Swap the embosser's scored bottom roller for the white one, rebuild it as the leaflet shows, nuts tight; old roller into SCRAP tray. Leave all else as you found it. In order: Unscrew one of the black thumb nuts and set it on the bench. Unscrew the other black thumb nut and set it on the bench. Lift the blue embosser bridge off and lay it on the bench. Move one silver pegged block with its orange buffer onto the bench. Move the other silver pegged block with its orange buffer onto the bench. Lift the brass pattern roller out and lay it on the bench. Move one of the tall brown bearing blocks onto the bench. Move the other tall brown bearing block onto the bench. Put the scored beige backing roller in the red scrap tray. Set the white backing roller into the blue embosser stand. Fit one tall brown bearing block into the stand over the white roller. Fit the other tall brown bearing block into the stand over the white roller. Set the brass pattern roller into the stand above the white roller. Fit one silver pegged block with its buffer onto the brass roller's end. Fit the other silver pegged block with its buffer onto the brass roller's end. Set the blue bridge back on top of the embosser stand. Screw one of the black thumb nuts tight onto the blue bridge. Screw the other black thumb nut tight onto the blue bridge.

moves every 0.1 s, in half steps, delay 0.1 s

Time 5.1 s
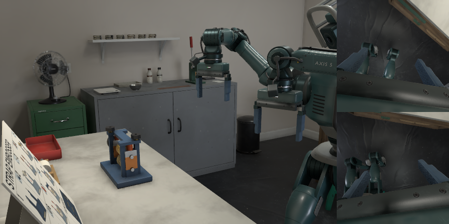C513 R539558550499600500427499568110e571506618 L574571476499600500427500568110e639526438

hold
R500496500 L500496500
R500484500e500484500 L500484500e500484500
R500468500e500466500 L500466500e500466500
R500454500e500456500 L500454500e500456500
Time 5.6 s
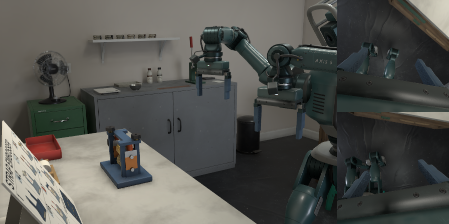C513 R539554550499600500427499568110e571502618 L574567476499600500427500568110e639522438

R500446500e502454499 L500448500e501452502
R500452500e502456499 L500452500e501456502
R500458500e500460500 L500458500e500460500
R500460500e500460500 L500460500e500460500
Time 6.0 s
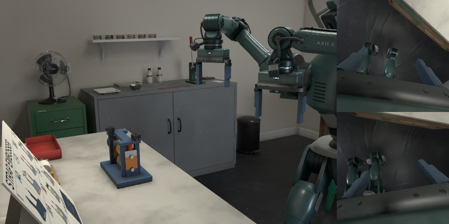C513 R539544550499600500427499568110e571493618 L574556476499600500427500568110e639512438

R500460500e500460500 L500460500e500460500
R500464500e500462500 L500464500e500462500
R500466500e498462501 L500466500e500464500
R500474500e496464501 L500472500e499466498
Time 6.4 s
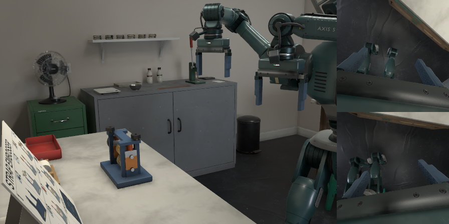C513 R539535550499600500427499568110e571484618 L574548476499600500427500568110e639504438

R500486500e498478501 Le501480497
hold
hold
hold
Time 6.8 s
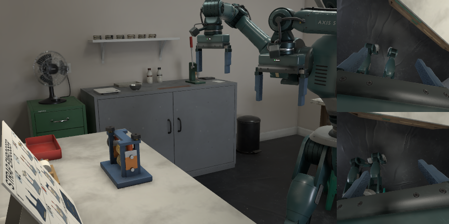C513 R539534550499600500427499568110e571481618 L574547476499600500427500568110e639501438

hold
L500498500
B500498501
B501495502
B503491504
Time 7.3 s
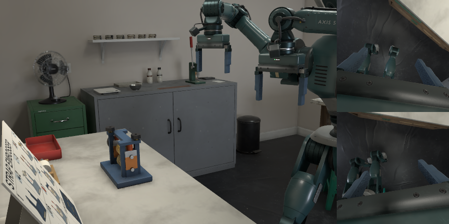C513 R539533550499600500427499568110e570481618 L574546476499600500427499568110e639501438

B504487505
B505483507
B506480509
B507477510
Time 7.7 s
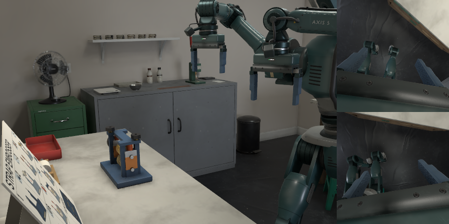C513 R532533551499600500425499567110e562481620 L569546477499600500425499567110e634501441

B507474511
B508471512
B509468514
B510466515
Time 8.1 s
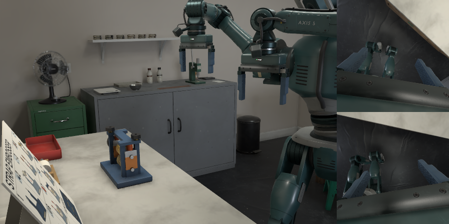C513 R521533552499600500423499564110e547481622 L561546480499600500423499564110e626501446

B511465515
B511464515
B511463516
B511462516
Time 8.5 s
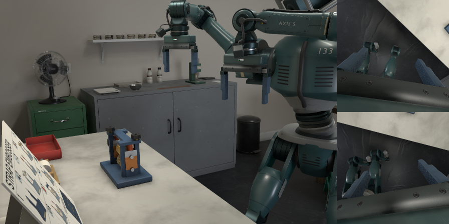C513 R506534553499600500420499560110e528481624 L548546482499600500420499560110e615501452

B511462516
B511463516
B511464516
B510465515
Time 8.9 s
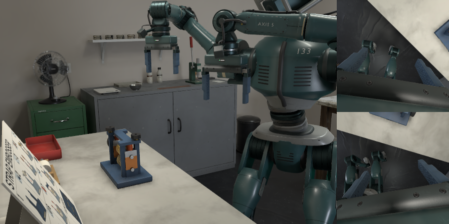C513 R489534553499600500417499556110e509481625 L536546485499600500417500556110e604501458

B510466514
B509468514
B509470513
B508473512
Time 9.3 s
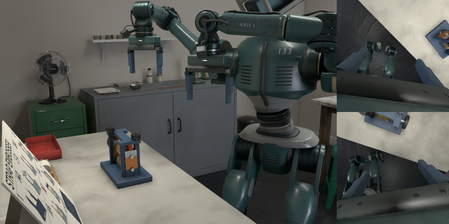C513 R475534552499600500415500552110e492481625 L524546486499600500415500552110e594501462

B507476510
B506479509
B505483507
B504486506
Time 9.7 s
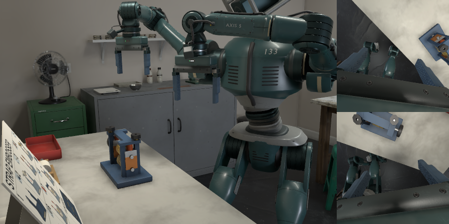C513 R465534551499600500413500550110e480481625 L516546487499600500413500550110e588501464

B503490504
B501494503
B500497501
hold
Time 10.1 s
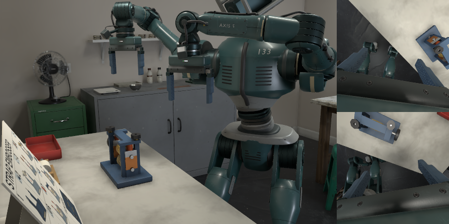C513 R461534551499600500413500549110e477481625 L513546487500600500413500549110e585501465

hold
hold
hold
R499500503500502500500
R493502505497506499500
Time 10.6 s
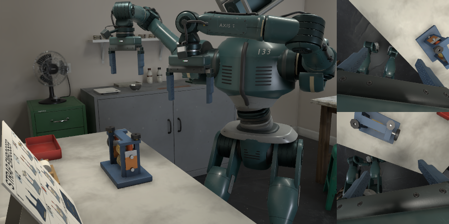C513 R461534551499600500413500549110e477481625 L514546487499600500413500549110e585501465

R486506509497514497500e492520514
R480512514495520498500e488532519
R476516517494526496500e487542524
R473522519493530494500e484550525
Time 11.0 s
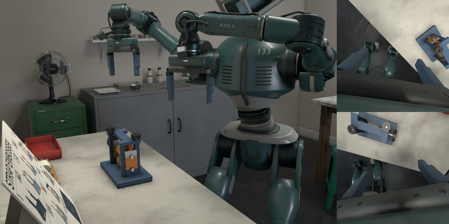C513 R457536554502600496421504561110e475488629 L513546487499600500413500549110e585501465

R472528517493534492500e480558522
R473534514494536489500e476564517
R473542508496536489500e472572510
R476546498498536488500e466576500
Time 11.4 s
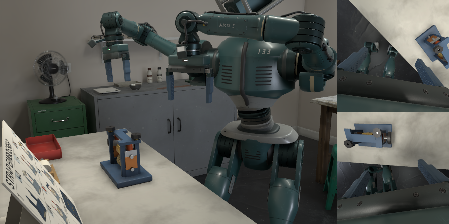C513 R451543557507599490441513580110e470502633 L513546487499600500413499549110e585501465

R479548489500536489500e464574490
R484550478503532490500e463570480
R489548470505530492500e460566468
R492542460506528493500e461556459
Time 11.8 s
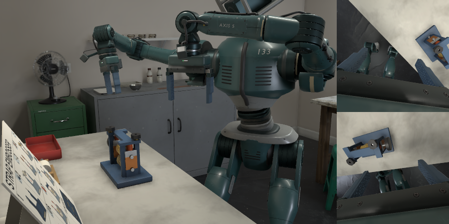C513 R448554552513598488464516592110e462518628 L513546487499600500413499549110e585501465

R494536455509524497500e461544452
R496528455511522500500e466536447
R498520454510520505500e470526447
R498514454509516507500e474516448 Le501498502
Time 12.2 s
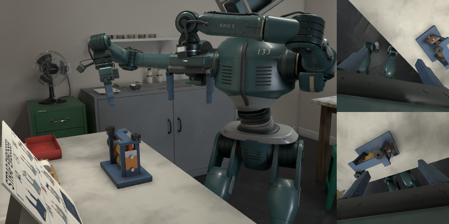C513 R447560542511599493481509598110e454526617 L513546487499600500413500549110e585501465

R497508456508514510500e478508451
R496502461509514512500e480502450
R499500468508512510500e486496461 Le500500500
R498498477505508509500e492494471
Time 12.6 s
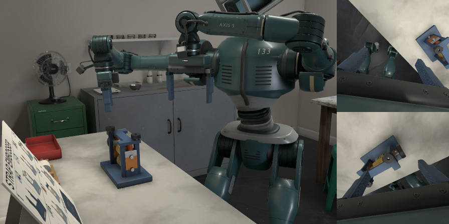C513 R447561534504600499490502600110e450527607 L513546487499600500413500549110e585501466

R496496484503506508500e497494480
R499498492
hold
R500500500500500500500
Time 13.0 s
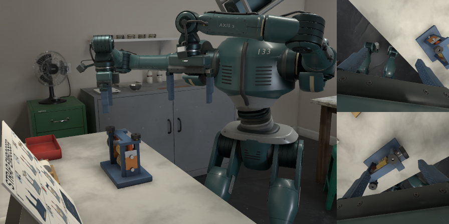C513 R446561532500600500493500600110e449526604 L513546487499600500413500549110e585501466

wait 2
R502524499500500500460 L505500496500498500500
R504550499499500503460 L508500493
R503566501499500503460 L509500490500496500500
R501568502498500501460 L512500491500496500500
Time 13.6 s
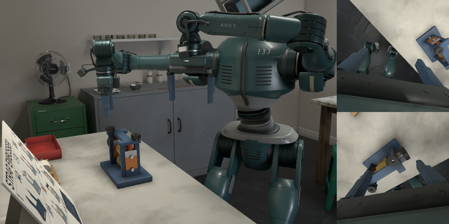C513 R447568531499600499493501600093e450527606 L515546486499600500412499548110e587501465

R500556500498500501460 L514500491500496500500
R502540499500500500466 L513500489500496500500
R500524500 L515500488500494500500
R500514500 L516500490500494500500
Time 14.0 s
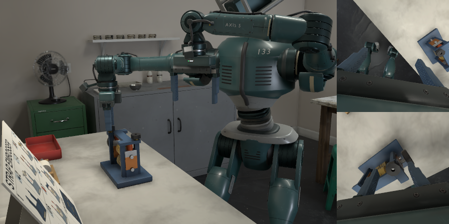C513 R447579532499600499493501600057e450529607 L517546484499600500411499545110e590501463

R500508500 L516500490500494500500
R500506500500500500460 L517500487500494500500
R500502500500500500460 L519500487500494500500
R500500500500492500463 L517500487500494500500
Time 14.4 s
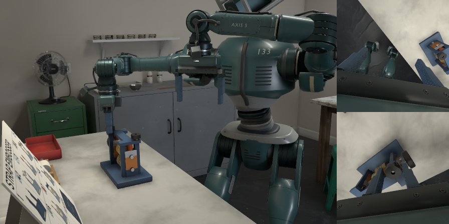C513 R447581532499600499493501600032e450529607 L521546481499600500408499540110e594501461

R500500500500456500500 L517500487499494498500
R500500500500418500500 L519500487501494497500
R500500500500402500500 L521500488502494499500
R500500500500400500500 L521500488500494500500
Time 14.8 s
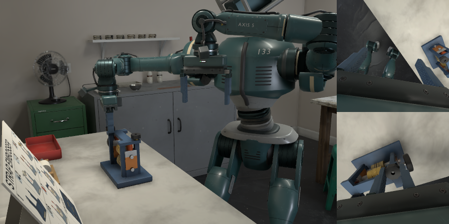C513 R447581532499600499454500589031e450529607 L525546478500600500407500536110e598502459

R500500500500398500500 L519500489500494500500
R500500500500398500500 L519500489500494500500
R500500500498396501500 L521500488500494500500
R498500501498396501500 L521500488500494500500
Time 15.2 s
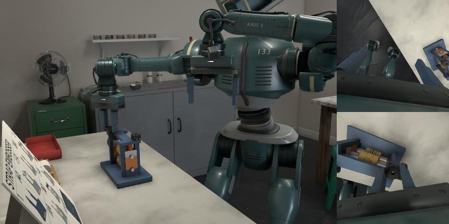C513 R447581531499600499405500531031e450529607 L530546476499600500405499532110e603502457

R498500501498398501500e499494503 L519500489500494500500
R498500501498400501500 L519500489500494500500
R498500501498398501500 L519500489499492498500
R498500501498398501500 L520500491499492498500
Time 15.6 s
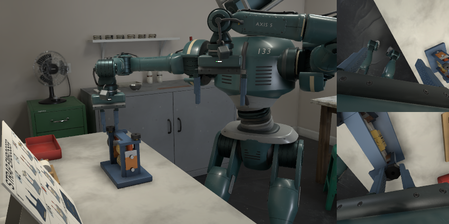C513 R447581531500600499410499456031e450529607 L534546473499600500404499527110e608502456

R498500501498398501500 L520500491500494500500
R498500501498398501500 L520500491500494500500
R497500499500398500500 L520500491500494500500
R497500499500398500500 L521500492500494500500
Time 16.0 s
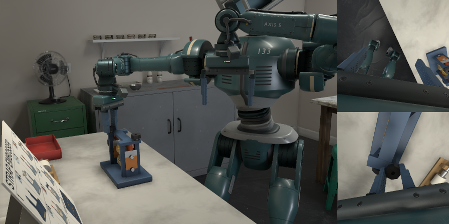C513 R447581532500600499467499406031e450529607 L539546471499600500402500522110e612503455

R497500499498398501500 L519500493500494500500
R497500499498400501500 L516500492500494500500
R497500499500398500500e500494500 L516500492500494500500e511500500
R497500499500398500500 L519500493e520494501
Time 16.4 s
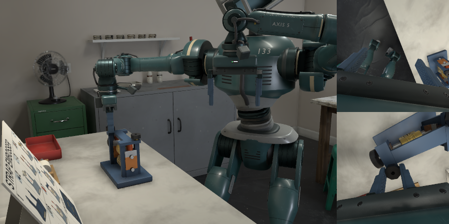C513 R447581532500600499542499409031e450529607 L543546470499600500402499517110e617503454

R497500499500398500500 L519500493500496500500
R497500499500404500500 L516500492500494500500
R497500499500434500500 L513500495
R497500499500468500510 L513500495502496499500
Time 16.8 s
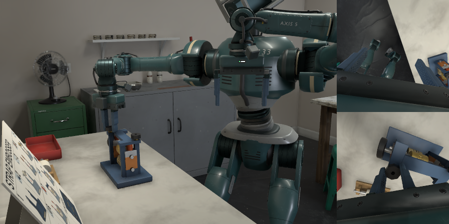C513 R447581532500600499591500460031e450529607 L547546468499600499401499514110e621502454

R497500499500488500509 L513500495502496499500
L511502496499496498500
L508500497
R502500499
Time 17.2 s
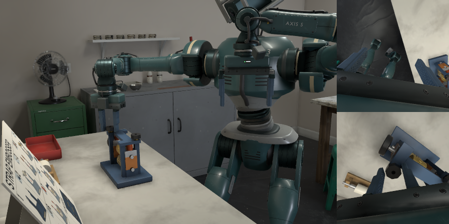C513 R447581532500600499595500468040e450529607 L550546467500600500401500511110e623503454

hold
hold
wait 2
R500500500500546500500
R500500500500592500500
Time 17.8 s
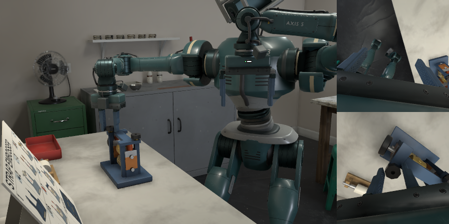C513 R447581532500600499593500464040e450529607 L550546467500600499401500511110e623502454

R500500500500610500500
R500500500500610500500
R500500500500610500500
R500500500500610500500
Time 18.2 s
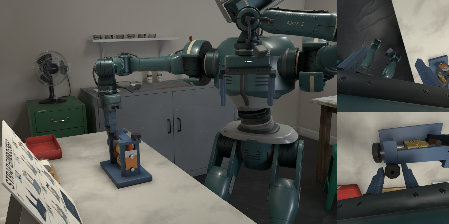C513 R447581532500600499537499407040e450529607 L550546467500600499401500511110e623502454

R498500501500610500500
R498500501500610500500
R500500500500610500500e499494503
R500500500500612500500
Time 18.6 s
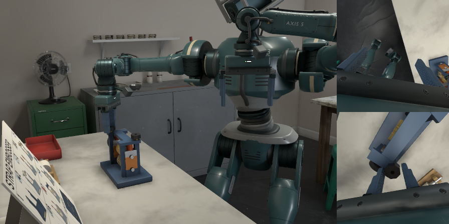C513 R447581532500600499456499410040e450529607 L550546467500600499401500511110e623502454

R500500500500610500500
R500500500500610500500
R499500498500610500500
R500500500500610500500
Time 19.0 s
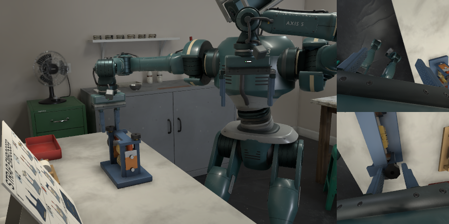C513 R447580532499600499404499473040e450529607 L550546467500600499401500511110e623502454

R500500500500610500500
R500500500500610500500
R500500500499610498500
R500500500499610498500
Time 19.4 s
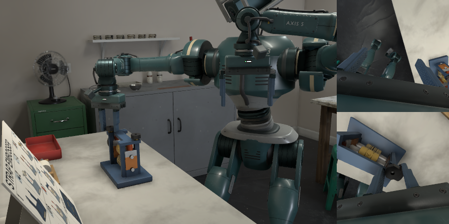C513 R447581532499600499415500553040e450529607 L550546467500600499401500511110e623502454

R500500500500610500500e498494501
R500500500500610500500
R500500500500610500500
R500500500500610500500
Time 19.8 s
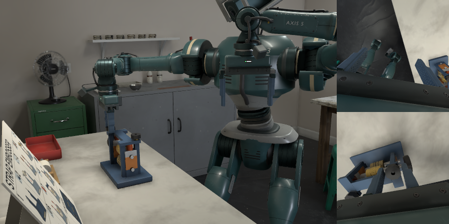C513 R447581532499600499482501598040e450529607 L550546467500600499401500511110e623502454

R500500500500610500500
R500500500500610500500
R500500500500610500500
R500500500500604500500
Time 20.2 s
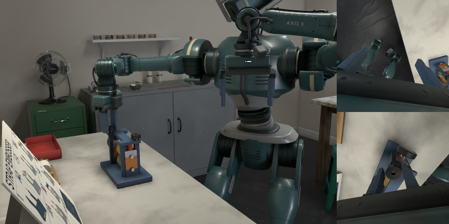C513 R447580532499600499561501579040e450529607 L550546467500600499401500511110e623502454

R502500499500570500500
R502500499500534500500
R500500500500512500500
hold
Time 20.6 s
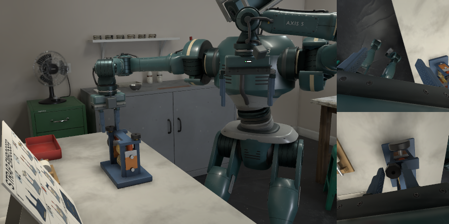C513 R447580531500600499589501545040e450529606 L550546467500600499401500511110e623502454

hold
R500500500500500500461
hold
hold
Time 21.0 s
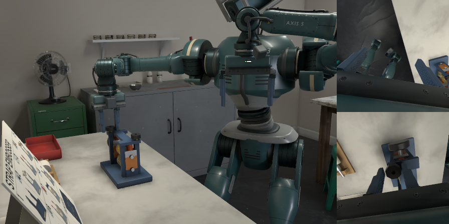C513 R447581532500600500590500544032e450529607 L550546467500600499401500511110e623502454

hold
R497500499498492501500
R497500499498454501500
R497500499498412501500
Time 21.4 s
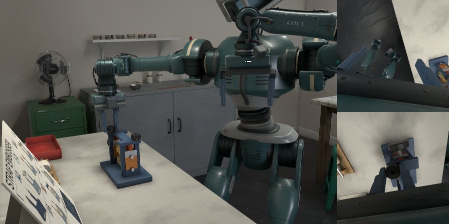C513 R447581532500600500586500550031e450529607 L550546467500600499401500511110e623502454

R497500499498394501500e501492502 Le501500502
R497500499498390501500
R497500499498388501500
R497500499498388501500
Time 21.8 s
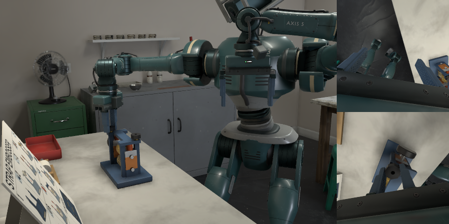C513 R447580532499600500525500597031e450529607 L550546467500600500401500511110e623502454

R497500499498388501500
R497500499498388501500
R497500499498388501500
R497500499500390500500
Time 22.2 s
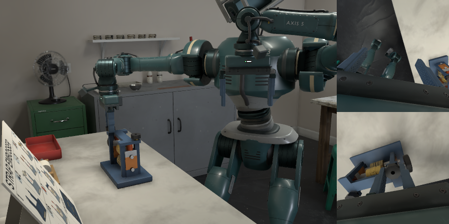C513 R447580532499600499445500583031e450529607 L550546467500600499401500511110e623502454

R497500499500388500500
R497500499500388500500
R497500499500388500500
R497500499500388500500
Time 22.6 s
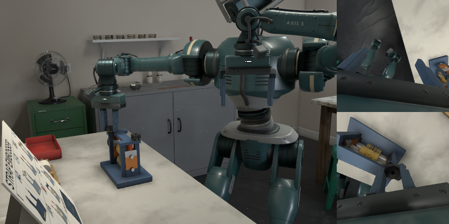C513 R447580532499600499401499516031e450529607 L550546467500600499401500511110e623502454

R497500499500388500500
R497500499500388500500e498494501
R497500499500388500500
R497500499500388500500
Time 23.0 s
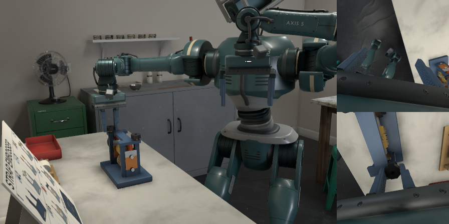C513 R447580532499600499423499437031e450529607 L550546467500600499401500511110e623502454

R499500498500390500500
R499500498500388500500
R499500498500388500500
R497500499500388500500
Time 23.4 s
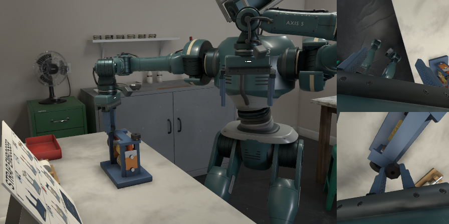C513 R447580532500600499495499400031e450529607 L550546467500600499401500511110e623502454

R497500499500388500500
R497500499500390500500
R497500499500390500500
R497500499500394500500e500494500 Le500502500
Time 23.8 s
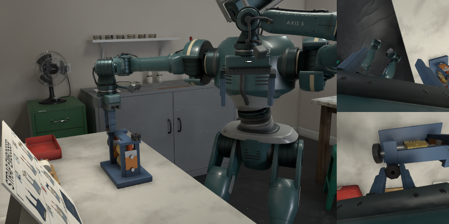C513 R447580532500600499570499429031e450529607 L550546467500600499401500511110e623502454

R497500499500428500500
R497500499500464500510
R497500499498486501509
R500500500
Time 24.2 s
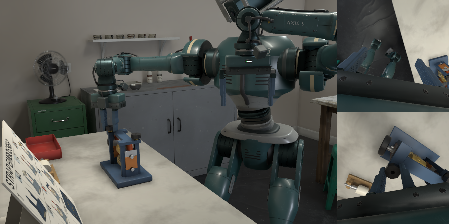C513 R447580531500600499595500468039e450529607 L550546467500600499401500511110e623502454

R503500501500500500500
hold
R500500500
hold
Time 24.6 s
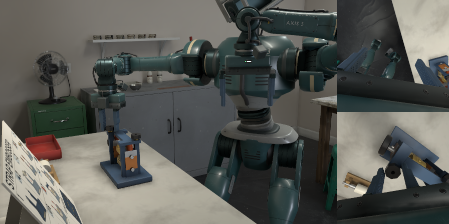C513 R447580532500600499595500468040e450528607 L550546467500600499401500511110e623502454

hold
R500500500500546500500
R500500500500592500500
R500500500500608500500
R500500500500610500500
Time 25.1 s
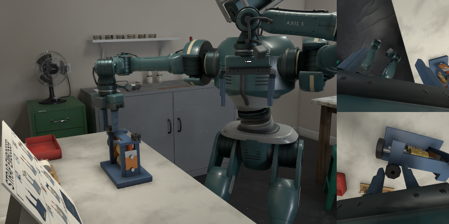C513 R447580532500600499564499423040e450529607 L550546467500600499401500511110e623502454

R500500500500610500500
R500500500500610500500
R500500500499612498500
R500500500499610498500
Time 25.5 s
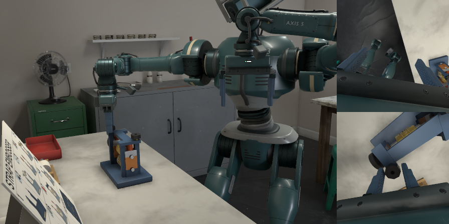C513 R447580532500600498486498401040e450529607 L550546467500600499401500511110e623502454

R498500501500610500500
R500500500502610499500e497496499
R500500500500610500500
R499500498500612500500
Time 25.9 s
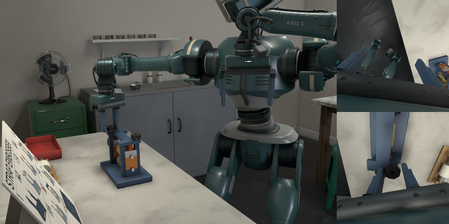C513 R447580532499600498417498444040e450529607 L550546467500600499401500511110e623502454

R500502500499612498500
R500500500499610498500
R500500500500610500500
R500500500500610500500
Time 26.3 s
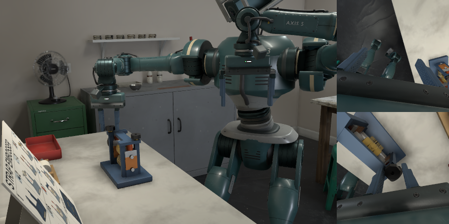C513 R447580532499600498403500524040e450529607 L550546467500600499401500511110e623502454

R500500500500610500500
R500500500500610500500
R500500500499610498500e497494499
R500500500499610498500
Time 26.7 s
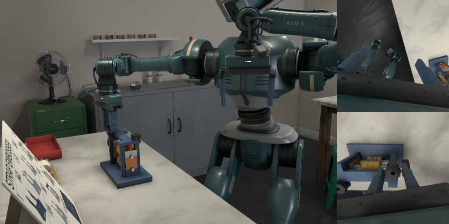C513 R447580531499600499453501588040e450529607 L550546467500600499401500511110e623502454

R500500500500610500500
R501500502500610500500
R500500500500610500500
R500500500500610500500
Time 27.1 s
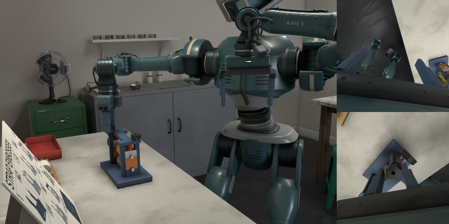C513 R447580532499600499534501594040e450529607 L550546467500600499401500511110e623502454

R500500500500610500500
R500500500499604498500
R500500500499570498500
R500500500500534500500
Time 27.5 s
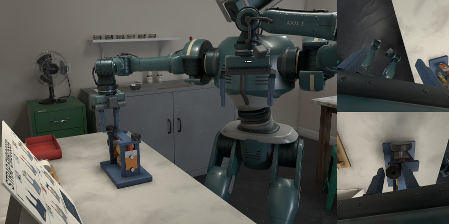C513 R447580532500600499587500549040e450529607 L550546467500600499401500511110e623502454

R500500500500512500500
hold
hold
R500500500501500502461
hold
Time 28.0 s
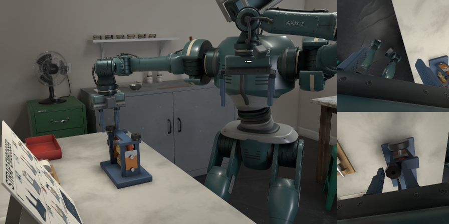C513 R447580532500600499590500544040e450529607 L550546467500600499401500511110e623502454

hold
hold
R499500498500492500500
R499500498500454500500
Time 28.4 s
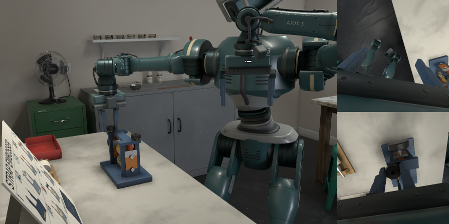C513 R447580532499600500589501545031e450529607 L550546467500600499401500511110e623502454

R499500498500412500500
R497500499500392500500e501492502 Le501500502
R497500499500390500500
R497500499500390500500
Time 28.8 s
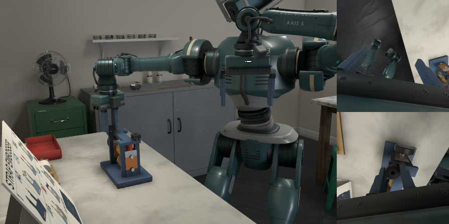C513 R447580532499600499544501590031e450528607 L550546467500600500401500511110e623502454

R499500498500390500500
R499500498500388500500
R497500499500388500500
R497500499500388500500
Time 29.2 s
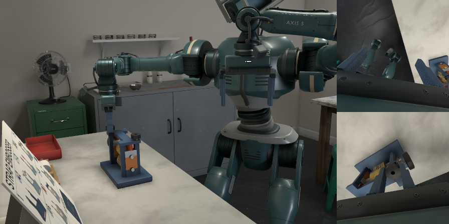C513 R447580532499600499463501593031e450529607 L550546467500600499401500511110e623502454

R497500499500388500500
R497500499500390500500
R497500499500390500500
R497500499500388500500
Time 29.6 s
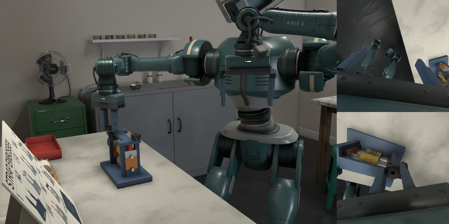C513 R447580532499600499406500535031e450529607 L550546467500600499401500511110e623502454

R497500499500390500500
R497500499500390500500
R497500499500390500500e498494501
R497500499500388500500 Le501506497
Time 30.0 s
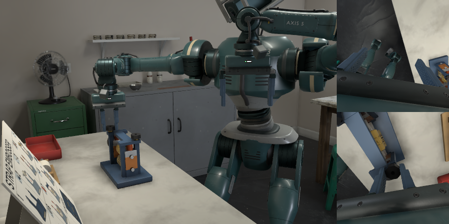C513 R447580532500600499411499454031e450529607 L550546467500600499401500511110e623502454

R497500499498388501500
R497500499498390501500
R497500499500390500500
R497500499498388501500
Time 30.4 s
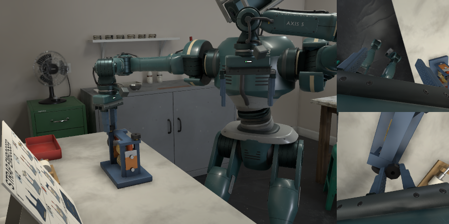C513 R447580532500600499474499403031e450529607 L550546467500600499401500511110e623502454

R497500499498388501500
R497500499498388501500
R497500499498390501500e498494501
R497500499498390501500
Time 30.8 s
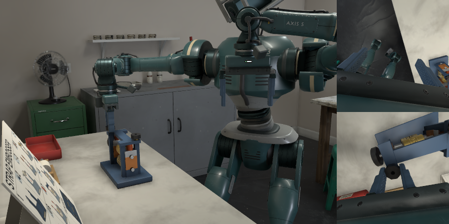C513 R447580532500600499555499416031e450529607 L550546467500600499401500511110e623502454

R497500499498396501500
R497500499498428501500
R497500499498464501510
R497500499498486501509
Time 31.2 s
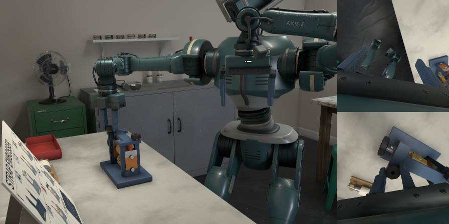C513 R447580532500600499594500465031e450529607 L550546467500600499401500511110e623502454

hold
R500500500500500500500
hold
hold
R500500500500546500500
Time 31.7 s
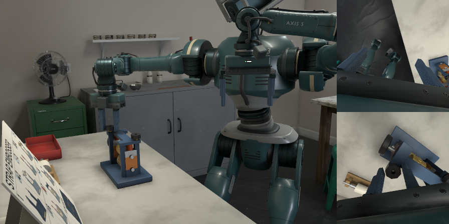C513 R447580532500600499595500468040e450529607 L550546467500600499401500511110e623502454

R502500499500594500500
R502500499500610500500
R500500500500610500500
R500500500499610498500
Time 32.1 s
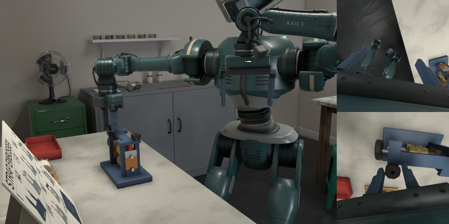C513 R447580531500600499555499417040e450529607 L550546467500600499401500511110e623502454

R500500500499610498500
R498500501500610500500
R498500501500610500500e498494501
R500500500500610500500
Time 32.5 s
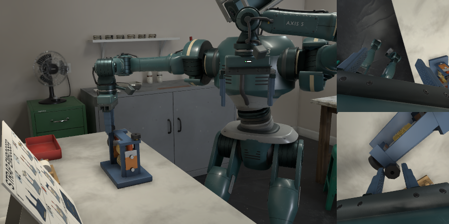C513 R447580531500600498475498403040e450529607 L550546467500600499401500511110e623502454

R500498500500610500500
R500500500500610500500
R500500500500610500500
R500500500499610498500
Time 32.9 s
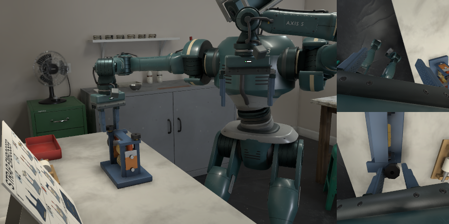C513 R447580531499600498412498453040e450529607 L550546467500600499401500511110e623502454

R500500500499610498500
R500500500500610500500
R500500500500610500500
R500500500499610498500
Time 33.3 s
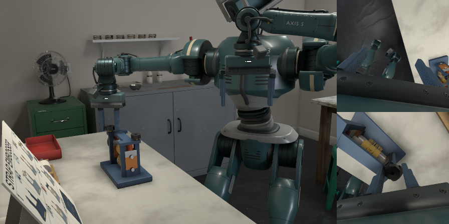C513 R447580531499600498406499534040e450529607 L550546467500600499401500511110e623502454

R500500500499610498500e500494500 Le501500502
R500500500500610500500
R500498500500610500500
R503502501499610498500
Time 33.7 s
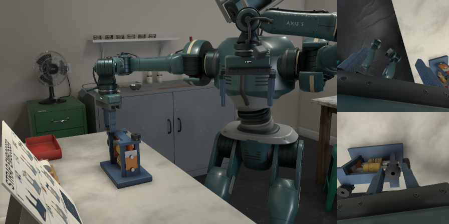C513 R447580531499600499462501593040e450529607 L550546467500600500401500511110e623502454

R500502500499612498500
R500500500500610500500
R500500500500610500500
R500500500500610500500
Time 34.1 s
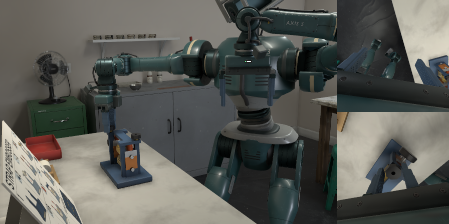C513 R447580532499600499544501590040e450529607 L550546467500600499401500511110e623502454

R500500500500604500500
R500500500500570500500
R500500500500534500500
R500500500500512500500
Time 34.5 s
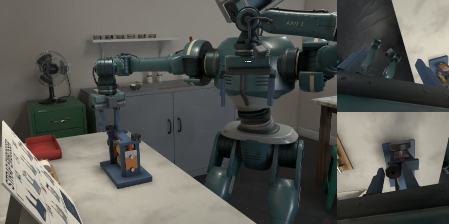C513 R447580532499600499588501547040e450529607 L550546467500600499401500511110e623502454

hold
hold
R500500500500500500460
hold
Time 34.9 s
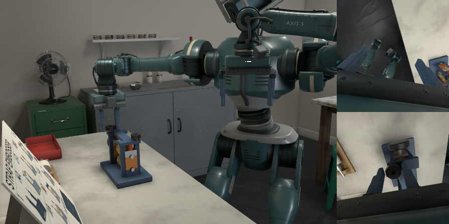C513 R447580532499600499590501544035e450529607 L550546467500600499401500511110e623502454

hold
hold
R497500499500492500500
R497500499500456500500
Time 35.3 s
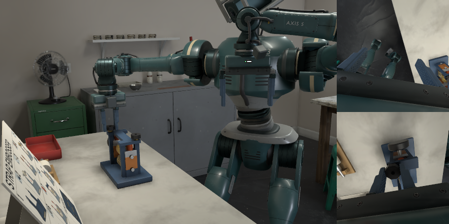C513 R447580532500600499589501546031e450529607 L550546467500600499401500511110e623502454

R497500499500418500500e498494501
R497500499500400500500
R497500499500398500500
R497500499500396500500
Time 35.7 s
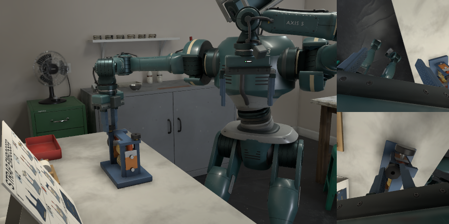C513 R447580532500600499540501592031e450529607 L550546467500600499401500511110e623502454

R497500499500396500500
R497500499500396500500
R497500499500396500500
R497500499498396501500
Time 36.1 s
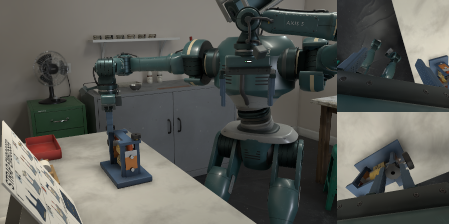C513 R447580532500600499464500593031e450529607 L550546467500600499401500511110e623502454

R497500499498398501500
R497500499500396500500
R497500499500396500500
R497500499498396501500e498494501
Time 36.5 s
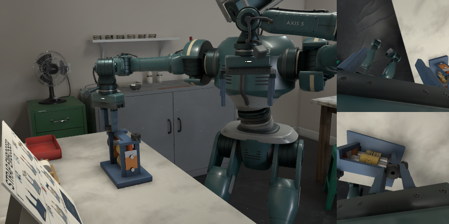C513 R447580532499600499409500541031e450529607 L550546467500600499401500511110e623502454

R497500499498396501500
R497500499500396500500
R497500499501398502500
R497500499498398501500
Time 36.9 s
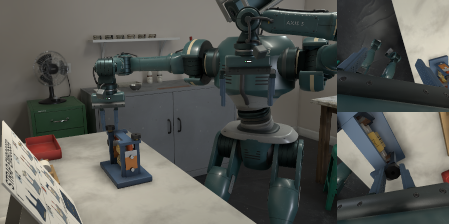C513 R447580532500600499406499466031e450529607 L550546467500600499401500511110e623502454

R497500499498396501500
R497500499499396503500
R497500499499396503500
R497500499499396503500
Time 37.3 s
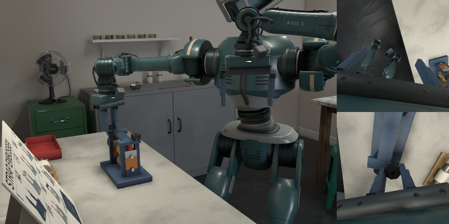C513 R447580532500600498457499410031e450529607 L550546467500600499401500511110e623502454

R498500501500402500500
R498500501500432500500
R499498498500468500500
R499494498501488502500
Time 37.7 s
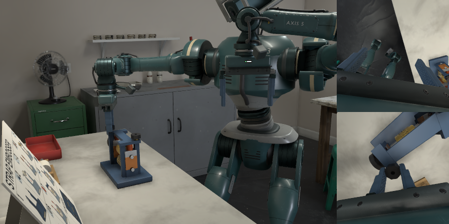C513 R447580532500600499507499400031e450529607 L550546467500600499401500511110e623502454

R499492498
R500494500498500501500
hold
hold
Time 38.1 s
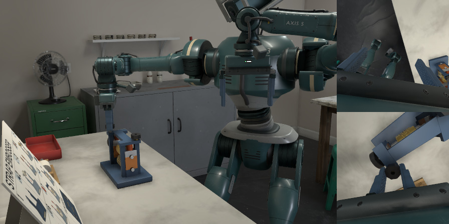C513 R447579532500600498509498400031e450529607 L550546467500600499401500511110e623502454

R500500500
R500496500500502500500
R501478502500506500500
R502458506500512500500
R509454524500524500500
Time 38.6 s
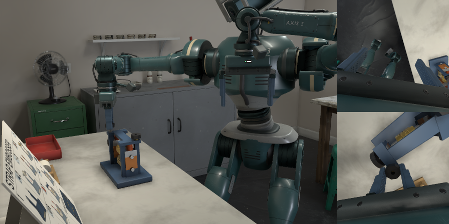C513 R447575532500600498505498400031e450528607 L550546467500600499401500511110e623502454

R515460546502534499500
R520480561502538499500
R522502566500538500500
R522520566499538498500
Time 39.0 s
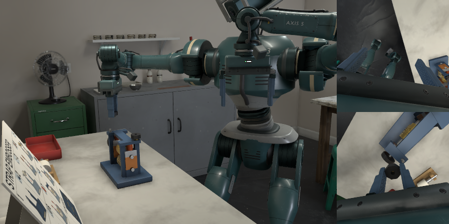C513 R450569542499600498480498402031e455525619 L550546467500600500401500511110e623502454

R521530563499538498500
R521538558500538500500
R520544554502538499500
R516548550502536499500
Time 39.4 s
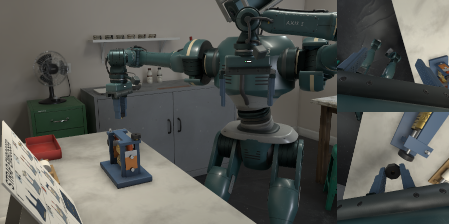C513 R455576556499600498452498412031e464521632 L550546467500600500401500511110e623502454

R513554546500536500500e535490538
R513560542500538500500
R513562536500538500500
R510566533500538500500
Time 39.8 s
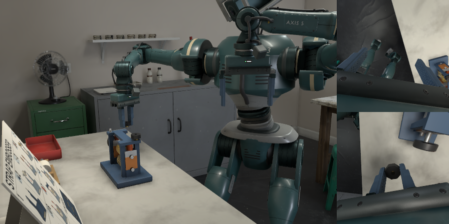C513 R458588566500600499430499429031e471518639 L550546467500600499401500511110e623501454

R508568527500538500500
R505568519500538500500
R503570514500536500500
R503566508501532502500
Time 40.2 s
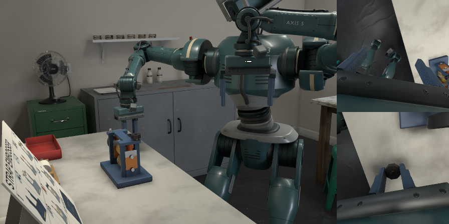C513 R460604571500600498412499452031e470517638 L550546467500600499401500511110e623501454

R502558506501528502500
R501542502500516500500e488516490
R500526500e493514494
R500510500e497504497
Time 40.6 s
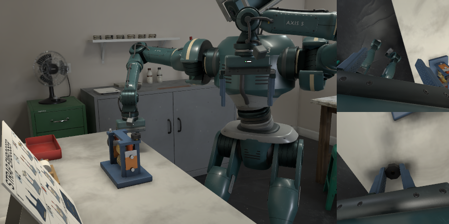C513 R460615572500600499405499468031e467520635 L550546467500600500401500511110e623502454

hold
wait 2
R500500500500500500500
hold
hold
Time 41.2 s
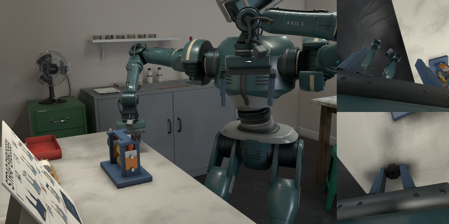C513 R460615571499600498405499468031e467520635 L550546467500600499401500511110e623502454

hold
R500500500500500500515
hold
hold
hold
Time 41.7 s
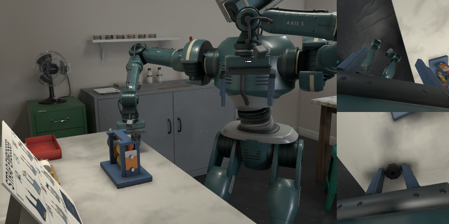C513 R460615571500600498405499468046e467520635 L550546467500600499401500511110e623502454

hold
R500484500
R500462500500502500500
R502434495500514500500
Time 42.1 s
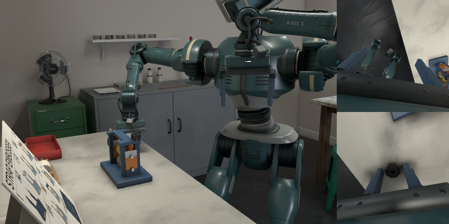C513 R460611571499600498405499468046e468519637 L550546467500600499401500511110e623502454

R503414486500528500500
R506408470500534500500
R509410454499536498500
R511420436499538498500
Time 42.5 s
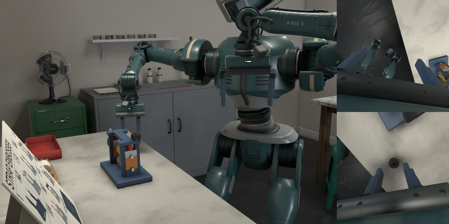C513 R461592566499600498400499491046e470518639 L550546467500600499401500511110e623502454

R513432425502538499500
R514444416502536499500
R516452409499536498500
R518462404499538498500
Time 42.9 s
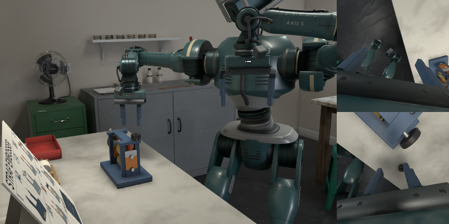C513 R464579548499600499402500519046e458524623 L550546467500600499401500511110e623502454

R517470402500538500500
R517476400500536500500e454520387
R519482399500536500500
R517488402498536501500
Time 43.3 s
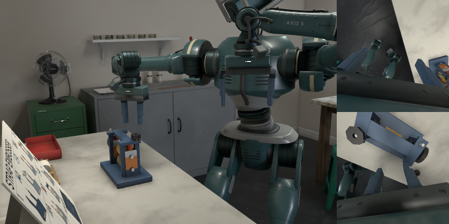C513 R468573527500600500411500546046e448529598 L550546467500600499401500511110e623502454

R516496405498536501500
R515502420500530500500
R511506443500522500500
R505506468498512501500
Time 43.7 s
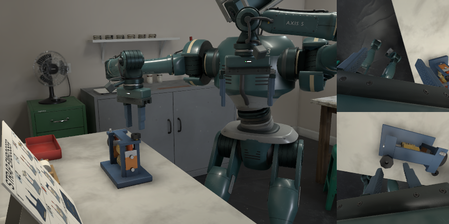C513 R472573509500600500424500565046e447532579 L550546467500600499401500511110e623502454

hold
hold
hold
R499518498499500498500
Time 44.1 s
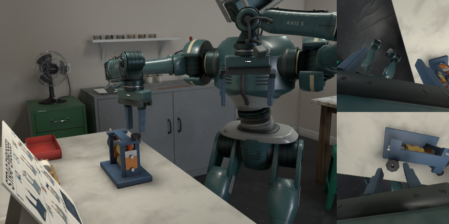C513 R472574508499600499425500566046e447532578 L550546467500600499401500511110e623502454

R497534497
R497532499
R500520500
R500510500
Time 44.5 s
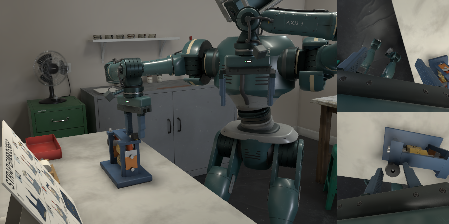C513 R472580508500600499425501566046e447534578 L550546467500600499401500511110e623502454

R500506500
hold
hold
R500500500500500500460
R500500500500500500460
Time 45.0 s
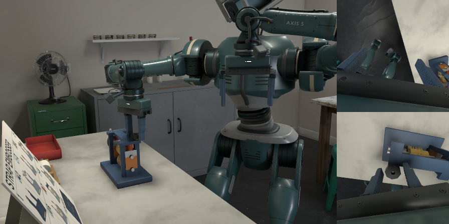C513 R472580508500600499425501566046e447534579 L550546467500600499401500511110e623502454

R500500500500500500460
R500500500500500500463
hold
hold
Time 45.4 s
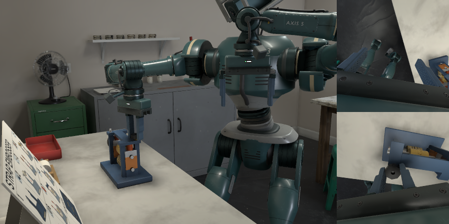C513 R472580508500600499425501566031e447534579 L550546467500600499401500511110e623502454

R500500500500492500500
R500500500500456500500
R500500500500418500500e499494503
R500500500500402500500
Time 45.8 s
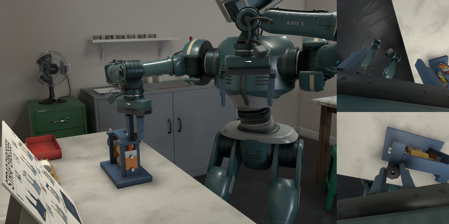C513 R472580508500600499412501547031e447534578 L550546467500600499401500511110e623502454

R500500500500400500500
R498500501500398500500
R498500501500398500500
R498500501500398500500
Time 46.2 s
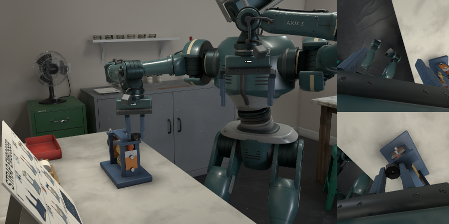C513 R472580508500600499404500473031e447534578 L550546467500600499401500511110e623502454

R498500501500400500500e499492503
R498500501500400500500
R498500501500398500500
R498500501500398500500
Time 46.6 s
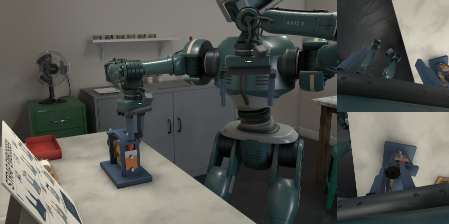C513 R472580508500600499450499414031e447533578 L550546467500600499401500511110e623502454

R496500499500398500500
R496500499498398501500
R496500499498400501500e499496504
R497500499500400500500
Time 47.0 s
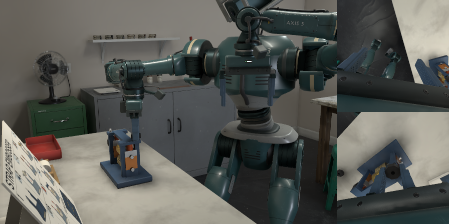C513 R472580508500600499525499403031e447533578 L550546467500600499401500511110e623502454

R497500499500398500500
R497500499498398501500
R497500499498400501500e500494500
R497500497500398500500
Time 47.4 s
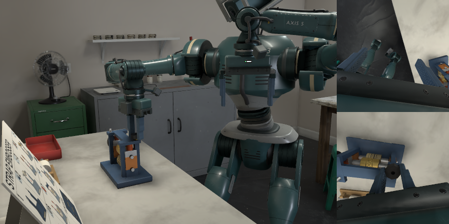C513 R472580508500600499585500447031e447533579 L550546467500600499401500511110e623502454

R497500497500404500500
R497500497500434500500
R499500496500468500510
R499500496500488500509
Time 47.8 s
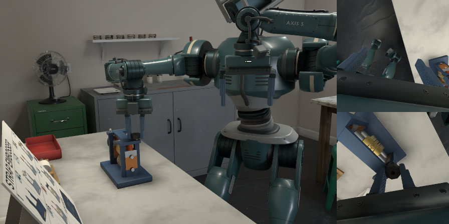C513 R472580508500600499600500503031e447533579 L550546467500600499401500511110e623502454

hold
R500500500
R501500502500510500500
R500500500500548500500
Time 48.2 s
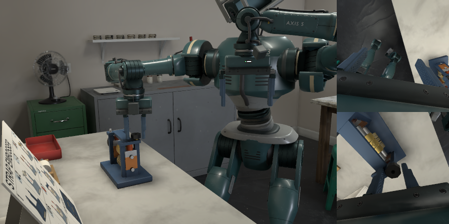C513 R472580508500600499600501505040e447533578 L550546467500600499401500511110e623502454

R500500500500588500500
R500500500500606500500e500496500
R500500500500608500500
R498500501500610500500
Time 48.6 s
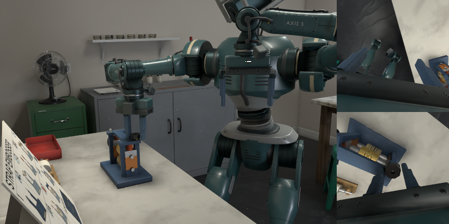C513 R472580508500600499583500444040e447533578 L550546467500600499401500511110e623502454

R500500500500610500500
R500500500500610500500
R500500500500612500500e499496503
R500500500500610500500
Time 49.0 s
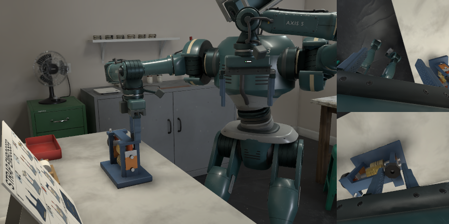C513 R472580508500600499514499401040e447533578 L550546467500600499401500511110e623502454

R500500500500610500500
R500500500500610500500
R501500502500610500500
R500500500500610500500
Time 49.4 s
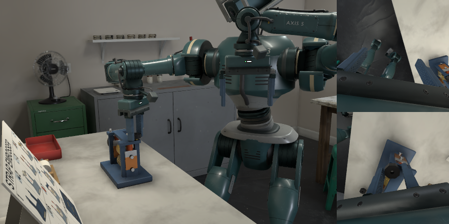C513 R472580508500600499436499423040e447534579 L550546467500600499401500511110e623502454

R500500500500610500500e499496503
R500500500499610498500
R500500500499610498500
R500502500502610499500
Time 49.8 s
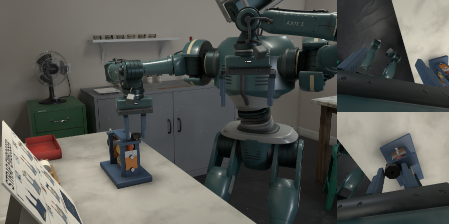C513 R472580508500600498400500496040e447534579 L550546467500600499401500511110e623502454

R500500500502610499500
R500498500500610500500
R500500500500610500500e500496500
R500500500500610500500
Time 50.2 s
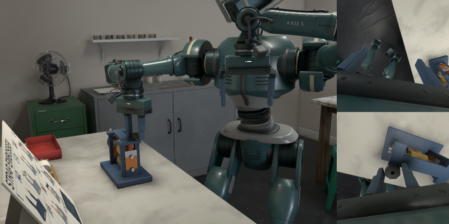C513 R472580508500600499430501572040e447534579 L550546467500600499401500511110e623502454

R500500500500610500500
R500500500500610500500
R500500500500610500500
R500500500500610500500e500498500
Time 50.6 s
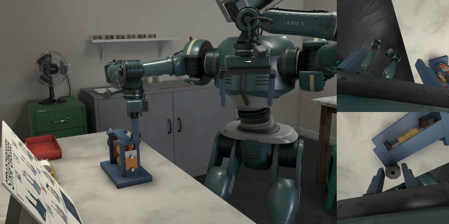C513 R472580508500600499507501600040e447535579 L550546467500600499401500511110e623502454

R502500499500604500500
R500500500500570500500
R500502500500534500500
hold
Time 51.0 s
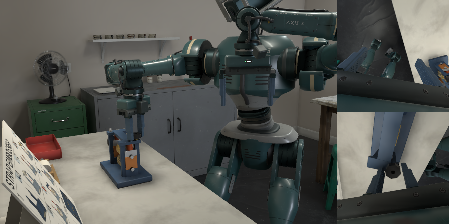C513 R472580508500600499564501577040e447535579 L550546467500600499401500511110e623502454

hold
R500498500500500500500
hold
R500500500500500500461
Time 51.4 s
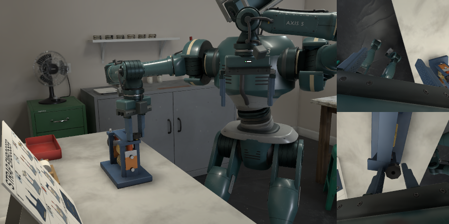C513 R472580508500600499566501575040e447535579 L550546467500600499401500511110e623502454

hold
hold
hold
R499500498498492501500
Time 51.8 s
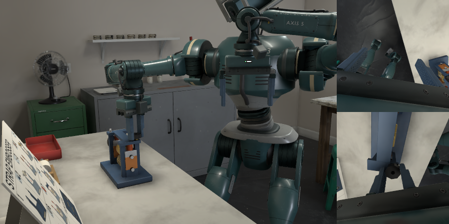C513 R472580508500600499566501575031e447535579 L550546467500600499401500511110e623502454

R499500498498454501500
R499500498498412501500
R499500498498394501500
R499500498498390501500e499492503
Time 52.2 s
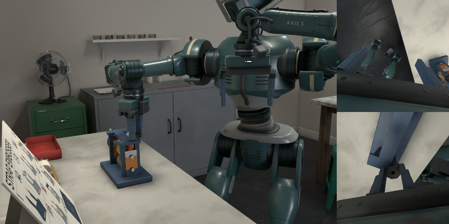C513 R472580508500600499528501596031e447535578 L550546467500600499401500511110e623502454

R499500498498390501500
R499500498500390500500
R500500500499390498500
R500500500499390498500
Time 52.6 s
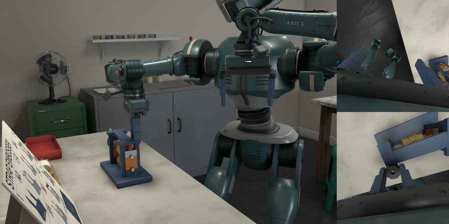C513 R472580508500600499448501585031e447534578 L550546467500600499401500511110e623502454

R500500500499388498500
R500500500499388498500e499492503
R500500500499390498500
R500500500500390500500
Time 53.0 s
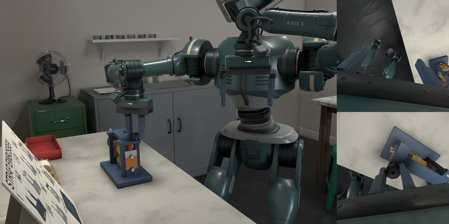C513 R472580508500600499402500518031e447533578 L550546467500600499401500511110e623502454

R498500501500390500500
R498500501500390500500
R498500501500390500500
R498500501500390500500e500494500
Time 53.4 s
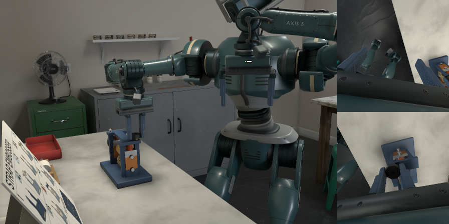C513 R472580508500600499420499439031e447534578 L550546467500600499401500511110e623502454

R498500501500388500500
R497500499500390500500
R497500499500390500500
R497500499500390500500
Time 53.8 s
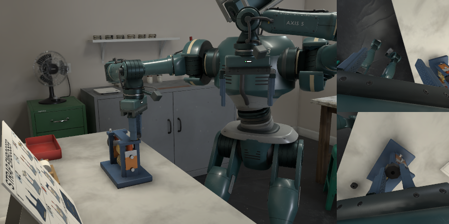C513 R472580508500600499492499400031e447533579 L550546467500600499401500511110e623502454

R497500499500390500500e499494503
R497500499500390500500
R497500499500390500500
R497500499500390500500
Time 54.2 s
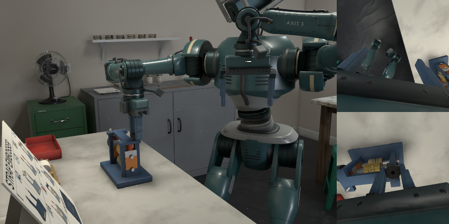C513 R472580508500600499568499427031e447533579 L550546467500600499401500511110e623502454

R497500499500390500500
R497500499498396501500e499494504
R497500499498428501500
R497500499500464500510
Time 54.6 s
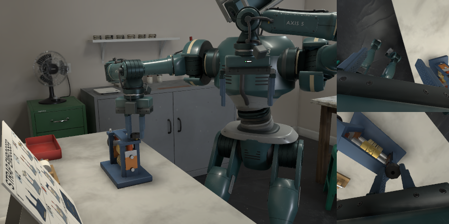C513 R472580508500600499600500496031e447532579 L550546467500600499401500511110e623502454

R499500498500488500509
R499500498
R500500500498500501500
R500500500498508501500
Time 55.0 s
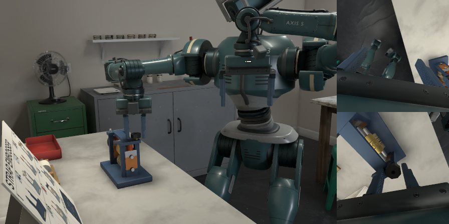C513 R472580508500600499600500506040e447532579 L550546467500600499401500511110e623502454

R500500500500546500500
R500500500500588500500
R500500500500608500500
R500500500500610500500
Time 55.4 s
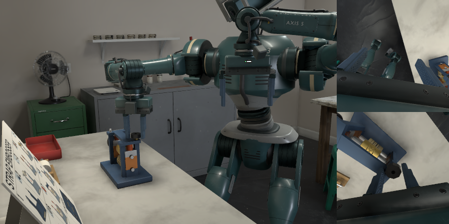C513 R472580508499600498593500462040e447533579 L550546467500600499401500511110e623502454

R500500500500610500500e501496496
R500500500499610498500
R500500500499610498500
R500500500502612499500
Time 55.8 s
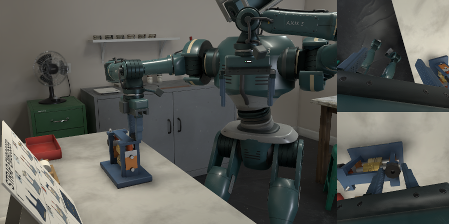C513 R472580508500600498534498406040e447533579 L550546467500600499401500511110e623502454

R500500500502610499500
R500500500500608500500e500498500
R500500500500610500500
R500500500500610500500
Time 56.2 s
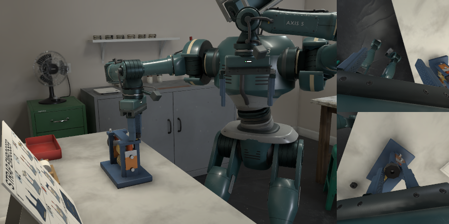C513 R472580508500600499453499412040e447533579 L550546467500600499401500511110e623502454

R500502500500610500500
R500500500500610500500e499496503
R500500500500610500500
R500498500500610500500
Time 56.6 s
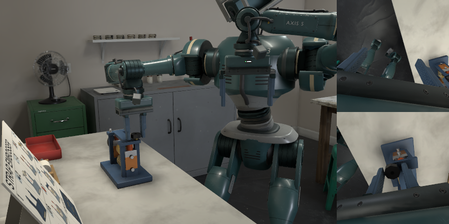C513 R472580508500600499403499476040e447533579 L550546467500600500401500511110e623502454

R501500502499610498500
R500500500499610498500
R500500500500610500500
R502500499502610499500e499494498
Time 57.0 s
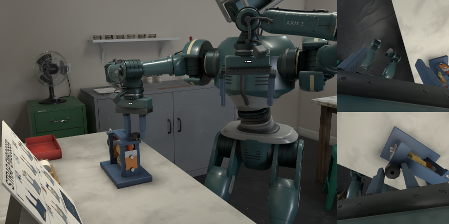C513 R472580508500600498417501556040e447534579 L550546467500600499401500511110e623502454

R502500499499610498500
R500500500500610500500
R498502501500610500500
R499500498500610500500
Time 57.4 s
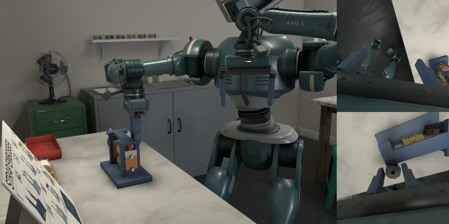C513 R472580508500600499485501599040e447534579 L550546467500600499401500511110e623502454

R500500500500610500500
R500500500500604500500
R500500500500572500500
R500500500500536500500e499494503
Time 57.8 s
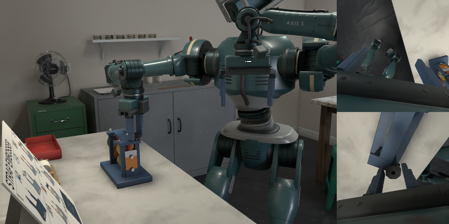C513 R472580508500600499559501581040e447535578 L550546467500600499401500511110e623502454

R500500500500512500500
hold
hold
R500500500500500500461
hold
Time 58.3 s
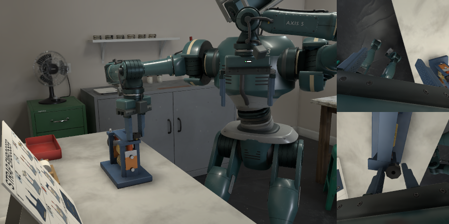C513 R472580508500600499567501575040e447534579 L550546467500600499401500511110e623502454

hold
hold
hold
hold
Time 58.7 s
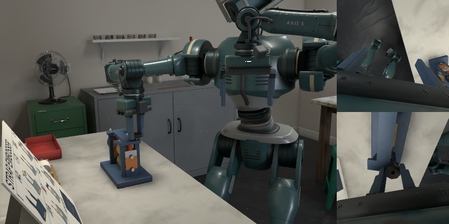C513 R472580508500600499567501574031e447534579 L550546467500600499401500511110e623502454

R499500498500474500500
R499500498500430500500
R499500498500400500500
R499500498500390500500
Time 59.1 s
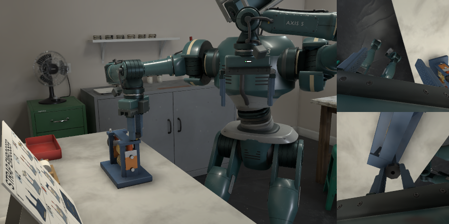C513 R472580508500600499528501596031e447534578 L550546467500600499401500511110e623502454

R499500498500388500500
R499500498500388500500e499494503
R500500500500390500500
R500500500500390500500
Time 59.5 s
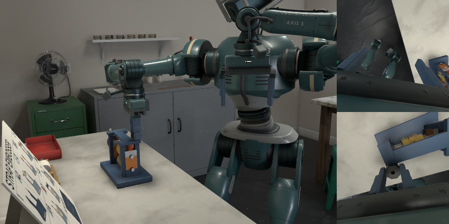C513 R472580508500600499448501585031e447534579 L550546467500600499401500511110e623502454

R500500500500390500500
R500500500500390500500
R500500500500390500500e499494503
R500500500500388500500
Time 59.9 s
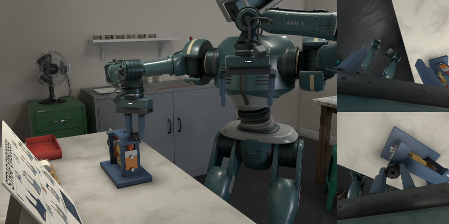C513 R472580508500600499402500518031e447534579 L550546467500600499401500511110e623502454

R498500501500390500500
R498500501500390500500
R498500501500390500500
R498500501500390500500
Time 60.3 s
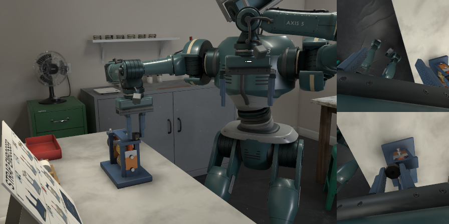C513 R472580508500600499421499439031e447534578 L550546467500600499401500511110e623502454

R498500501500390500500e499492503
R497500499500390500500
R497500499500390500500
R497500499498388501500
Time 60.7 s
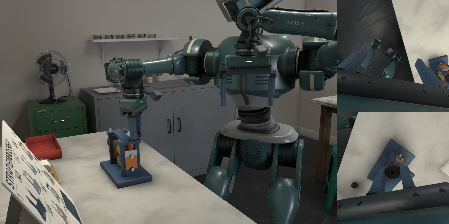C513 R472580508500600499492499400031e447533578 L550546467500600499401500511110e623502454

R497500499498390501500
R497500499500390500500
R497500499498390501500e500494500
R497500499498390501500
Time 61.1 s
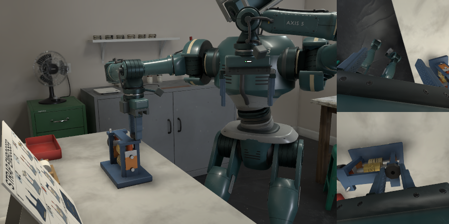C513 R472580508500600499569499427031e447533578 L550546467500600499401500511110e623502454

R497500499500390500500
R497500499498390501500
R497500499498412501500
R497500499500448500500
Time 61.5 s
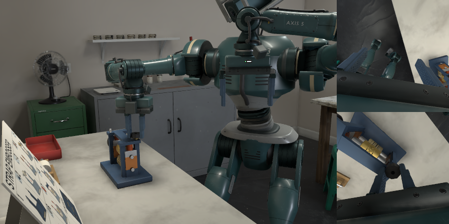C513 R472580508500600499600500496031e447533579 L550546467500600499401500511110e623502454

R499500498500478500510
R499500498500494500509
hold
hold
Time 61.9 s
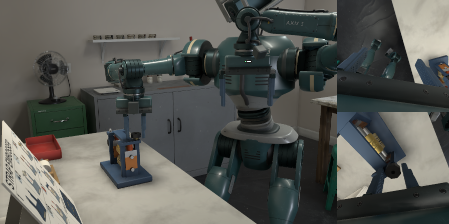C513 R472580508500600499600500506040e447533578 L550546467500600499401500511110e623502454

R500500500500526500500
R500500500500570500500e499492503
R500500500500600500500
R500500500500608500500
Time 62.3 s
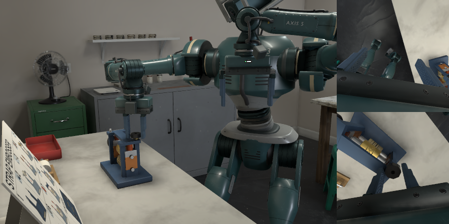C513 R472580508500600499592500462040e447532578 L550546467500600499401500511110e623502454

R500500500500610500500
R500500500500610500500
R500500500500610500500
R500500500500610500500
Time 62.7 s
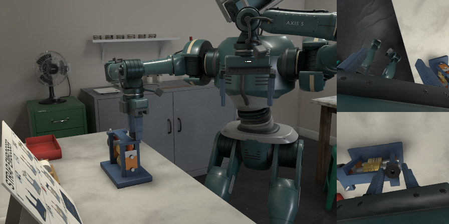C513 R472580508500600499534499406040e447533578 L550546467500600499401500511110e623502454

R500500500500610500500e500498500
R500500500500610500500
R500500500500610500500
R500502500500610500500
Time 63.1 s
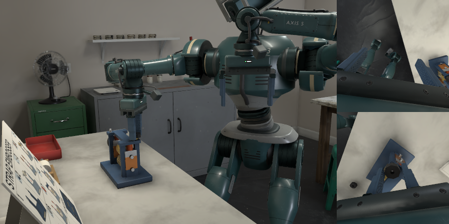C513 R472580508500600499453499412040e447533578 L550546467500600499401500511110e623502454

R500500500500612500500e499496503
R500498500500612500500
R500498500500610500500
R500502500499610498500
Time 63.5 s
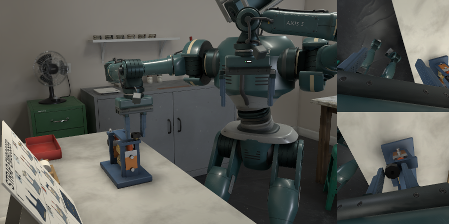C513 R472580508500600499403499476040e447533578 L550546467500600500401500511110e623502454

R500502500499610498500
R500500500500610500500
R500500500502610499500e499496503
R500500500499610498500
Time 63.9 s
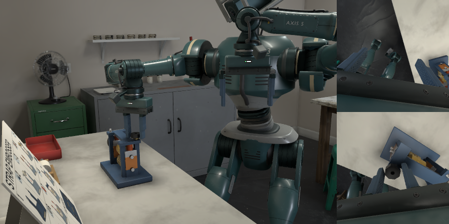C513 R472580508500600499417501556040e447534578 L550546467500600499401500511110e623502454

R500500500500610500500
R500500500500608500500
R500500500500610500500
R500500500500610500500e499498503
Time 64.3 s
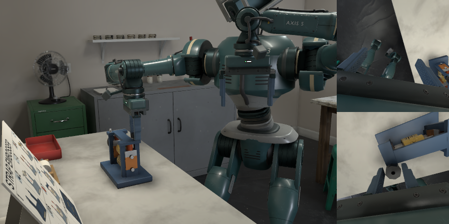C513 R472580508500600499486501599040e447534579 L550546467500600499401500511110e623502454

R500500500499610498500
R500498500499610498500
R500500500500588500500
R500500500500552500500
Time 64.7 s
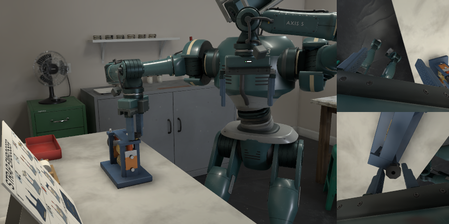C513 R472580508500600498559501581040e447535579 L550546467500600499401500511110e623502454

R500500500500522500500
hold
hold
R500500500500500500460
hold
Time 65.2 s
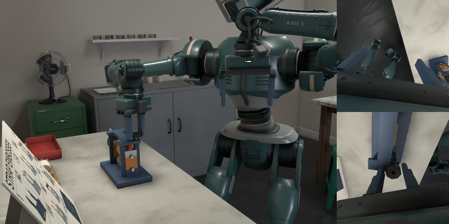C513 R472580508500600498566501575040e447535579 L550546467500600499401500511110e623502454

hold
R499500498
R499500498500492500500
R499500498500456500500
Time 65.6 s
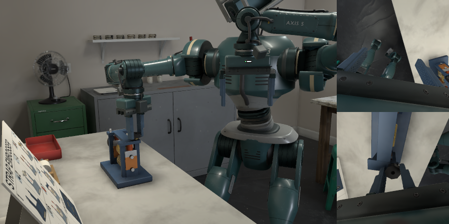C513 R472580508500600499566501575031e447535579 L550546467500600499401500511110e623502454

R499500498500418500500e499494503
R499500498500400500500
R499500498500398500500
R499500498498398501500
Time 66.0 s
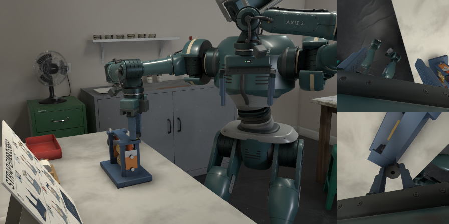C513 R472580508500600499512501599031e447534579 L550546467500600499401500511110e623502454

R500500500498396501500
R500500500500396500500
R500500500500398500500e499490498
R500500500498398501500
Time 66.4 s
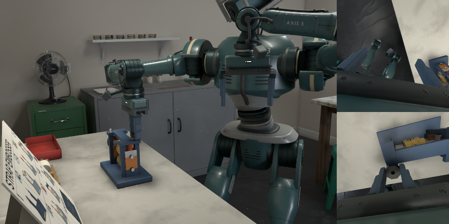C513 R472580508500600499439501579031e447534578 L550546467500600499401500511110e623502454

R500500500500396500500
R500500500500396500500
R500500500498398501500
R498500501500398500500
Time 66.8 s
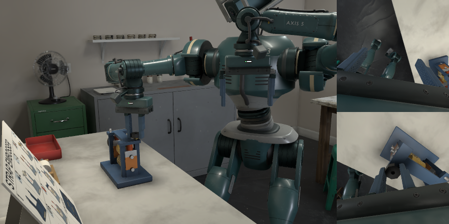C513 R472580508500600499401500513031e447534578 L550546467500600499401500511110e623502454

R498500501500396500500
R498500501498396501500e499496504
R498500501500398500500
R498500501500398500500
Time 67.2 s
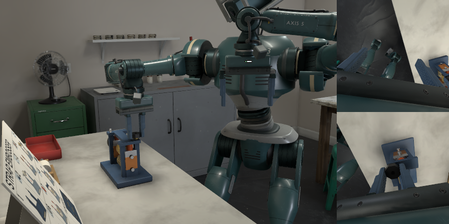C513 R472580508500600499421500439031e447533578 L550546467500600499401500511110e623502454

R498500501498398501500
R498500501500398500500
R497500499500396500500e498492505
R497500499498396501500
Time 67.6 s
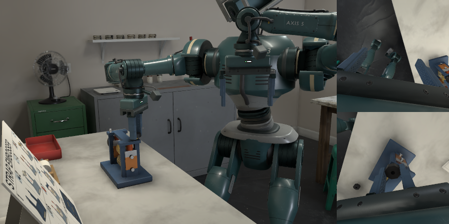C513 R472580508500600499486499401031e447533578 L550546467500600499401500511110e623502454

R497500499500398500500
R497500499500398500500
R497500499498402501500
R497500499498434501500
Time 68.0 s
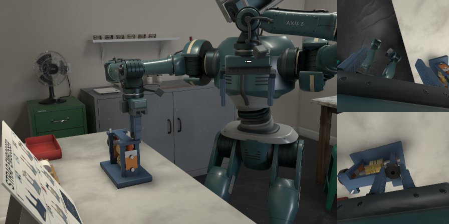C513 R472580508500600499559499420031e447533579 L550546467500600499401500511110e623502454

R497500499500468500500
R497496499500488500500
R497492499
R497492499
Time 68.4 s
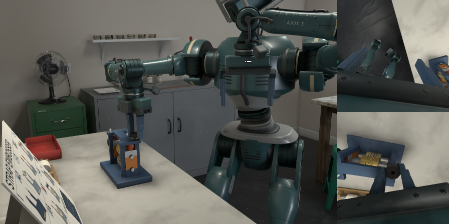C513 R472579508500600499577499436031e447533579 L550546467500600499401500511110e623502454

hold
hold
R501478497500504500500
R508460493500510500500
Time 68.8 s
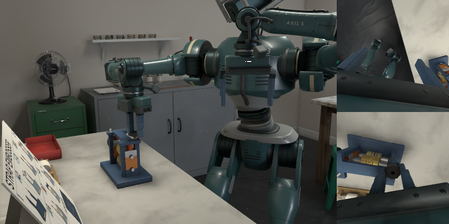C513 R472578508500600499577499436031e447532578 L550546467500600499401500511110e623502454

R529466481501518502500e502484465
R554484467501526502500e505490445
R570512459500532500500
R573538456500536500500 L500500500
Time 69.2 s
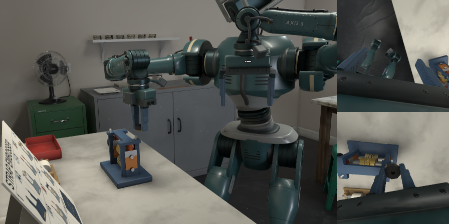C513 R480573503499600499566500425031e448531568 L550546467500600499401500511110e623502454

R568558458500538500500
R559572463497538499500
R547584470497538499500
R537590478500538500500
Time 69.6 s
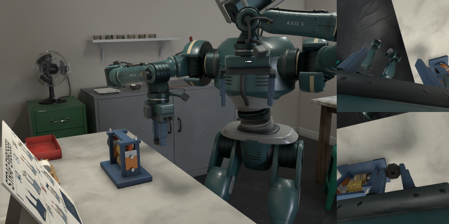C513 R494586494500600499542499409031e453539556 L550546467500600499401500511110e623502454

R526594484500538500500
R519594489498536501500
R511584494498530501500
R504566499500522500500
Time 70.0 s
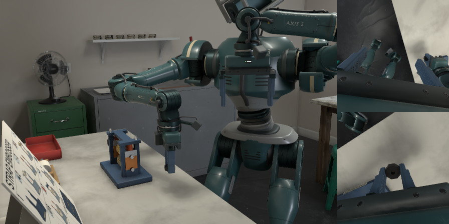C513 R500607491500600499515499401031e457549552 L550546467500600499401500511110e623502454

R500544500500512500500
R500526500e504506501
R500512500e502498499
hold
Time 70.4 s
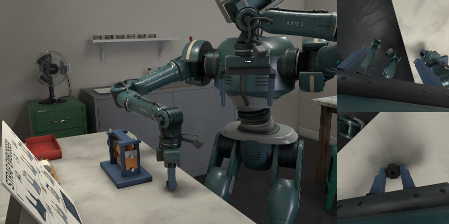C513 R500615491500600499507499400031e458551553 L550546467500600499401500511110e623502454

hold
hold
R500500500
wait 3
R500500500500500500515
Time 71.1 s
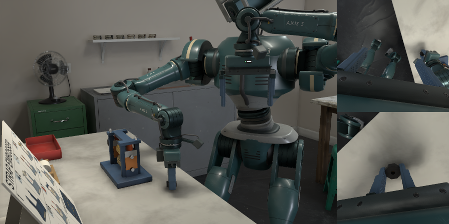C513 R500615491500600499507499400031e458551553 L550546467500600499401500511110e623502454

hold
hold
hold
hold
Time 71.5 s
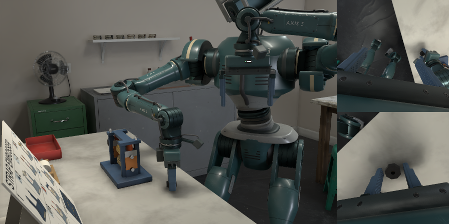C513 R500615491500600499507499400046e458551553 L550546467500600499401500511110e623502454

R500484500
R500464500500502500500
R500442500500514500500
R498428501500526500500
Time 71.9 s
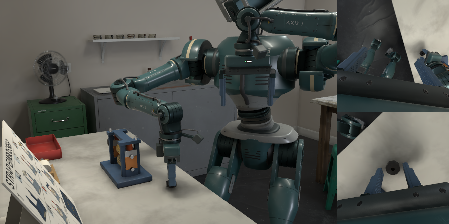C513 R500608491500600499503499400046e457548553 L550546467500600499401500511110e623502454

R493420505500534500500
R490420508500536500500
R485422512500536500500
R478426516499536498500
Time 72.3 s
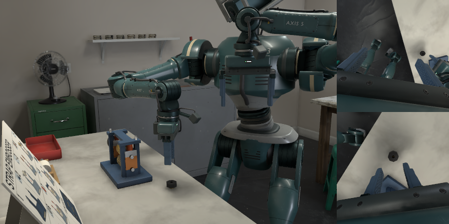C513 R498590493499600498476498403046e454542554 L550546467500600499401500511110e623502454

R470430522501536497500
R463436526502536499500
R457446533500534500500e484470542
R449456540500534500500e482474556
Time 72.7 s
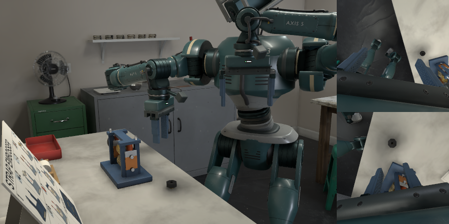C513 R490576498500600498451499413046e450535562 L550546467500600500401500511110e623502454

R441468543500536500500e484480561
R437482544502536499500e486486567
R436492547502536499500
R436502547500534500500
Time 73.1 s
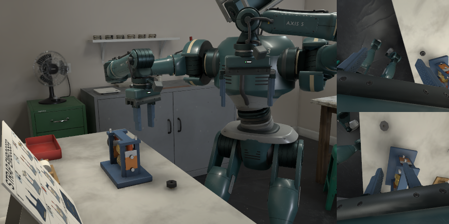C513 R476571508500600499429499430046e447532576 L550546467500600500401500511110e623502454

R434512547500534500500
R436518547500536500500
R447520541500532500500
R458518530500524500500
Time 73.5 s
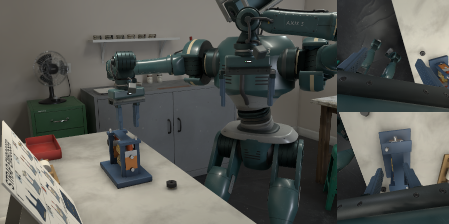C513 R463575518500600498413499450046e447532591 L550546467500600499401500511110e623502454

R475512518500514500500
hold
hold
hold
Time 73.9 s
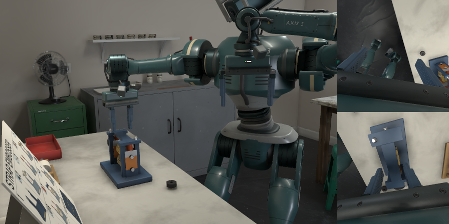C513 R459576520500600498410499456046e448532594 L550546467500600499401500511110e623502454

hold
R500520500503500501500
R501536497
R501534497
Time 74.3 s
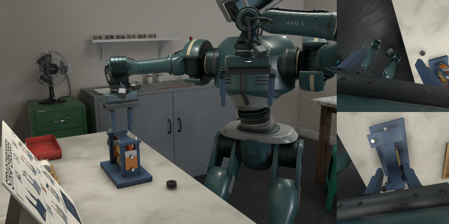C513 R459580520500600499410499455046e448533593 L550546467500600499401500511110e623502454

R500522500
R501514502
hold
R500502500
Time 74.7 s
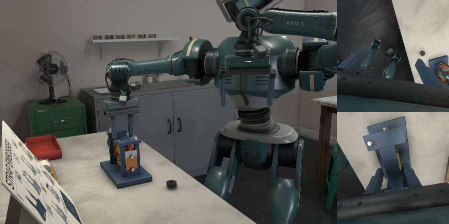C513 R460584520500600499410499455046e448534594 L550546467500600499401500511110e623502454

R500500500500500500460
R500500500500500500460
R500500500500500500460
hold
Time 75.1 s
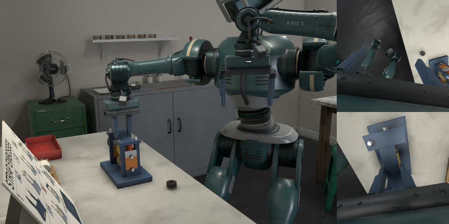C513 R460584520500600499410499456030e448534594 L550546467500600499401500511110e623502454

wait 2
R500496500
R500480500
R500456500
R510438503
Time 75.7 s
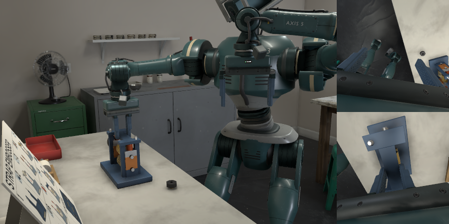C513 R459581520500600500410500456030e448533593 L550546467500600500401500511110e623502454

R523432511
R546446521
R565472532
R572512533
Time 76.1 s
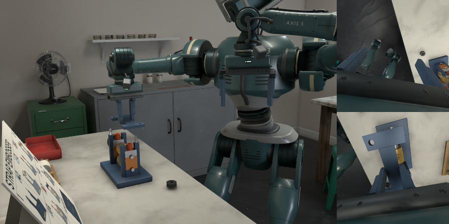C513 R467569523499600499410499456030e448530595 L550546467500600500401500511110e623502454

R569546532
R555574527e505510513
R542588521e504514511
R531594514500500500500e503522508
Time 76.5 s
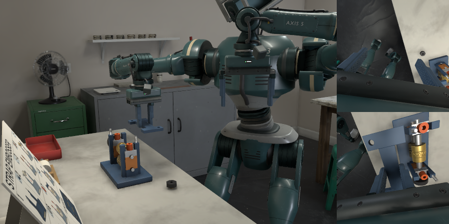C513 R480581530500600499410499456030e448533598 L550546467500600500401500511110e623502454

R521596510e503526501
R513598506e502526495
R508594504
R503578503
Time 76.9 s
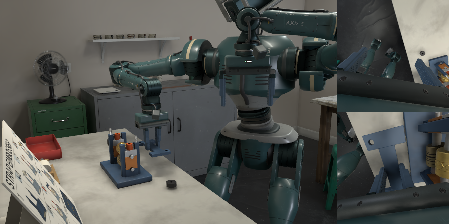C513 R484603532500600499410500456030e449539597 L550546467500600499401500511110e623502454

R501558504
R501538502
R500520500
R500506500
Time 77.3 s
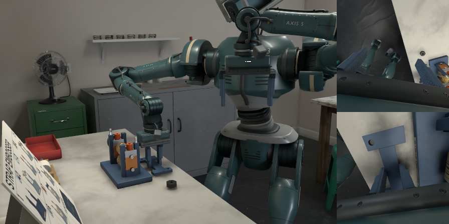C513 R485615532500600499410500456030e449542596 L550546467500600499401500511110e623502454

hold
hold
R500498500
hold
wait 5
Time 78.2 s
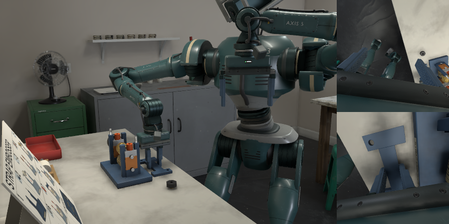C513 R485615532500600499410500456030e449542596 L550546467500600499401500511110e623502454

hold
R500500500500500500516
hold
hold
hold
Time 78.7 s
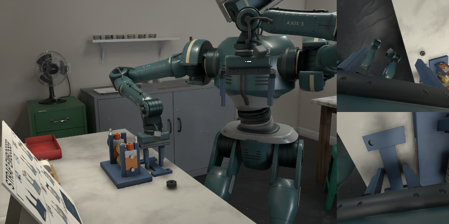C513 R485615532500600499410500456046e449542596 L550546467500600499401500511110e623502454

R500496500500502500500
R500482500501512502500
R500466500501520502500
R500456500500528500500
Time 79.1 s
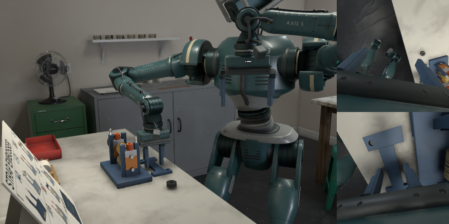C513 R485612532500600499407499463046e449541597 L550546467500600499401500511110e623502454

R499450498500534500487
R499448496500536500500
R498450494500536500500
R498452494500536500500
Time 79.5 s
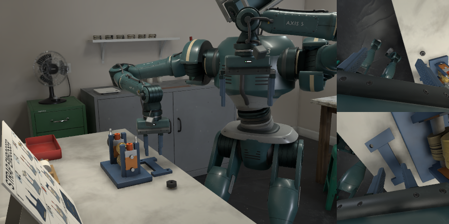C513 R484601531500600499401499489033e449538597 L550546467500600499401500511110e623502454

R495450493500536500500
R493450492500536500500
R492452490500536500500
R493452486499536498500
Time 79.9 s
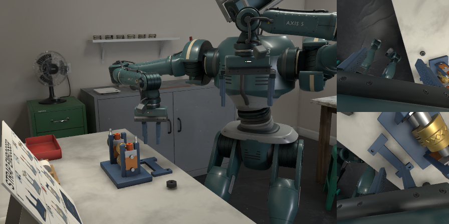C513 R483590530499600499401499517033e448536596 L550546467500600499401500511110e623502454

R490454484499536498500
R487456481500536500500
R485458478500534500500
R483462472500534500500
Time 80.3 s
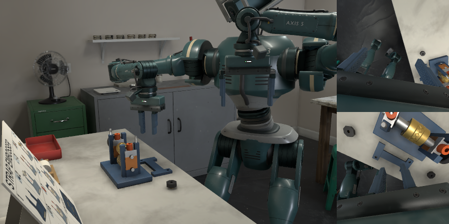C513 R480580526500600499410500543033e448534593 L550546467500600499401500511110e623502454

R480466469502536499500
R477474466502536499500
R475482462500536500500e497492469
R473490461498536501500
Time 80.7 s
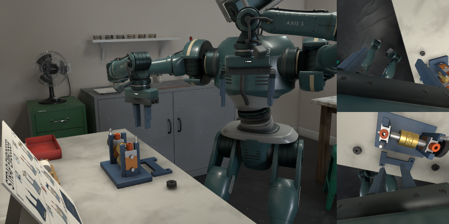C513 R475574518500600500425500566033e447533586 L550546467500600499401500511110e623502454

R473498461500536500500
R472506459500534500500
R473510461501534502500
R475514467501532502500
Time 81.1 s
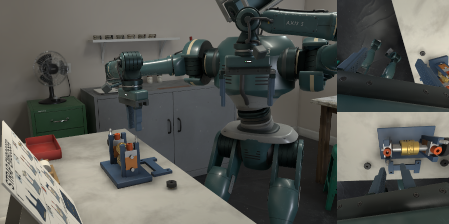C513 R469574509500600500445500584033e447534579 L550546467500600499401500511110e623502454

R481514473500526500500
R490508484498514501500
hold
R500500500
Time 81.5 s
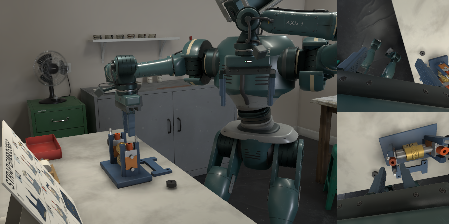C513 R467576505500600500456500590033e448535576 L550546467500600499401500511110e623502454

hold
R500506500
R498530501
R496552499
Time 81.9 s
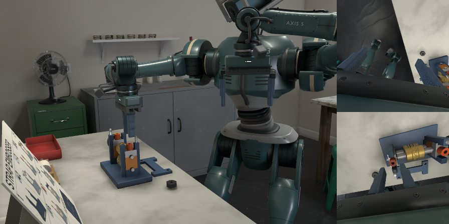C513 R467579505500600499456501590033e448536577 L550546467500600499401500511110e623502454

R496558499498498501500
R498552501
R501538502500500500500
R500522500
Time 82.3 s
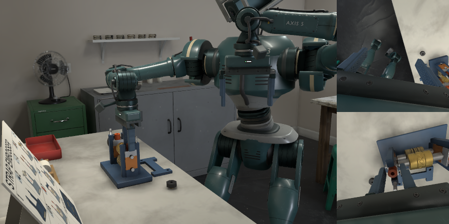C513 R466590505500600499455501589033e448540578 L550546467500600499401500511110e623502454

R500510500
R500506500
hold
hold
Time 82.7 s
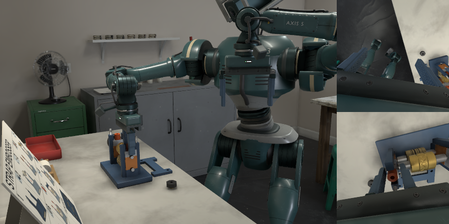C513 R466592505500600499455501589033e448540578 L550546467500600499401500511110e623502454

R500498500500500500467
hold
hold
R500500500
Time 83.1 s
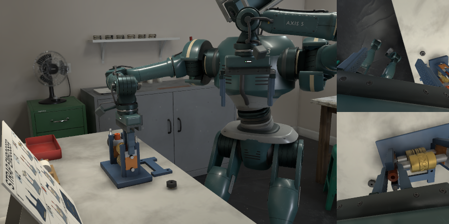C513 R466592505500600499455501589023e448540578 L550546467500600499401500511110e623502454

R500496500
R500476500
R500452500
R500434500
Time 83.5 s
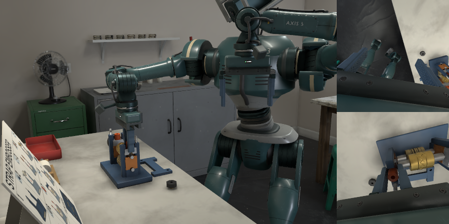C513 R466586505500600499455501589023e448539578 L550546467500600499401500511110e623502454

R502426499e497470491
R504434494
R510454486
R522484462
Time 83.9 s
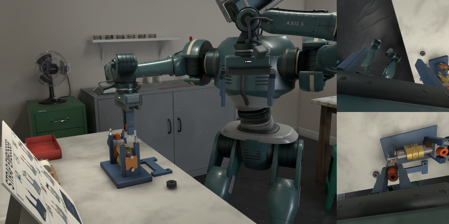C513 R467573504500600499455501589023e448534575 L550546467500600499401500511110e623502454

R534514443
R540548434
R536572442
R528588456
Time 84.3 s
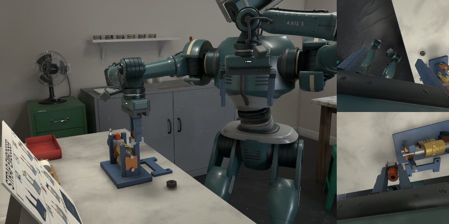C513 R475582491500600500455500589023e451538561 L550546467500600499401500511110e623502454

R522598466
R515604477e513536484
R508600486
R502584493
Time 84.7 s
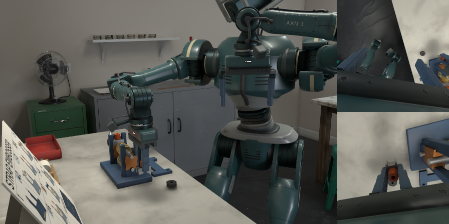C513 R479603485500600499455501589023e454547557 L550546467500600499401500511110e623502454

R501564497
R500540500
R499522503
R501510502
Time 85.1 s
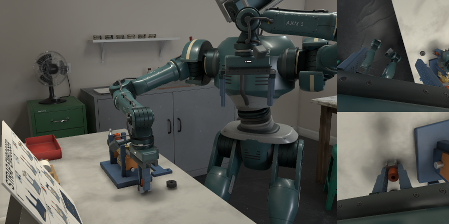C513 R479613485500600499455501589023e456551557 L550546467500600499401500511110e623502454

hold
hold
R500500500
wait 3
R500500500500500500510
hold
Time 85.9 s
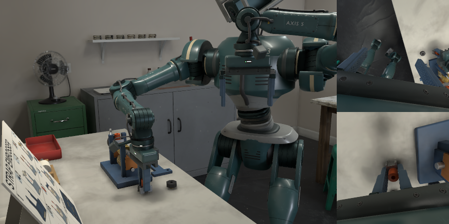C513 R479613485500600499455501589023e456551557 L550546467500600499401500511110e623502454

hold
hold
R500498500
R500482500
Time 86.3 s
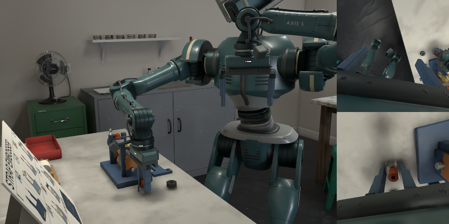C513 R479613485500600499455501589033e456551557 L550546467500600499401500511110e623502454

R500462500
R500438500
R499418503
R496404508
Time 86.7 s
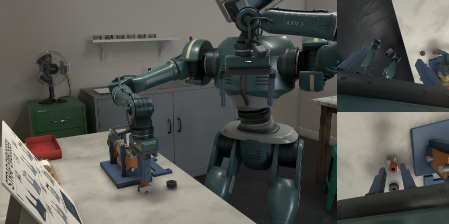C513 R479601485500600499455501589033e454547557 L550546467500600499401500511110e623502454

R493398515
R484402527e484456521
R478408540e482454532
R470420558
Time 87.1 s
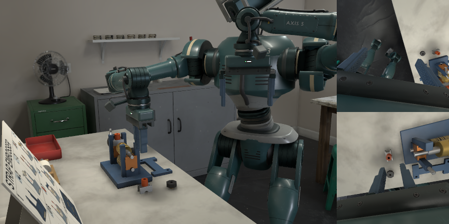C513 R476579491500600498455501589033e451537561 L550546467500600500401500511110e623502454

R462436571
R456460582
R453480587
R451498593
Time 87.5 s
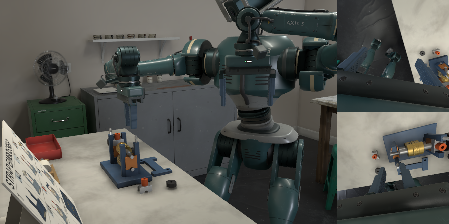C513 R466569508500600498455501589033e447533579 L550546467500600500401500511110e623502454

R449510593500502500500
R452522590
R456528582
R465526566
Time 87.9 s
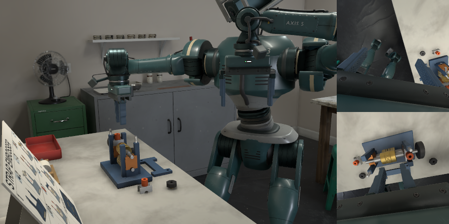C513 R455573528500600498456501590033e449530602 L550546467500600500401500511110e623502454

R475522548
R486514526
hold
R498500501
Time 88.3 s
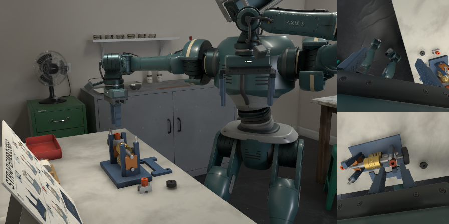C513 R452576534500600499456501590033e451529610 L550546467500600500401500511110e623502454

hold
R500502500
R500524500
R501550497
R500560500
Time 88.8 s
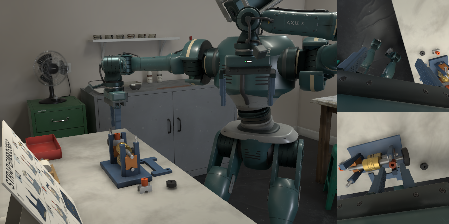C513 R452582534500600499456501590033e451530610 L550546467500600499401500511110e623502454

R500556500
R500540500500500500500
R500524500
R500512500
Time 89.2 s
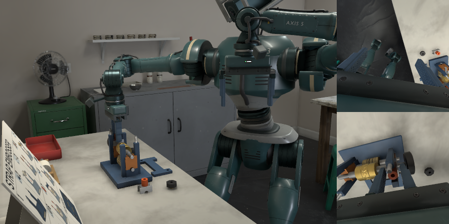C513 R452591534500600499456501590033e451531610 L550546467500600499401500511110e623502454

R500506500
hold
hold
R500500500500500500467
hold
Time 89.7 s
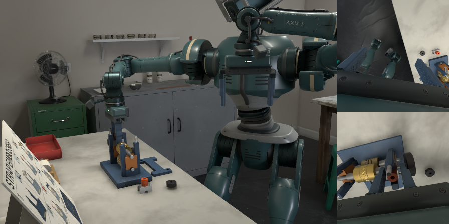C513 R452592534500600499456501590033e451531610 L550546467500600499401500511110e623502454

hold
hold
R500498500
R500478500
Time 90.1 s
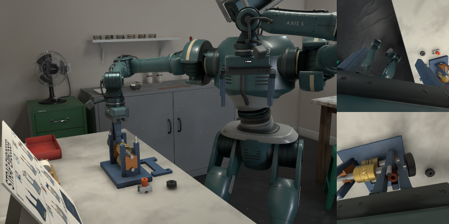C513 R452592534500600499456501590023e451531609 L550546467500600499401500511110e623502454

R500454500
R500434500
R501422502
R498430507
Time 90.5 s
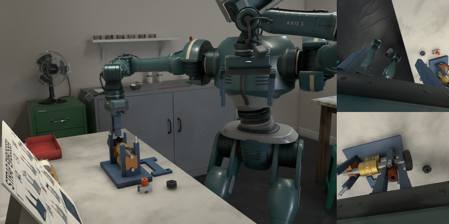C513 R452581534500600499456501590023e451529610 L550546467500600499401500511110e623502454

R495448515
R485482540
R475516565
R471546577
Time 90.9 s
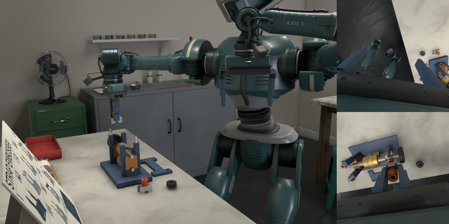C513 R449573540500600499456501590023e455526618 L550546467500600500401500511110e623502454

R469566577e537480567
R472582570e536480551
R476590562e526484535
R481596552
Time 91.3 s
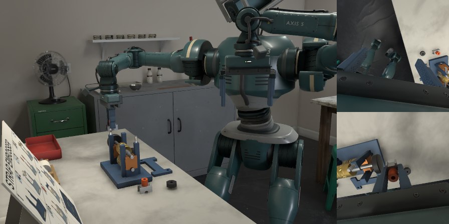C513 R443589556500600499456501590023e462521629 L550546467500600500401500511110e623502454

R484598538
R492588524
R495568510
R499546503
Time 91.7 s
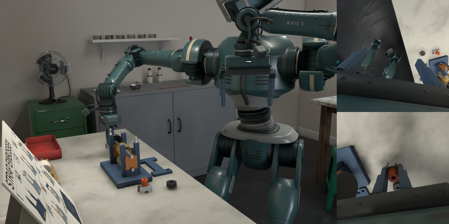C513 R440608564500600499456501590023e461522628 L550546467500600499401500511110e623502454

R501528502
R500512500
hold
hold
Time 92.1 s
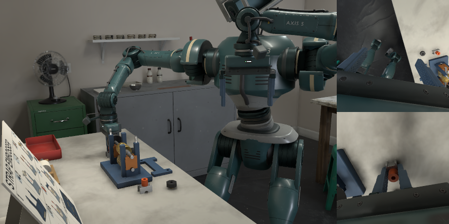C513 R440613564500600499456501590023e460523627 L550546467500600499401500511110e623502454

R500500500
hold
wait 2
R500500500500500500510
hold
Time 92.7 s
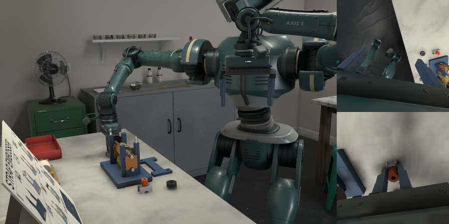C513 R440613564500600499456501590027e460522627 L550546467500600499401500511110e623502454

hold
hold
hold
R500486500
R502466499
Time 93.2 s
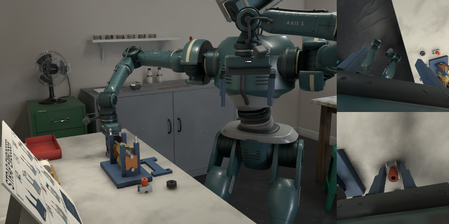C513 R440612564500600499456501590033e460522627 L550546467500600499401500511110e623502454

R501442497
R501420497500500500528
R504408488
R511404477
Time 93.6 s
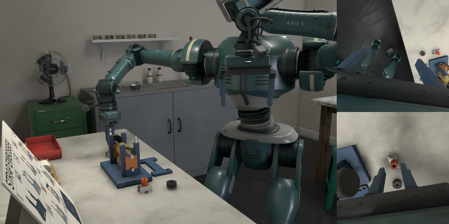C513 R440596563500600499456501590044e463519631 L550546467500600499401500511110e623502454

R517408460
R525414442
R531432427
R536448417
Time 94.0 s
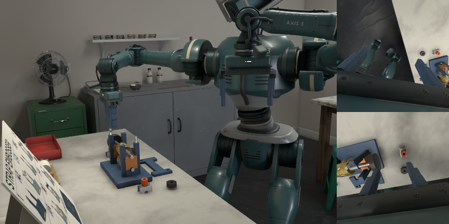C513 R446578551499600499456501590061e459522626 L550546467500600499401500511110e623502454

R539464409
R541480404
R540494405
R538506407500498500500e471526404
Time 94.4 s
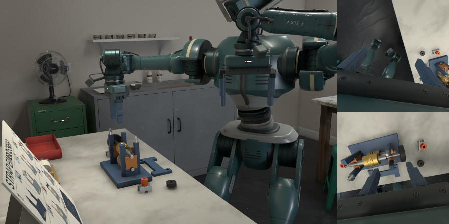C513 R454573531500600499456501590061e450530605 L550546467500600499401500511110e623502454

R531516427e483516423
R519520453
R511516477
hold
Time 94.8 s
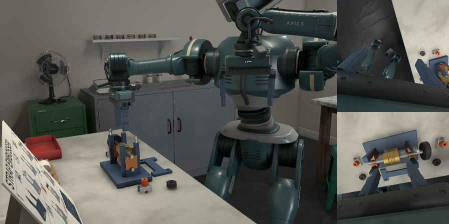C513 R460576520500600499455500589061e448533593 L550546467500600499401500511110e623502454

hold
R498528501
R498556501497502499500
R498562501
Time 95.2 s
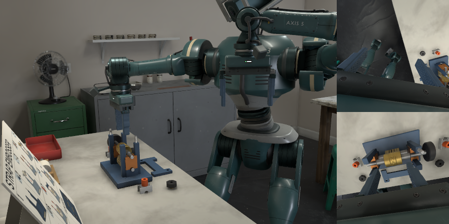C513 R459582520500600499456501590061e448534594 L550546467500600499401500511110e623502454

R498554501500500500500
R500538500
R500522500
R500510500
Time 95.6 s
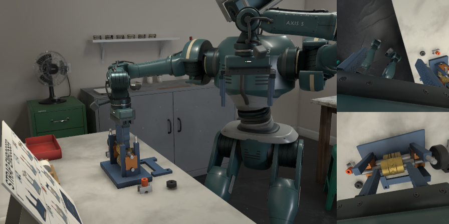C513 R459591520500600499456501590061e448537595 L550546467500600499401500511110e623502454

R500506500
hold
hold
R500500500500500500460
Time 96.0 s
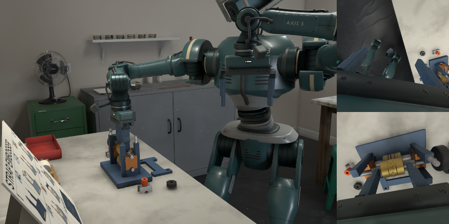C513 R459592520500600499456501590061e448537595 L550546467500600499401500511110e623502454

R500500500500500500460
R500500500500500500460
R500500500500500500460
R500496500500500500490
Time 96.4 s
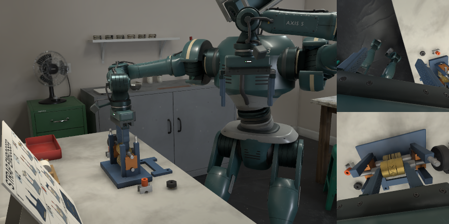C513 R459592520500600499456501590050e448537595 L550546467500600499401500511110e623502454

R500476500500500500490
R500452500500500500490
R500426500
R497410499
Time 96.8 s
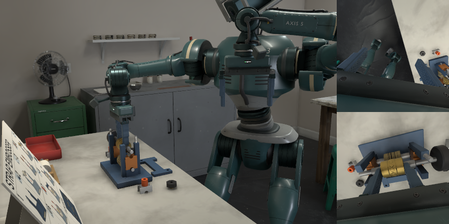C513 R459583520501600498456502590050e448535594 L550546467500600499401500511110e623502454

R485414493
R469432484503500501500
R448472474e496492465
R432510465503500503500e497502463
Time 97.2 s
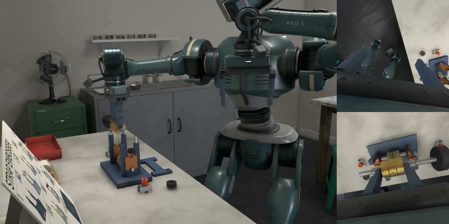C513 R452570516500600499456501590050e447532589 L550546467500600499401500511110e623502454

R427542463503500503500e499512462
R427564465505500502500e501518461
R433576469e502522459
R441582473503500503500e504528458
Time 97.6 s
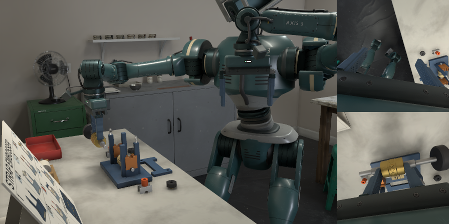C513 R437584508499600501455498590050e447536581 L550546467500600499401500511110e623502454

R451586477503500503500e505528462
R459588481505502502500e508526465
R474574488503502503500
R488556496503500503500
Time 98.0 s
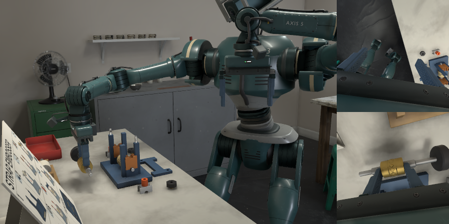C513 R428602504498600503456496590050e449542574 L549546467500600499401500511110e623502454

R497536499
R500520500
R500508500
hold
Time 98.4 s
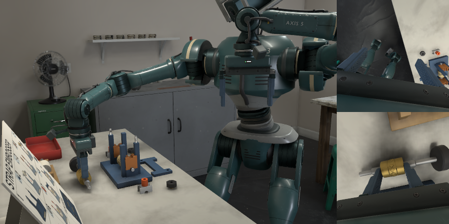C513 R427608503497600505456495590050e450545572 L550546467500600499401500511110e623502454

hold
R500496500
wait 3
R500494500
hold
hold
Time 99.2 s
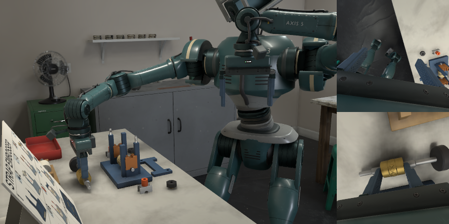C513 R427608503498600504456495590050e450545573 L550546467500600500401500511110e623502454

hold
R500496500500500500511
R500500500
hold
hold
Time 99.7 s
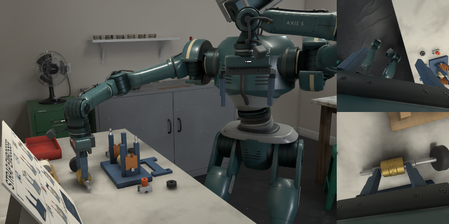C513 R427608503498600504456496590061e450545573 L550546467500600499401500511110e623502454

hold
R503490501
R503472501501500502472
R501446504
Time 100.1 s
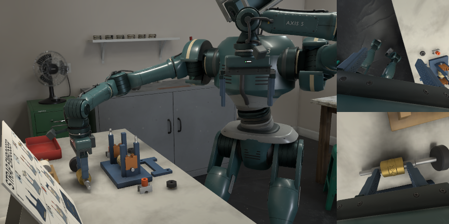C513 R427606503497600504456495590061e449544573 L550546467500600499401500511110e623502454

R504422505497500499500
R511410513
R522408524497500499500
R531418538497500499500
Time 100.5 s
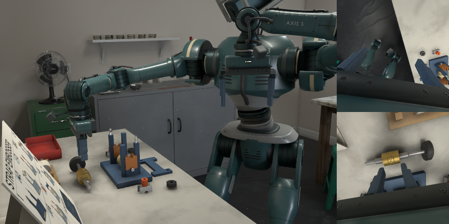C513 R429589506497600503456496590033e448538578 L550546467500600500401500511110e623502454

R540432551
R551450562499500498500
R557466569497500497500
R558484572
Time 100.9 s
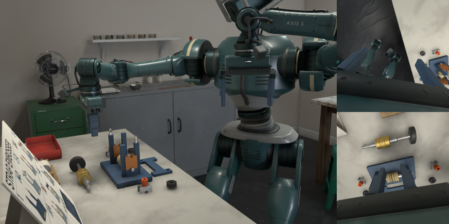C513 R439576518498600501456498590033e448533593 L550546467500600500401500511110e623502454

R558498570499500498500
R550506561499500498500
R538510546
R523508528499500498500
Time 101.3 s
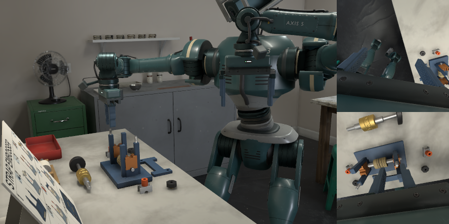C513 R450575532498600499456500590033e451530608 L550546467500600500401500511110e623502454

hold
R503502501
hold
hold
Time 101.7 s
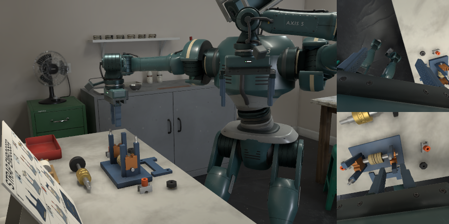C513 R452576534499600499456501590033e451529609 L550546467500600499401500511110e623502454

R500516500
R500540500
R500564500499500498500
R500578500
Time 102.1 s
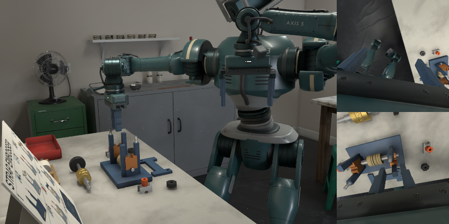C513 R452584534500600499456501590033e451530610 L550546467500600499401500511110e623502454

R500570500
R500552500500500500500
R500534500
R500522500
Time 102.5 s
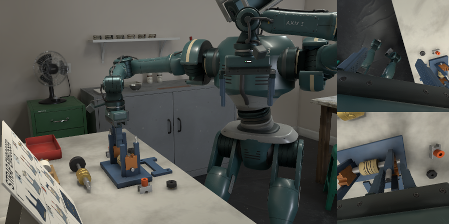C513 R452596534500600499456501590033e451532609 L550546467500600499401500511110e623502454

R499512498
R499506498
hold
hold
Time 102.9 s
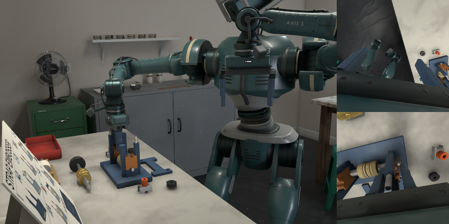C513 R452598534500600499456501590033e451533609 L550546467500600499401500511110e623502454

R501500502500500500467
hold
hold
hold
R500496500
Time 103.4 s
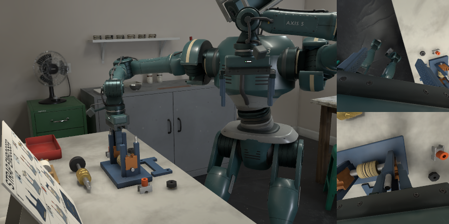C513 R452598534500600499456501590023e451533609 L550546467500600499401500511110e623502454

R500474500
R500448500
R500428500
R500418500
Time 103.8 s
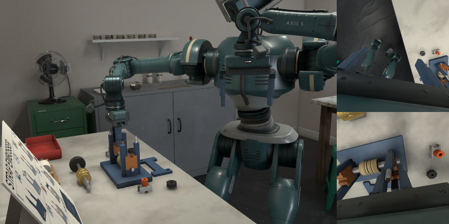C513 R452591534500600499456501590023e451531610 L550546467500600499401500511110e623502454

R502414499
R500418500
R496428501e495488493
R488444507e497488499
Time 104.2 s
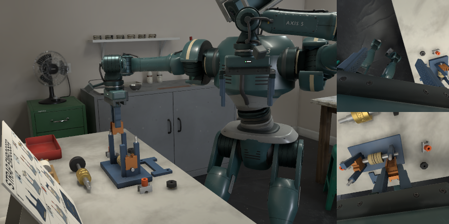C513 R452573534500600499456501590023e451529609 L550546467500600499401500511110e623502454

R469478520e506490515
R448514534
R436548540
R434570541
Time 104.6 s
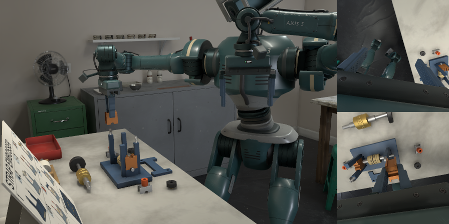C513 R444571539500600499456501590023e453527615 L550546467500600499401500511110e623502454

R441584537500500500500
R450592531
R460600525
R473598519
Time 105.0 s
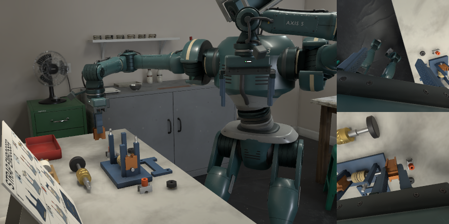C513 R431591547501600499456501590023e455527618 L550546467500600499401500511110e623502454

R484582510
R495564504
R500542500
R500524500
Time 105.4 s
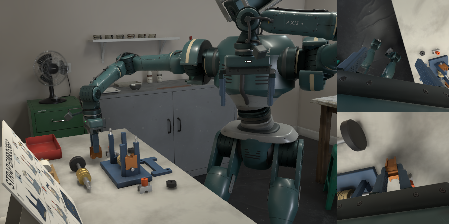C513 R428608549501600499456501590023e454529615 L550546467500600499401500511110e623502454

hold
R500502500500498500500
hold
hold
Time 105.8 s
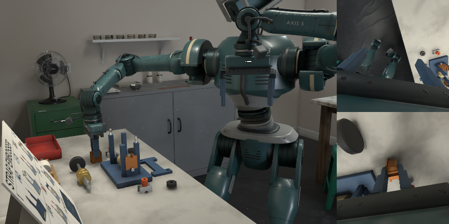C513 R428609549500600499455501589023e454530615 L550546467500600499401500511110e623502454

R500498500
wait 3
R500500500500500500510
hold
hold
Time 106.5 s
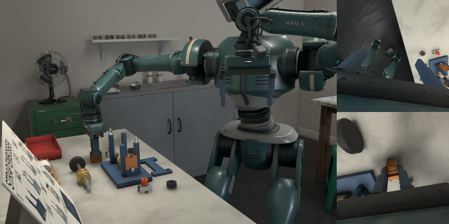C513 R428609549500600499455501589029e454530615 L550546467500600499401500511110e623502454

hold
R500498500
R500484500
R502464499
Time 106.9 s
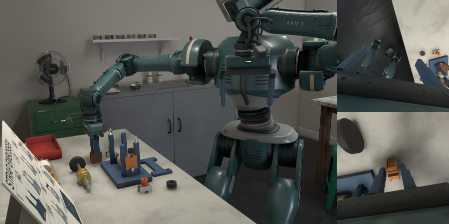C513 R428608549500600499455501589033e454529615 L550546467500600499401500511110e623502454

R502444499
R502428499
R506414493
R513406484
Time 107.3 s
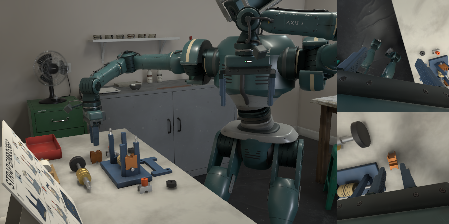C513 R429593548500600499455501589033e455526618 L550546467500600499401500511110e623502454

R525412470
R539422454
R551440441
R558458432
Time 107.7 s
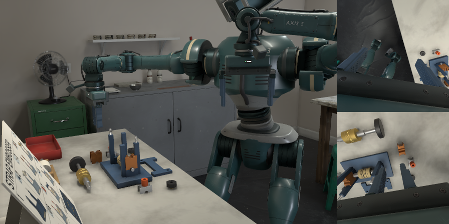C513 R437576539500600499455501589033e452528613 L550546467500600499401500511110e623502454

R562476426
R565488423
R567498422e482516417
R565506423500502500500e487518419
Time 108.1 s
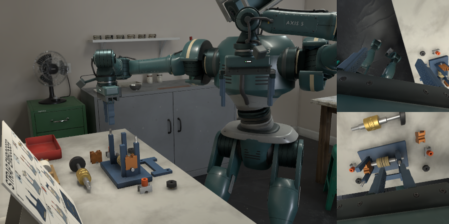C513 R451572523500600499455501589033e448533596 L550546467500600499401500511110e623502454

R564512423e492520415
R561518429500500500500
R549516442
R536512459
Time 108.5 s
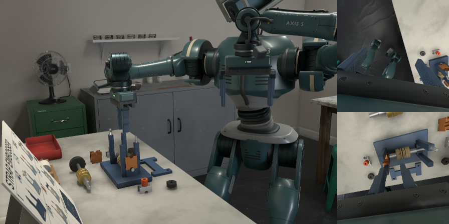C513 R464575508500600499456500590033e448537579 L550546467500600499401500511110e623502454

R518508479
R506504493
hold
hold
R498524501
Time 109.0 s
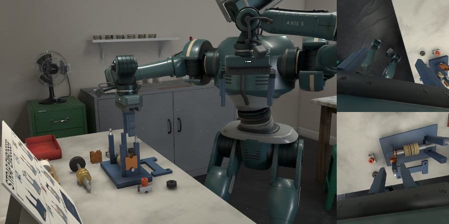C513 R467576505500600499456501590033e448538576 L550546467500600499401500511110e623502454

R496552499
R496572499
R498576501
R500564500
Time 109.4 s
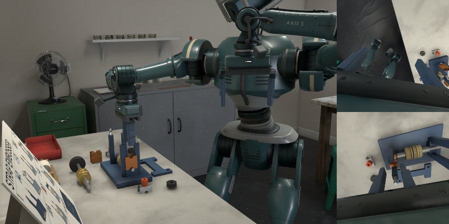C513 R466588505500600499456501590033e449543578 L550546467500600499401500511110e623502454

R500544500
R500528500
R500516500
R500510500
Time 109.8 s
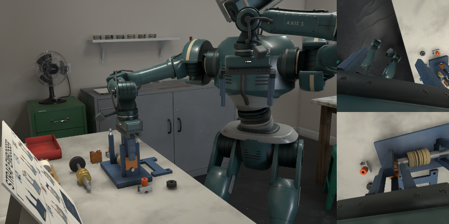C513 R466597505500600499456501590033e449545578 L550546467500600499401500511110e623502454

R500506500
hold
hold
R500500500498500501467
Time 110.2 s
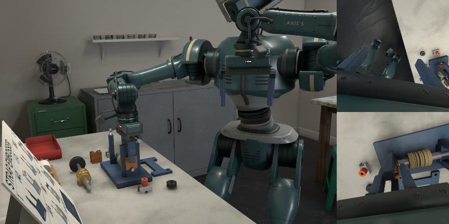C513 R466598505500600499456501590033e449546579 L550546467500600499401500511110e623502454

hold
R500498500500500500500
hold
hold
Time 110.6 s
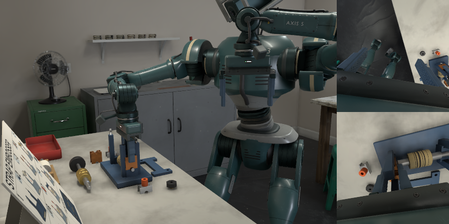C513 R466598505500600499456501590023e449546579 L550546467500600499401500511110e623502454

hold
R500496500
R500476500
R500452500
R500432500
R500420500
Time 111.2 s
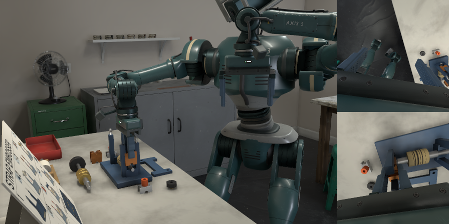C513 R466591505500600498456501590023e449543578 L550546467500600499401500511110e623502454

R500416500e495470491
R502418499e495466487
R501426496e496468484
R498442490e498466482
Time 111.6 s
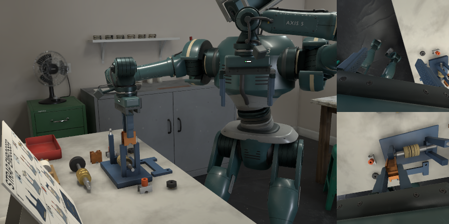C513 R466574505500600498456501590023e448536576 L550546467500600499401500511110e623502454

R497478469e502482470
R494518449e507504455
R493552434e512518445
R493572428e515526443
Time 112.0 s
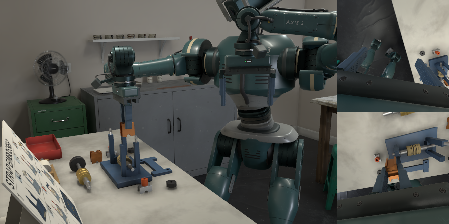C513 R465572497500600499456501590023e449536567 L550546467500600499401500511110e623502454

R492586431e519532446
R492592437e521534452
R493596447e522536456
R495596457
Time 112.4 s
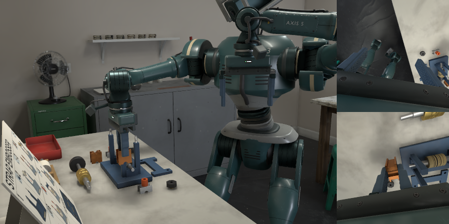C513 R464591482500600499456501590023e454543556 L550546467500600499401500511110e623502454

R497582475
R500562487
R499540496
R500524500
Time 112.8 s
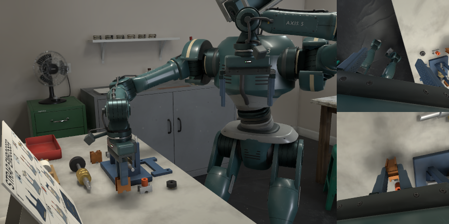C513 R463607477500600499456501590023e457549552 L550546467500600499401500511110e623502454

R500512500
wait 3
R500498500
hold
hold
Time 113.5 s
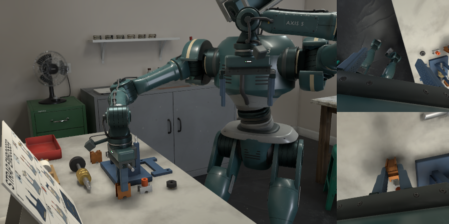C513 R463609477500600498455501590023e457550552 L550546467500600500401500511110e623502454

hold
R500500500500500500510
hold
hold
hold
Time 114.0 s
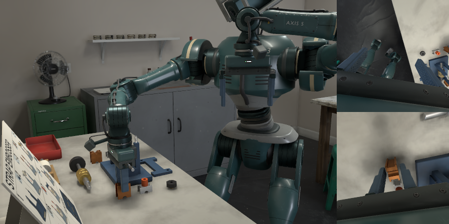C513 R463609477500600498456501590033e457550552 L550546467500600499401500511110e623502454

R500494500
R500474500
R501448502500500500528
R500424506
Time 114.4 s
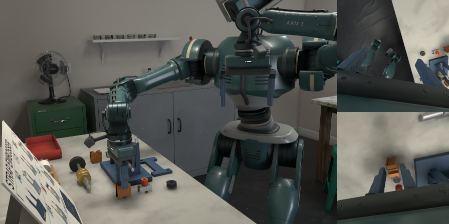C513 R463603477500600498455501590034e456547553 L550546467500600499401500511110e623502454

R499408515
R498404529
R496410546
R492426567e476466556
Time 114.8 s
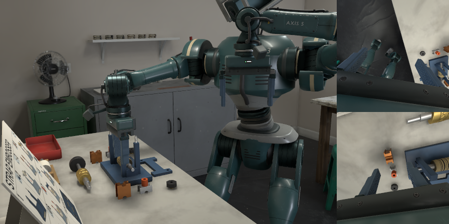C513 R463583484499600498456501590061e452540558 L550546467500600500401500511110e623502454

R492444584
R492464595
R492480599
R492496601
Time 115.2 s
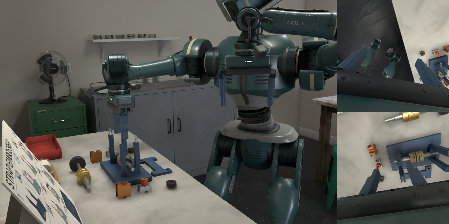C513 R461574503499600498456501590061e448536576 L550546467500600500401500511110e623502454

R493506592
R495510572
R496508546
R497506520
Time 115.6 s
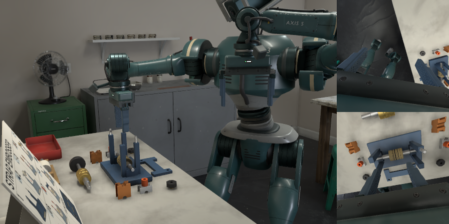C513 R459576519500600498456501590061e448534593 L550546467500600500401500511110e623502454

hold
R500502500
hold
hold
R500528500
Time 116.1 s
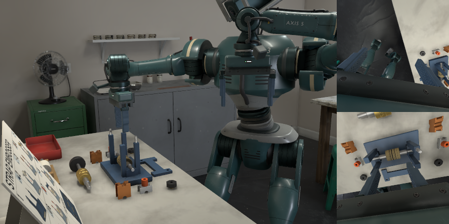C513 R459576520500600499456501590061e448534593 L550546467500600499401500511110e623502454

R500560500
R500584500
R500592500
R501580502
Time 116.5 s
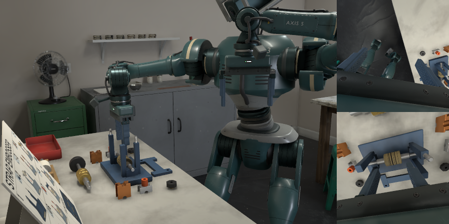C513 R459593520500600499455501590061e448538594 L550546467500600499401500511110e623502454

R500558500
R500534500e501504496
R500520500e499498498
R498510501
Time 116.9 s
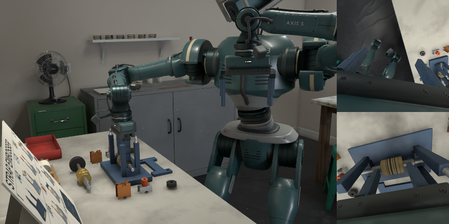C513 R459602520500600499455501590061e449540594 L550546467500600499401500511110e623502454

R500506500
hold
hold
R500500500500500500460
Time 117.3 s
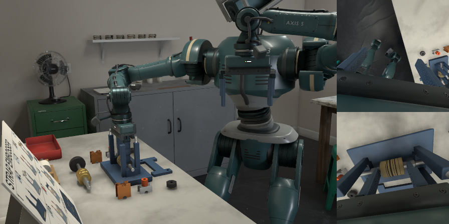C513 R459602520500600499455501590061e449540594 L550546467500600499401500511110e623502454

R500500500500500500460
R500500500500500500460
R500500500500500500460
R500496500500500500490
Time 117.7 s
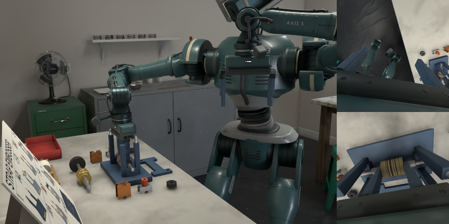C513 R459602520500600499455501590050e449540594 L550546467500600499401500511110e623502454

R500478500500500500490
R500454500500500500490
R500432500
R500420500
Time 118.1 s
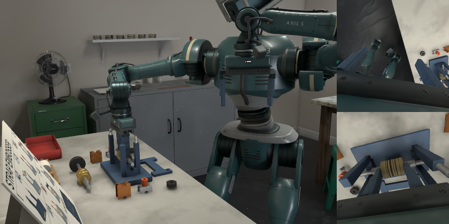C513 R459594520500600499456501590050e448538595 L550546467500600499401500511110e623502454

R500416500
R498416501
R486412509498500505500
R469410520495500510500
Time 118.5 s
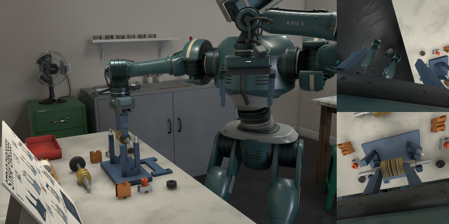C513 R458575521498600498456501590050e448533595 L550546467500600500401500511110e623502454

R445426537494500513500
R427452550494500513500
R415476559493500511500
R410490563494500513500
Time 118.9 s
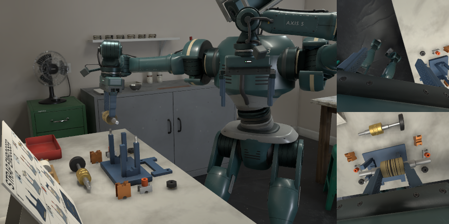C513 R443564530489599493455501589050e450528607 L550546467500600500401500511110e623502454

R410502563494500513500
R412510562494500513500
R412516562494500513500
R412520562495500515500
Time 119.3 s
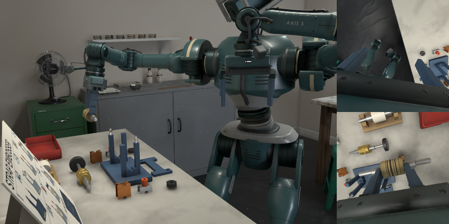C513 R423566544480597488455501589050e456524621 L550546467500600500401500511110e623502454

R414524561494502513500
R414526561494502513500e520490531
R414530561494500513500e518494525
R413532560495500515500e513498519
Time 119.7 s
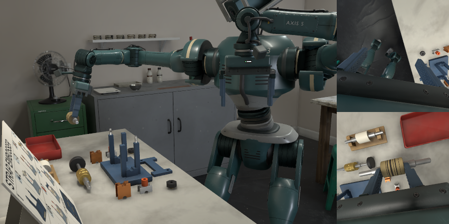C513 R403572557471594484455501589050e461521628 L550546467500600499401500511110e623502454

R417534558494500513500
R417534558494500513500
R417538558494502513500
R418540556494502513500
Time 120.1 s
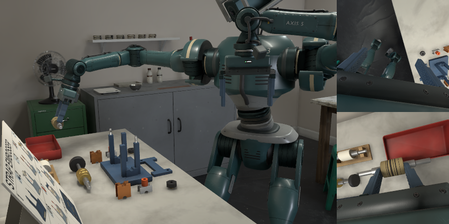C513 R384581570462590480455501589050e462521629 L550546467500600499401500511110e623502454

R423542552494500513500
R428542548494500513500
R445536537495500510500
R466528523496500508500
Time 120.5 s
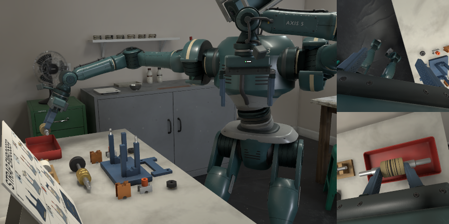C513 R369590580455586477455501589050e459524625 L550546467500600499401500511110e623502454

R484514508
hold
hold
R502498499
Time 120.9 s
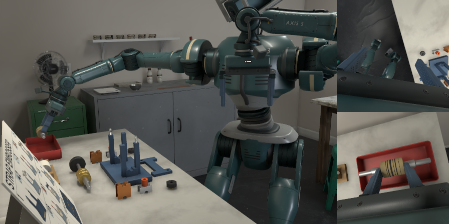C513 R367592581453585476455501589050e458524624 L550546467500600499401500511110e623502454

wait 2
R499518498496500506500
R496538495493500511500
R497548497
R500548500499500503500
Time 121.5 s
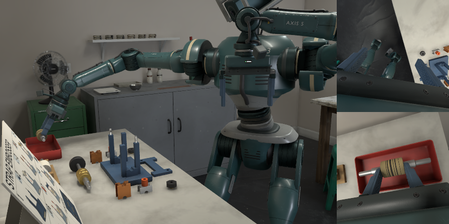C513 R366598581450582473455501589050e457525623 L550546467500600499401500511110e623502454

R500542500
R501532502
R502522499
R501518502501500502512
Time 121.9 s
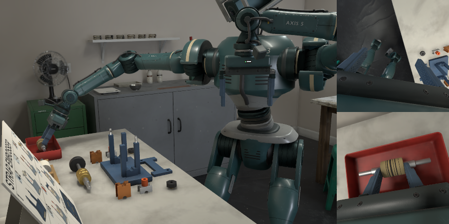C513 R366607581450582473455501589050e456527620 L550546467500600499401500511110e623502454

R500510500
hold
hold
R500498500
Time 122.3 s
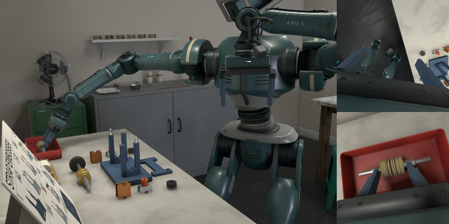C513 R366608581449582473455501589062e456528620 L550546467500600499401500511110e623502454

R500478500
R501456497499500498500
R508444482502502495500
R517444460505500490500
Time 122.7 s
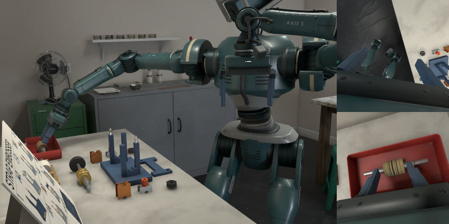C513 R367600579450583474455501589062e457526622 L550546467500600499401500511110e623502454

R526454433506500487500
R534470413506502487500
R538482401506502487500
R539492398506500487500
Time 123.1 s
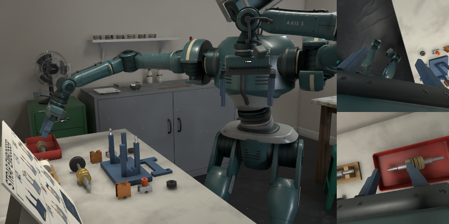C513 R374593562458588478456501590062e455527618 L550546467500600499401500511110e623502454

R539498398506500487500
R541502398508500486500
R540504400508500486500e478516434
R540506400505500485500e479512427
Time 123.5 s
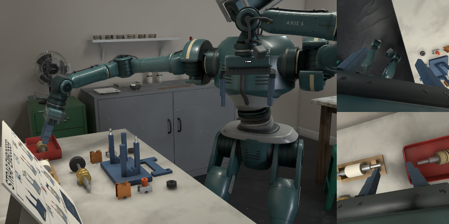C513 R383593540467593483456501590062e450531605 L550546467500600499401500511110e623502454

R540508400506500487500e480512418
R538510405506500487500
R531510423505500490500
R522506445502500493500
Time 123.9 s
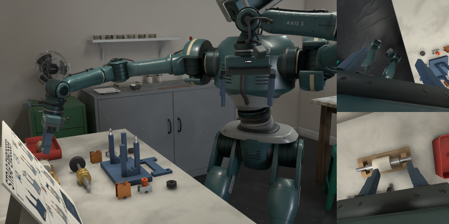C513 R392595520476596487456501590062e447534588 L550546467500600499401500511110e623502454

R511504472
hold
hold
hold
R495516498499498504500
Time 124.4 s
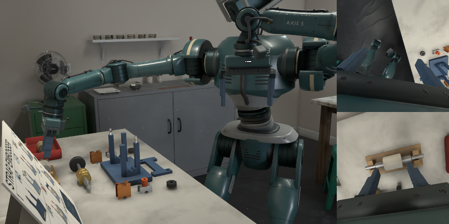C513 R393595516477596487456501590062e447535585 L550546467500600499401500511110e623502454

R492532495498496507500
R494536496498496505500
R497528499
R500518500
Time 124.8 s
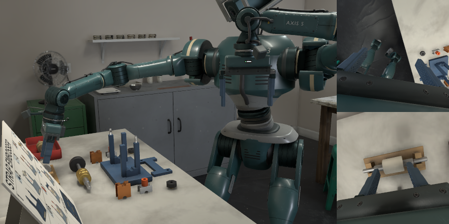C513 R392601515474595486454501589062e448537585 L550546467500600499401500511110e623502454

R500512500
R500508500
R500506500
hold
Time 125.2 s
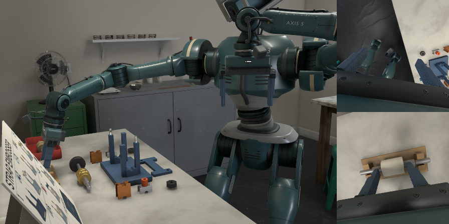C513 R392604515474595486454501589062e448538584 L550546467500600499401500511110e623502454

hold
R500500500500500500460
R500500500500500500460
R500500500500500500460
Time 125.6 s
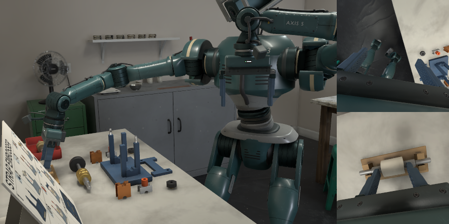C513 R392604515474595486454501589051e448538584 L550546467500600499401500511110e623502454

R500500500500500500460
R500500500500500500490
R500500500500500500490
R500496500500500500490
R500476500
R502450499502500499500
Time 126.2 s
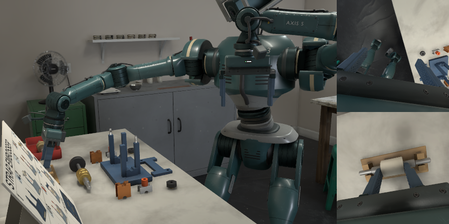C513 R392604515474596486454501589050e448538585 L550546467500600499401500511110e623502454

R517422500502500495500
R539406503503500490500
R563410503505500490500
R582424504505500490500
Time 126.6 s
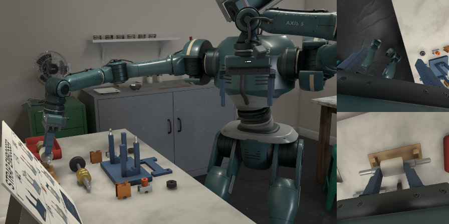C513 R398587516478597488454501589050e447532588 L550546467500600500401500511110e623502454

R597440503505500490500e500474528
R604452505506500487500
R608462505506500487500
R612468504506500487500
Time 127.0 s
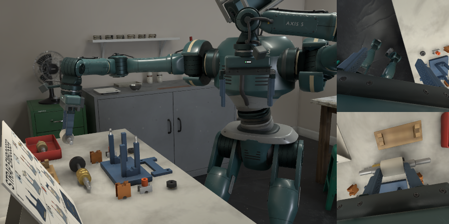C513 R419575517486599492455501589050e447528594 L550546467500600500401500511110e623502454

R612476504507500489500
R612482504505500490500
R612490504504500488500
R606496506506500487500
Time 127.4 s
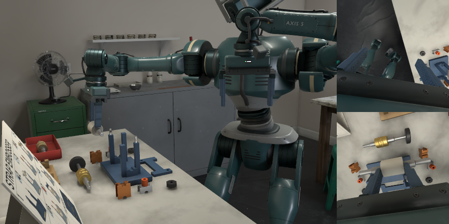C513 R443571519494600496455501589050e448528595 L550546467500600500401500511110e623502454

R582504504505500490500
R556510501
R530508500501500497500
R511502500501500497500
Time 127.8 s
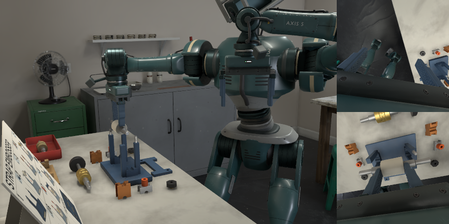C513 R459572520499600499455501589050e447529593 L550546467500600499401500511110e623502454

hold
hold
R500520500
R502542499
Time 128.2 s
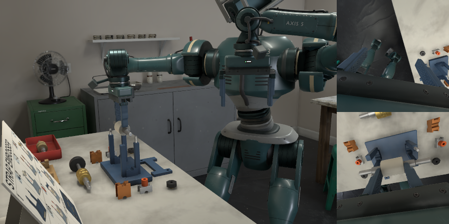C513 R459573520500600499455501589050e447529594 L550546467500600499401500511110e623502454

R502558499
R500564500
R500568500e501512504
R500568500e501510497
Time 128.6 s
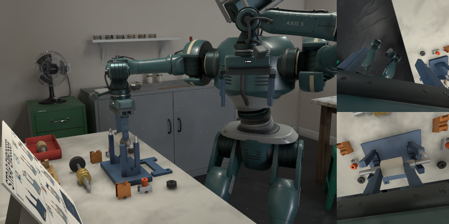C513 R459586520500600499455501589050e448532594 L550546467500600499401500511110e623502454

R500558500e501512497
R500546500500502500500e501510496
R500532500
R500520500
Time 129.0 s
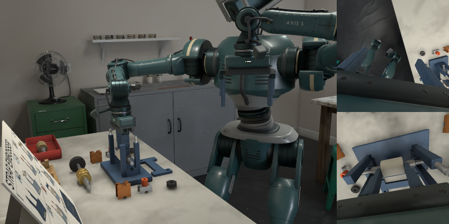C513 R459599520501600499456501590050e448534593 L550546467500600499401500511110e623502454

R501516502
R500514500
R500508500
hold
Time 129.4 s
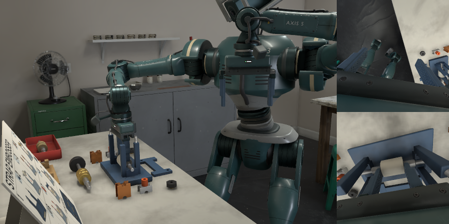C513 R460602519501600498455502589050e448535593 L550546467500600499401500511110e623502454

hold
R500498500500500500500
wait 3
R500500500500500500512
hold
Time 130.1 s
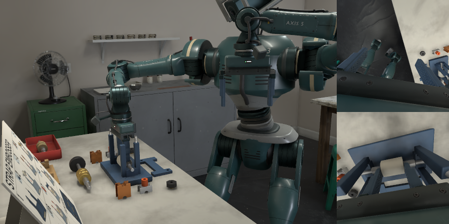C513 R460602520501600498455502589050e448535594 L550546467500600499401500511110e623502454

hold
hold
R500494500
R500476500501500502500
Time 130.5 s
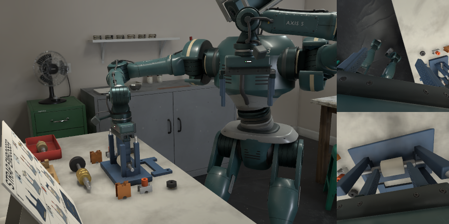C513 R460602520501600498455502589062e448535594 L550546467500600499401500511110e623502454

R500452500
R501426497
R500410489502500499471
R502406471
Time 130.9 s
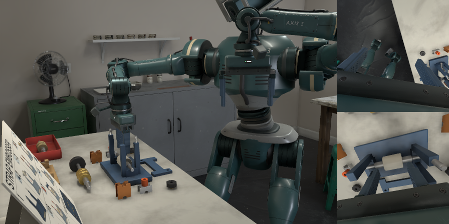C513 R459589519500600499455501589062e448532593 L550546467500600499401500511110e623502454

R504416452
R506438430500500500500
R508466412e500488408
R509498403
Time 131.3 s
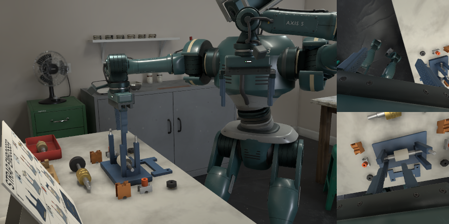C513 R461573507500600499455501590033e447529577 L550546467500600499401500511110e623501454

R508526405
R506550412
R506568423
R506582436
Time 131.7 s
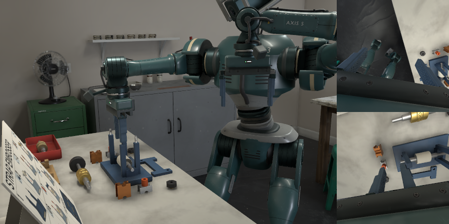C513 R463580487500600500455501590033e451533559 L550546467500600499401500511110e623501454

R504586452
R502580470
R501564485
R498542494e503512497
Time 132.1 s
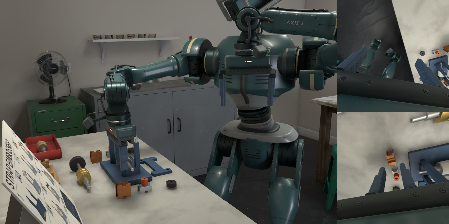C513 R464597477500600500455501589033e455540552 L550546467500600499401500511110e623501454

R499524498e500502500
hold
R500502500
hold
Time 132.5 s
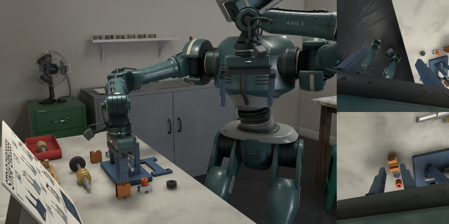C513 R464601477500600499455501589033e455540552 L550546467500600499401500511110e623502454

hold
R499516503
R499530503500502500500
R499532503
R500524500
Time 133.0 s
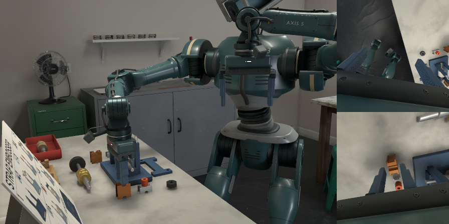C513 R463605477500600499456501590033e455542552 L550546467500600499401500511110e623502454

R500516500
R500512500
R500508500
R500506500
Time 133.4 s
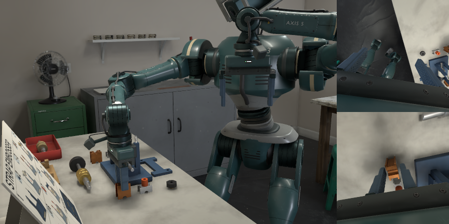C513 R463609477500600499456501590033e456544552 L550546467500600499401500511110e623502454

hold
hold
R500500500500500500467
hold
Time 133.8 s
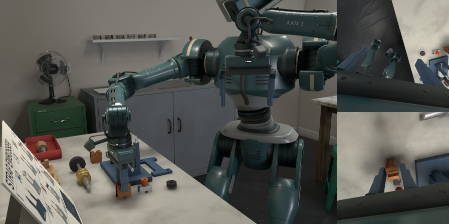C513 R463609477500600499456501590032e456544552 L550546467500600499401500511110e623502454

hold
hold
R500496500
R500476500
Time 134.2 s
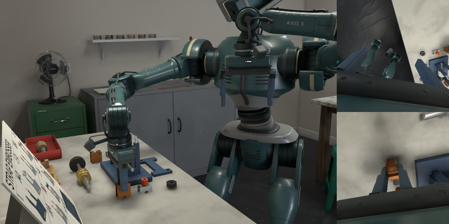C513 R463609477500600499456501590023e456544552 L550546467500600499401500511110e623502454

R501448502
R502422510
R503408520
R504404535e481456530
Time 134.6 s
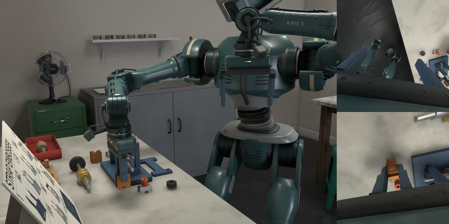C513 R464597479500600499456501590023e453538555 L550546467500600500401500511110e623502454

R506408547
R506416557
R507424566
R509436571
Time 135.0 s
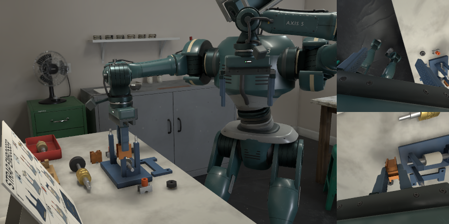C513 R465578490500600499456501590023e449531565 L550546467500600500401500511110e623502454

R509448571
R509472559
R506492540
R503502520
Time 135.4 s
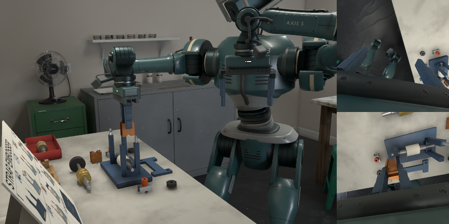C513 R466569504500600499456501590023e447529576 L550546467500600500401500511110e623502454

hold
hold
hold
R499516498
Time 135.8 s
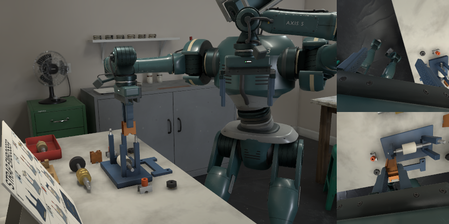C513 R466570505500600499456501590023e447529577 L550546467500600499401500511110e623502454

R497532499500498500500
R497534499
R500526500
R500520500
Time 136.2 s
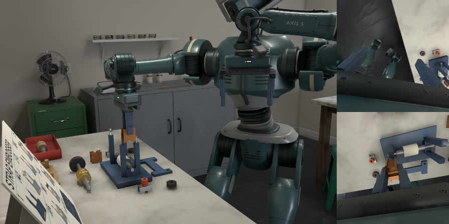C513 R466576505500600499455501589023e447531577 L550546467500600499401500511110e623502454

R500516500
R500508500
R500502500
hold
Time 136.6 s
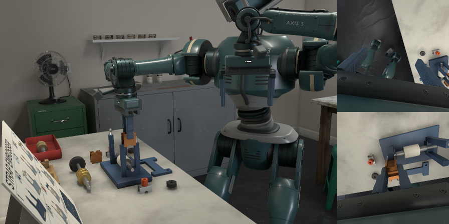C513 R466579505500600499455501589023e447532577 L550546467500600499401500511110e623502454

hold
R500520500e499500504
R500542500e501506502
R500556500
R500560500
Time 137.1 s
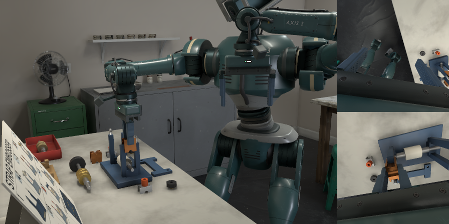C513 R466587505500600499455501589023e447534578 L550546467500600499401500511110e623502454

R500556500
R500544500
R500530500
R500522500501500502510
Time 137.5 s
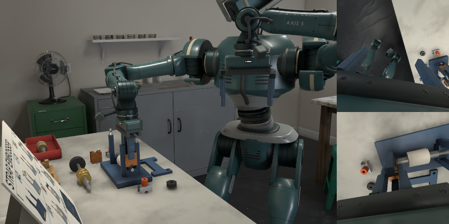C513 R466597505500600499455501589023e448537578 L550546467500600499401500511110e623502454

hold
R500502500
hold
R498496501
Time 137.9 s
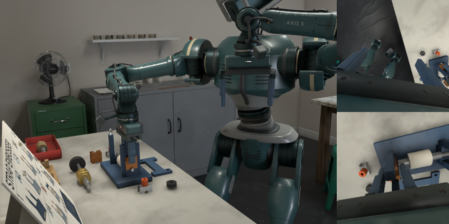C513 R466598505500600499455500589033e448538578 L550546467500600499401500511110e623502454

R500476500
R500454500
R501436502499500498500
R500426500
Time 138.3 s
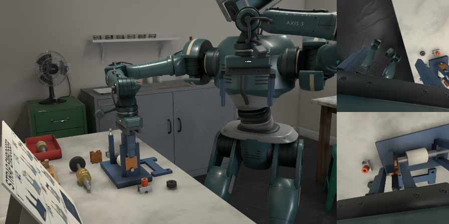C513 R466589505500600499455501590033e447535578 L550546467500600499401500511110e623502454

R497430503500500500500
R490442512e497474514
R471456536
R449464559
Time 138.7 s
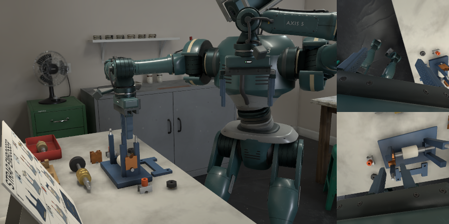C513 R463576509500600499455501590033e447530582 L550546467500600500401500511110e623502454

R438472576
R432480582
R428490584
R428502584
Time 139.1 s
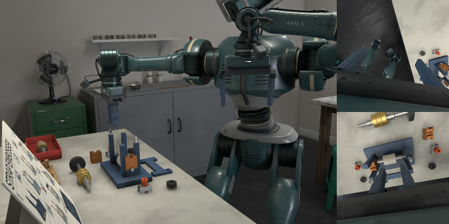C513 R448572526500600499455501590033e449528600 L550546467500600500401500511110e623502454

R430518583500500500500
R433534580
R441554571
R449574559
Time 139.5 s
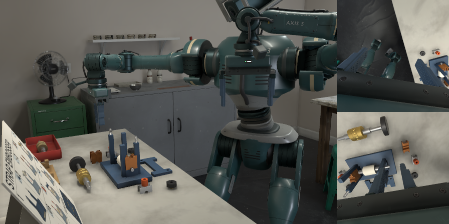C513 R433579543500600499455501589033e453527615 L550546467500600499401500511110e623502454

R466590540
R481594524
R490578512
R497552503
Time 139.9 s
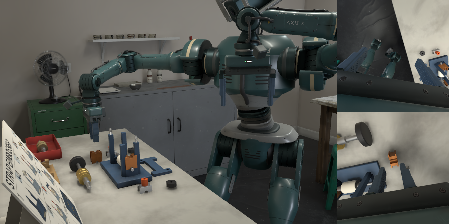C513 R428598549500600499455501589033e455527618 L550546467500600499401500511110e623502454

R500526500
hold
hold
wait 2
R501516497500498500500
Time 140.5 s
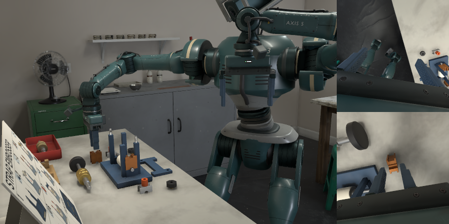C513 R428601549500600499455501589033e454528617 L550546467500600499401500511110e623502454

R501530497
R500532500
R501524502
R500516500
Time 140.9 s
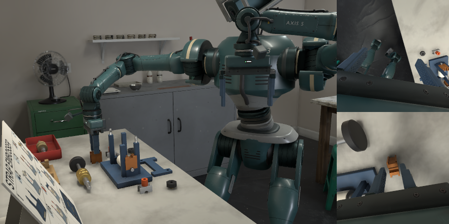C513 R428607549500600499454501589033e454529616 L550546467500600499401500511110e623502454

R500510500
R500508500
R500506500
hold
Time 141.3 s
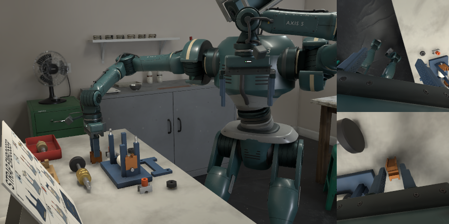C513 R428609549500600499454501589033e453529615 L550546467500600499401500511110e623502454

hold
R500500500500500500467
hold
hold
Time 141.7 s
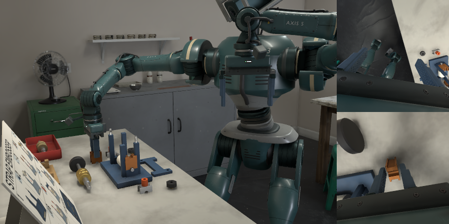C513 R428609549500600499454501589023e453529615 L550546467500600499401500511110e623502454

hold
R502494499
R502472499
R501444497
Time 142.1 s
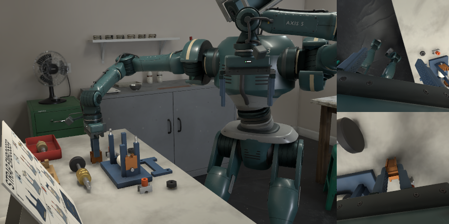C513 R428607549500600499454501589023e454529616 L550546467500600499401500511110e623502454

R507416495
R512400491
R522396485
R533400479
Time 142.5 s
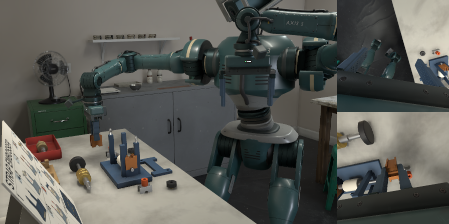C513 R431587547500600499454501589023e455526618 L550546467500600499401500511110e623502454

R545410473
R557420464
R567440456
R570460453e482500462
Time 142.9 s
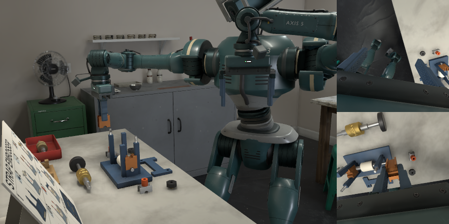C513 R443570540499600499455501589023e453526614 L550546467500600499401500511110e623502454

R555486463e486498469
R536506476e491500480
R517510489
R505502496
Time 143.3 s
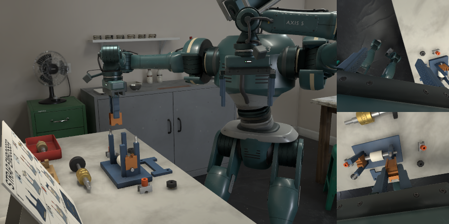C513 R452569534500600499455501589023e451526609 L550546467500600499401500511110e623501454

hold
R500498500500502500500
hold
hold
R500516500
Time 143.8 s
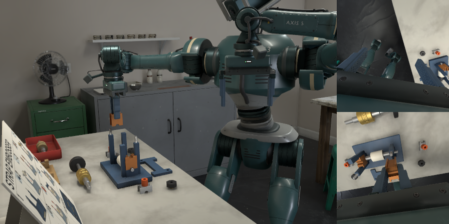C513 R452569534500600499455501590023e451526608 L550546467500600499401500511110e623501454

R501534502
R501536502
R500526500
R500520500
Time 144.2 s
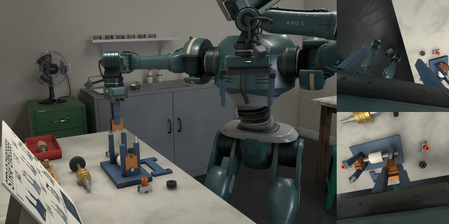C513 R452576534500600499455501589023e451527609 L550546467500600499401500511110e623501454

R501514502
R501508502
hold
R500498500
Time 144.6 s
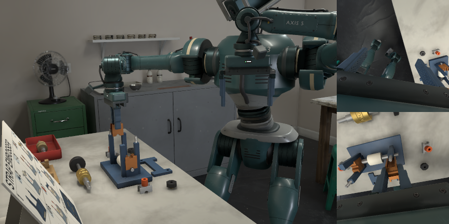C513 R452579534500600499455501589023e451527610 L550546467500600499401500511110e623501454

hold
R500502500
R500520500
R500540500
R500554500
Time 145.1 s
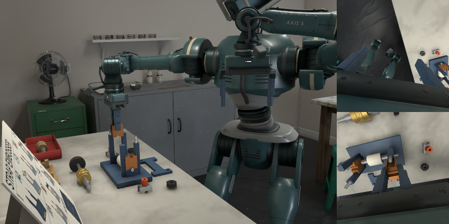C513 R452582534500600499455501589023e451528610 L550546467500600499401500511110e623501454

R500560500
R500554500
R500544500
R500530500
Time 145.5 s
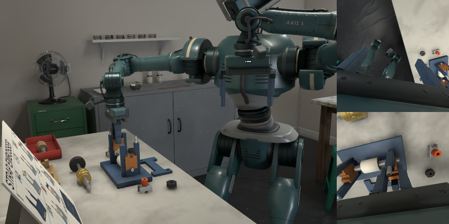C513 R452594534500600499455501589023e451530609 L550546467500600499401500511110e623501454

R500522500500500500510
R500510500
hold
hold
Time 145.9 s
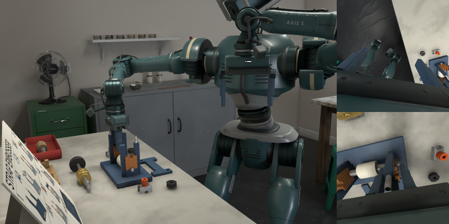C513 R452598534500600499455501589033e451531609 L550546467500600499401500511110e623501454

R500496500
R500478500
R500454500
R500434500
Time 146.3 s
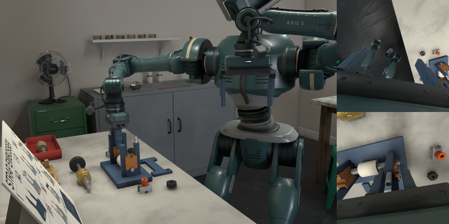C513 R452593534500600499455501589033e451530609 L550546467500600499401500511110e623501454

R499420498501500502528
R493410492
R485412482502500499500e490488474 Le501500502
R472446465504500499500
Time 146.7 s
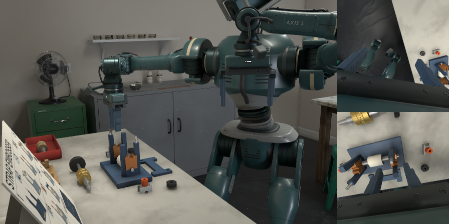C513 R450575532499600499455500590056e450527607 L550546467500600499401500511110e623501454

R460484449503500501500
R452526439503500501500
R447554436503500501500
R449572438503500503500
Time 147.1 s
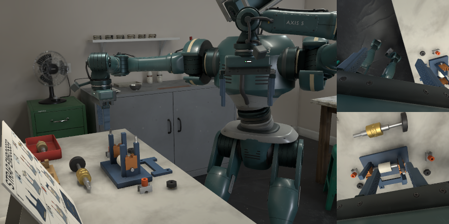C513 R440578520499600502455498590061e447530593 L550546467500600499401500511110e623501454

R453580441503500503500
R454582444
R458582449501500502500e503524437
R467570461503500503500
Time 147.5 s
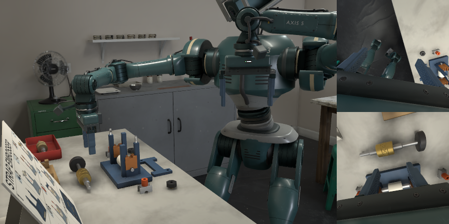C513 R431595507498600504455496589061e447535578 L550546467500600499401500511110e623501454

R477550472
R488528485
hold
hold
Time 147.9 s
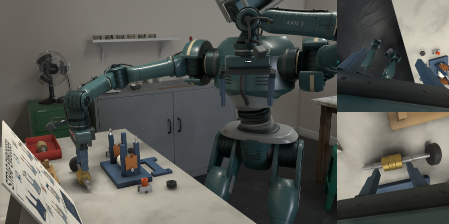C513 R428602503497600505455494589061e448538572 L550546467500600499401500511110e623501454

hold
R498518501
R498532501
R499530503
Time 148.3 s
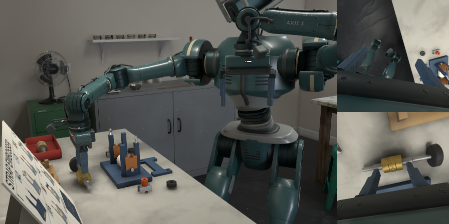C513 R427605504497600505455494589061e449539572 L550546467500600499401500511110e623502454

R500518500
R500512500
R500506500
hold
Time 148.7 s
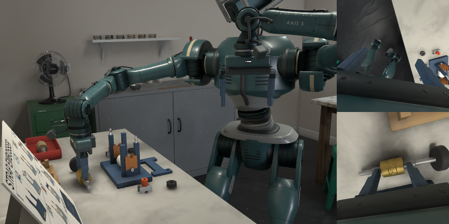C513 R427608504497600505455494589061e449540572 L550546467500600499401500511110e623502454

R500500500498502501460
R500500500498502501460
R500500500500500500460
R500500500500500500460
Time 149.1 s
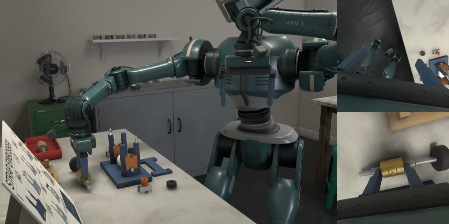C513 R427608504497600504456495590050e449540572 L550546467500600499401500511110e623502454

R500496500500500500490
R501470502500500500490
R503438501500500500490
R511404502498500501500
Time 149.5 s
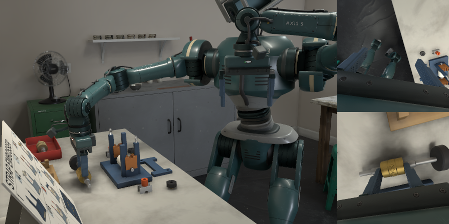C513 R427603504497600504456495590050e448539574 L549546467500600500401500511110e623502454

R524388508497498499500e493460522
R536386517e495460532
R549396524497500499500e495464534
R567414533497500499500e498474546
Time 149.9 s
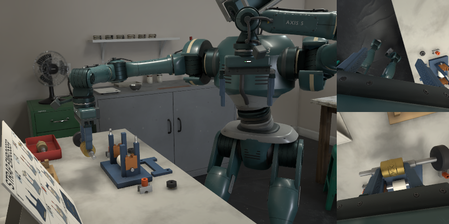C513 R435580507498600501456498590050e447531581 L550546467500600500401500511110e623501454

R580430539497500499500e500482547
R588454542e501488544
R588474542499500498500e503494544
R570498534e503498531
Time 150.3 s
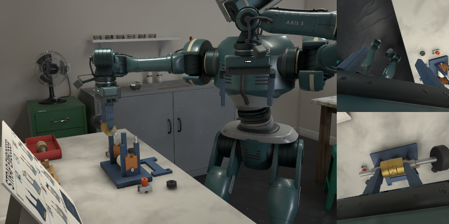C513 R453570517499600499456501590050e447528591 L550546467500600500401500511110e623501454

R544510522500500500500
R521508511
hold
R502496499
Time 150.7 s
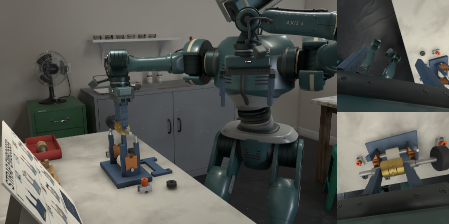C513 R459572520499600498456502590050e447528594 L550546467500600499401500511110e623501454

hold
hold
hold
R500514500
R500534500502500499500
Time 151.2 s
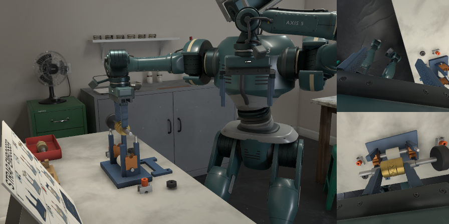C513 R459573520499600498456502590050e447529594 L550546467500600499401500511110e623501454

R501550502
R501554502
R501546502503500501500
R500534500
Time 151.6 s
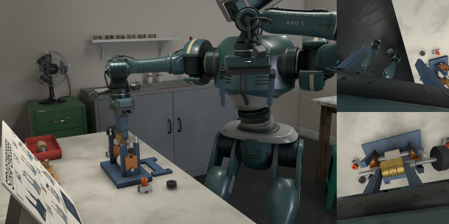C513 R459585520500600498456502590050e448532595 L550546467500600499401500511110e623501454

R500522500
R500514500
R501512502
R501510502
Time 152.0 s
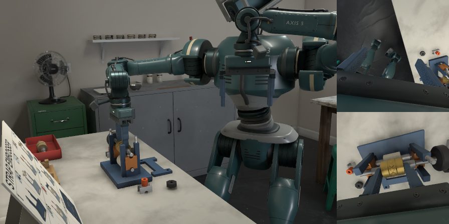C513 R459590520500600499456501590050e448533594 L550546467500600499401500511110e623501454

R500504500
hold
hold
R500496500
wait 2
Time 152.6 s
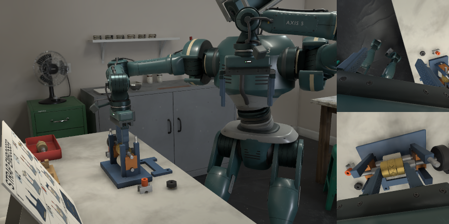C513 R459592519500600498456502590050e448533594 L550546467500600499401500511110e623501454

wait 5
R500496500503500501511
R500500500500500500500
hold
R501502502
hold
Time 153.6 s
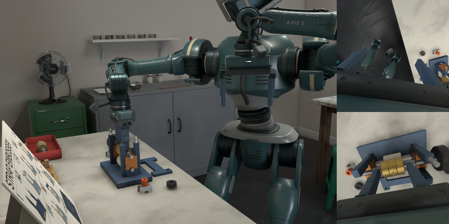C513 R459591519500600498456502590061e448533594 L550546467500600499401500511110e623501454

R501488502
R501468502
R498442507
R495420515500500500472
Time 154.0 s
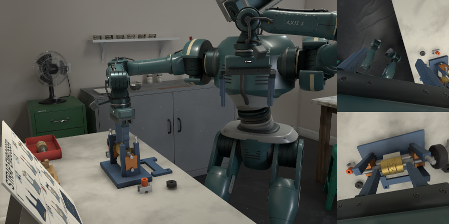C513 R459587520500600498456502590061e448531595 L550546467500600499401500511110e623501454

R486424537
R476446562
R466476583
R462502593
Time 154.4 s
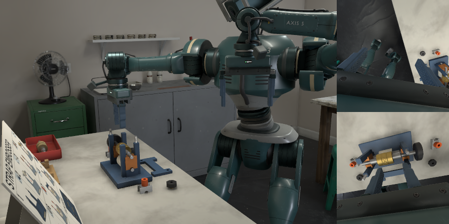C513 R455573530500600498456502590036e451527608 L550546467500600500401500511110e623501454

R462526595502498499500
R463542592
R463554586
R466564581
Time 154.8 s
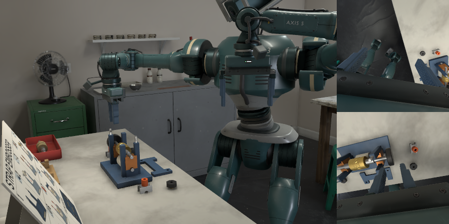C513 R446579550500600499455501589033e460523626 L550546467500600500401500511110e623501454

R472574568e530492542
R479582553501500502500
R486574531
R495556515
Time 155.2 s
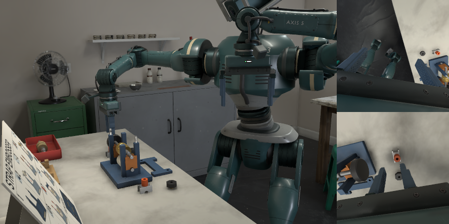C513 R441596563500600499455501589033e464522632 L550546467500600499401500511110e623501454

R499532503
R500514500
hold
hold
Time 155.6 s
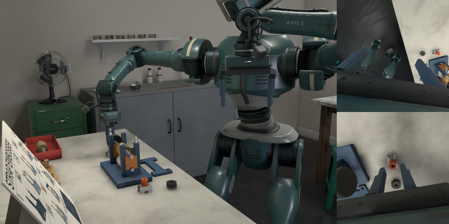C513 R440602564500600499455501589033e463522631 L550546467500600499401500511110e623501454

hold
hold
R499520498500502500500
R499540496
R499544498
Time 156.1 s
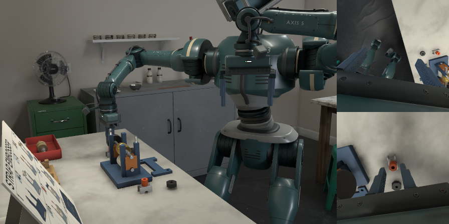C513 R440606564500600499456501590033e462522630 L550546467500600499401500511110e623501454

R500538500
R500526500
R500516500
R500510500
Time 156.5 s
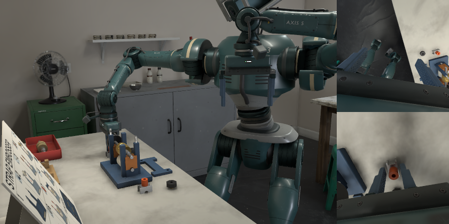C513 R440613564500600499456501590033e460523628 L550546467500600499401500511110e623501454

R500506500
hold
hold
R500500500500500500467
hold
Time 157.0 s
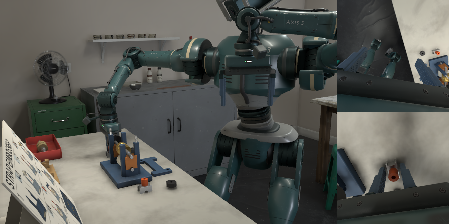C513 R440613564500600499456501590033e460523627 L550546467500600499401500511110e623501454

hold
hold
R500496500
R500472500
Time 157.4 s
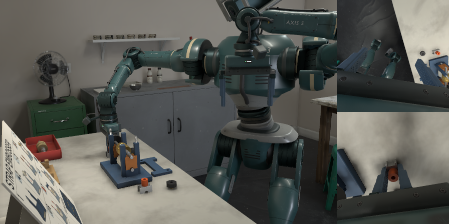C513 R440613564500600499456501590023e460523627 L550546467500600499401500511110e623501454

R501442497
R505414490
R508398480
R512396470
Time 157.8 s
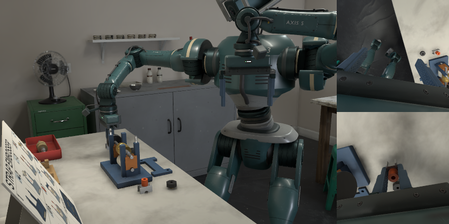C513 R441599562500600499456501590023e463522631 L550546467500600499401500511110e623501454

R518400457
R525410440
R528424426
R531444416
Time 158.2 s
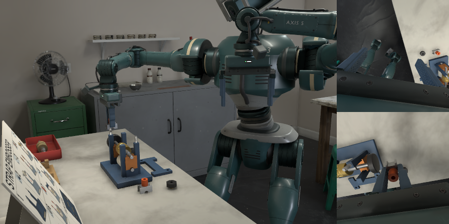C513 R445578552499600499456500590023e458524624 L550546467500600499401500511110e623501454

R533466416
R526490431
R516508456
R507510478
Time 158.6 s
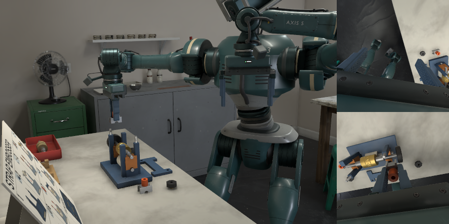C513 R451572536500600500456500590023e451527609 L550546467500600499401500511110e623501454

hold
R502500499
hold
R500502500
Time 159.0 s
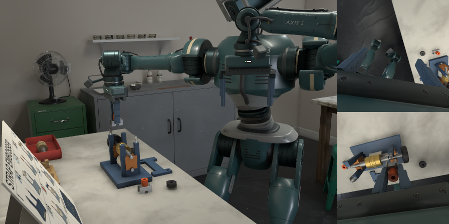C513 R452573534500600499456501590023e451527609 L550546467500600499401500511110e623501454

R499518503
R499532503498498501500
R501534502
R500528500
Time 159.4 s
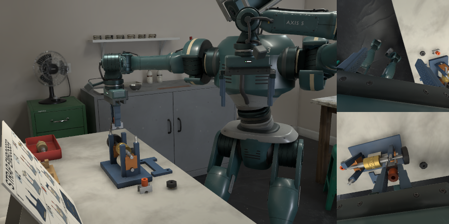C513 R452578534499600499455501589023e451528610 L550546467500600499401500511110e623501454

R500522500
R500516500
R500508500
hold
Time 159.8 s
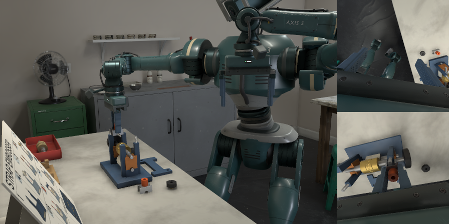C513 R452583534499600498455501589023e451528610 L550546467500600499401500511110e623501454

hold
R500516500
R500530500
R500534500
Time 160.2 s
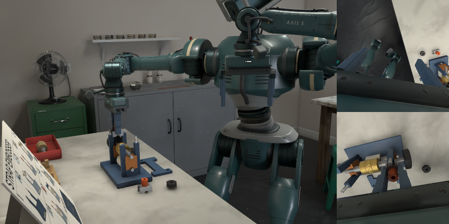C513 R452585534500600498455501589023e451529610 L550546467500600499401500511110e623501454

R500528500
R501522502
R500516500500500500510
R500508500
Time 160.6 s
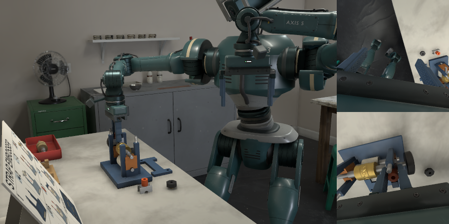C513 R452591534500600498455501589023e451530610 L550546467500600499401500511110e623501454

hold
hold
R500496500
R500476500
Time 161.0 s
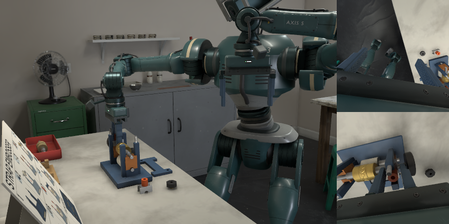C513 R452591534500600498455501589033e451530610 L550546467500600499401500511110e623501454

R500454500
R504434494
R509422484
R523428458e481496449
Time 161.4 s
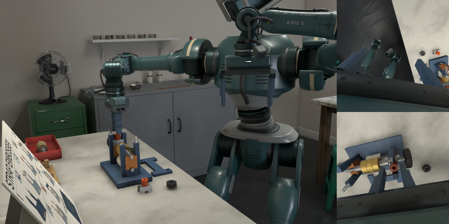C513 R453578533499600498455501589033e451528608 L550546467500600499401500511110e623501454

R536442429e476494417
R546460411e478500399
R550478405
R552498402
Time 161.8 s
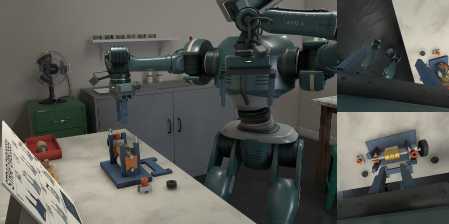C513 R463569515500600499455501589033e447528587 L550546467500600499401500511110e623501454

R552512404
R550532409
R545550413
R537570427
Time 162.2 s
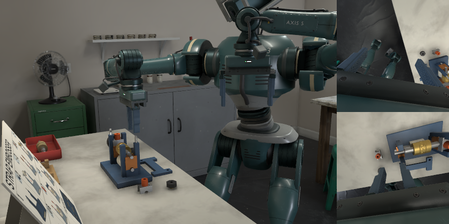C513 R474575495500600499455501589033e449532565 L550546467500600499401500511110e623501454

R530586442
R520598461e515536467
R511598477e512534481
R505580490
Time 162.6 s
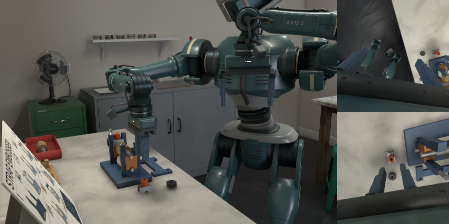C513 R479595485500600499455501589033e453540556 L550546467500600499401500511110e623501454

R501556497
R499528503
hold
R498500501
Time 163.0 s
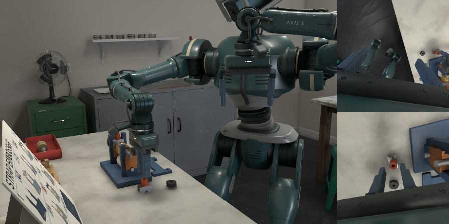C513 R479602485500600498455501589033e454543556 L550546467500600499401500511110e623501454

hold
R500504500
R500522500
R499540498503500501500
R497542499
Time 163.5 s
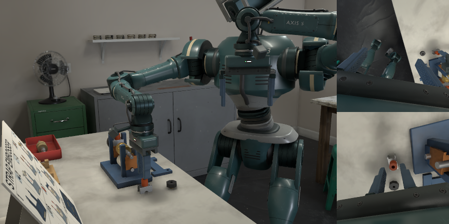C513 R479605485500600499455501589033e454545556 L550546467500600499401500511110e623501454

R500538500
R500526500
R500516500
R500510500
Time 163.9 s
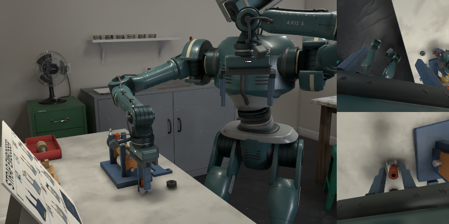C513 R479612485499600499455500589033e455548555 L550546467500600499401500511110e623501454

hold
R500502500
R500500500500502500467
hold
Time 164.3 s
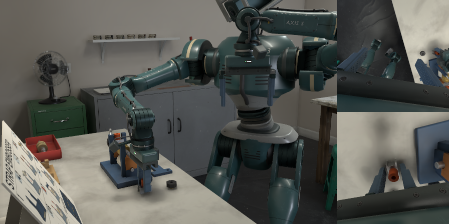C513 R479614485499600499455500589032e455548555 L550546467500600499401500511110e623501454

hold
hold
R500496500
R500476500
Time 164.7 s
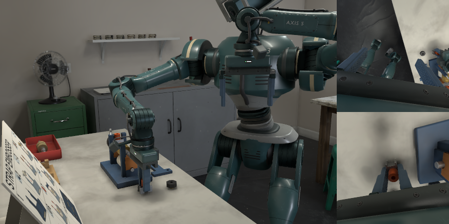C513 R479613485499600499456500590023e455548556 L550546467500600499401500511110e623501454

R498448501
R498422505e488462507
R495406510e485454512
R489400517
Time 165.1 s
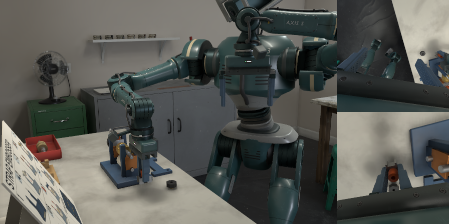C513 R479601486499600499456501590023e453541557 L550546467500600500401500511110e623501454

R486402524
R479408535499498498500
R472416546
R464436560
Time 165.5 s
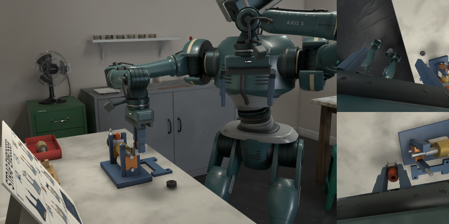C513 R474580492500600498455501589023e449533565 L550546467500600500401500511110e623501454

R463458562
R469484550
R480504533
R491508516
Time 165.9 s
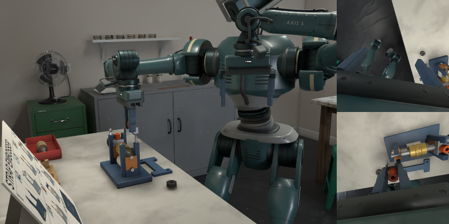C513 R467573504500600499455501589023e447531576 L550546467500600500401500511110e623501454

hold
hold
hold
R497520499501502502500
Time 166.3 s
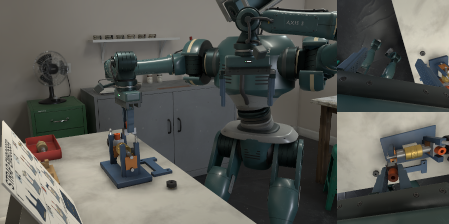C513 R467573505500600499455501589023e447531577 L550546467500600499401500511110e623501454

R497536499
R499536498e499504504
R499528498
R500520500
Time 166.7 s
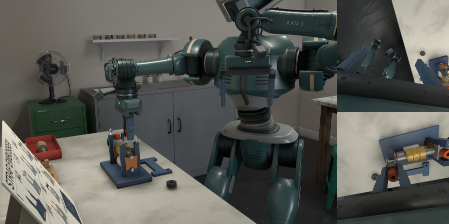C513 R466581505499600499456500590023e447533577 L550546467500600499401500511110e623501454

R500516500
R500510500
R500504500
hold
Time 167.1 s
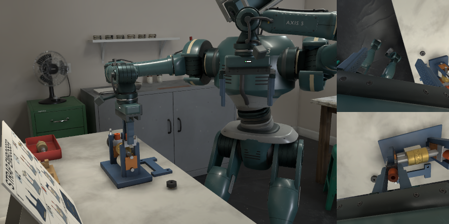C513 R466583505499600499456500590023e447533577 L550546467500600499401500511110e623501454

hold
R500514500
R500530500
R500534500
R500528500
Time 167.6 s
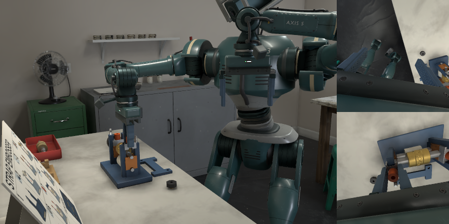C513 R466587505499600499456500590023e447535578 L550546467500600499401500511110e623501454

R500522500
R500516500500500500510
R500510500
hold
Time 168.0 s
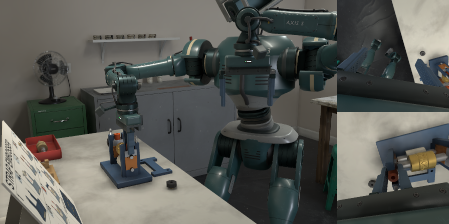C513 R466592505499600499456501590031e448537578 L550546467500600499401500511110e623501454

hold
R500498500
R500480500
R500456500
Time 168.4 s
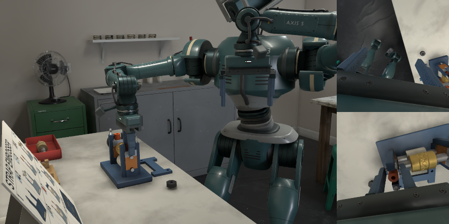C513 R466590505499600499456500590033e448536578 L550546467500600499401500511110e623501454

R501442502500492500500
R501438502500484500500
R503442501500474500500
R504446505500468500513
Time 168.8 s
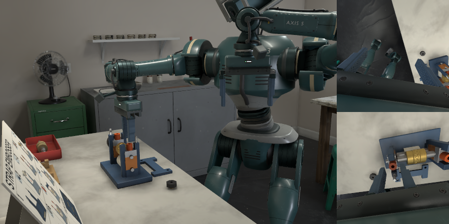C513 R466577505499600499446500584033e447532577 L550546467500600499401500511110e623501454

R509454514500464500500
R515464522500464500500
R519488529502464499500
R523514534502464499500e498496530
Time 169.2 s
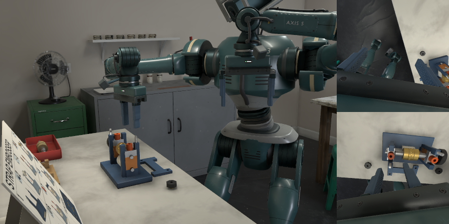C513 R469570510499600499425500566046e447530580 L550546467500600499401500511110e623501454

R522530532500464500500
R521536528500464500500
R519540527500464500500
R518542525500464500500
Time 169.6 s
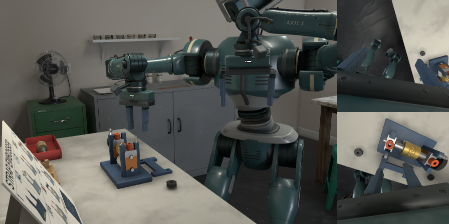C513 R474578516499600498410500543046e447531586 L550546467500600500401500511110e623501454

R515544524500464500500
R517544524502464499500
R515544522500464500500
R515546522500464500500
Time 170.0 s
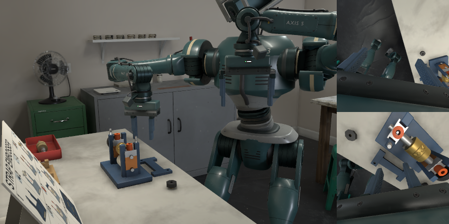C513 R478587522499600499401499516046e447534591 L550546467500600500401500511110e623501454

R515546522500464500500
R515544522500464500500
R514544520500464500500
R514546520501464502500
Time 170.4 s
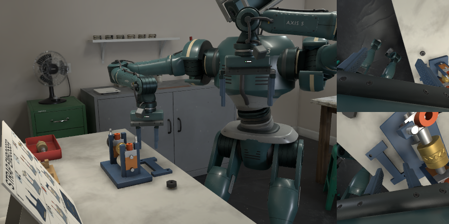C513 R481597527500600498401499488046e448536594 L550546467500600499401500511110e623501454

R514548520501464502500
R513546519500464500500
R511540517500468500500
R510534516500472500500
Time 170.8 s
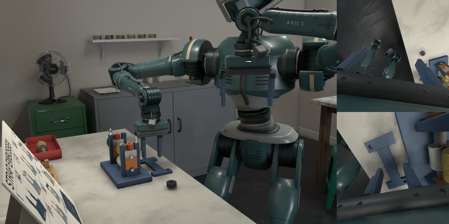C513 R484607531499600498407498462046e449538596 L550546467500600499401500511110e623501454

R507520508500484500500
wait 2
R500500500
R500502500
R501516502502500499500
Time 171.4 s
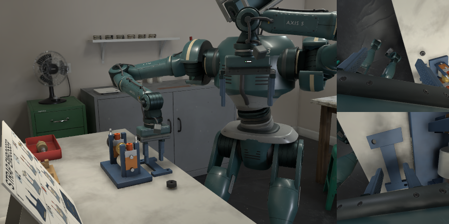C513 R485610532499600498410498456046e449539597 L550546467500600499401500511110e623501454

R501528504
R501524502
R500516500
R500510500
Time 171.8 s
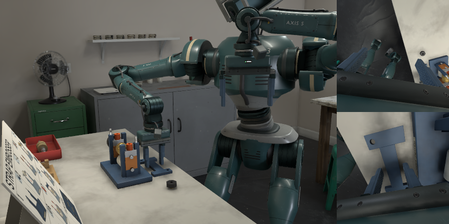C513 R485614532499600499410499456046e449541596 L550546467500600499401500511110e623501454

R500506500
hold
hold
R500500500500500500460
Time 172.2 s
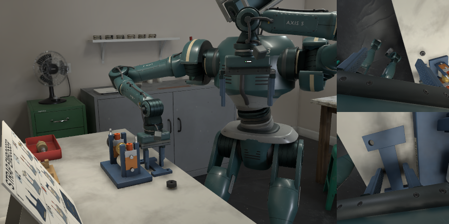C513 R485616532499600499410499456046e449541596 L550546467500600499401500511110e623501454

R500500500500500500460
R500500500500500500460
R500500500500500500467
hold
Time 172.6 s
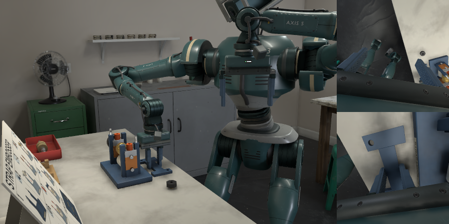C513 R485616532500600499410499456030e449541596 L550546467500600499401500511110e623501454

hold
R500496500
R501478502e498484501
R500454500
R499426498
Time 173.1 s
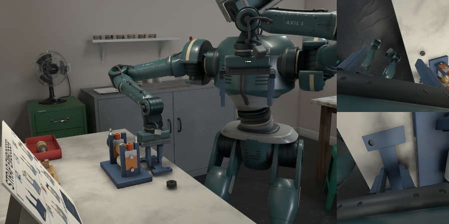C513 R485611532499600499410499456030e449538596 L550546467500600499401500511110e623501454

R497404497499500498500
R492396495
R486396492
R479400489
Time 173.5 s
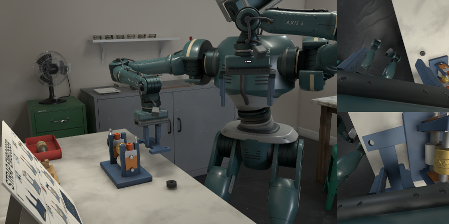C513 R483590531500600499410500456030e448532599 L550546467500600499401500511110e623501454

R469404486
R454418479
R440436471
R429468464
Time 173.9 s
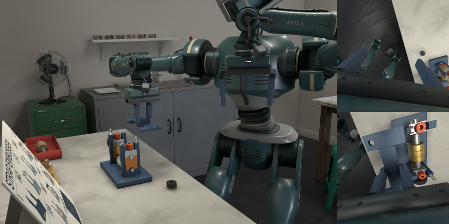C513 R473573527500600499410499456030e448529597 L550546467500600499401500511110e623501454

R425496464500500500500
R438514471
R459518481
R479512490
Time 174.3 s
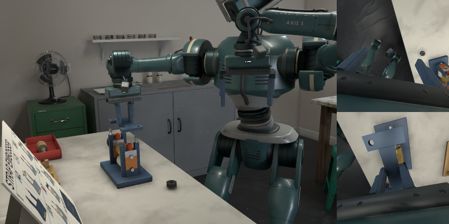C513 R460574520500600499410500456030e447530594 L550546467500600499401500511110e623501454

hold
hold
hold
R502506499
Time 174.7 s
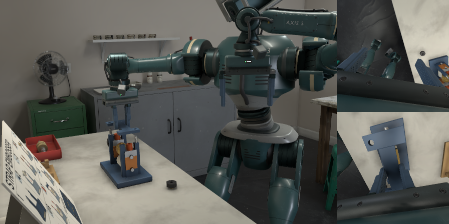C513 R459575520500600499410499456030e447530594 L550546467500600499401500511110e623501454

R504516499e500498500
R504520499e500498500
R502514499
R500506500
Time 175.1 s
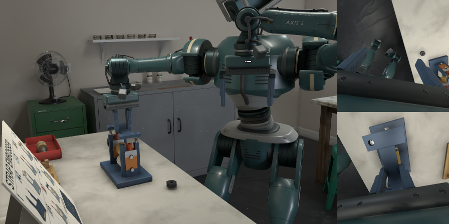C513 R460579520500600499410499456030e447530594 L550546467500600499401500511110e623501454

R500500500
hold
hold
R500506500
R500516500
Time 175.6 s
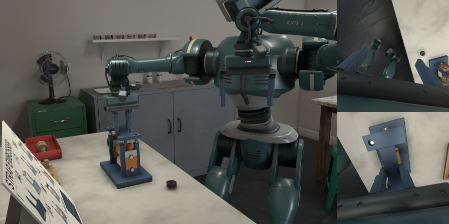C513 R460580520500600499410499456030e448530594 L550546467500600499401500511110e623501454

R500518500
R500514500500500500516
R500508500
hold
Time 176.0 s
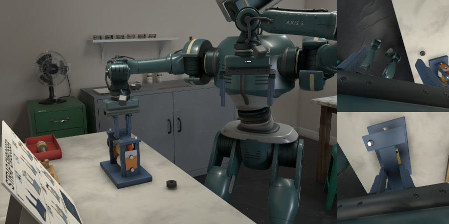C513 R460584519500600499410499456035e448531594 L550546467500600499401500511110e623501454

hold
R501498502
R502480506500496500500
R501462515500494500500
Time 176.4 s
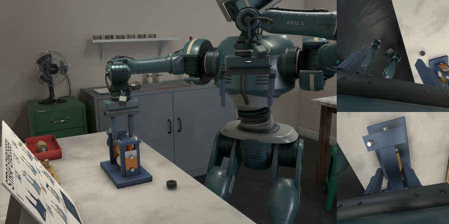C513 R460583520500600499410500455046e448531594 L550546467500600499401500511110e623501454

R501456542500486500500
R501462572500480500500
R503474595500476500500
R502488604500474500500
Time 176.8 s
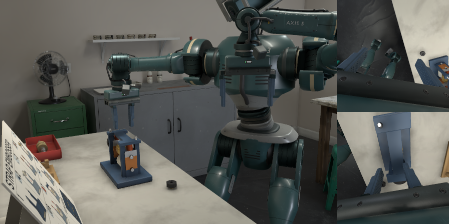C513 R460574531499600499416499445046e451527609 L550546467500600500401500511110e623501454

R502504606499474498500
R502520604501474497500
R502538599502474499500e567484597
R503552590500474500500
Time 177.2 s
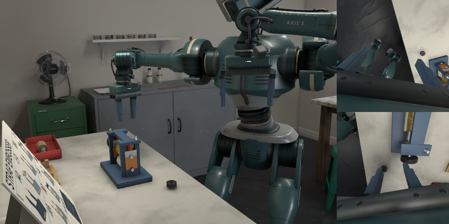C513 R460577554500600499429499430046e464522632 L550546467500600500401500511110e623501454

R502570576500474500500
R501586561502474499500
R500594540503476501500
R498592524501478502500
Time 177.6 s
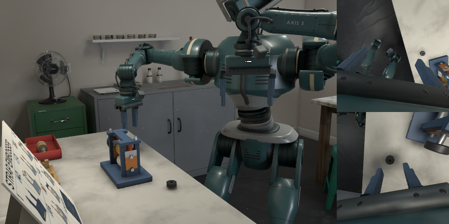C513 R460593569501600499444499417046e472518641 L550546467500600500401500511110e623501454

R500574511500484500500e485504488
R499550504e488512490
R500524500e490504491
R500506500e497498499
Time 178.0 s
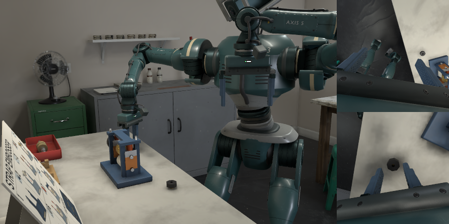C513 R460608572501600499452500412046e470520638 L550546467500600499401500511110e623501454

hold
hold
hold
hold
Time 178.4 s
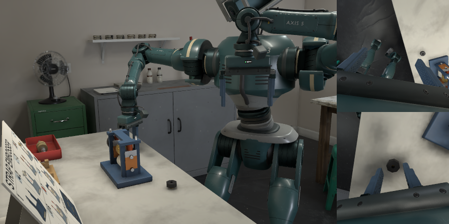C513 R460608571500600499452499412046e470519638 L550546467500600499401500511110e623501454

R500520500
R498538501501500502500
R498534501
R500522500
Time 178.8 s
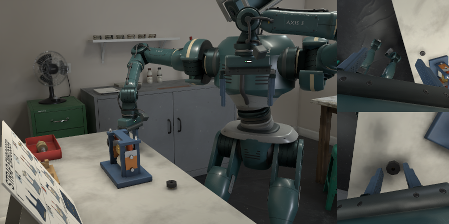C513 R460613572500600499452499412046e467520636 L550546467500600499401500511110e623501454

R500512500
R500506500
hold
hold
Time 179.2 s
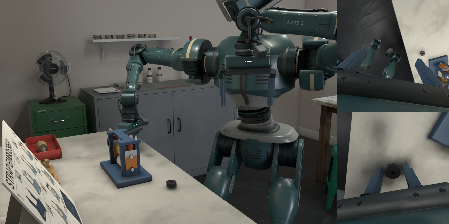C513 R460615571500600499452499412046e467520635 L550546467500600499401500511110e623501454

R500500500500500500460
R500500500500500500460
R500500500500500500460
R500500500500500500467
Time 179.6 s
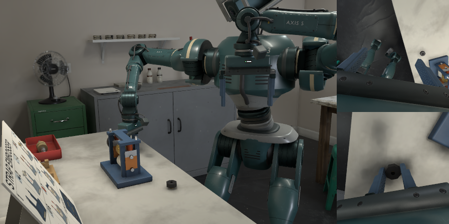C513 R460615571500600499452499412031e467520635 L550546467500600499401500511110e623501454

hold
hold
R500496500500498500500
R499476498500490500500
R499452496500482500500
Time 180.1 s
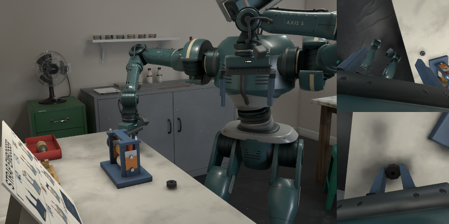C513 R460613571500600499455499411031e467520636 L550546467500600499401500511110e623501454

R497436491500472500500e520498520
R494432483499464498500
R492434473499462498500
R490438467500462500500
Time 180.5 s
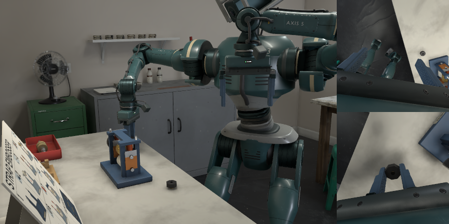C513 R459599568500600499478499402031e470520639 L550546467500600499401500511110e623501454

R488440462500462500500
R487444458500462500500
R485448452500462500500
R484450450500462500500
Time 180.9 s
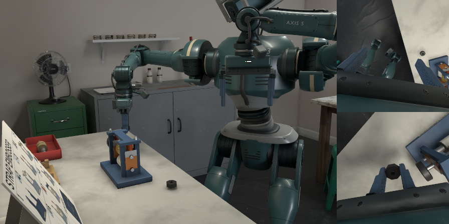C513 R456586559499600499507499400031e465522633 L550546467500600499401500511110e623501454

R483452449500462500500
R483454447500462500500
R482458445500460500500
R481460443500462500500
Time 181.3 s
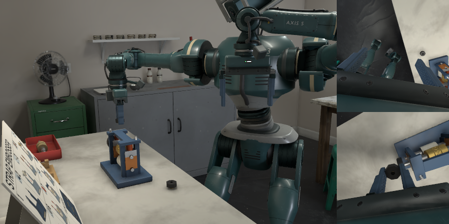C513 R452576547500600499537499407031e457525622 L550546467500600499401500511110e623501454

R481462443500462500500
R481464443500462500500
R481468447498466501500e476502447
R484476457498472501500e482498456
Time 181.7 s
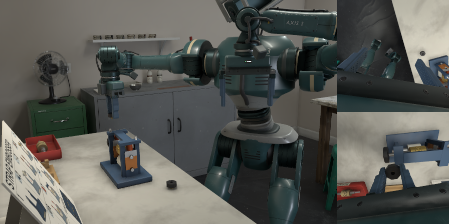C513 R448568535500600499561499421031e451527609 L550546467500600499401500511110e623501454

R491486476500484500500e488498474
Re497500491
hold
hold
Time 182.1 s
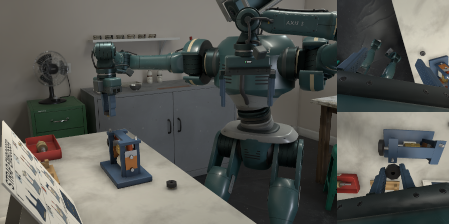C513 R447566532500600499566499425031e450527605 L550546467500600499401500511110e623501454

R500520500
R500538500
R498546501501500502500
R500544500
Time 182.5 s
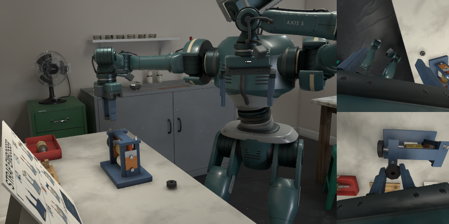C513 R447573532499600499566500425031e450527606 L550546467500600499401500511110e623501454

R500534500
R500522500
R500518500
R500516500
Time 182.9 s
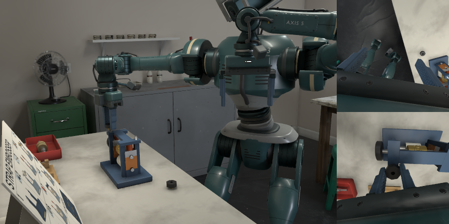C513 R447579532499600499566500425031e450528607 L550546467500600499401500511110e623501454

R500510500
hold
hold
R497504499500548500500
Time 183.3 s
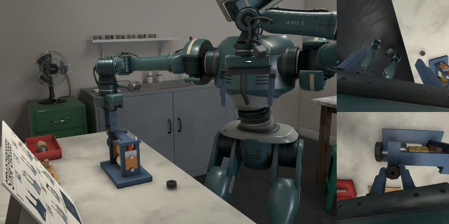C513 R447580532499600499566500425031e450528607 L550546467500600499401500511110e623501454

R497504499500594500500
R497504499498610501500
R497504499498612501500
R498504501500612500500
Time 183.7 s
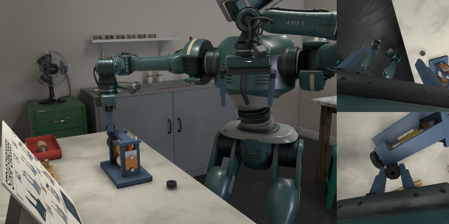C513 R447580532499600499497499400031e450529607 L550546467500600499401500511110e623501454

R498504501498612501500
R498504501498610501500e499496503
R498504501498610501500
R498504501499612503500
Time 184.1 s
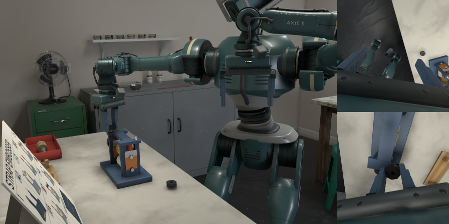C513 R447580531499600499424499435031e450529607 L550546467500600500401500511110e623501454

R499504503499612503500
R499504503499612503500
R499504503501612502500
R499504503501612502500
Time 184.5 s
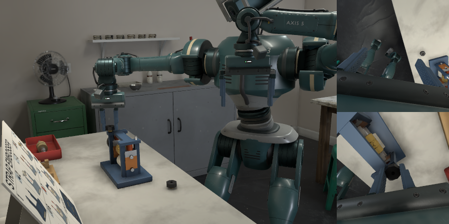C513 R447580531500600499401500513031e450529606 L550546467500600499401500511110e623501454

R501504502501612502500
R501504502501612502500e499496503
R501504502501610502500
R501504502501610502500
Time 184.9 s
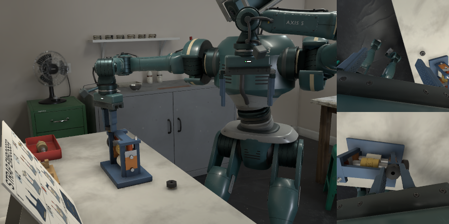C513 R447580532500600499443500582031e450529607 L550546467500600499401500511110e623501454

R501504502501612502500
R503504501501612502500
R503504501501612502500
R503504501500610500500
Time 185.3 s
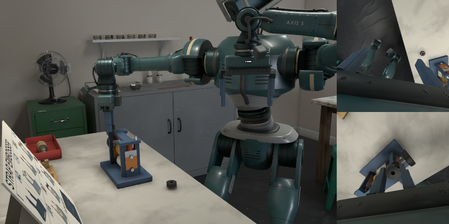C513 R447580532499600499524501597031e450529607 L550546467500600499401500511110e623501454

R502504499500610500500
R502504499500612500500e497496499
R502504499500606500500
R502504499500572500500
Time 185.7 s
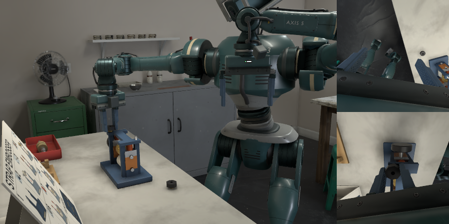C513 R447580532500600499587501549031e450528607 L550546467500600499401500511110e623501454

R502504499500534500510
R502504499500512500509
hold
hold
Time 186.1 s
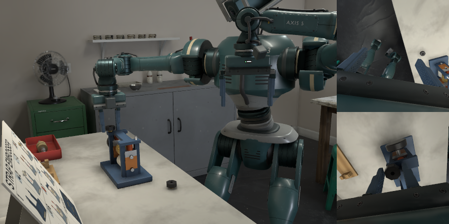C513 R447581532500600499594501535040e450529607 L550546467500600500401500511110e623501454

R500498500500494500500
R500498500500454500500
R500500500500412500500
R500502500502394499500
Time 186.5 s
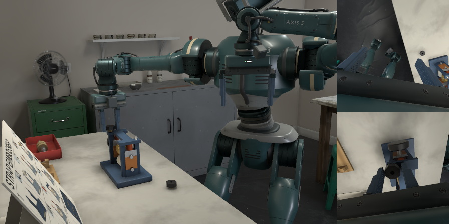C513 R447580532500600499576501564040e450529607 L550546467500600499401500511110e623501454

R498500501502390499500
R497498499500388500500
R500500500500390500500
R502500499500390500500
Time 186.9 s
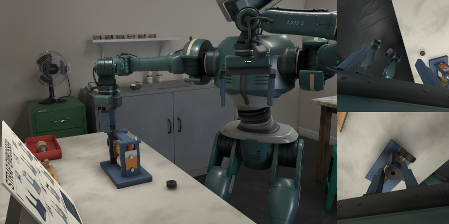C513 R447580532499600500504500600040e450529607 L550546467500600499401500511110e623501454

R500500500500390500500e497494499
R500500500500390500500
R500500500500388500500
R500500500502390499500
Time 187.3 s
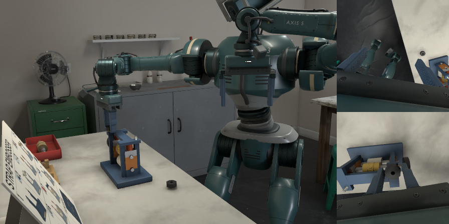C513 R447580532499600499428500569040e450528607 L550546467500600499401500511110e623501454

R500500500502390499500
R500500500500390500500
R500500500500390500500
R500500500500390500500
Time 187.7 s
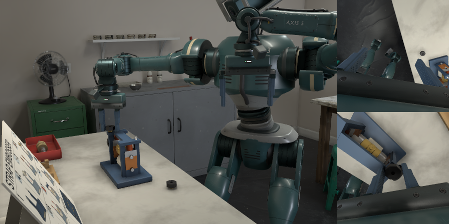C513 R447580532499600499400499494040e450529607 L550546467500600499401500511110e623501454

R500500500500390500500
R500500500500390500500
R500500500500388500500e497494499
R500500500500390500500
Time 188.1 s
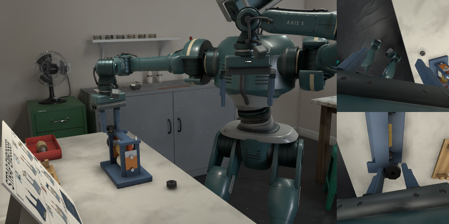C513 R447580532499600499438499421040e450529607 L550546467500600499401500511110e623501454

R498500501500390500500
R500502500501390502500
R500500500501390502500
R500500500500390500500
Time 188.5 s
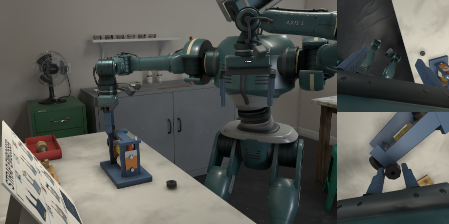C513 R447580532499600499517499401040e450529607 L550546467500600499401500511110e623501454

R500500500502390499500
R500500500502390499500
R500500500500396500500
R500500500500428500500
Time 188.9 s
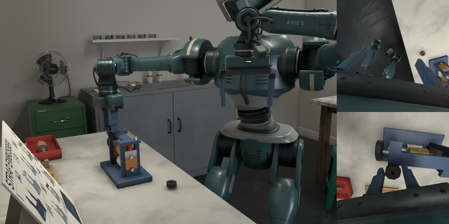C513 R447580532499600499583500444040e450529607 L550546467500600499401500511110e623501454

R500500500500464500500
hold
R500500500500498500500
hold
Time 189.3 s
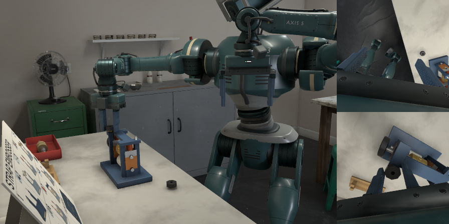C513 R447580532499600499591500459040e450529607 L550546467500600499401500511110e623501454

R500500500500500500461
hold
hold
hold
hold
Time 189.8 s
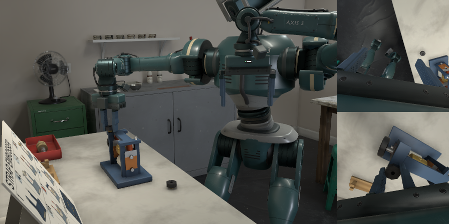C513 R447580532499600499591500459031e450529607 L550546467500600499401500511110e623501454

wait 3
R500500500500546500500
R500500500500594500500
R500500500500610500500e498494501
R500500500498610501500
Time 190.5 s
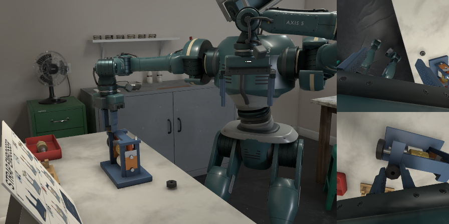C513 R447580532499600499564500423031e450529607 L550546467500600499401500511110e623501454

R500500500498610501500
R500500500498610501500
R500500500498610501500
R500500500498610501500
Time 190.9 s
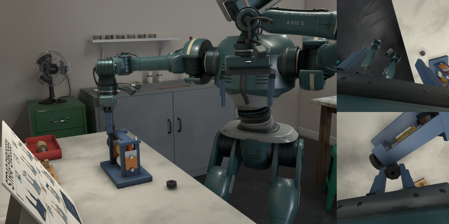C513 R447580532499600499486499401031e450529607 L550546467500600499401500511110e623501454

R500500500499610503500
R500500500499610503500
R500500500499610503500
R500500500499610503500
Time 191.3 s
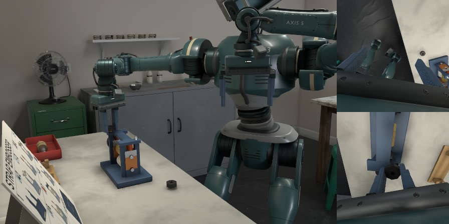C513 R447581532499600500417499444031e450529607 L550546467500600499401500511110e623501454

R500500500499610503500e498494501
R500500500501610502500
R500500500501612502500
R500500500501612502500
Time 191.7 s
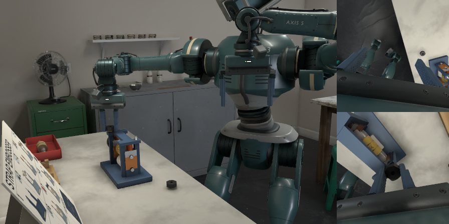C513 R447581532500600499403500523031e450528607 L550546467500600499401500511110e623501454

R500500500501610502500
R500500500501610502500
R500500500501610502500
R500500500501610502500
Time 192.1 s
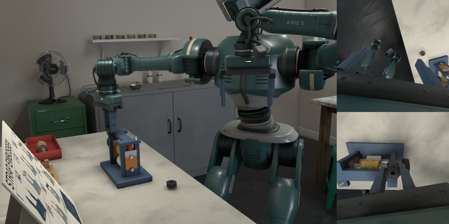C513 R447581532500600499452501588031e450529607 L550546467500600499401500511110e623501454

R500500500501612502500
R500500500501612502500
R500500500503610501500e497496499
R500500500502610499500
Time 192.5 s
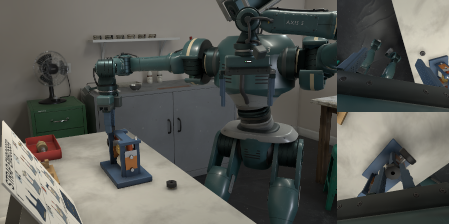C513 R447581532500600499534501594031e450529607 L550546467500600499401500511110e623501454

R500500500500610500500
R500500500500604500500
R500500500502572499500
R500500500502536499510
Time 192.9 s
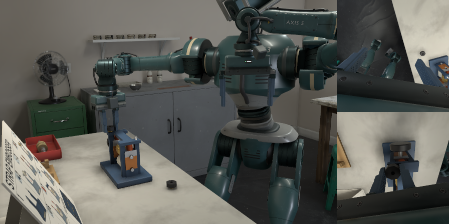C513 R447581532499600499590501544031e450529607 L550546467500600499401500511110e623501454

R500500500500512500509
hold
hold
R500500500502492499500
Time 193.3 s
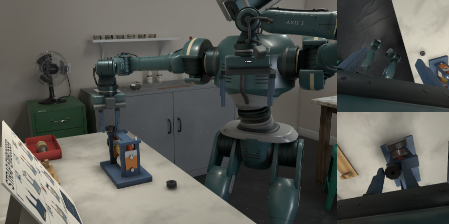C513 R447581532499600499594501535040e450529607 L550546467500600499401500511110e623501454

R500500500502454499500
R500500500500412500500
R501500502500394500500
R501500502500390500500
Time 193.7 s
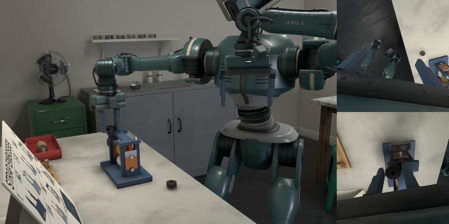C513 R447581532499600499569501572040e450529607 L550546467500600499401500511110e623501454

R500500500500390500500
R500500500500390500500
R500500500502390499500e499494498 Le501500502
R500500500502390499500
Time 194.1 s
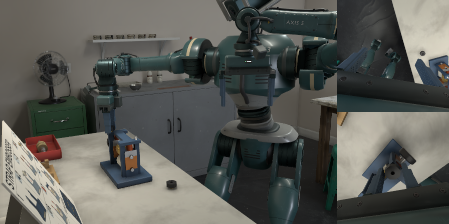C513 R447581532499600499493501600040e450529607 L550546467500600499401500511110e623501454

R497498499500390500500
R500502500500388500500
R500502500500390500500
R500500500500390500500
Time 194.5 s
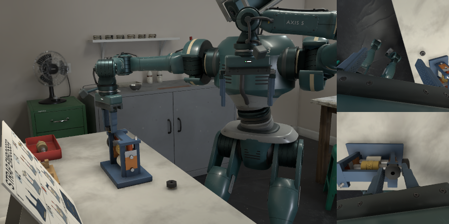C513 R447581532499600500421500562040e450529607 L550546467500600499401500511110e623501454

R500498500500390500500
R500500500500388500500
R500500500500390500500
R500500500501390502500
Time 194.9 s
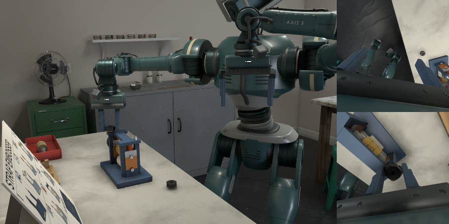C513 R447581532499600499402499483040e450529607 L550546467500600499401500511110e623501454

R500500500501390502500
R500500500502390499500
R500500500502390499500e497494499
R500500500500390500500
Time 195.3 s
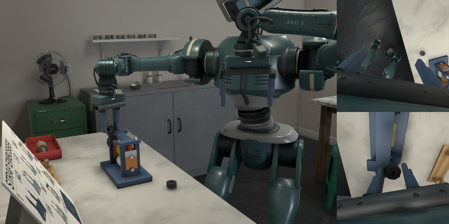C513 R447581532499600499447499416040e450529607 L550546467500600499401500511110e623501454

R500500500500390500500
R500500500500390500500
R500500500500390500500
R500500500500390500500
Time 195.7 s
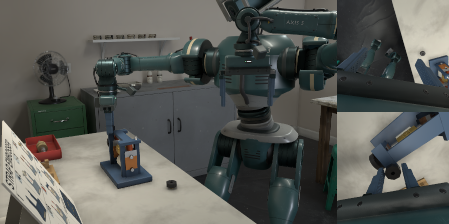C513 R447581532499600499527499404040e450529607 L550546467500600499401500511110e623501454

R500500500500390500500
R500500500500396500500
R500500500500428500500
R500500500500466500500
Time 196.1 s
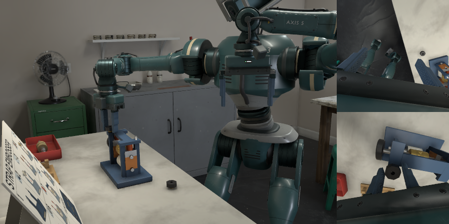C513 R447581532499600499587500451040e450529607 L550546467500600499401500511110e623501454

R500500500500488500500
hold
hold
R500500500500500500461
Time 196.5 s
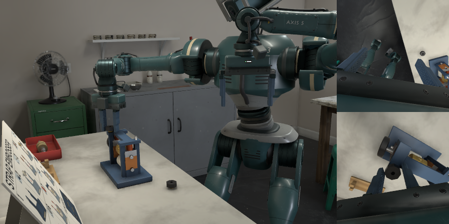C513 R447581532499600499591500459040e450529607 L550546467500600499401500511110e623501454

hold
hold
hold
hold
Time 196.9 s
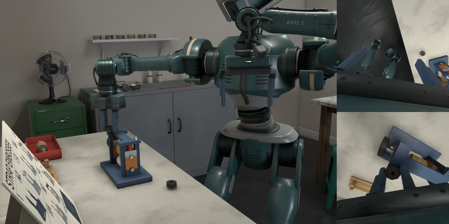C513 R447581532499600499591500459031e450529607 L550546467500600499401500511110e623501454

hold
R500500500500548500500
R500500500500594500500
R500500500500608500500
R500500500500608500500e497494499
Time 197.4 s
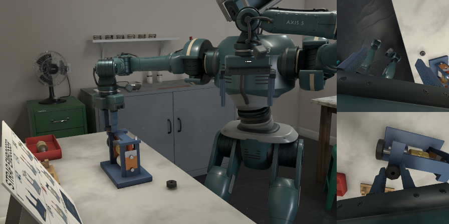C513 R447581532499600499564500423031e450529607 L550546467500600499401500511110e623501454

R500500500500610500500
R500500500500610500500
R500500500500612500500
R500500500500612500500
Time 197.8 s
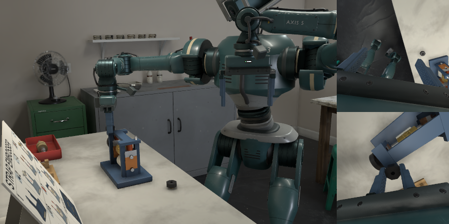C513 R447581532499600499487499401031e450529607 L550546467500600499401500511110e623501454

R500500500500610500500
R500500500498610501500
R500500500498610501500
R500500500501610502500
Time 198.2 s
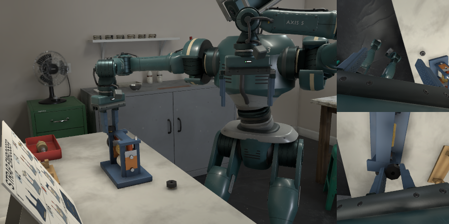C513 R447581532499600499417499444031e450529607 L550546467500600500401500511110e623501454

R500500500501610502500
R500500500501610502500e500494500 Le501500502
R500500500501610502500
R500500500501612502500
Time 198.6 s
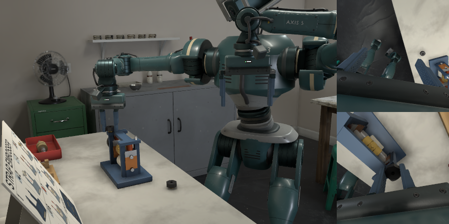C513 R447581532500600499403500523031e450528607 L550546467500600499401500511110e623501454

R500500500501610502500
R500500500501610502500
R500500500501610502500
R500500500501610502500
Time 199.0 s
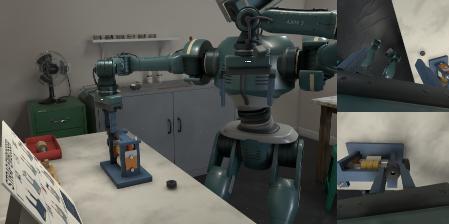C513 R447581532500600499453500588031e450529607 L550546467500600499401500511110e623501454

R500500500501610502500
R500500500501610502500
R500500500501610502500
R500500500501610502500
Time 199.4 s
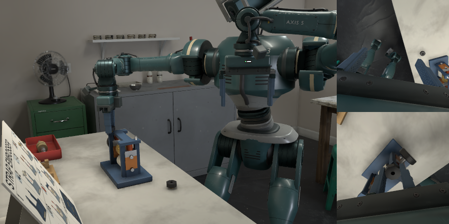C513 R447581532500600499533501594031e450529607 L550546467500600499401500511110e623501454

R500500500501612502500e497494499
R500500500501604502500
R500500500500572500500
R500500500500536500510
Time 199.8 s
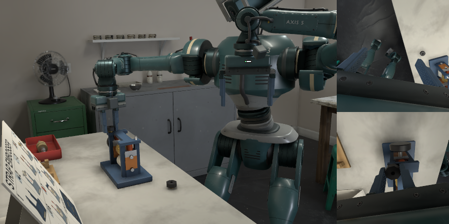C513 R447581532500600499590501544031e450528607 L550546467500600499401500511110e623500454

R500500500501512502509
hold
hold
R500500500499492498500
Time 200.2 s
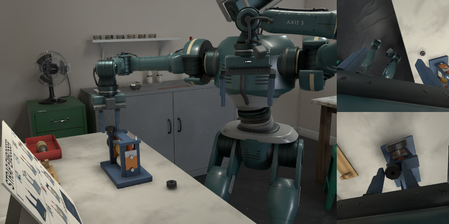C513 R447581532499600499594501535040e450528607 L550546467500600499401500511110e623500454

R500500500499454498500
R500500500500412500500
R500500500501394502500
R500500500500390500500
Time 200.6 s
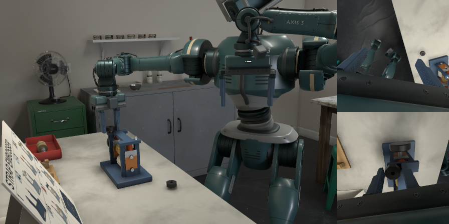C513 R447581532499600499569501572040e450529607 L550546467500600499401500511110e623500454

R500500500502390499500
R500500500502390499500
R500500500500390500500
R500500500500390500500
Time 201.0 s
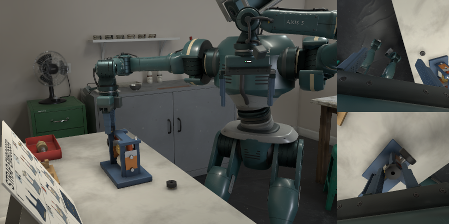C513 R447581532499600500493500600040e450529607 L550546467500600499401500511110e623500454

R501500502502388499500
R500500500502388499500e497494499
R500500500500390500500
R500500500500390500500
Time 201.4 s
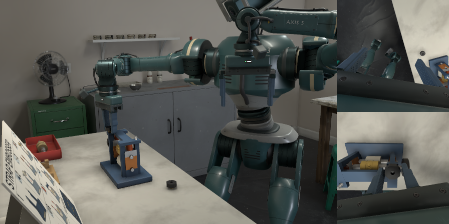C513 R447581532499600500421499561040e450528607 L550546467500600499401500511110e623500454

R500500500500390500500
R500500500500390500500
R500500500500390500500
R500500500500390500500
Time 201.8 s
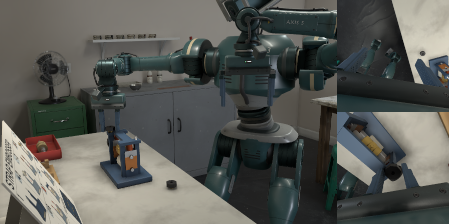C513 R447581532499600499402499483040e450529607 L550546467500600499401500511110e623500454

R500500500502390499500
R500500500502390499500
R500500500500390500500
R500500500500390500500
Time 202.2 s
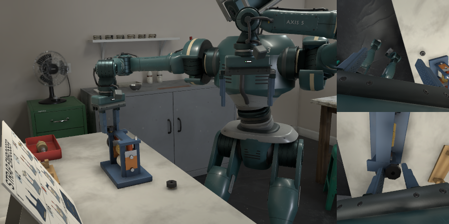C513 R447581532499600499447499415040e450529607 L550546467500600499401500511110e623500454

R500500500500390500500
R500500500500390500500e498494501
R500500500500390500500 Le499508498
R500500500500390500500
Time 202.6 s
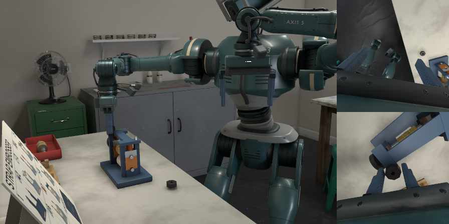C513 R447581532499600499527499404040e450529607 L550546467500600499401500511110e623501454

R500502500500390500500
R500500500500398500500
R500498500500430500500
R500500500500466500500
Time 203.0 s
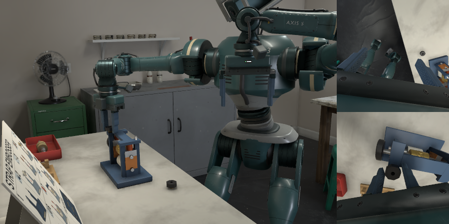C513 R447581532499600499587500450040e450529607 L550546467500600499401500511110e623501454

R500500500500488500500
hold
hold
hold
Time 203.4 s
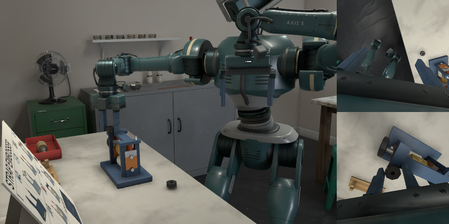C513 R447581532499600499591500459040e450529607 L550546467500600499401500511110e623501454

R500500500500500500460
hold
hold
hold
R500500500500524500500
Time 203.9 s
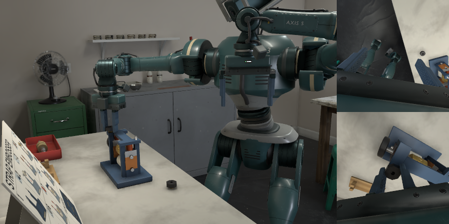C513 R447581532499600499591500459031e450529607 L550546467500600499401500511110e623501454

R500500500500564500500
R500500500500592500500e498496501
R500502500500602500500
R500500500500604500500
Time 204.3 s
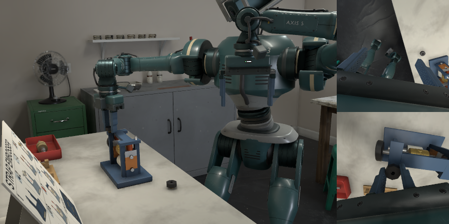C513 R447581532499600499559500420031e450529607 L550546467500600499401500511110e623501454

R500500500498604501500
R500500500498602501500
R500500500500602500500
R500500500500604500500
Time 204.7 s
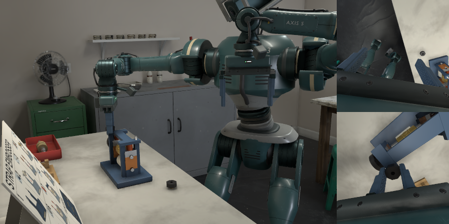C513 R447581532499600499486499401031e450529607 L550546467500600499401500511110e623501454

R498500501498604501500
R498500501498602501500e499496503
R498500501499604503500
R500500500499604503500
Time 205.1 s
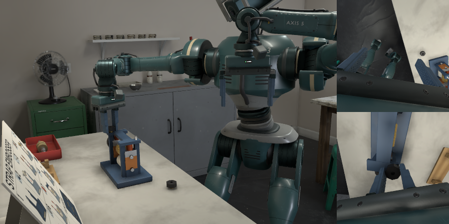C513 R447581532499600499420499440031e450529607 L550546467500600500401500511110e623501454

R500500500499602503500
R500500500501588502500
R501500502501562502500
R501500502501544502500
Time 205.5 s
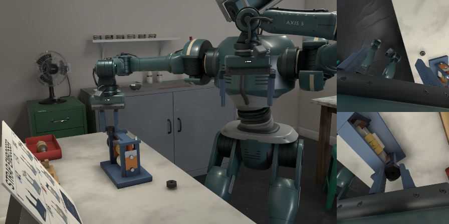C513 R447581532500600499400500505031e450529607 L550546467500600499401500511110e623501454

R501500502501538502500
R501500502501538502500
R501500502501538502500
R501500502501538502500
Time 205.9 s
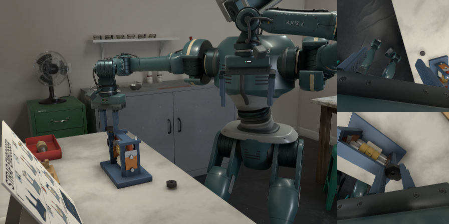C513 R447581532500600499406500534031e450529607 L550546467500600499401500511110e623501454

R501500502501538502500
R501500502501538502500
R501500502501540502500e498494501
R501500502501534502500
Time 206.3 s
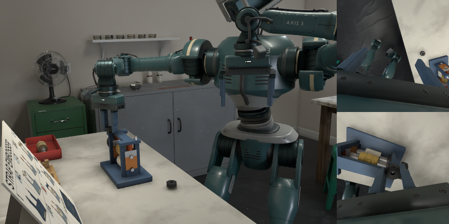C513 R447581532500600499419500558031e450529607 L550546467500600499401500511110e623501454

R501500502501524502500
R501500502501518502500
R501500502503518501500
R501500502502518499500
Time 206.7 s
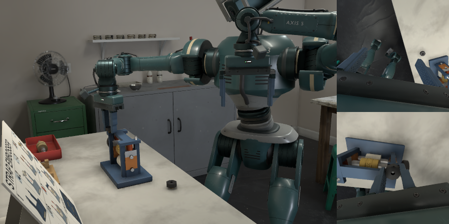C513 R447581532499600499429500570031e450529607 L550546467500600499401500511110e623501454

R501500502502516499500
R500500500500498500500
hold
hold
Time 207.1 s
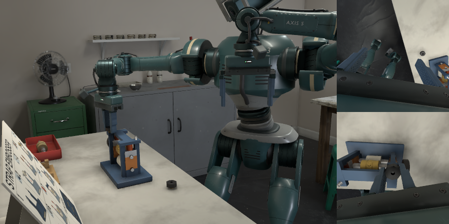C513 R447581532499600499432500573031e450529607 L550546467500600499401500511110e623501454

hold
hold
R500500500500496500515
hold
R500500500500498500500
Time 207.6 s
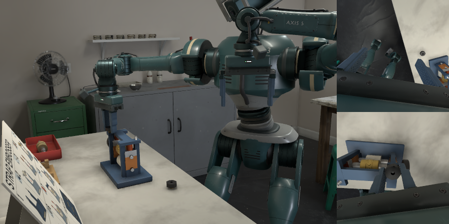C513 R447581532499600499431500572041e450529607 L550546467500600499401500511110e623501454

hold
R500494500
R500476500
R503456497500498500500
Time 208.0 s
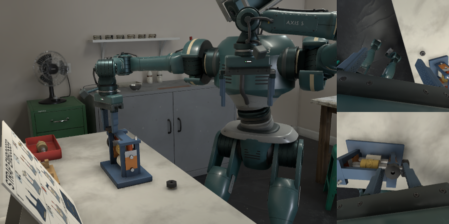C513 R447579532499600499431500572046e450528607 L550546467500600499401500511110e623501454

R517444487500490500500
R533442475500482500500
R556456454500474500500
R572474440502472499500
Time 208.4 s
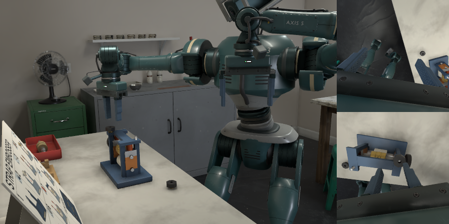C513 R454567526499600498422500563046e448528600 L550546467500600499401500511110e623501454

R580492434502472499500
R582504434500470500500e492502414
R582518434500470500500
R581528436500472500500
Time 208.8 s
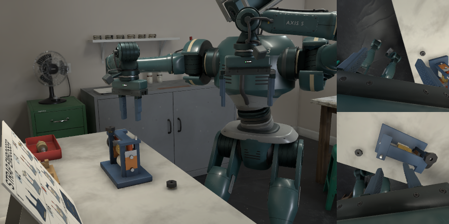C513 R472568512499600499410500544046e447529581 L550546467500600499401500511110e623501454

R577538438500472500500
R572546442500470500500
R567558445500470500500
R562568449500470500500
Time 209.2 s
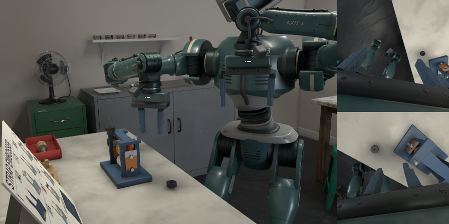C513 R489578499499600500403499523046e450534562 L550546467500600499401500511110e623501454

R553580457500470500500
R543588465497472499500
R530594476497472499500e517536477
R516590486500476500500
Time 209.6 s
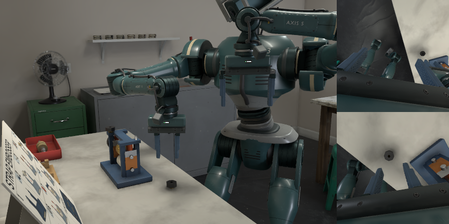C513 R499597492499600500400499501046e455543553 L550546467500600499401500511110e623501454

R506570493500484500500
R502548499
R498522501
R498506501
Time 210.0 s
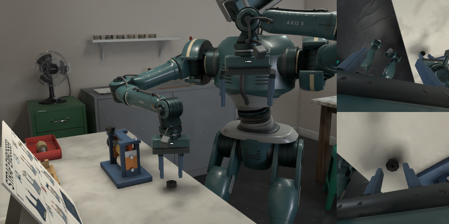C513 R500608491499600500400499493046e457547552 L550546467500600499401500511110e623501454

hold
hold
R502518499500502500500
R504534501500504500500
R503532501
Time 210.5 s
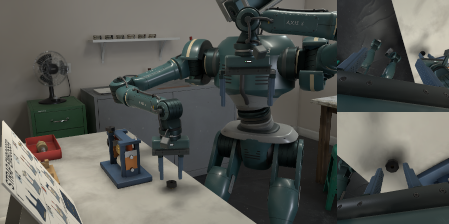C513 R500611491499600500400499494046e457549552 L550546467500600499401500511110e623501454

R500522500
R500514500
hold
R500502500
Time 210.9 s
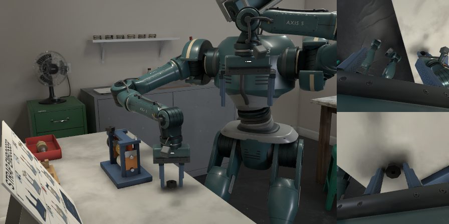C513 R500615491499600499400499495046e458551552 L550546467500600499401500511110e623501454

R500502500500500500460
R500500500500500500460
R500500500500500500460
R500500500500500500464
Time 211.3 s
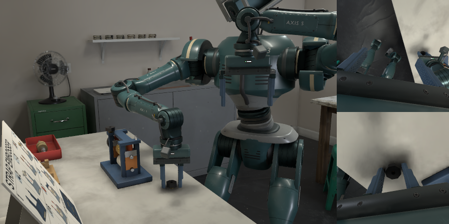C513 R500615491499600499400499495032e458551552 L550546467500600499401500511110e623501454

hold
hold
R500496500
R498478501500492500500
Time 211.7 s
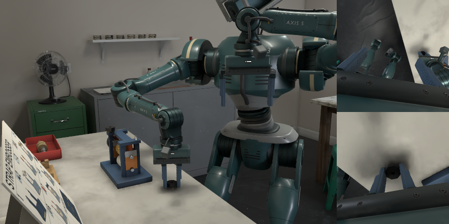C513 R500615491499600500400499495031e458551552 L550546467500600499401500511110e623501454

R498458501500482500500
R496446501500472500500
R493444505500466500500
R488444507500464500500e488464507
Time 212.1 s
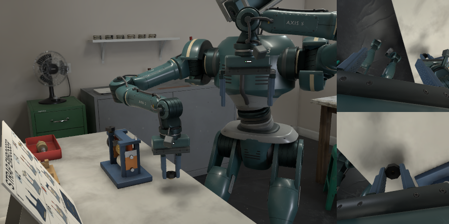C513 R499604492499600499403499476031e456546553 L550546467500600499401500511110e623501454

R484446510500462500500
R481448513502462499500
R478450515502464499500
R476450515500462500500
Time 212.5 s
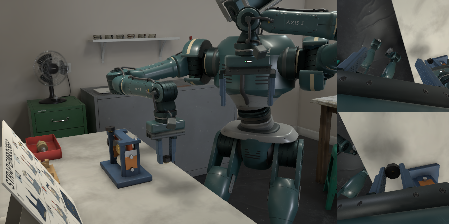C513 R495593494500600499414499450031e453539556 L550546467500600500401500511110e623501454

R472452517500462500500
R470454517502464499500
R471456519502464499500
R467458521500462500500
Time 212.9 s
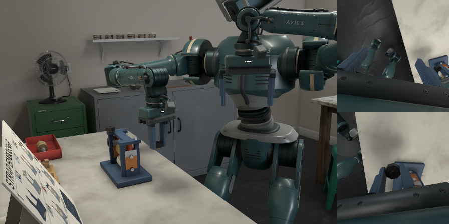C513 R488582498500600499431499427031e450534562 L550546467500600500401500511110e623501454

R465458521500462500500
R465460521500464500500
R464462524500462500500
R462464525500462500500
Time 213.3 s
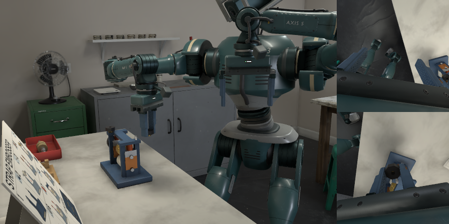C513 R481574503500600499455499411031e448530570 L550546467500600500401500511110e623501454

R462466525503464501500e493480534
R465470521503468501500
R470476517500472500500
R483486511500482500500
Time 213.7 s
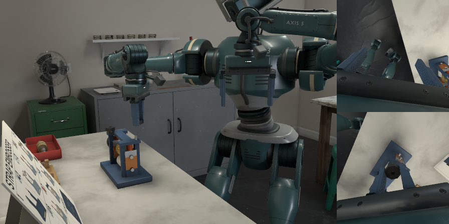C513 R473567507499600499479499402031e447527576 L550546467500600500401500511110e623501454

R493496505500494500500
R500500500
hold
R500504500
R500518500500502500500
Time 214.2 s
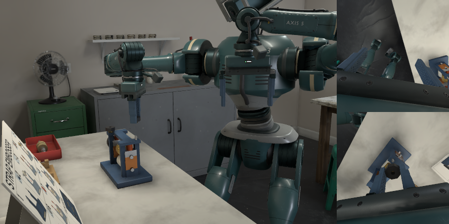C513 R472567508499600499481499402031e447527577 L550546467500600499401500511110e623501454

R500536500
R500544500
R498544501
R498534501
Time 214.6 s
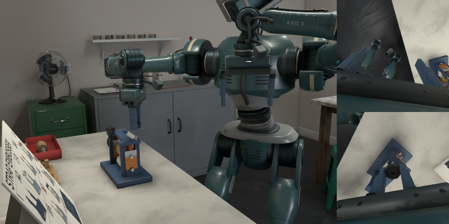C513 R472574508499600499480499402031e447530578 L550546467500600499401500511110e623501454

R500522500
R500518500
R500516500
hold
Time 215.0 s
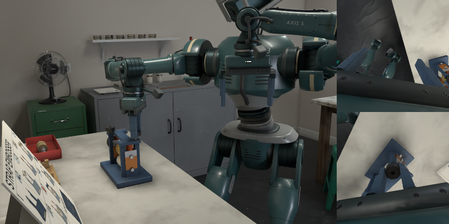C513 R472580508499600499480499402031e447531579 L550546467500600499401500511110e623501454

R500504500
hold
hold
R500504500500546500500
R500504500500592500500e500500500
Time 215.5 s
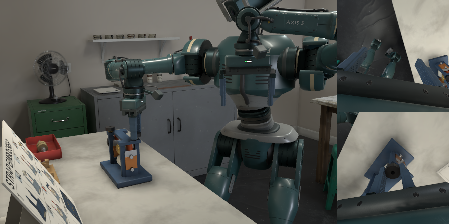C513 R472580508499600499476499403031e447532578 L550546467500600499401500511110e623501454

R500504500500608500500
R500504500500610500500
R500504500500610500500
R500504500500612500500e500500500
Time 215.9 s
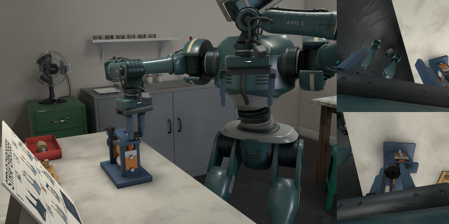C513 R472580508499600499414499450031e447532578 L550546467500600499401500511110e623501454

R500504500500612500500
R500504500500610500500
R500504500500610500500e500500500
R500504500500610500500
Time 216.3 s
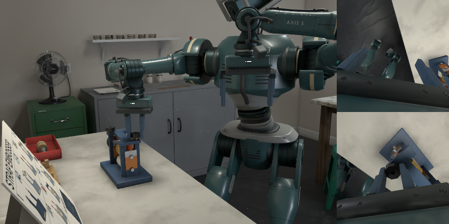C513 R472580508500600500404500529031e447532578 L550546467500600499401500511110e623501454

R500504500500610500500
R500504500500610500500
R502504499501610502500e499496498
R502504499501612502500
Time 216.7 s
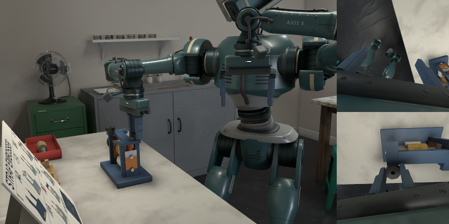C513 R472580508500600499457501590031e447532578 L550546467500600499401500511110e623501454

R502504499501610502500
R502504499501610502500
R502504499501610502500
R502504499501604502500
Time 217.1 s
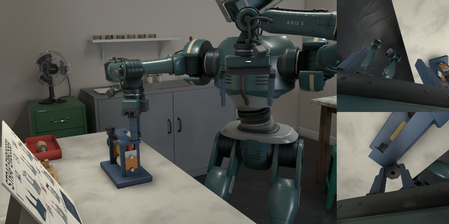C513 R472580508500600499537501593031e447532579 L550546467500600499401500511110e623501454

R502504499501570502500
R502504499501536502510
R502504499501514502509
hold
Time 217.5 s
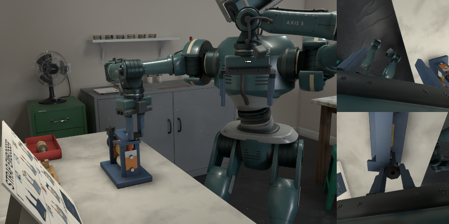C513 R472580508500600499574501568038e447533578 L550546467500600499401500511110e623501454

hold
R498500501500492500500
R500500500500454500500e500492500
R500500500502412499500
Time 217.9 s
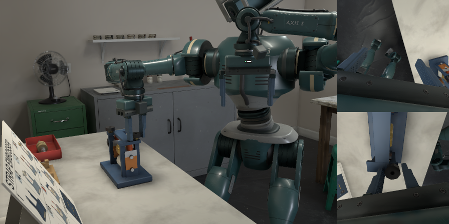C513 R472581508500600499569501572040e447533578 L550546467500600499401500511110e623501454

R500498500500394500500
R500500500499390498500
R500500500500390500500
R500500500500390500500e501494496
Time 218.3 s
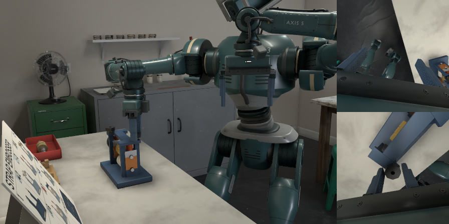C513 R472580508500600499497501600040e447533579 L550546467500600499401500511110e623501454

R500500500502390499500
R497500499500390500500
R500500500500390500500
R500500500500390500500
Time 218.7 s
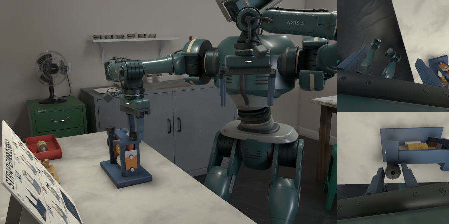C513 R472580508500600499424500565040e447532578 L550546467500600500401500511110e623501454

R500500500500390500500e500494500
R500500500502390499500
R500500500502390499500
R500500500500390500500
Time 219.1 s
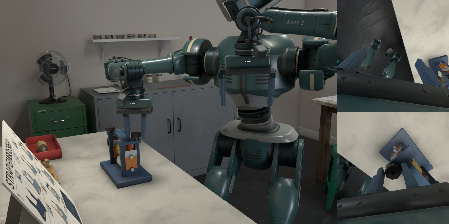C513 R472580508500600500401500487040e447532578 L550546467500600499401500511110e623501454

R500500500500390500500
R500500500500390500500e499494503
R500500500500390500500
R500500500500390500500
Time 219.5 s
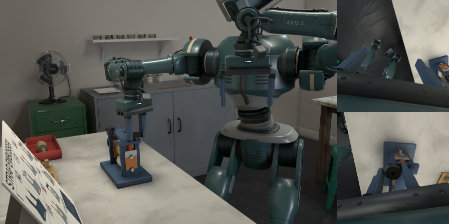C513 R472580508499600499443499418040e447531578 L550546467500600500401500511110e623501454

R500500500502388499500
R500500500502390499500
R500500500499390498500e499496504
R500500500499390498500
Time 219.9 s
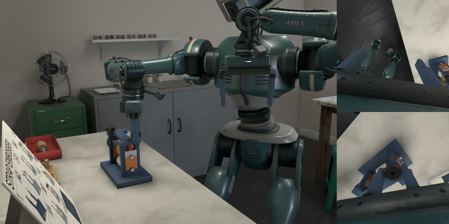C513 R472580508500600500523500403040e447531578 L550546467500600499401500511110e623501454

R500500500500390500500
R500502500500390500500
R500500500500390500500e499494503
R500500500500396500500
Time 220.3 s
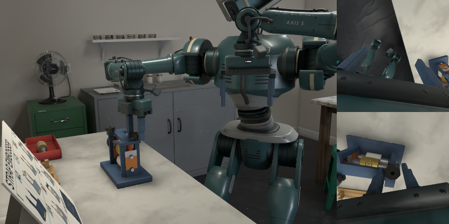C513 R472581508500600500588500452040e447531578 L550546467500600499401500511110e623501454

R500498500500428500500
R500500500500466500500
R500500500500488500500
hold
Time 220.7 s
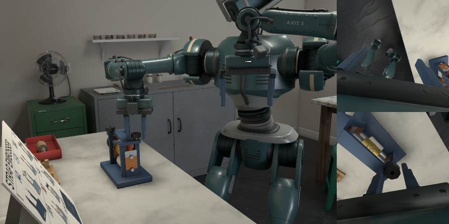C513 R472580508499600499600501495040e447531578 L550546467500600499401500511110e623501454

hold
R500500500500500500461
hold
hold
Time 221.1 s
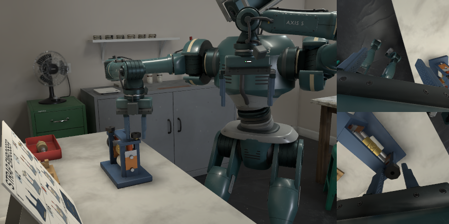C513 R472580508499600499600501496033e447531578 L550546467500600499401500511110e623501454

hold
hold
hold
R500500500500548500500
R500500500500594500500
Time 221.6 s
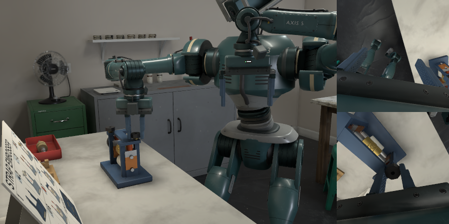C513 R472580508499600499600501491031e447531578 L550546467500600499401500511110e623501454

R500500500500608500500
R500500500500610500500e500498500
R502500499500612500500
R502500499498610501500
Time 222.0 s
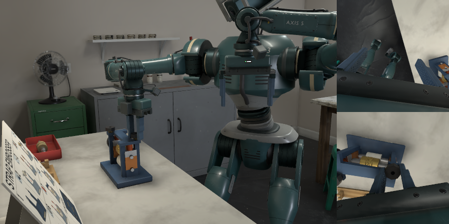C513 R472580508500600500561500421031e447531578 L550546467500600499401500511110e623501454

R502500499498608501500
R502500499501610502500e499496498
R502500499501610502500
R502500499499610503500
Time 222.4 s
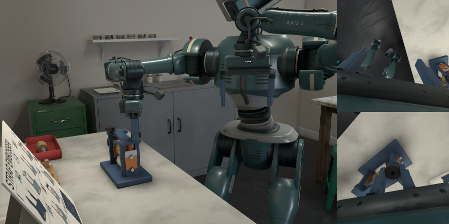C513 R472580508500600500483500402031e447531578 L550546467500600499401500511110e623501454

R502500499501610502500
R502500499501610502500
R502500499501610502500
R502500499501610502500e501496496
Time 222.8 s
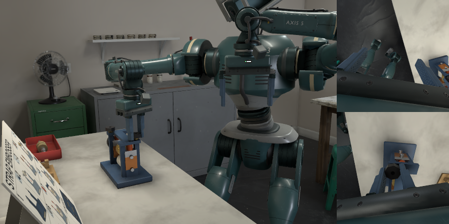C513 R472580508500600499415500447031e447532579 L550546467500600499401500511110e623501454

R502500499501612502500
R501500497501612502500
R499500498501610502500
R499500498501610502500
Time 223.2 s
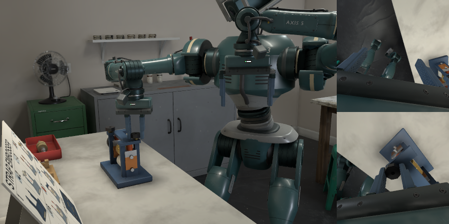C513 R472581508500600499404501527031e447532579 L550546467500600499401500511110e623501454

R500500500503610501500e499496498
R500500500503610501500
R500500500503610501500
R500500500503612501500
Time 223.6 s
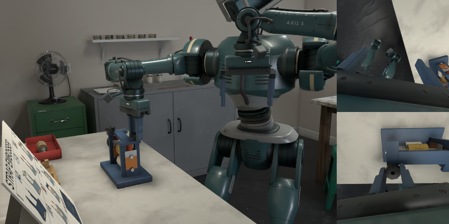C513 R472581508500600499455501589031e447532579 L550546467500600499401500511110e623501454

R500500500503610501500
R500500500503610501500e499498498
R500500500502610499500
R500500500502604499500
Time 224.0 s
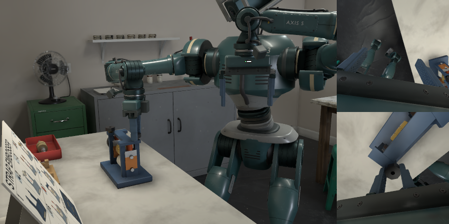C513 R472581508500600499536501593031e447532579 L550546467500600499401500511110e623501454

R500500500502572499500
R500500500502536499510
R500500500502512499509
hold
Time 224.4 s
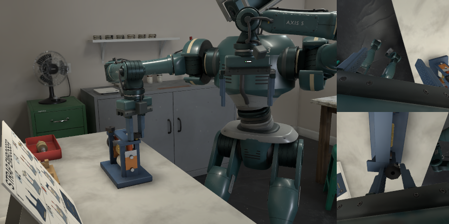C513 R472581508500600499574501568041e447533578 L550546467500600499401500511110e623501454

R500500500500500500500
R500500500500492500500
R500500500500454500500
R500500500500412500500e499494503
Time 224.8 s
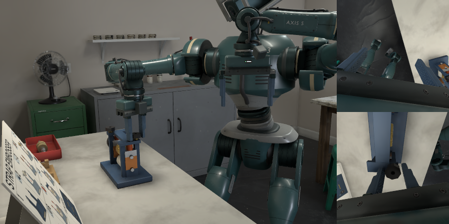C513 R472581508500600499569501572040e447533578 L550546467500600499401500511110e623501454

R500500500500394500500
R500500500500390500500
R500500500502390499500
R500500500502390499500
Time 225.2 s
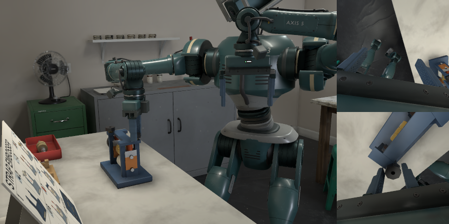C513 R472581508500600499497501600040e447533578 L550546467500600499401500511110e623501454

R500500500500390500500e500496500
R500500500500390500500
R500500500499390498500
R500500500499390498500
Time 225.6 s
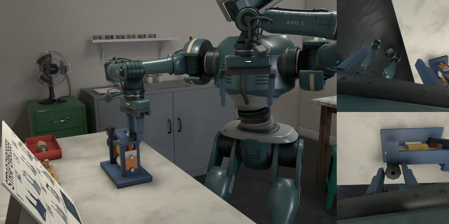C513 R472581508499600499424500565040e447532578 L550546467500600499401500511110e623501454

R500500500500390500500e499494503
R500500500501390502500
R500500500500390500500
R500500500502390499500
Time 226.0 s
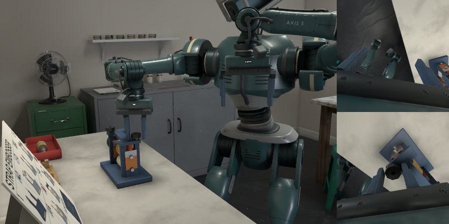C513 R472581508500600499401499487040e447532578 L550546467500600500401500511110e623501454

R498500501500388500500
R500500500500388500500e500496500
R500500500500390500500
R500500500500390500500
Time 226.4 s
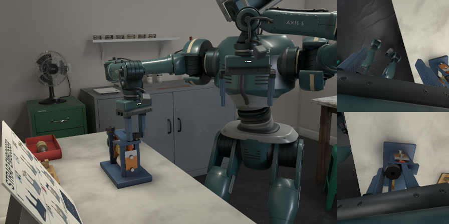C513 R472581508500600499444499417040e447531578 L550546467500600499401500511110e623501454

R500502500500390500500
R500500500500390500500e499494503
R500500500500390500500
R500498500500390500500
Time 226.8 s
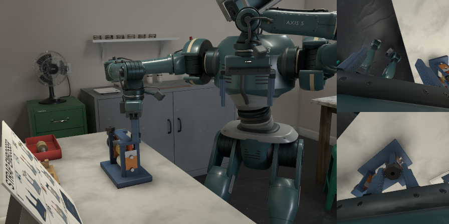C513 R472581508500600499523499403040e447531579 L550546467500600499401500511110e623501454

R500500500500390500500
R500500500500390500500
R500500500502390499500e499492498
R500500500502396499500
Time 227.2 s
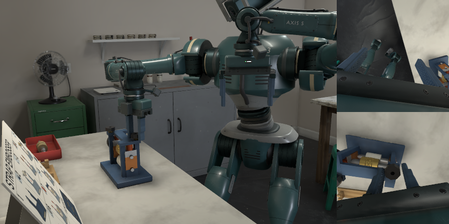C513 R472581508500600499588500452040e447531578 L550546467500600499401500511110e623501454

R500500500500430500500
R500500500500466500500
R500500500500488500500
hold
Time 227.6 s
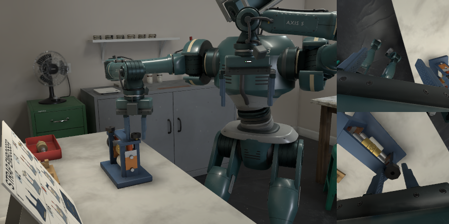C513 R472581508499600500600501495040e447531578 L550546467500600499401500511110e623501454

hold
R500500500500500500460
hold
hold
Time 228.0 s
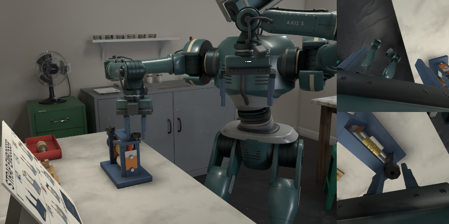C513 R472581508499600500600501495032e447531578 L550546467500600499401500511110e623501454

hold
hold
hold
R500500500499546498500
R500500500500592500500
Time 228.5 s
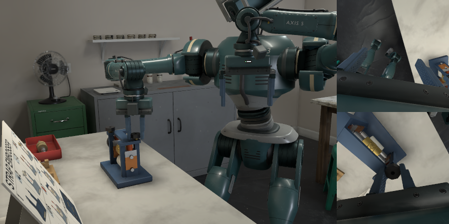C513 R472581508499600500600501491031e447531578 L550546467500600499401500511110e623501454

R500500500498610501500
R502500499498610501500
R502500499500610500500e500498500
R502500499500610500500
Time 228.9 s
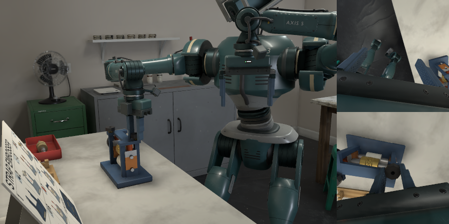C513 R472581508500600500561500421031e447531578 L550546467500600499401500511110e623501454

R502500499498610501500
R502500499499610503500
R502500499501610502500e499496498
R502500499498612501500
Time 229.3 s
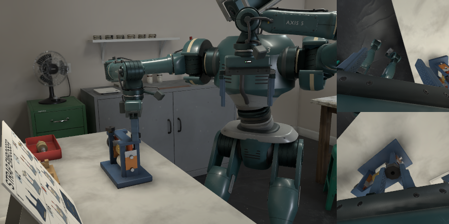C513 R472581508500600500483500402031e447531578 L550546467500600499401500511110e623501454

R502500499498610501500
R502500499499610503500
R502500499499610503500
R501500497499610503500
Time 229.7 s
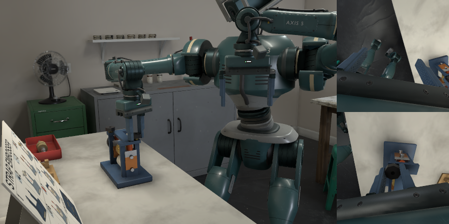C513 R472581508500600500415500447031e447532579 L550546467500600499401500511110e623501454

R501500497501610502500e499494498
R501500497501612502500
R499500498501610502500
R499500498501610502500
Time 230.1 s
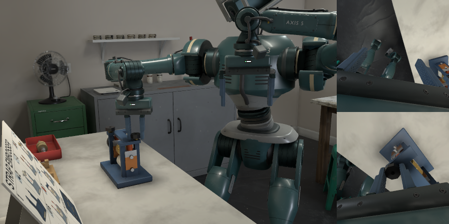C513 R472581508501600499404501527031e447532579 L550546467500600499401500511110e623501454

R499500498501610502500
R499500498501610502500
R499500498503610501500e499498498
R499500498503612501500
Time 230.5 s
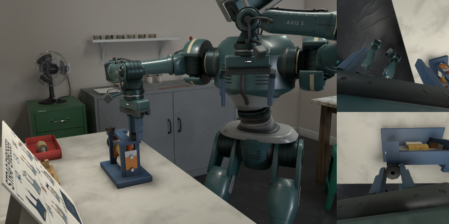C513 R472581508501600499455502589031e447532579 L550546467500600499401500511110e623501454

R500500500503612501500
R500500500503610501500
R500500500503610501500
R500500500502604499500e501498496
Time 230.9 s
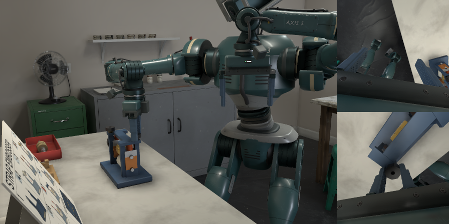C513 R472581508500600498537502593031e447533579 L550546467500600499401500511110e623501454

R500500500502572499500
R500500500502536499510
R500500500502512499509
hold
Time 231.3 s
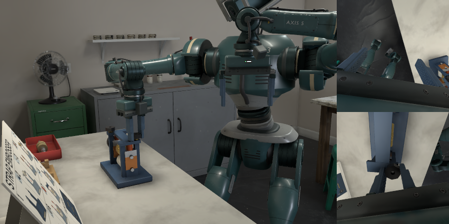C513 R472581508500600499574501567039e447533578 L550546467500600499401500511110e623501454

hold
R500500500500492500500
R500500500500454500500
R500500500500412500500
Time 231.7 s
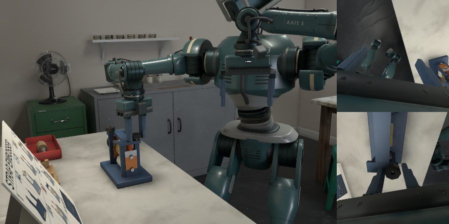C513 R472581508500600499569501572040e447533578 L550546467500600499401500511110e623501454

R500500500500394500500
R500500500500390500500e499494503
R500500500502390499500
R500500500502390499500
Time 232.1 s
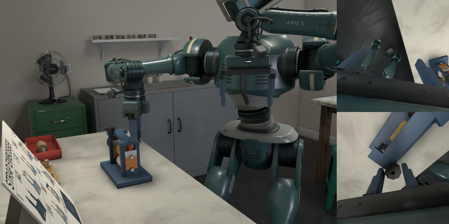C513 R472581508499600499497501600040e447532578 L550546467500600499401500511110e623501454

R500500500499390498500
R500500500499390498500
R500500500500390500500e499494503
R500500500500390500500
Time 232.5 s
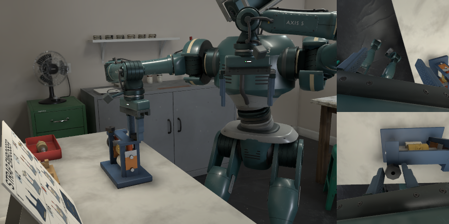C513 R472581508500600499424501565040e447532578 L550546467500600499401500511110e623501454

R500500500500390500500
R500500500500390500500
R500500500500390500500
R500500500500390500500e499494503
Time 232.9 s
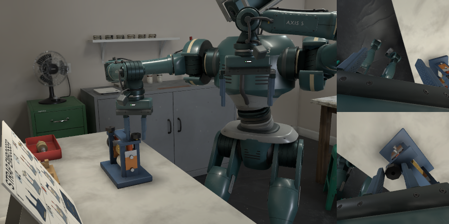C513 R472581508500600499401500487040e447532578 L550546467500600499401500511110e623501454

R500500500500390500500
R498500501500390500500
R500500500500390500500
R500500500500390500500
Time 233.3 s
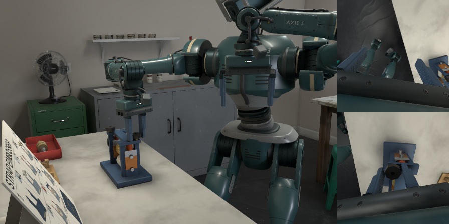C513 R472581508500600499443499418040e447532579 L550546467500600499401500511110e623501454

R500500500500390500500e500496500
R500500500500390500500
R500500500500388500500
R500502500500390500500
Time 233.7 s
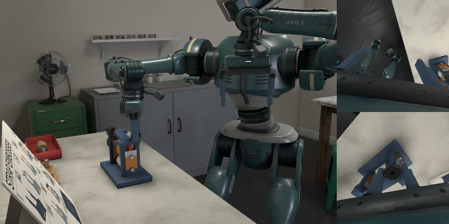C513 R472581508500600499523499403040e447532578 L550546467500600499401500511110e623501454

R500500500500390500500e499494503
R500498500500390500500
R500498500500390500500
R500500500500398500500
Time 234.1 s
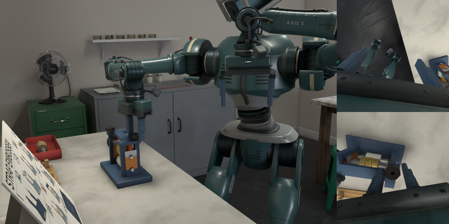C513 R472581508500600499588500452040e447531578 L550546467500600499401500511110e623501454

R500502500500430500500
R500500500500464500500
hold
hold
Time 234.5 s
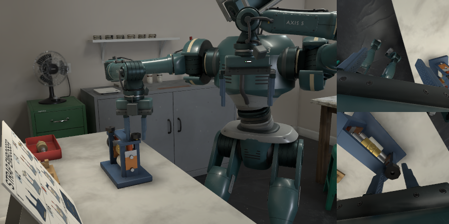C513 R472581508500600499600500495040e447531578 L550546467500600499401500511110e623501454

R500500500500500500500
hold
R500500500500500500460
hold
hold
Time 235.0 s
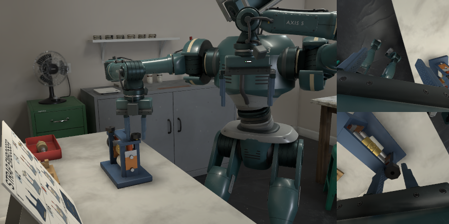C513 R472581508499600499600501495032e447531578 L550546467500600499401500511110e623501454

hold
R500500500500508500500
R500500500500544500500e499494503
R500502500500584500500
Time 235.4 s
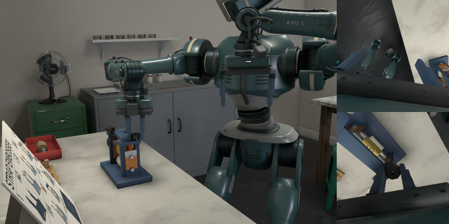C513 R472581508499600499599500489031e447531578 L550546467500600499401500511110e623501454

R500502500500604500500
R500502500500606500500
R502502499500606500500
R502502499500606500500e500500500
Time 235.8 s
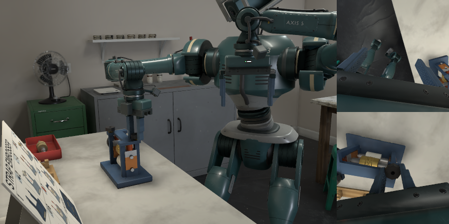C513 R472581508500600499564500423031e447532578 L550546467500600499401500511110e623501454

R502502499500606500500
R502502499500606500500
R502502499500606500500
R502502499500606500500e499498503
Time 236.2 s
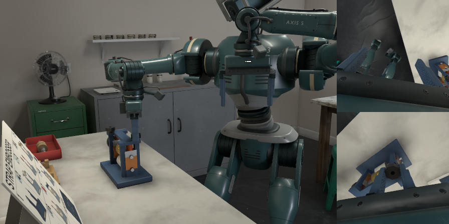C513 R472581508500600499489499401031e447532579 L550546467500600499401500511110e623501454

R502502499501606502500
R502502499501608502500
R502502499498608501500
R502502499498606501500
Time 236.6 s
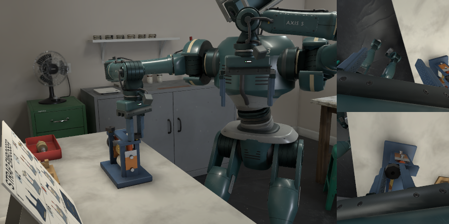C513 R472581508500600500420500440031e447532578 L550546467500600500401500511110e623501454

R502502499500606500500e500498500
R501502497501606502500
R501502497501606502500
R499502498501606502500
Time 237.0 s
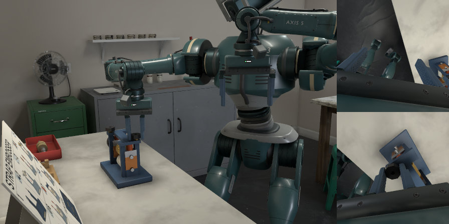C513 R472581508500600499401500516031e447532579 L550546468500600499401500511110e623501454

R500502500501606502500
R500502500501602502500e501496496
R500502500501578502500
R499502498501552502500
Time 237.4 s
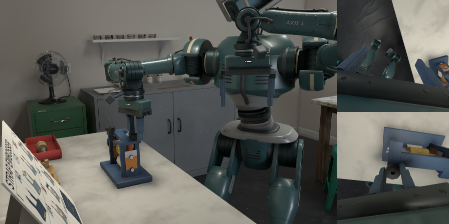C513 R472581508500600499439501579031e447532579 L550546467500600499401500511110e623501454

R499500498501540502500
R500500500501538502500
R500500500501538502500
R500500500503538501500
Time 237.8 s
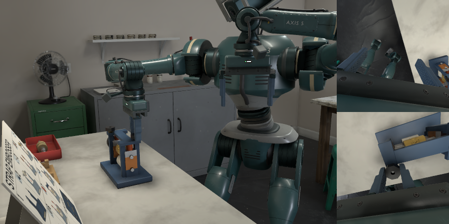C513 R472581508500600499467501594031e447532579 L550546467500600499401500511110e623501454

R500500500503538501500
R500500500503540501500
R500500500503540501500
R500500500502538499500
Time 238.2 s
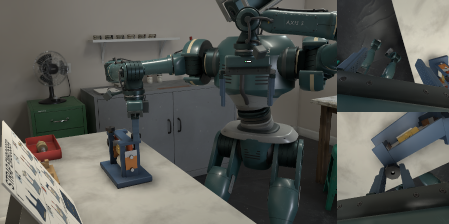C513 R472581508500600499494501600031e447533579 L550546467500600499401500511110e623501454

R500500500502530499500
R500500500502522499500
R500500500502516499500
R500500500502516499500
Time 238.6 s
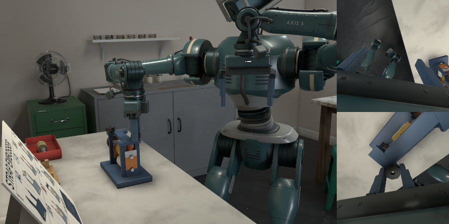C513 R472581508500600499512501599031e447533579 L550546467500600499401500511110e623501454

R500500500500518500500
R500500500500496500500
hold
hold
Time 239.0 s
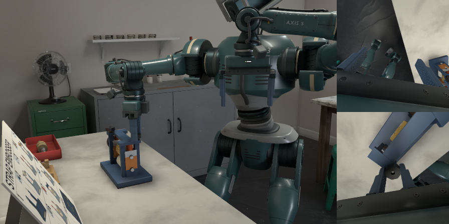C513 R472581508500600499515501599031e447533579 L550546467500600499401500511110e623501454

hold
hold
R500500500500496500515
hold
hold
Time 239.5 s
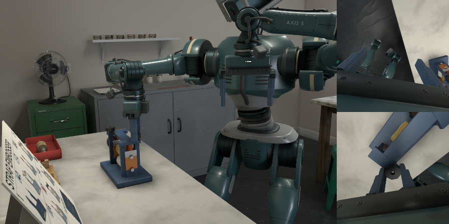C513 R472581508500600499514501599040e447533579 L550546467500600499401500511110e623501454

hold
R500490500
R500470500
R504450501500492500534
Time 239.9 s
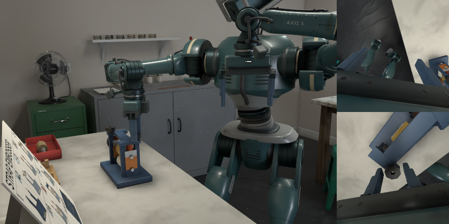C513 R472579508500600499513501599046e447532578 L550546467500600499401500511110e623501454

R510434505500478500500
R521430511500468500500
R536436517500464500500
R549448523500464500500
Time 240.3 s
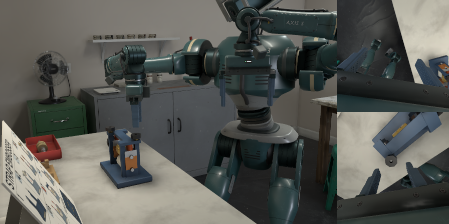C513 R475566510500600499495501600068e447528577 L550546467500600499401500511110e623501454

R559460527500464500500
R560472529502466499500e501480491 Le500500500
R551484524502472499500e501474496
R536492517500480500500e501480497
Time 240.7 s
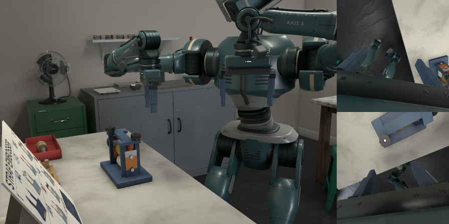C513 R487558516500600499470501595080e447523575 L550546467500600499401500511110e623501454

R518496508e500490500
hold
hold
hold
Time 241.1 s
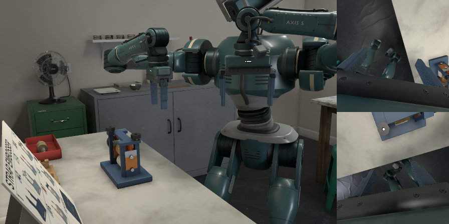C513 R491557517500600499463501593080e447522575 L550546467500600499401500511110e623501454

hold
hold
hold
hold
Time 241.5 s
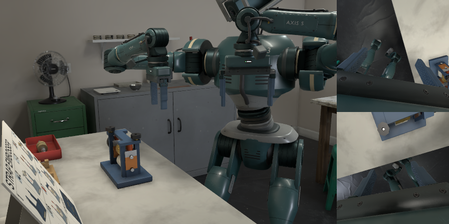C513 R491557517500600499464501593080e447522575 L550546467500600499401500511110e623501454

hold
hold
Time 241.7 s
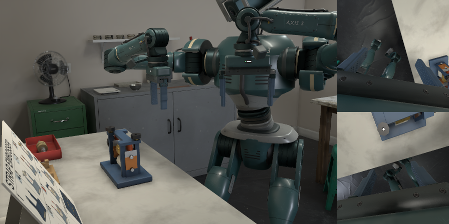C513 R491557517500600499464501593080e447522575 L550546467500600499401500511110e623501454

hold
hold
hold
hold
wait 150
done
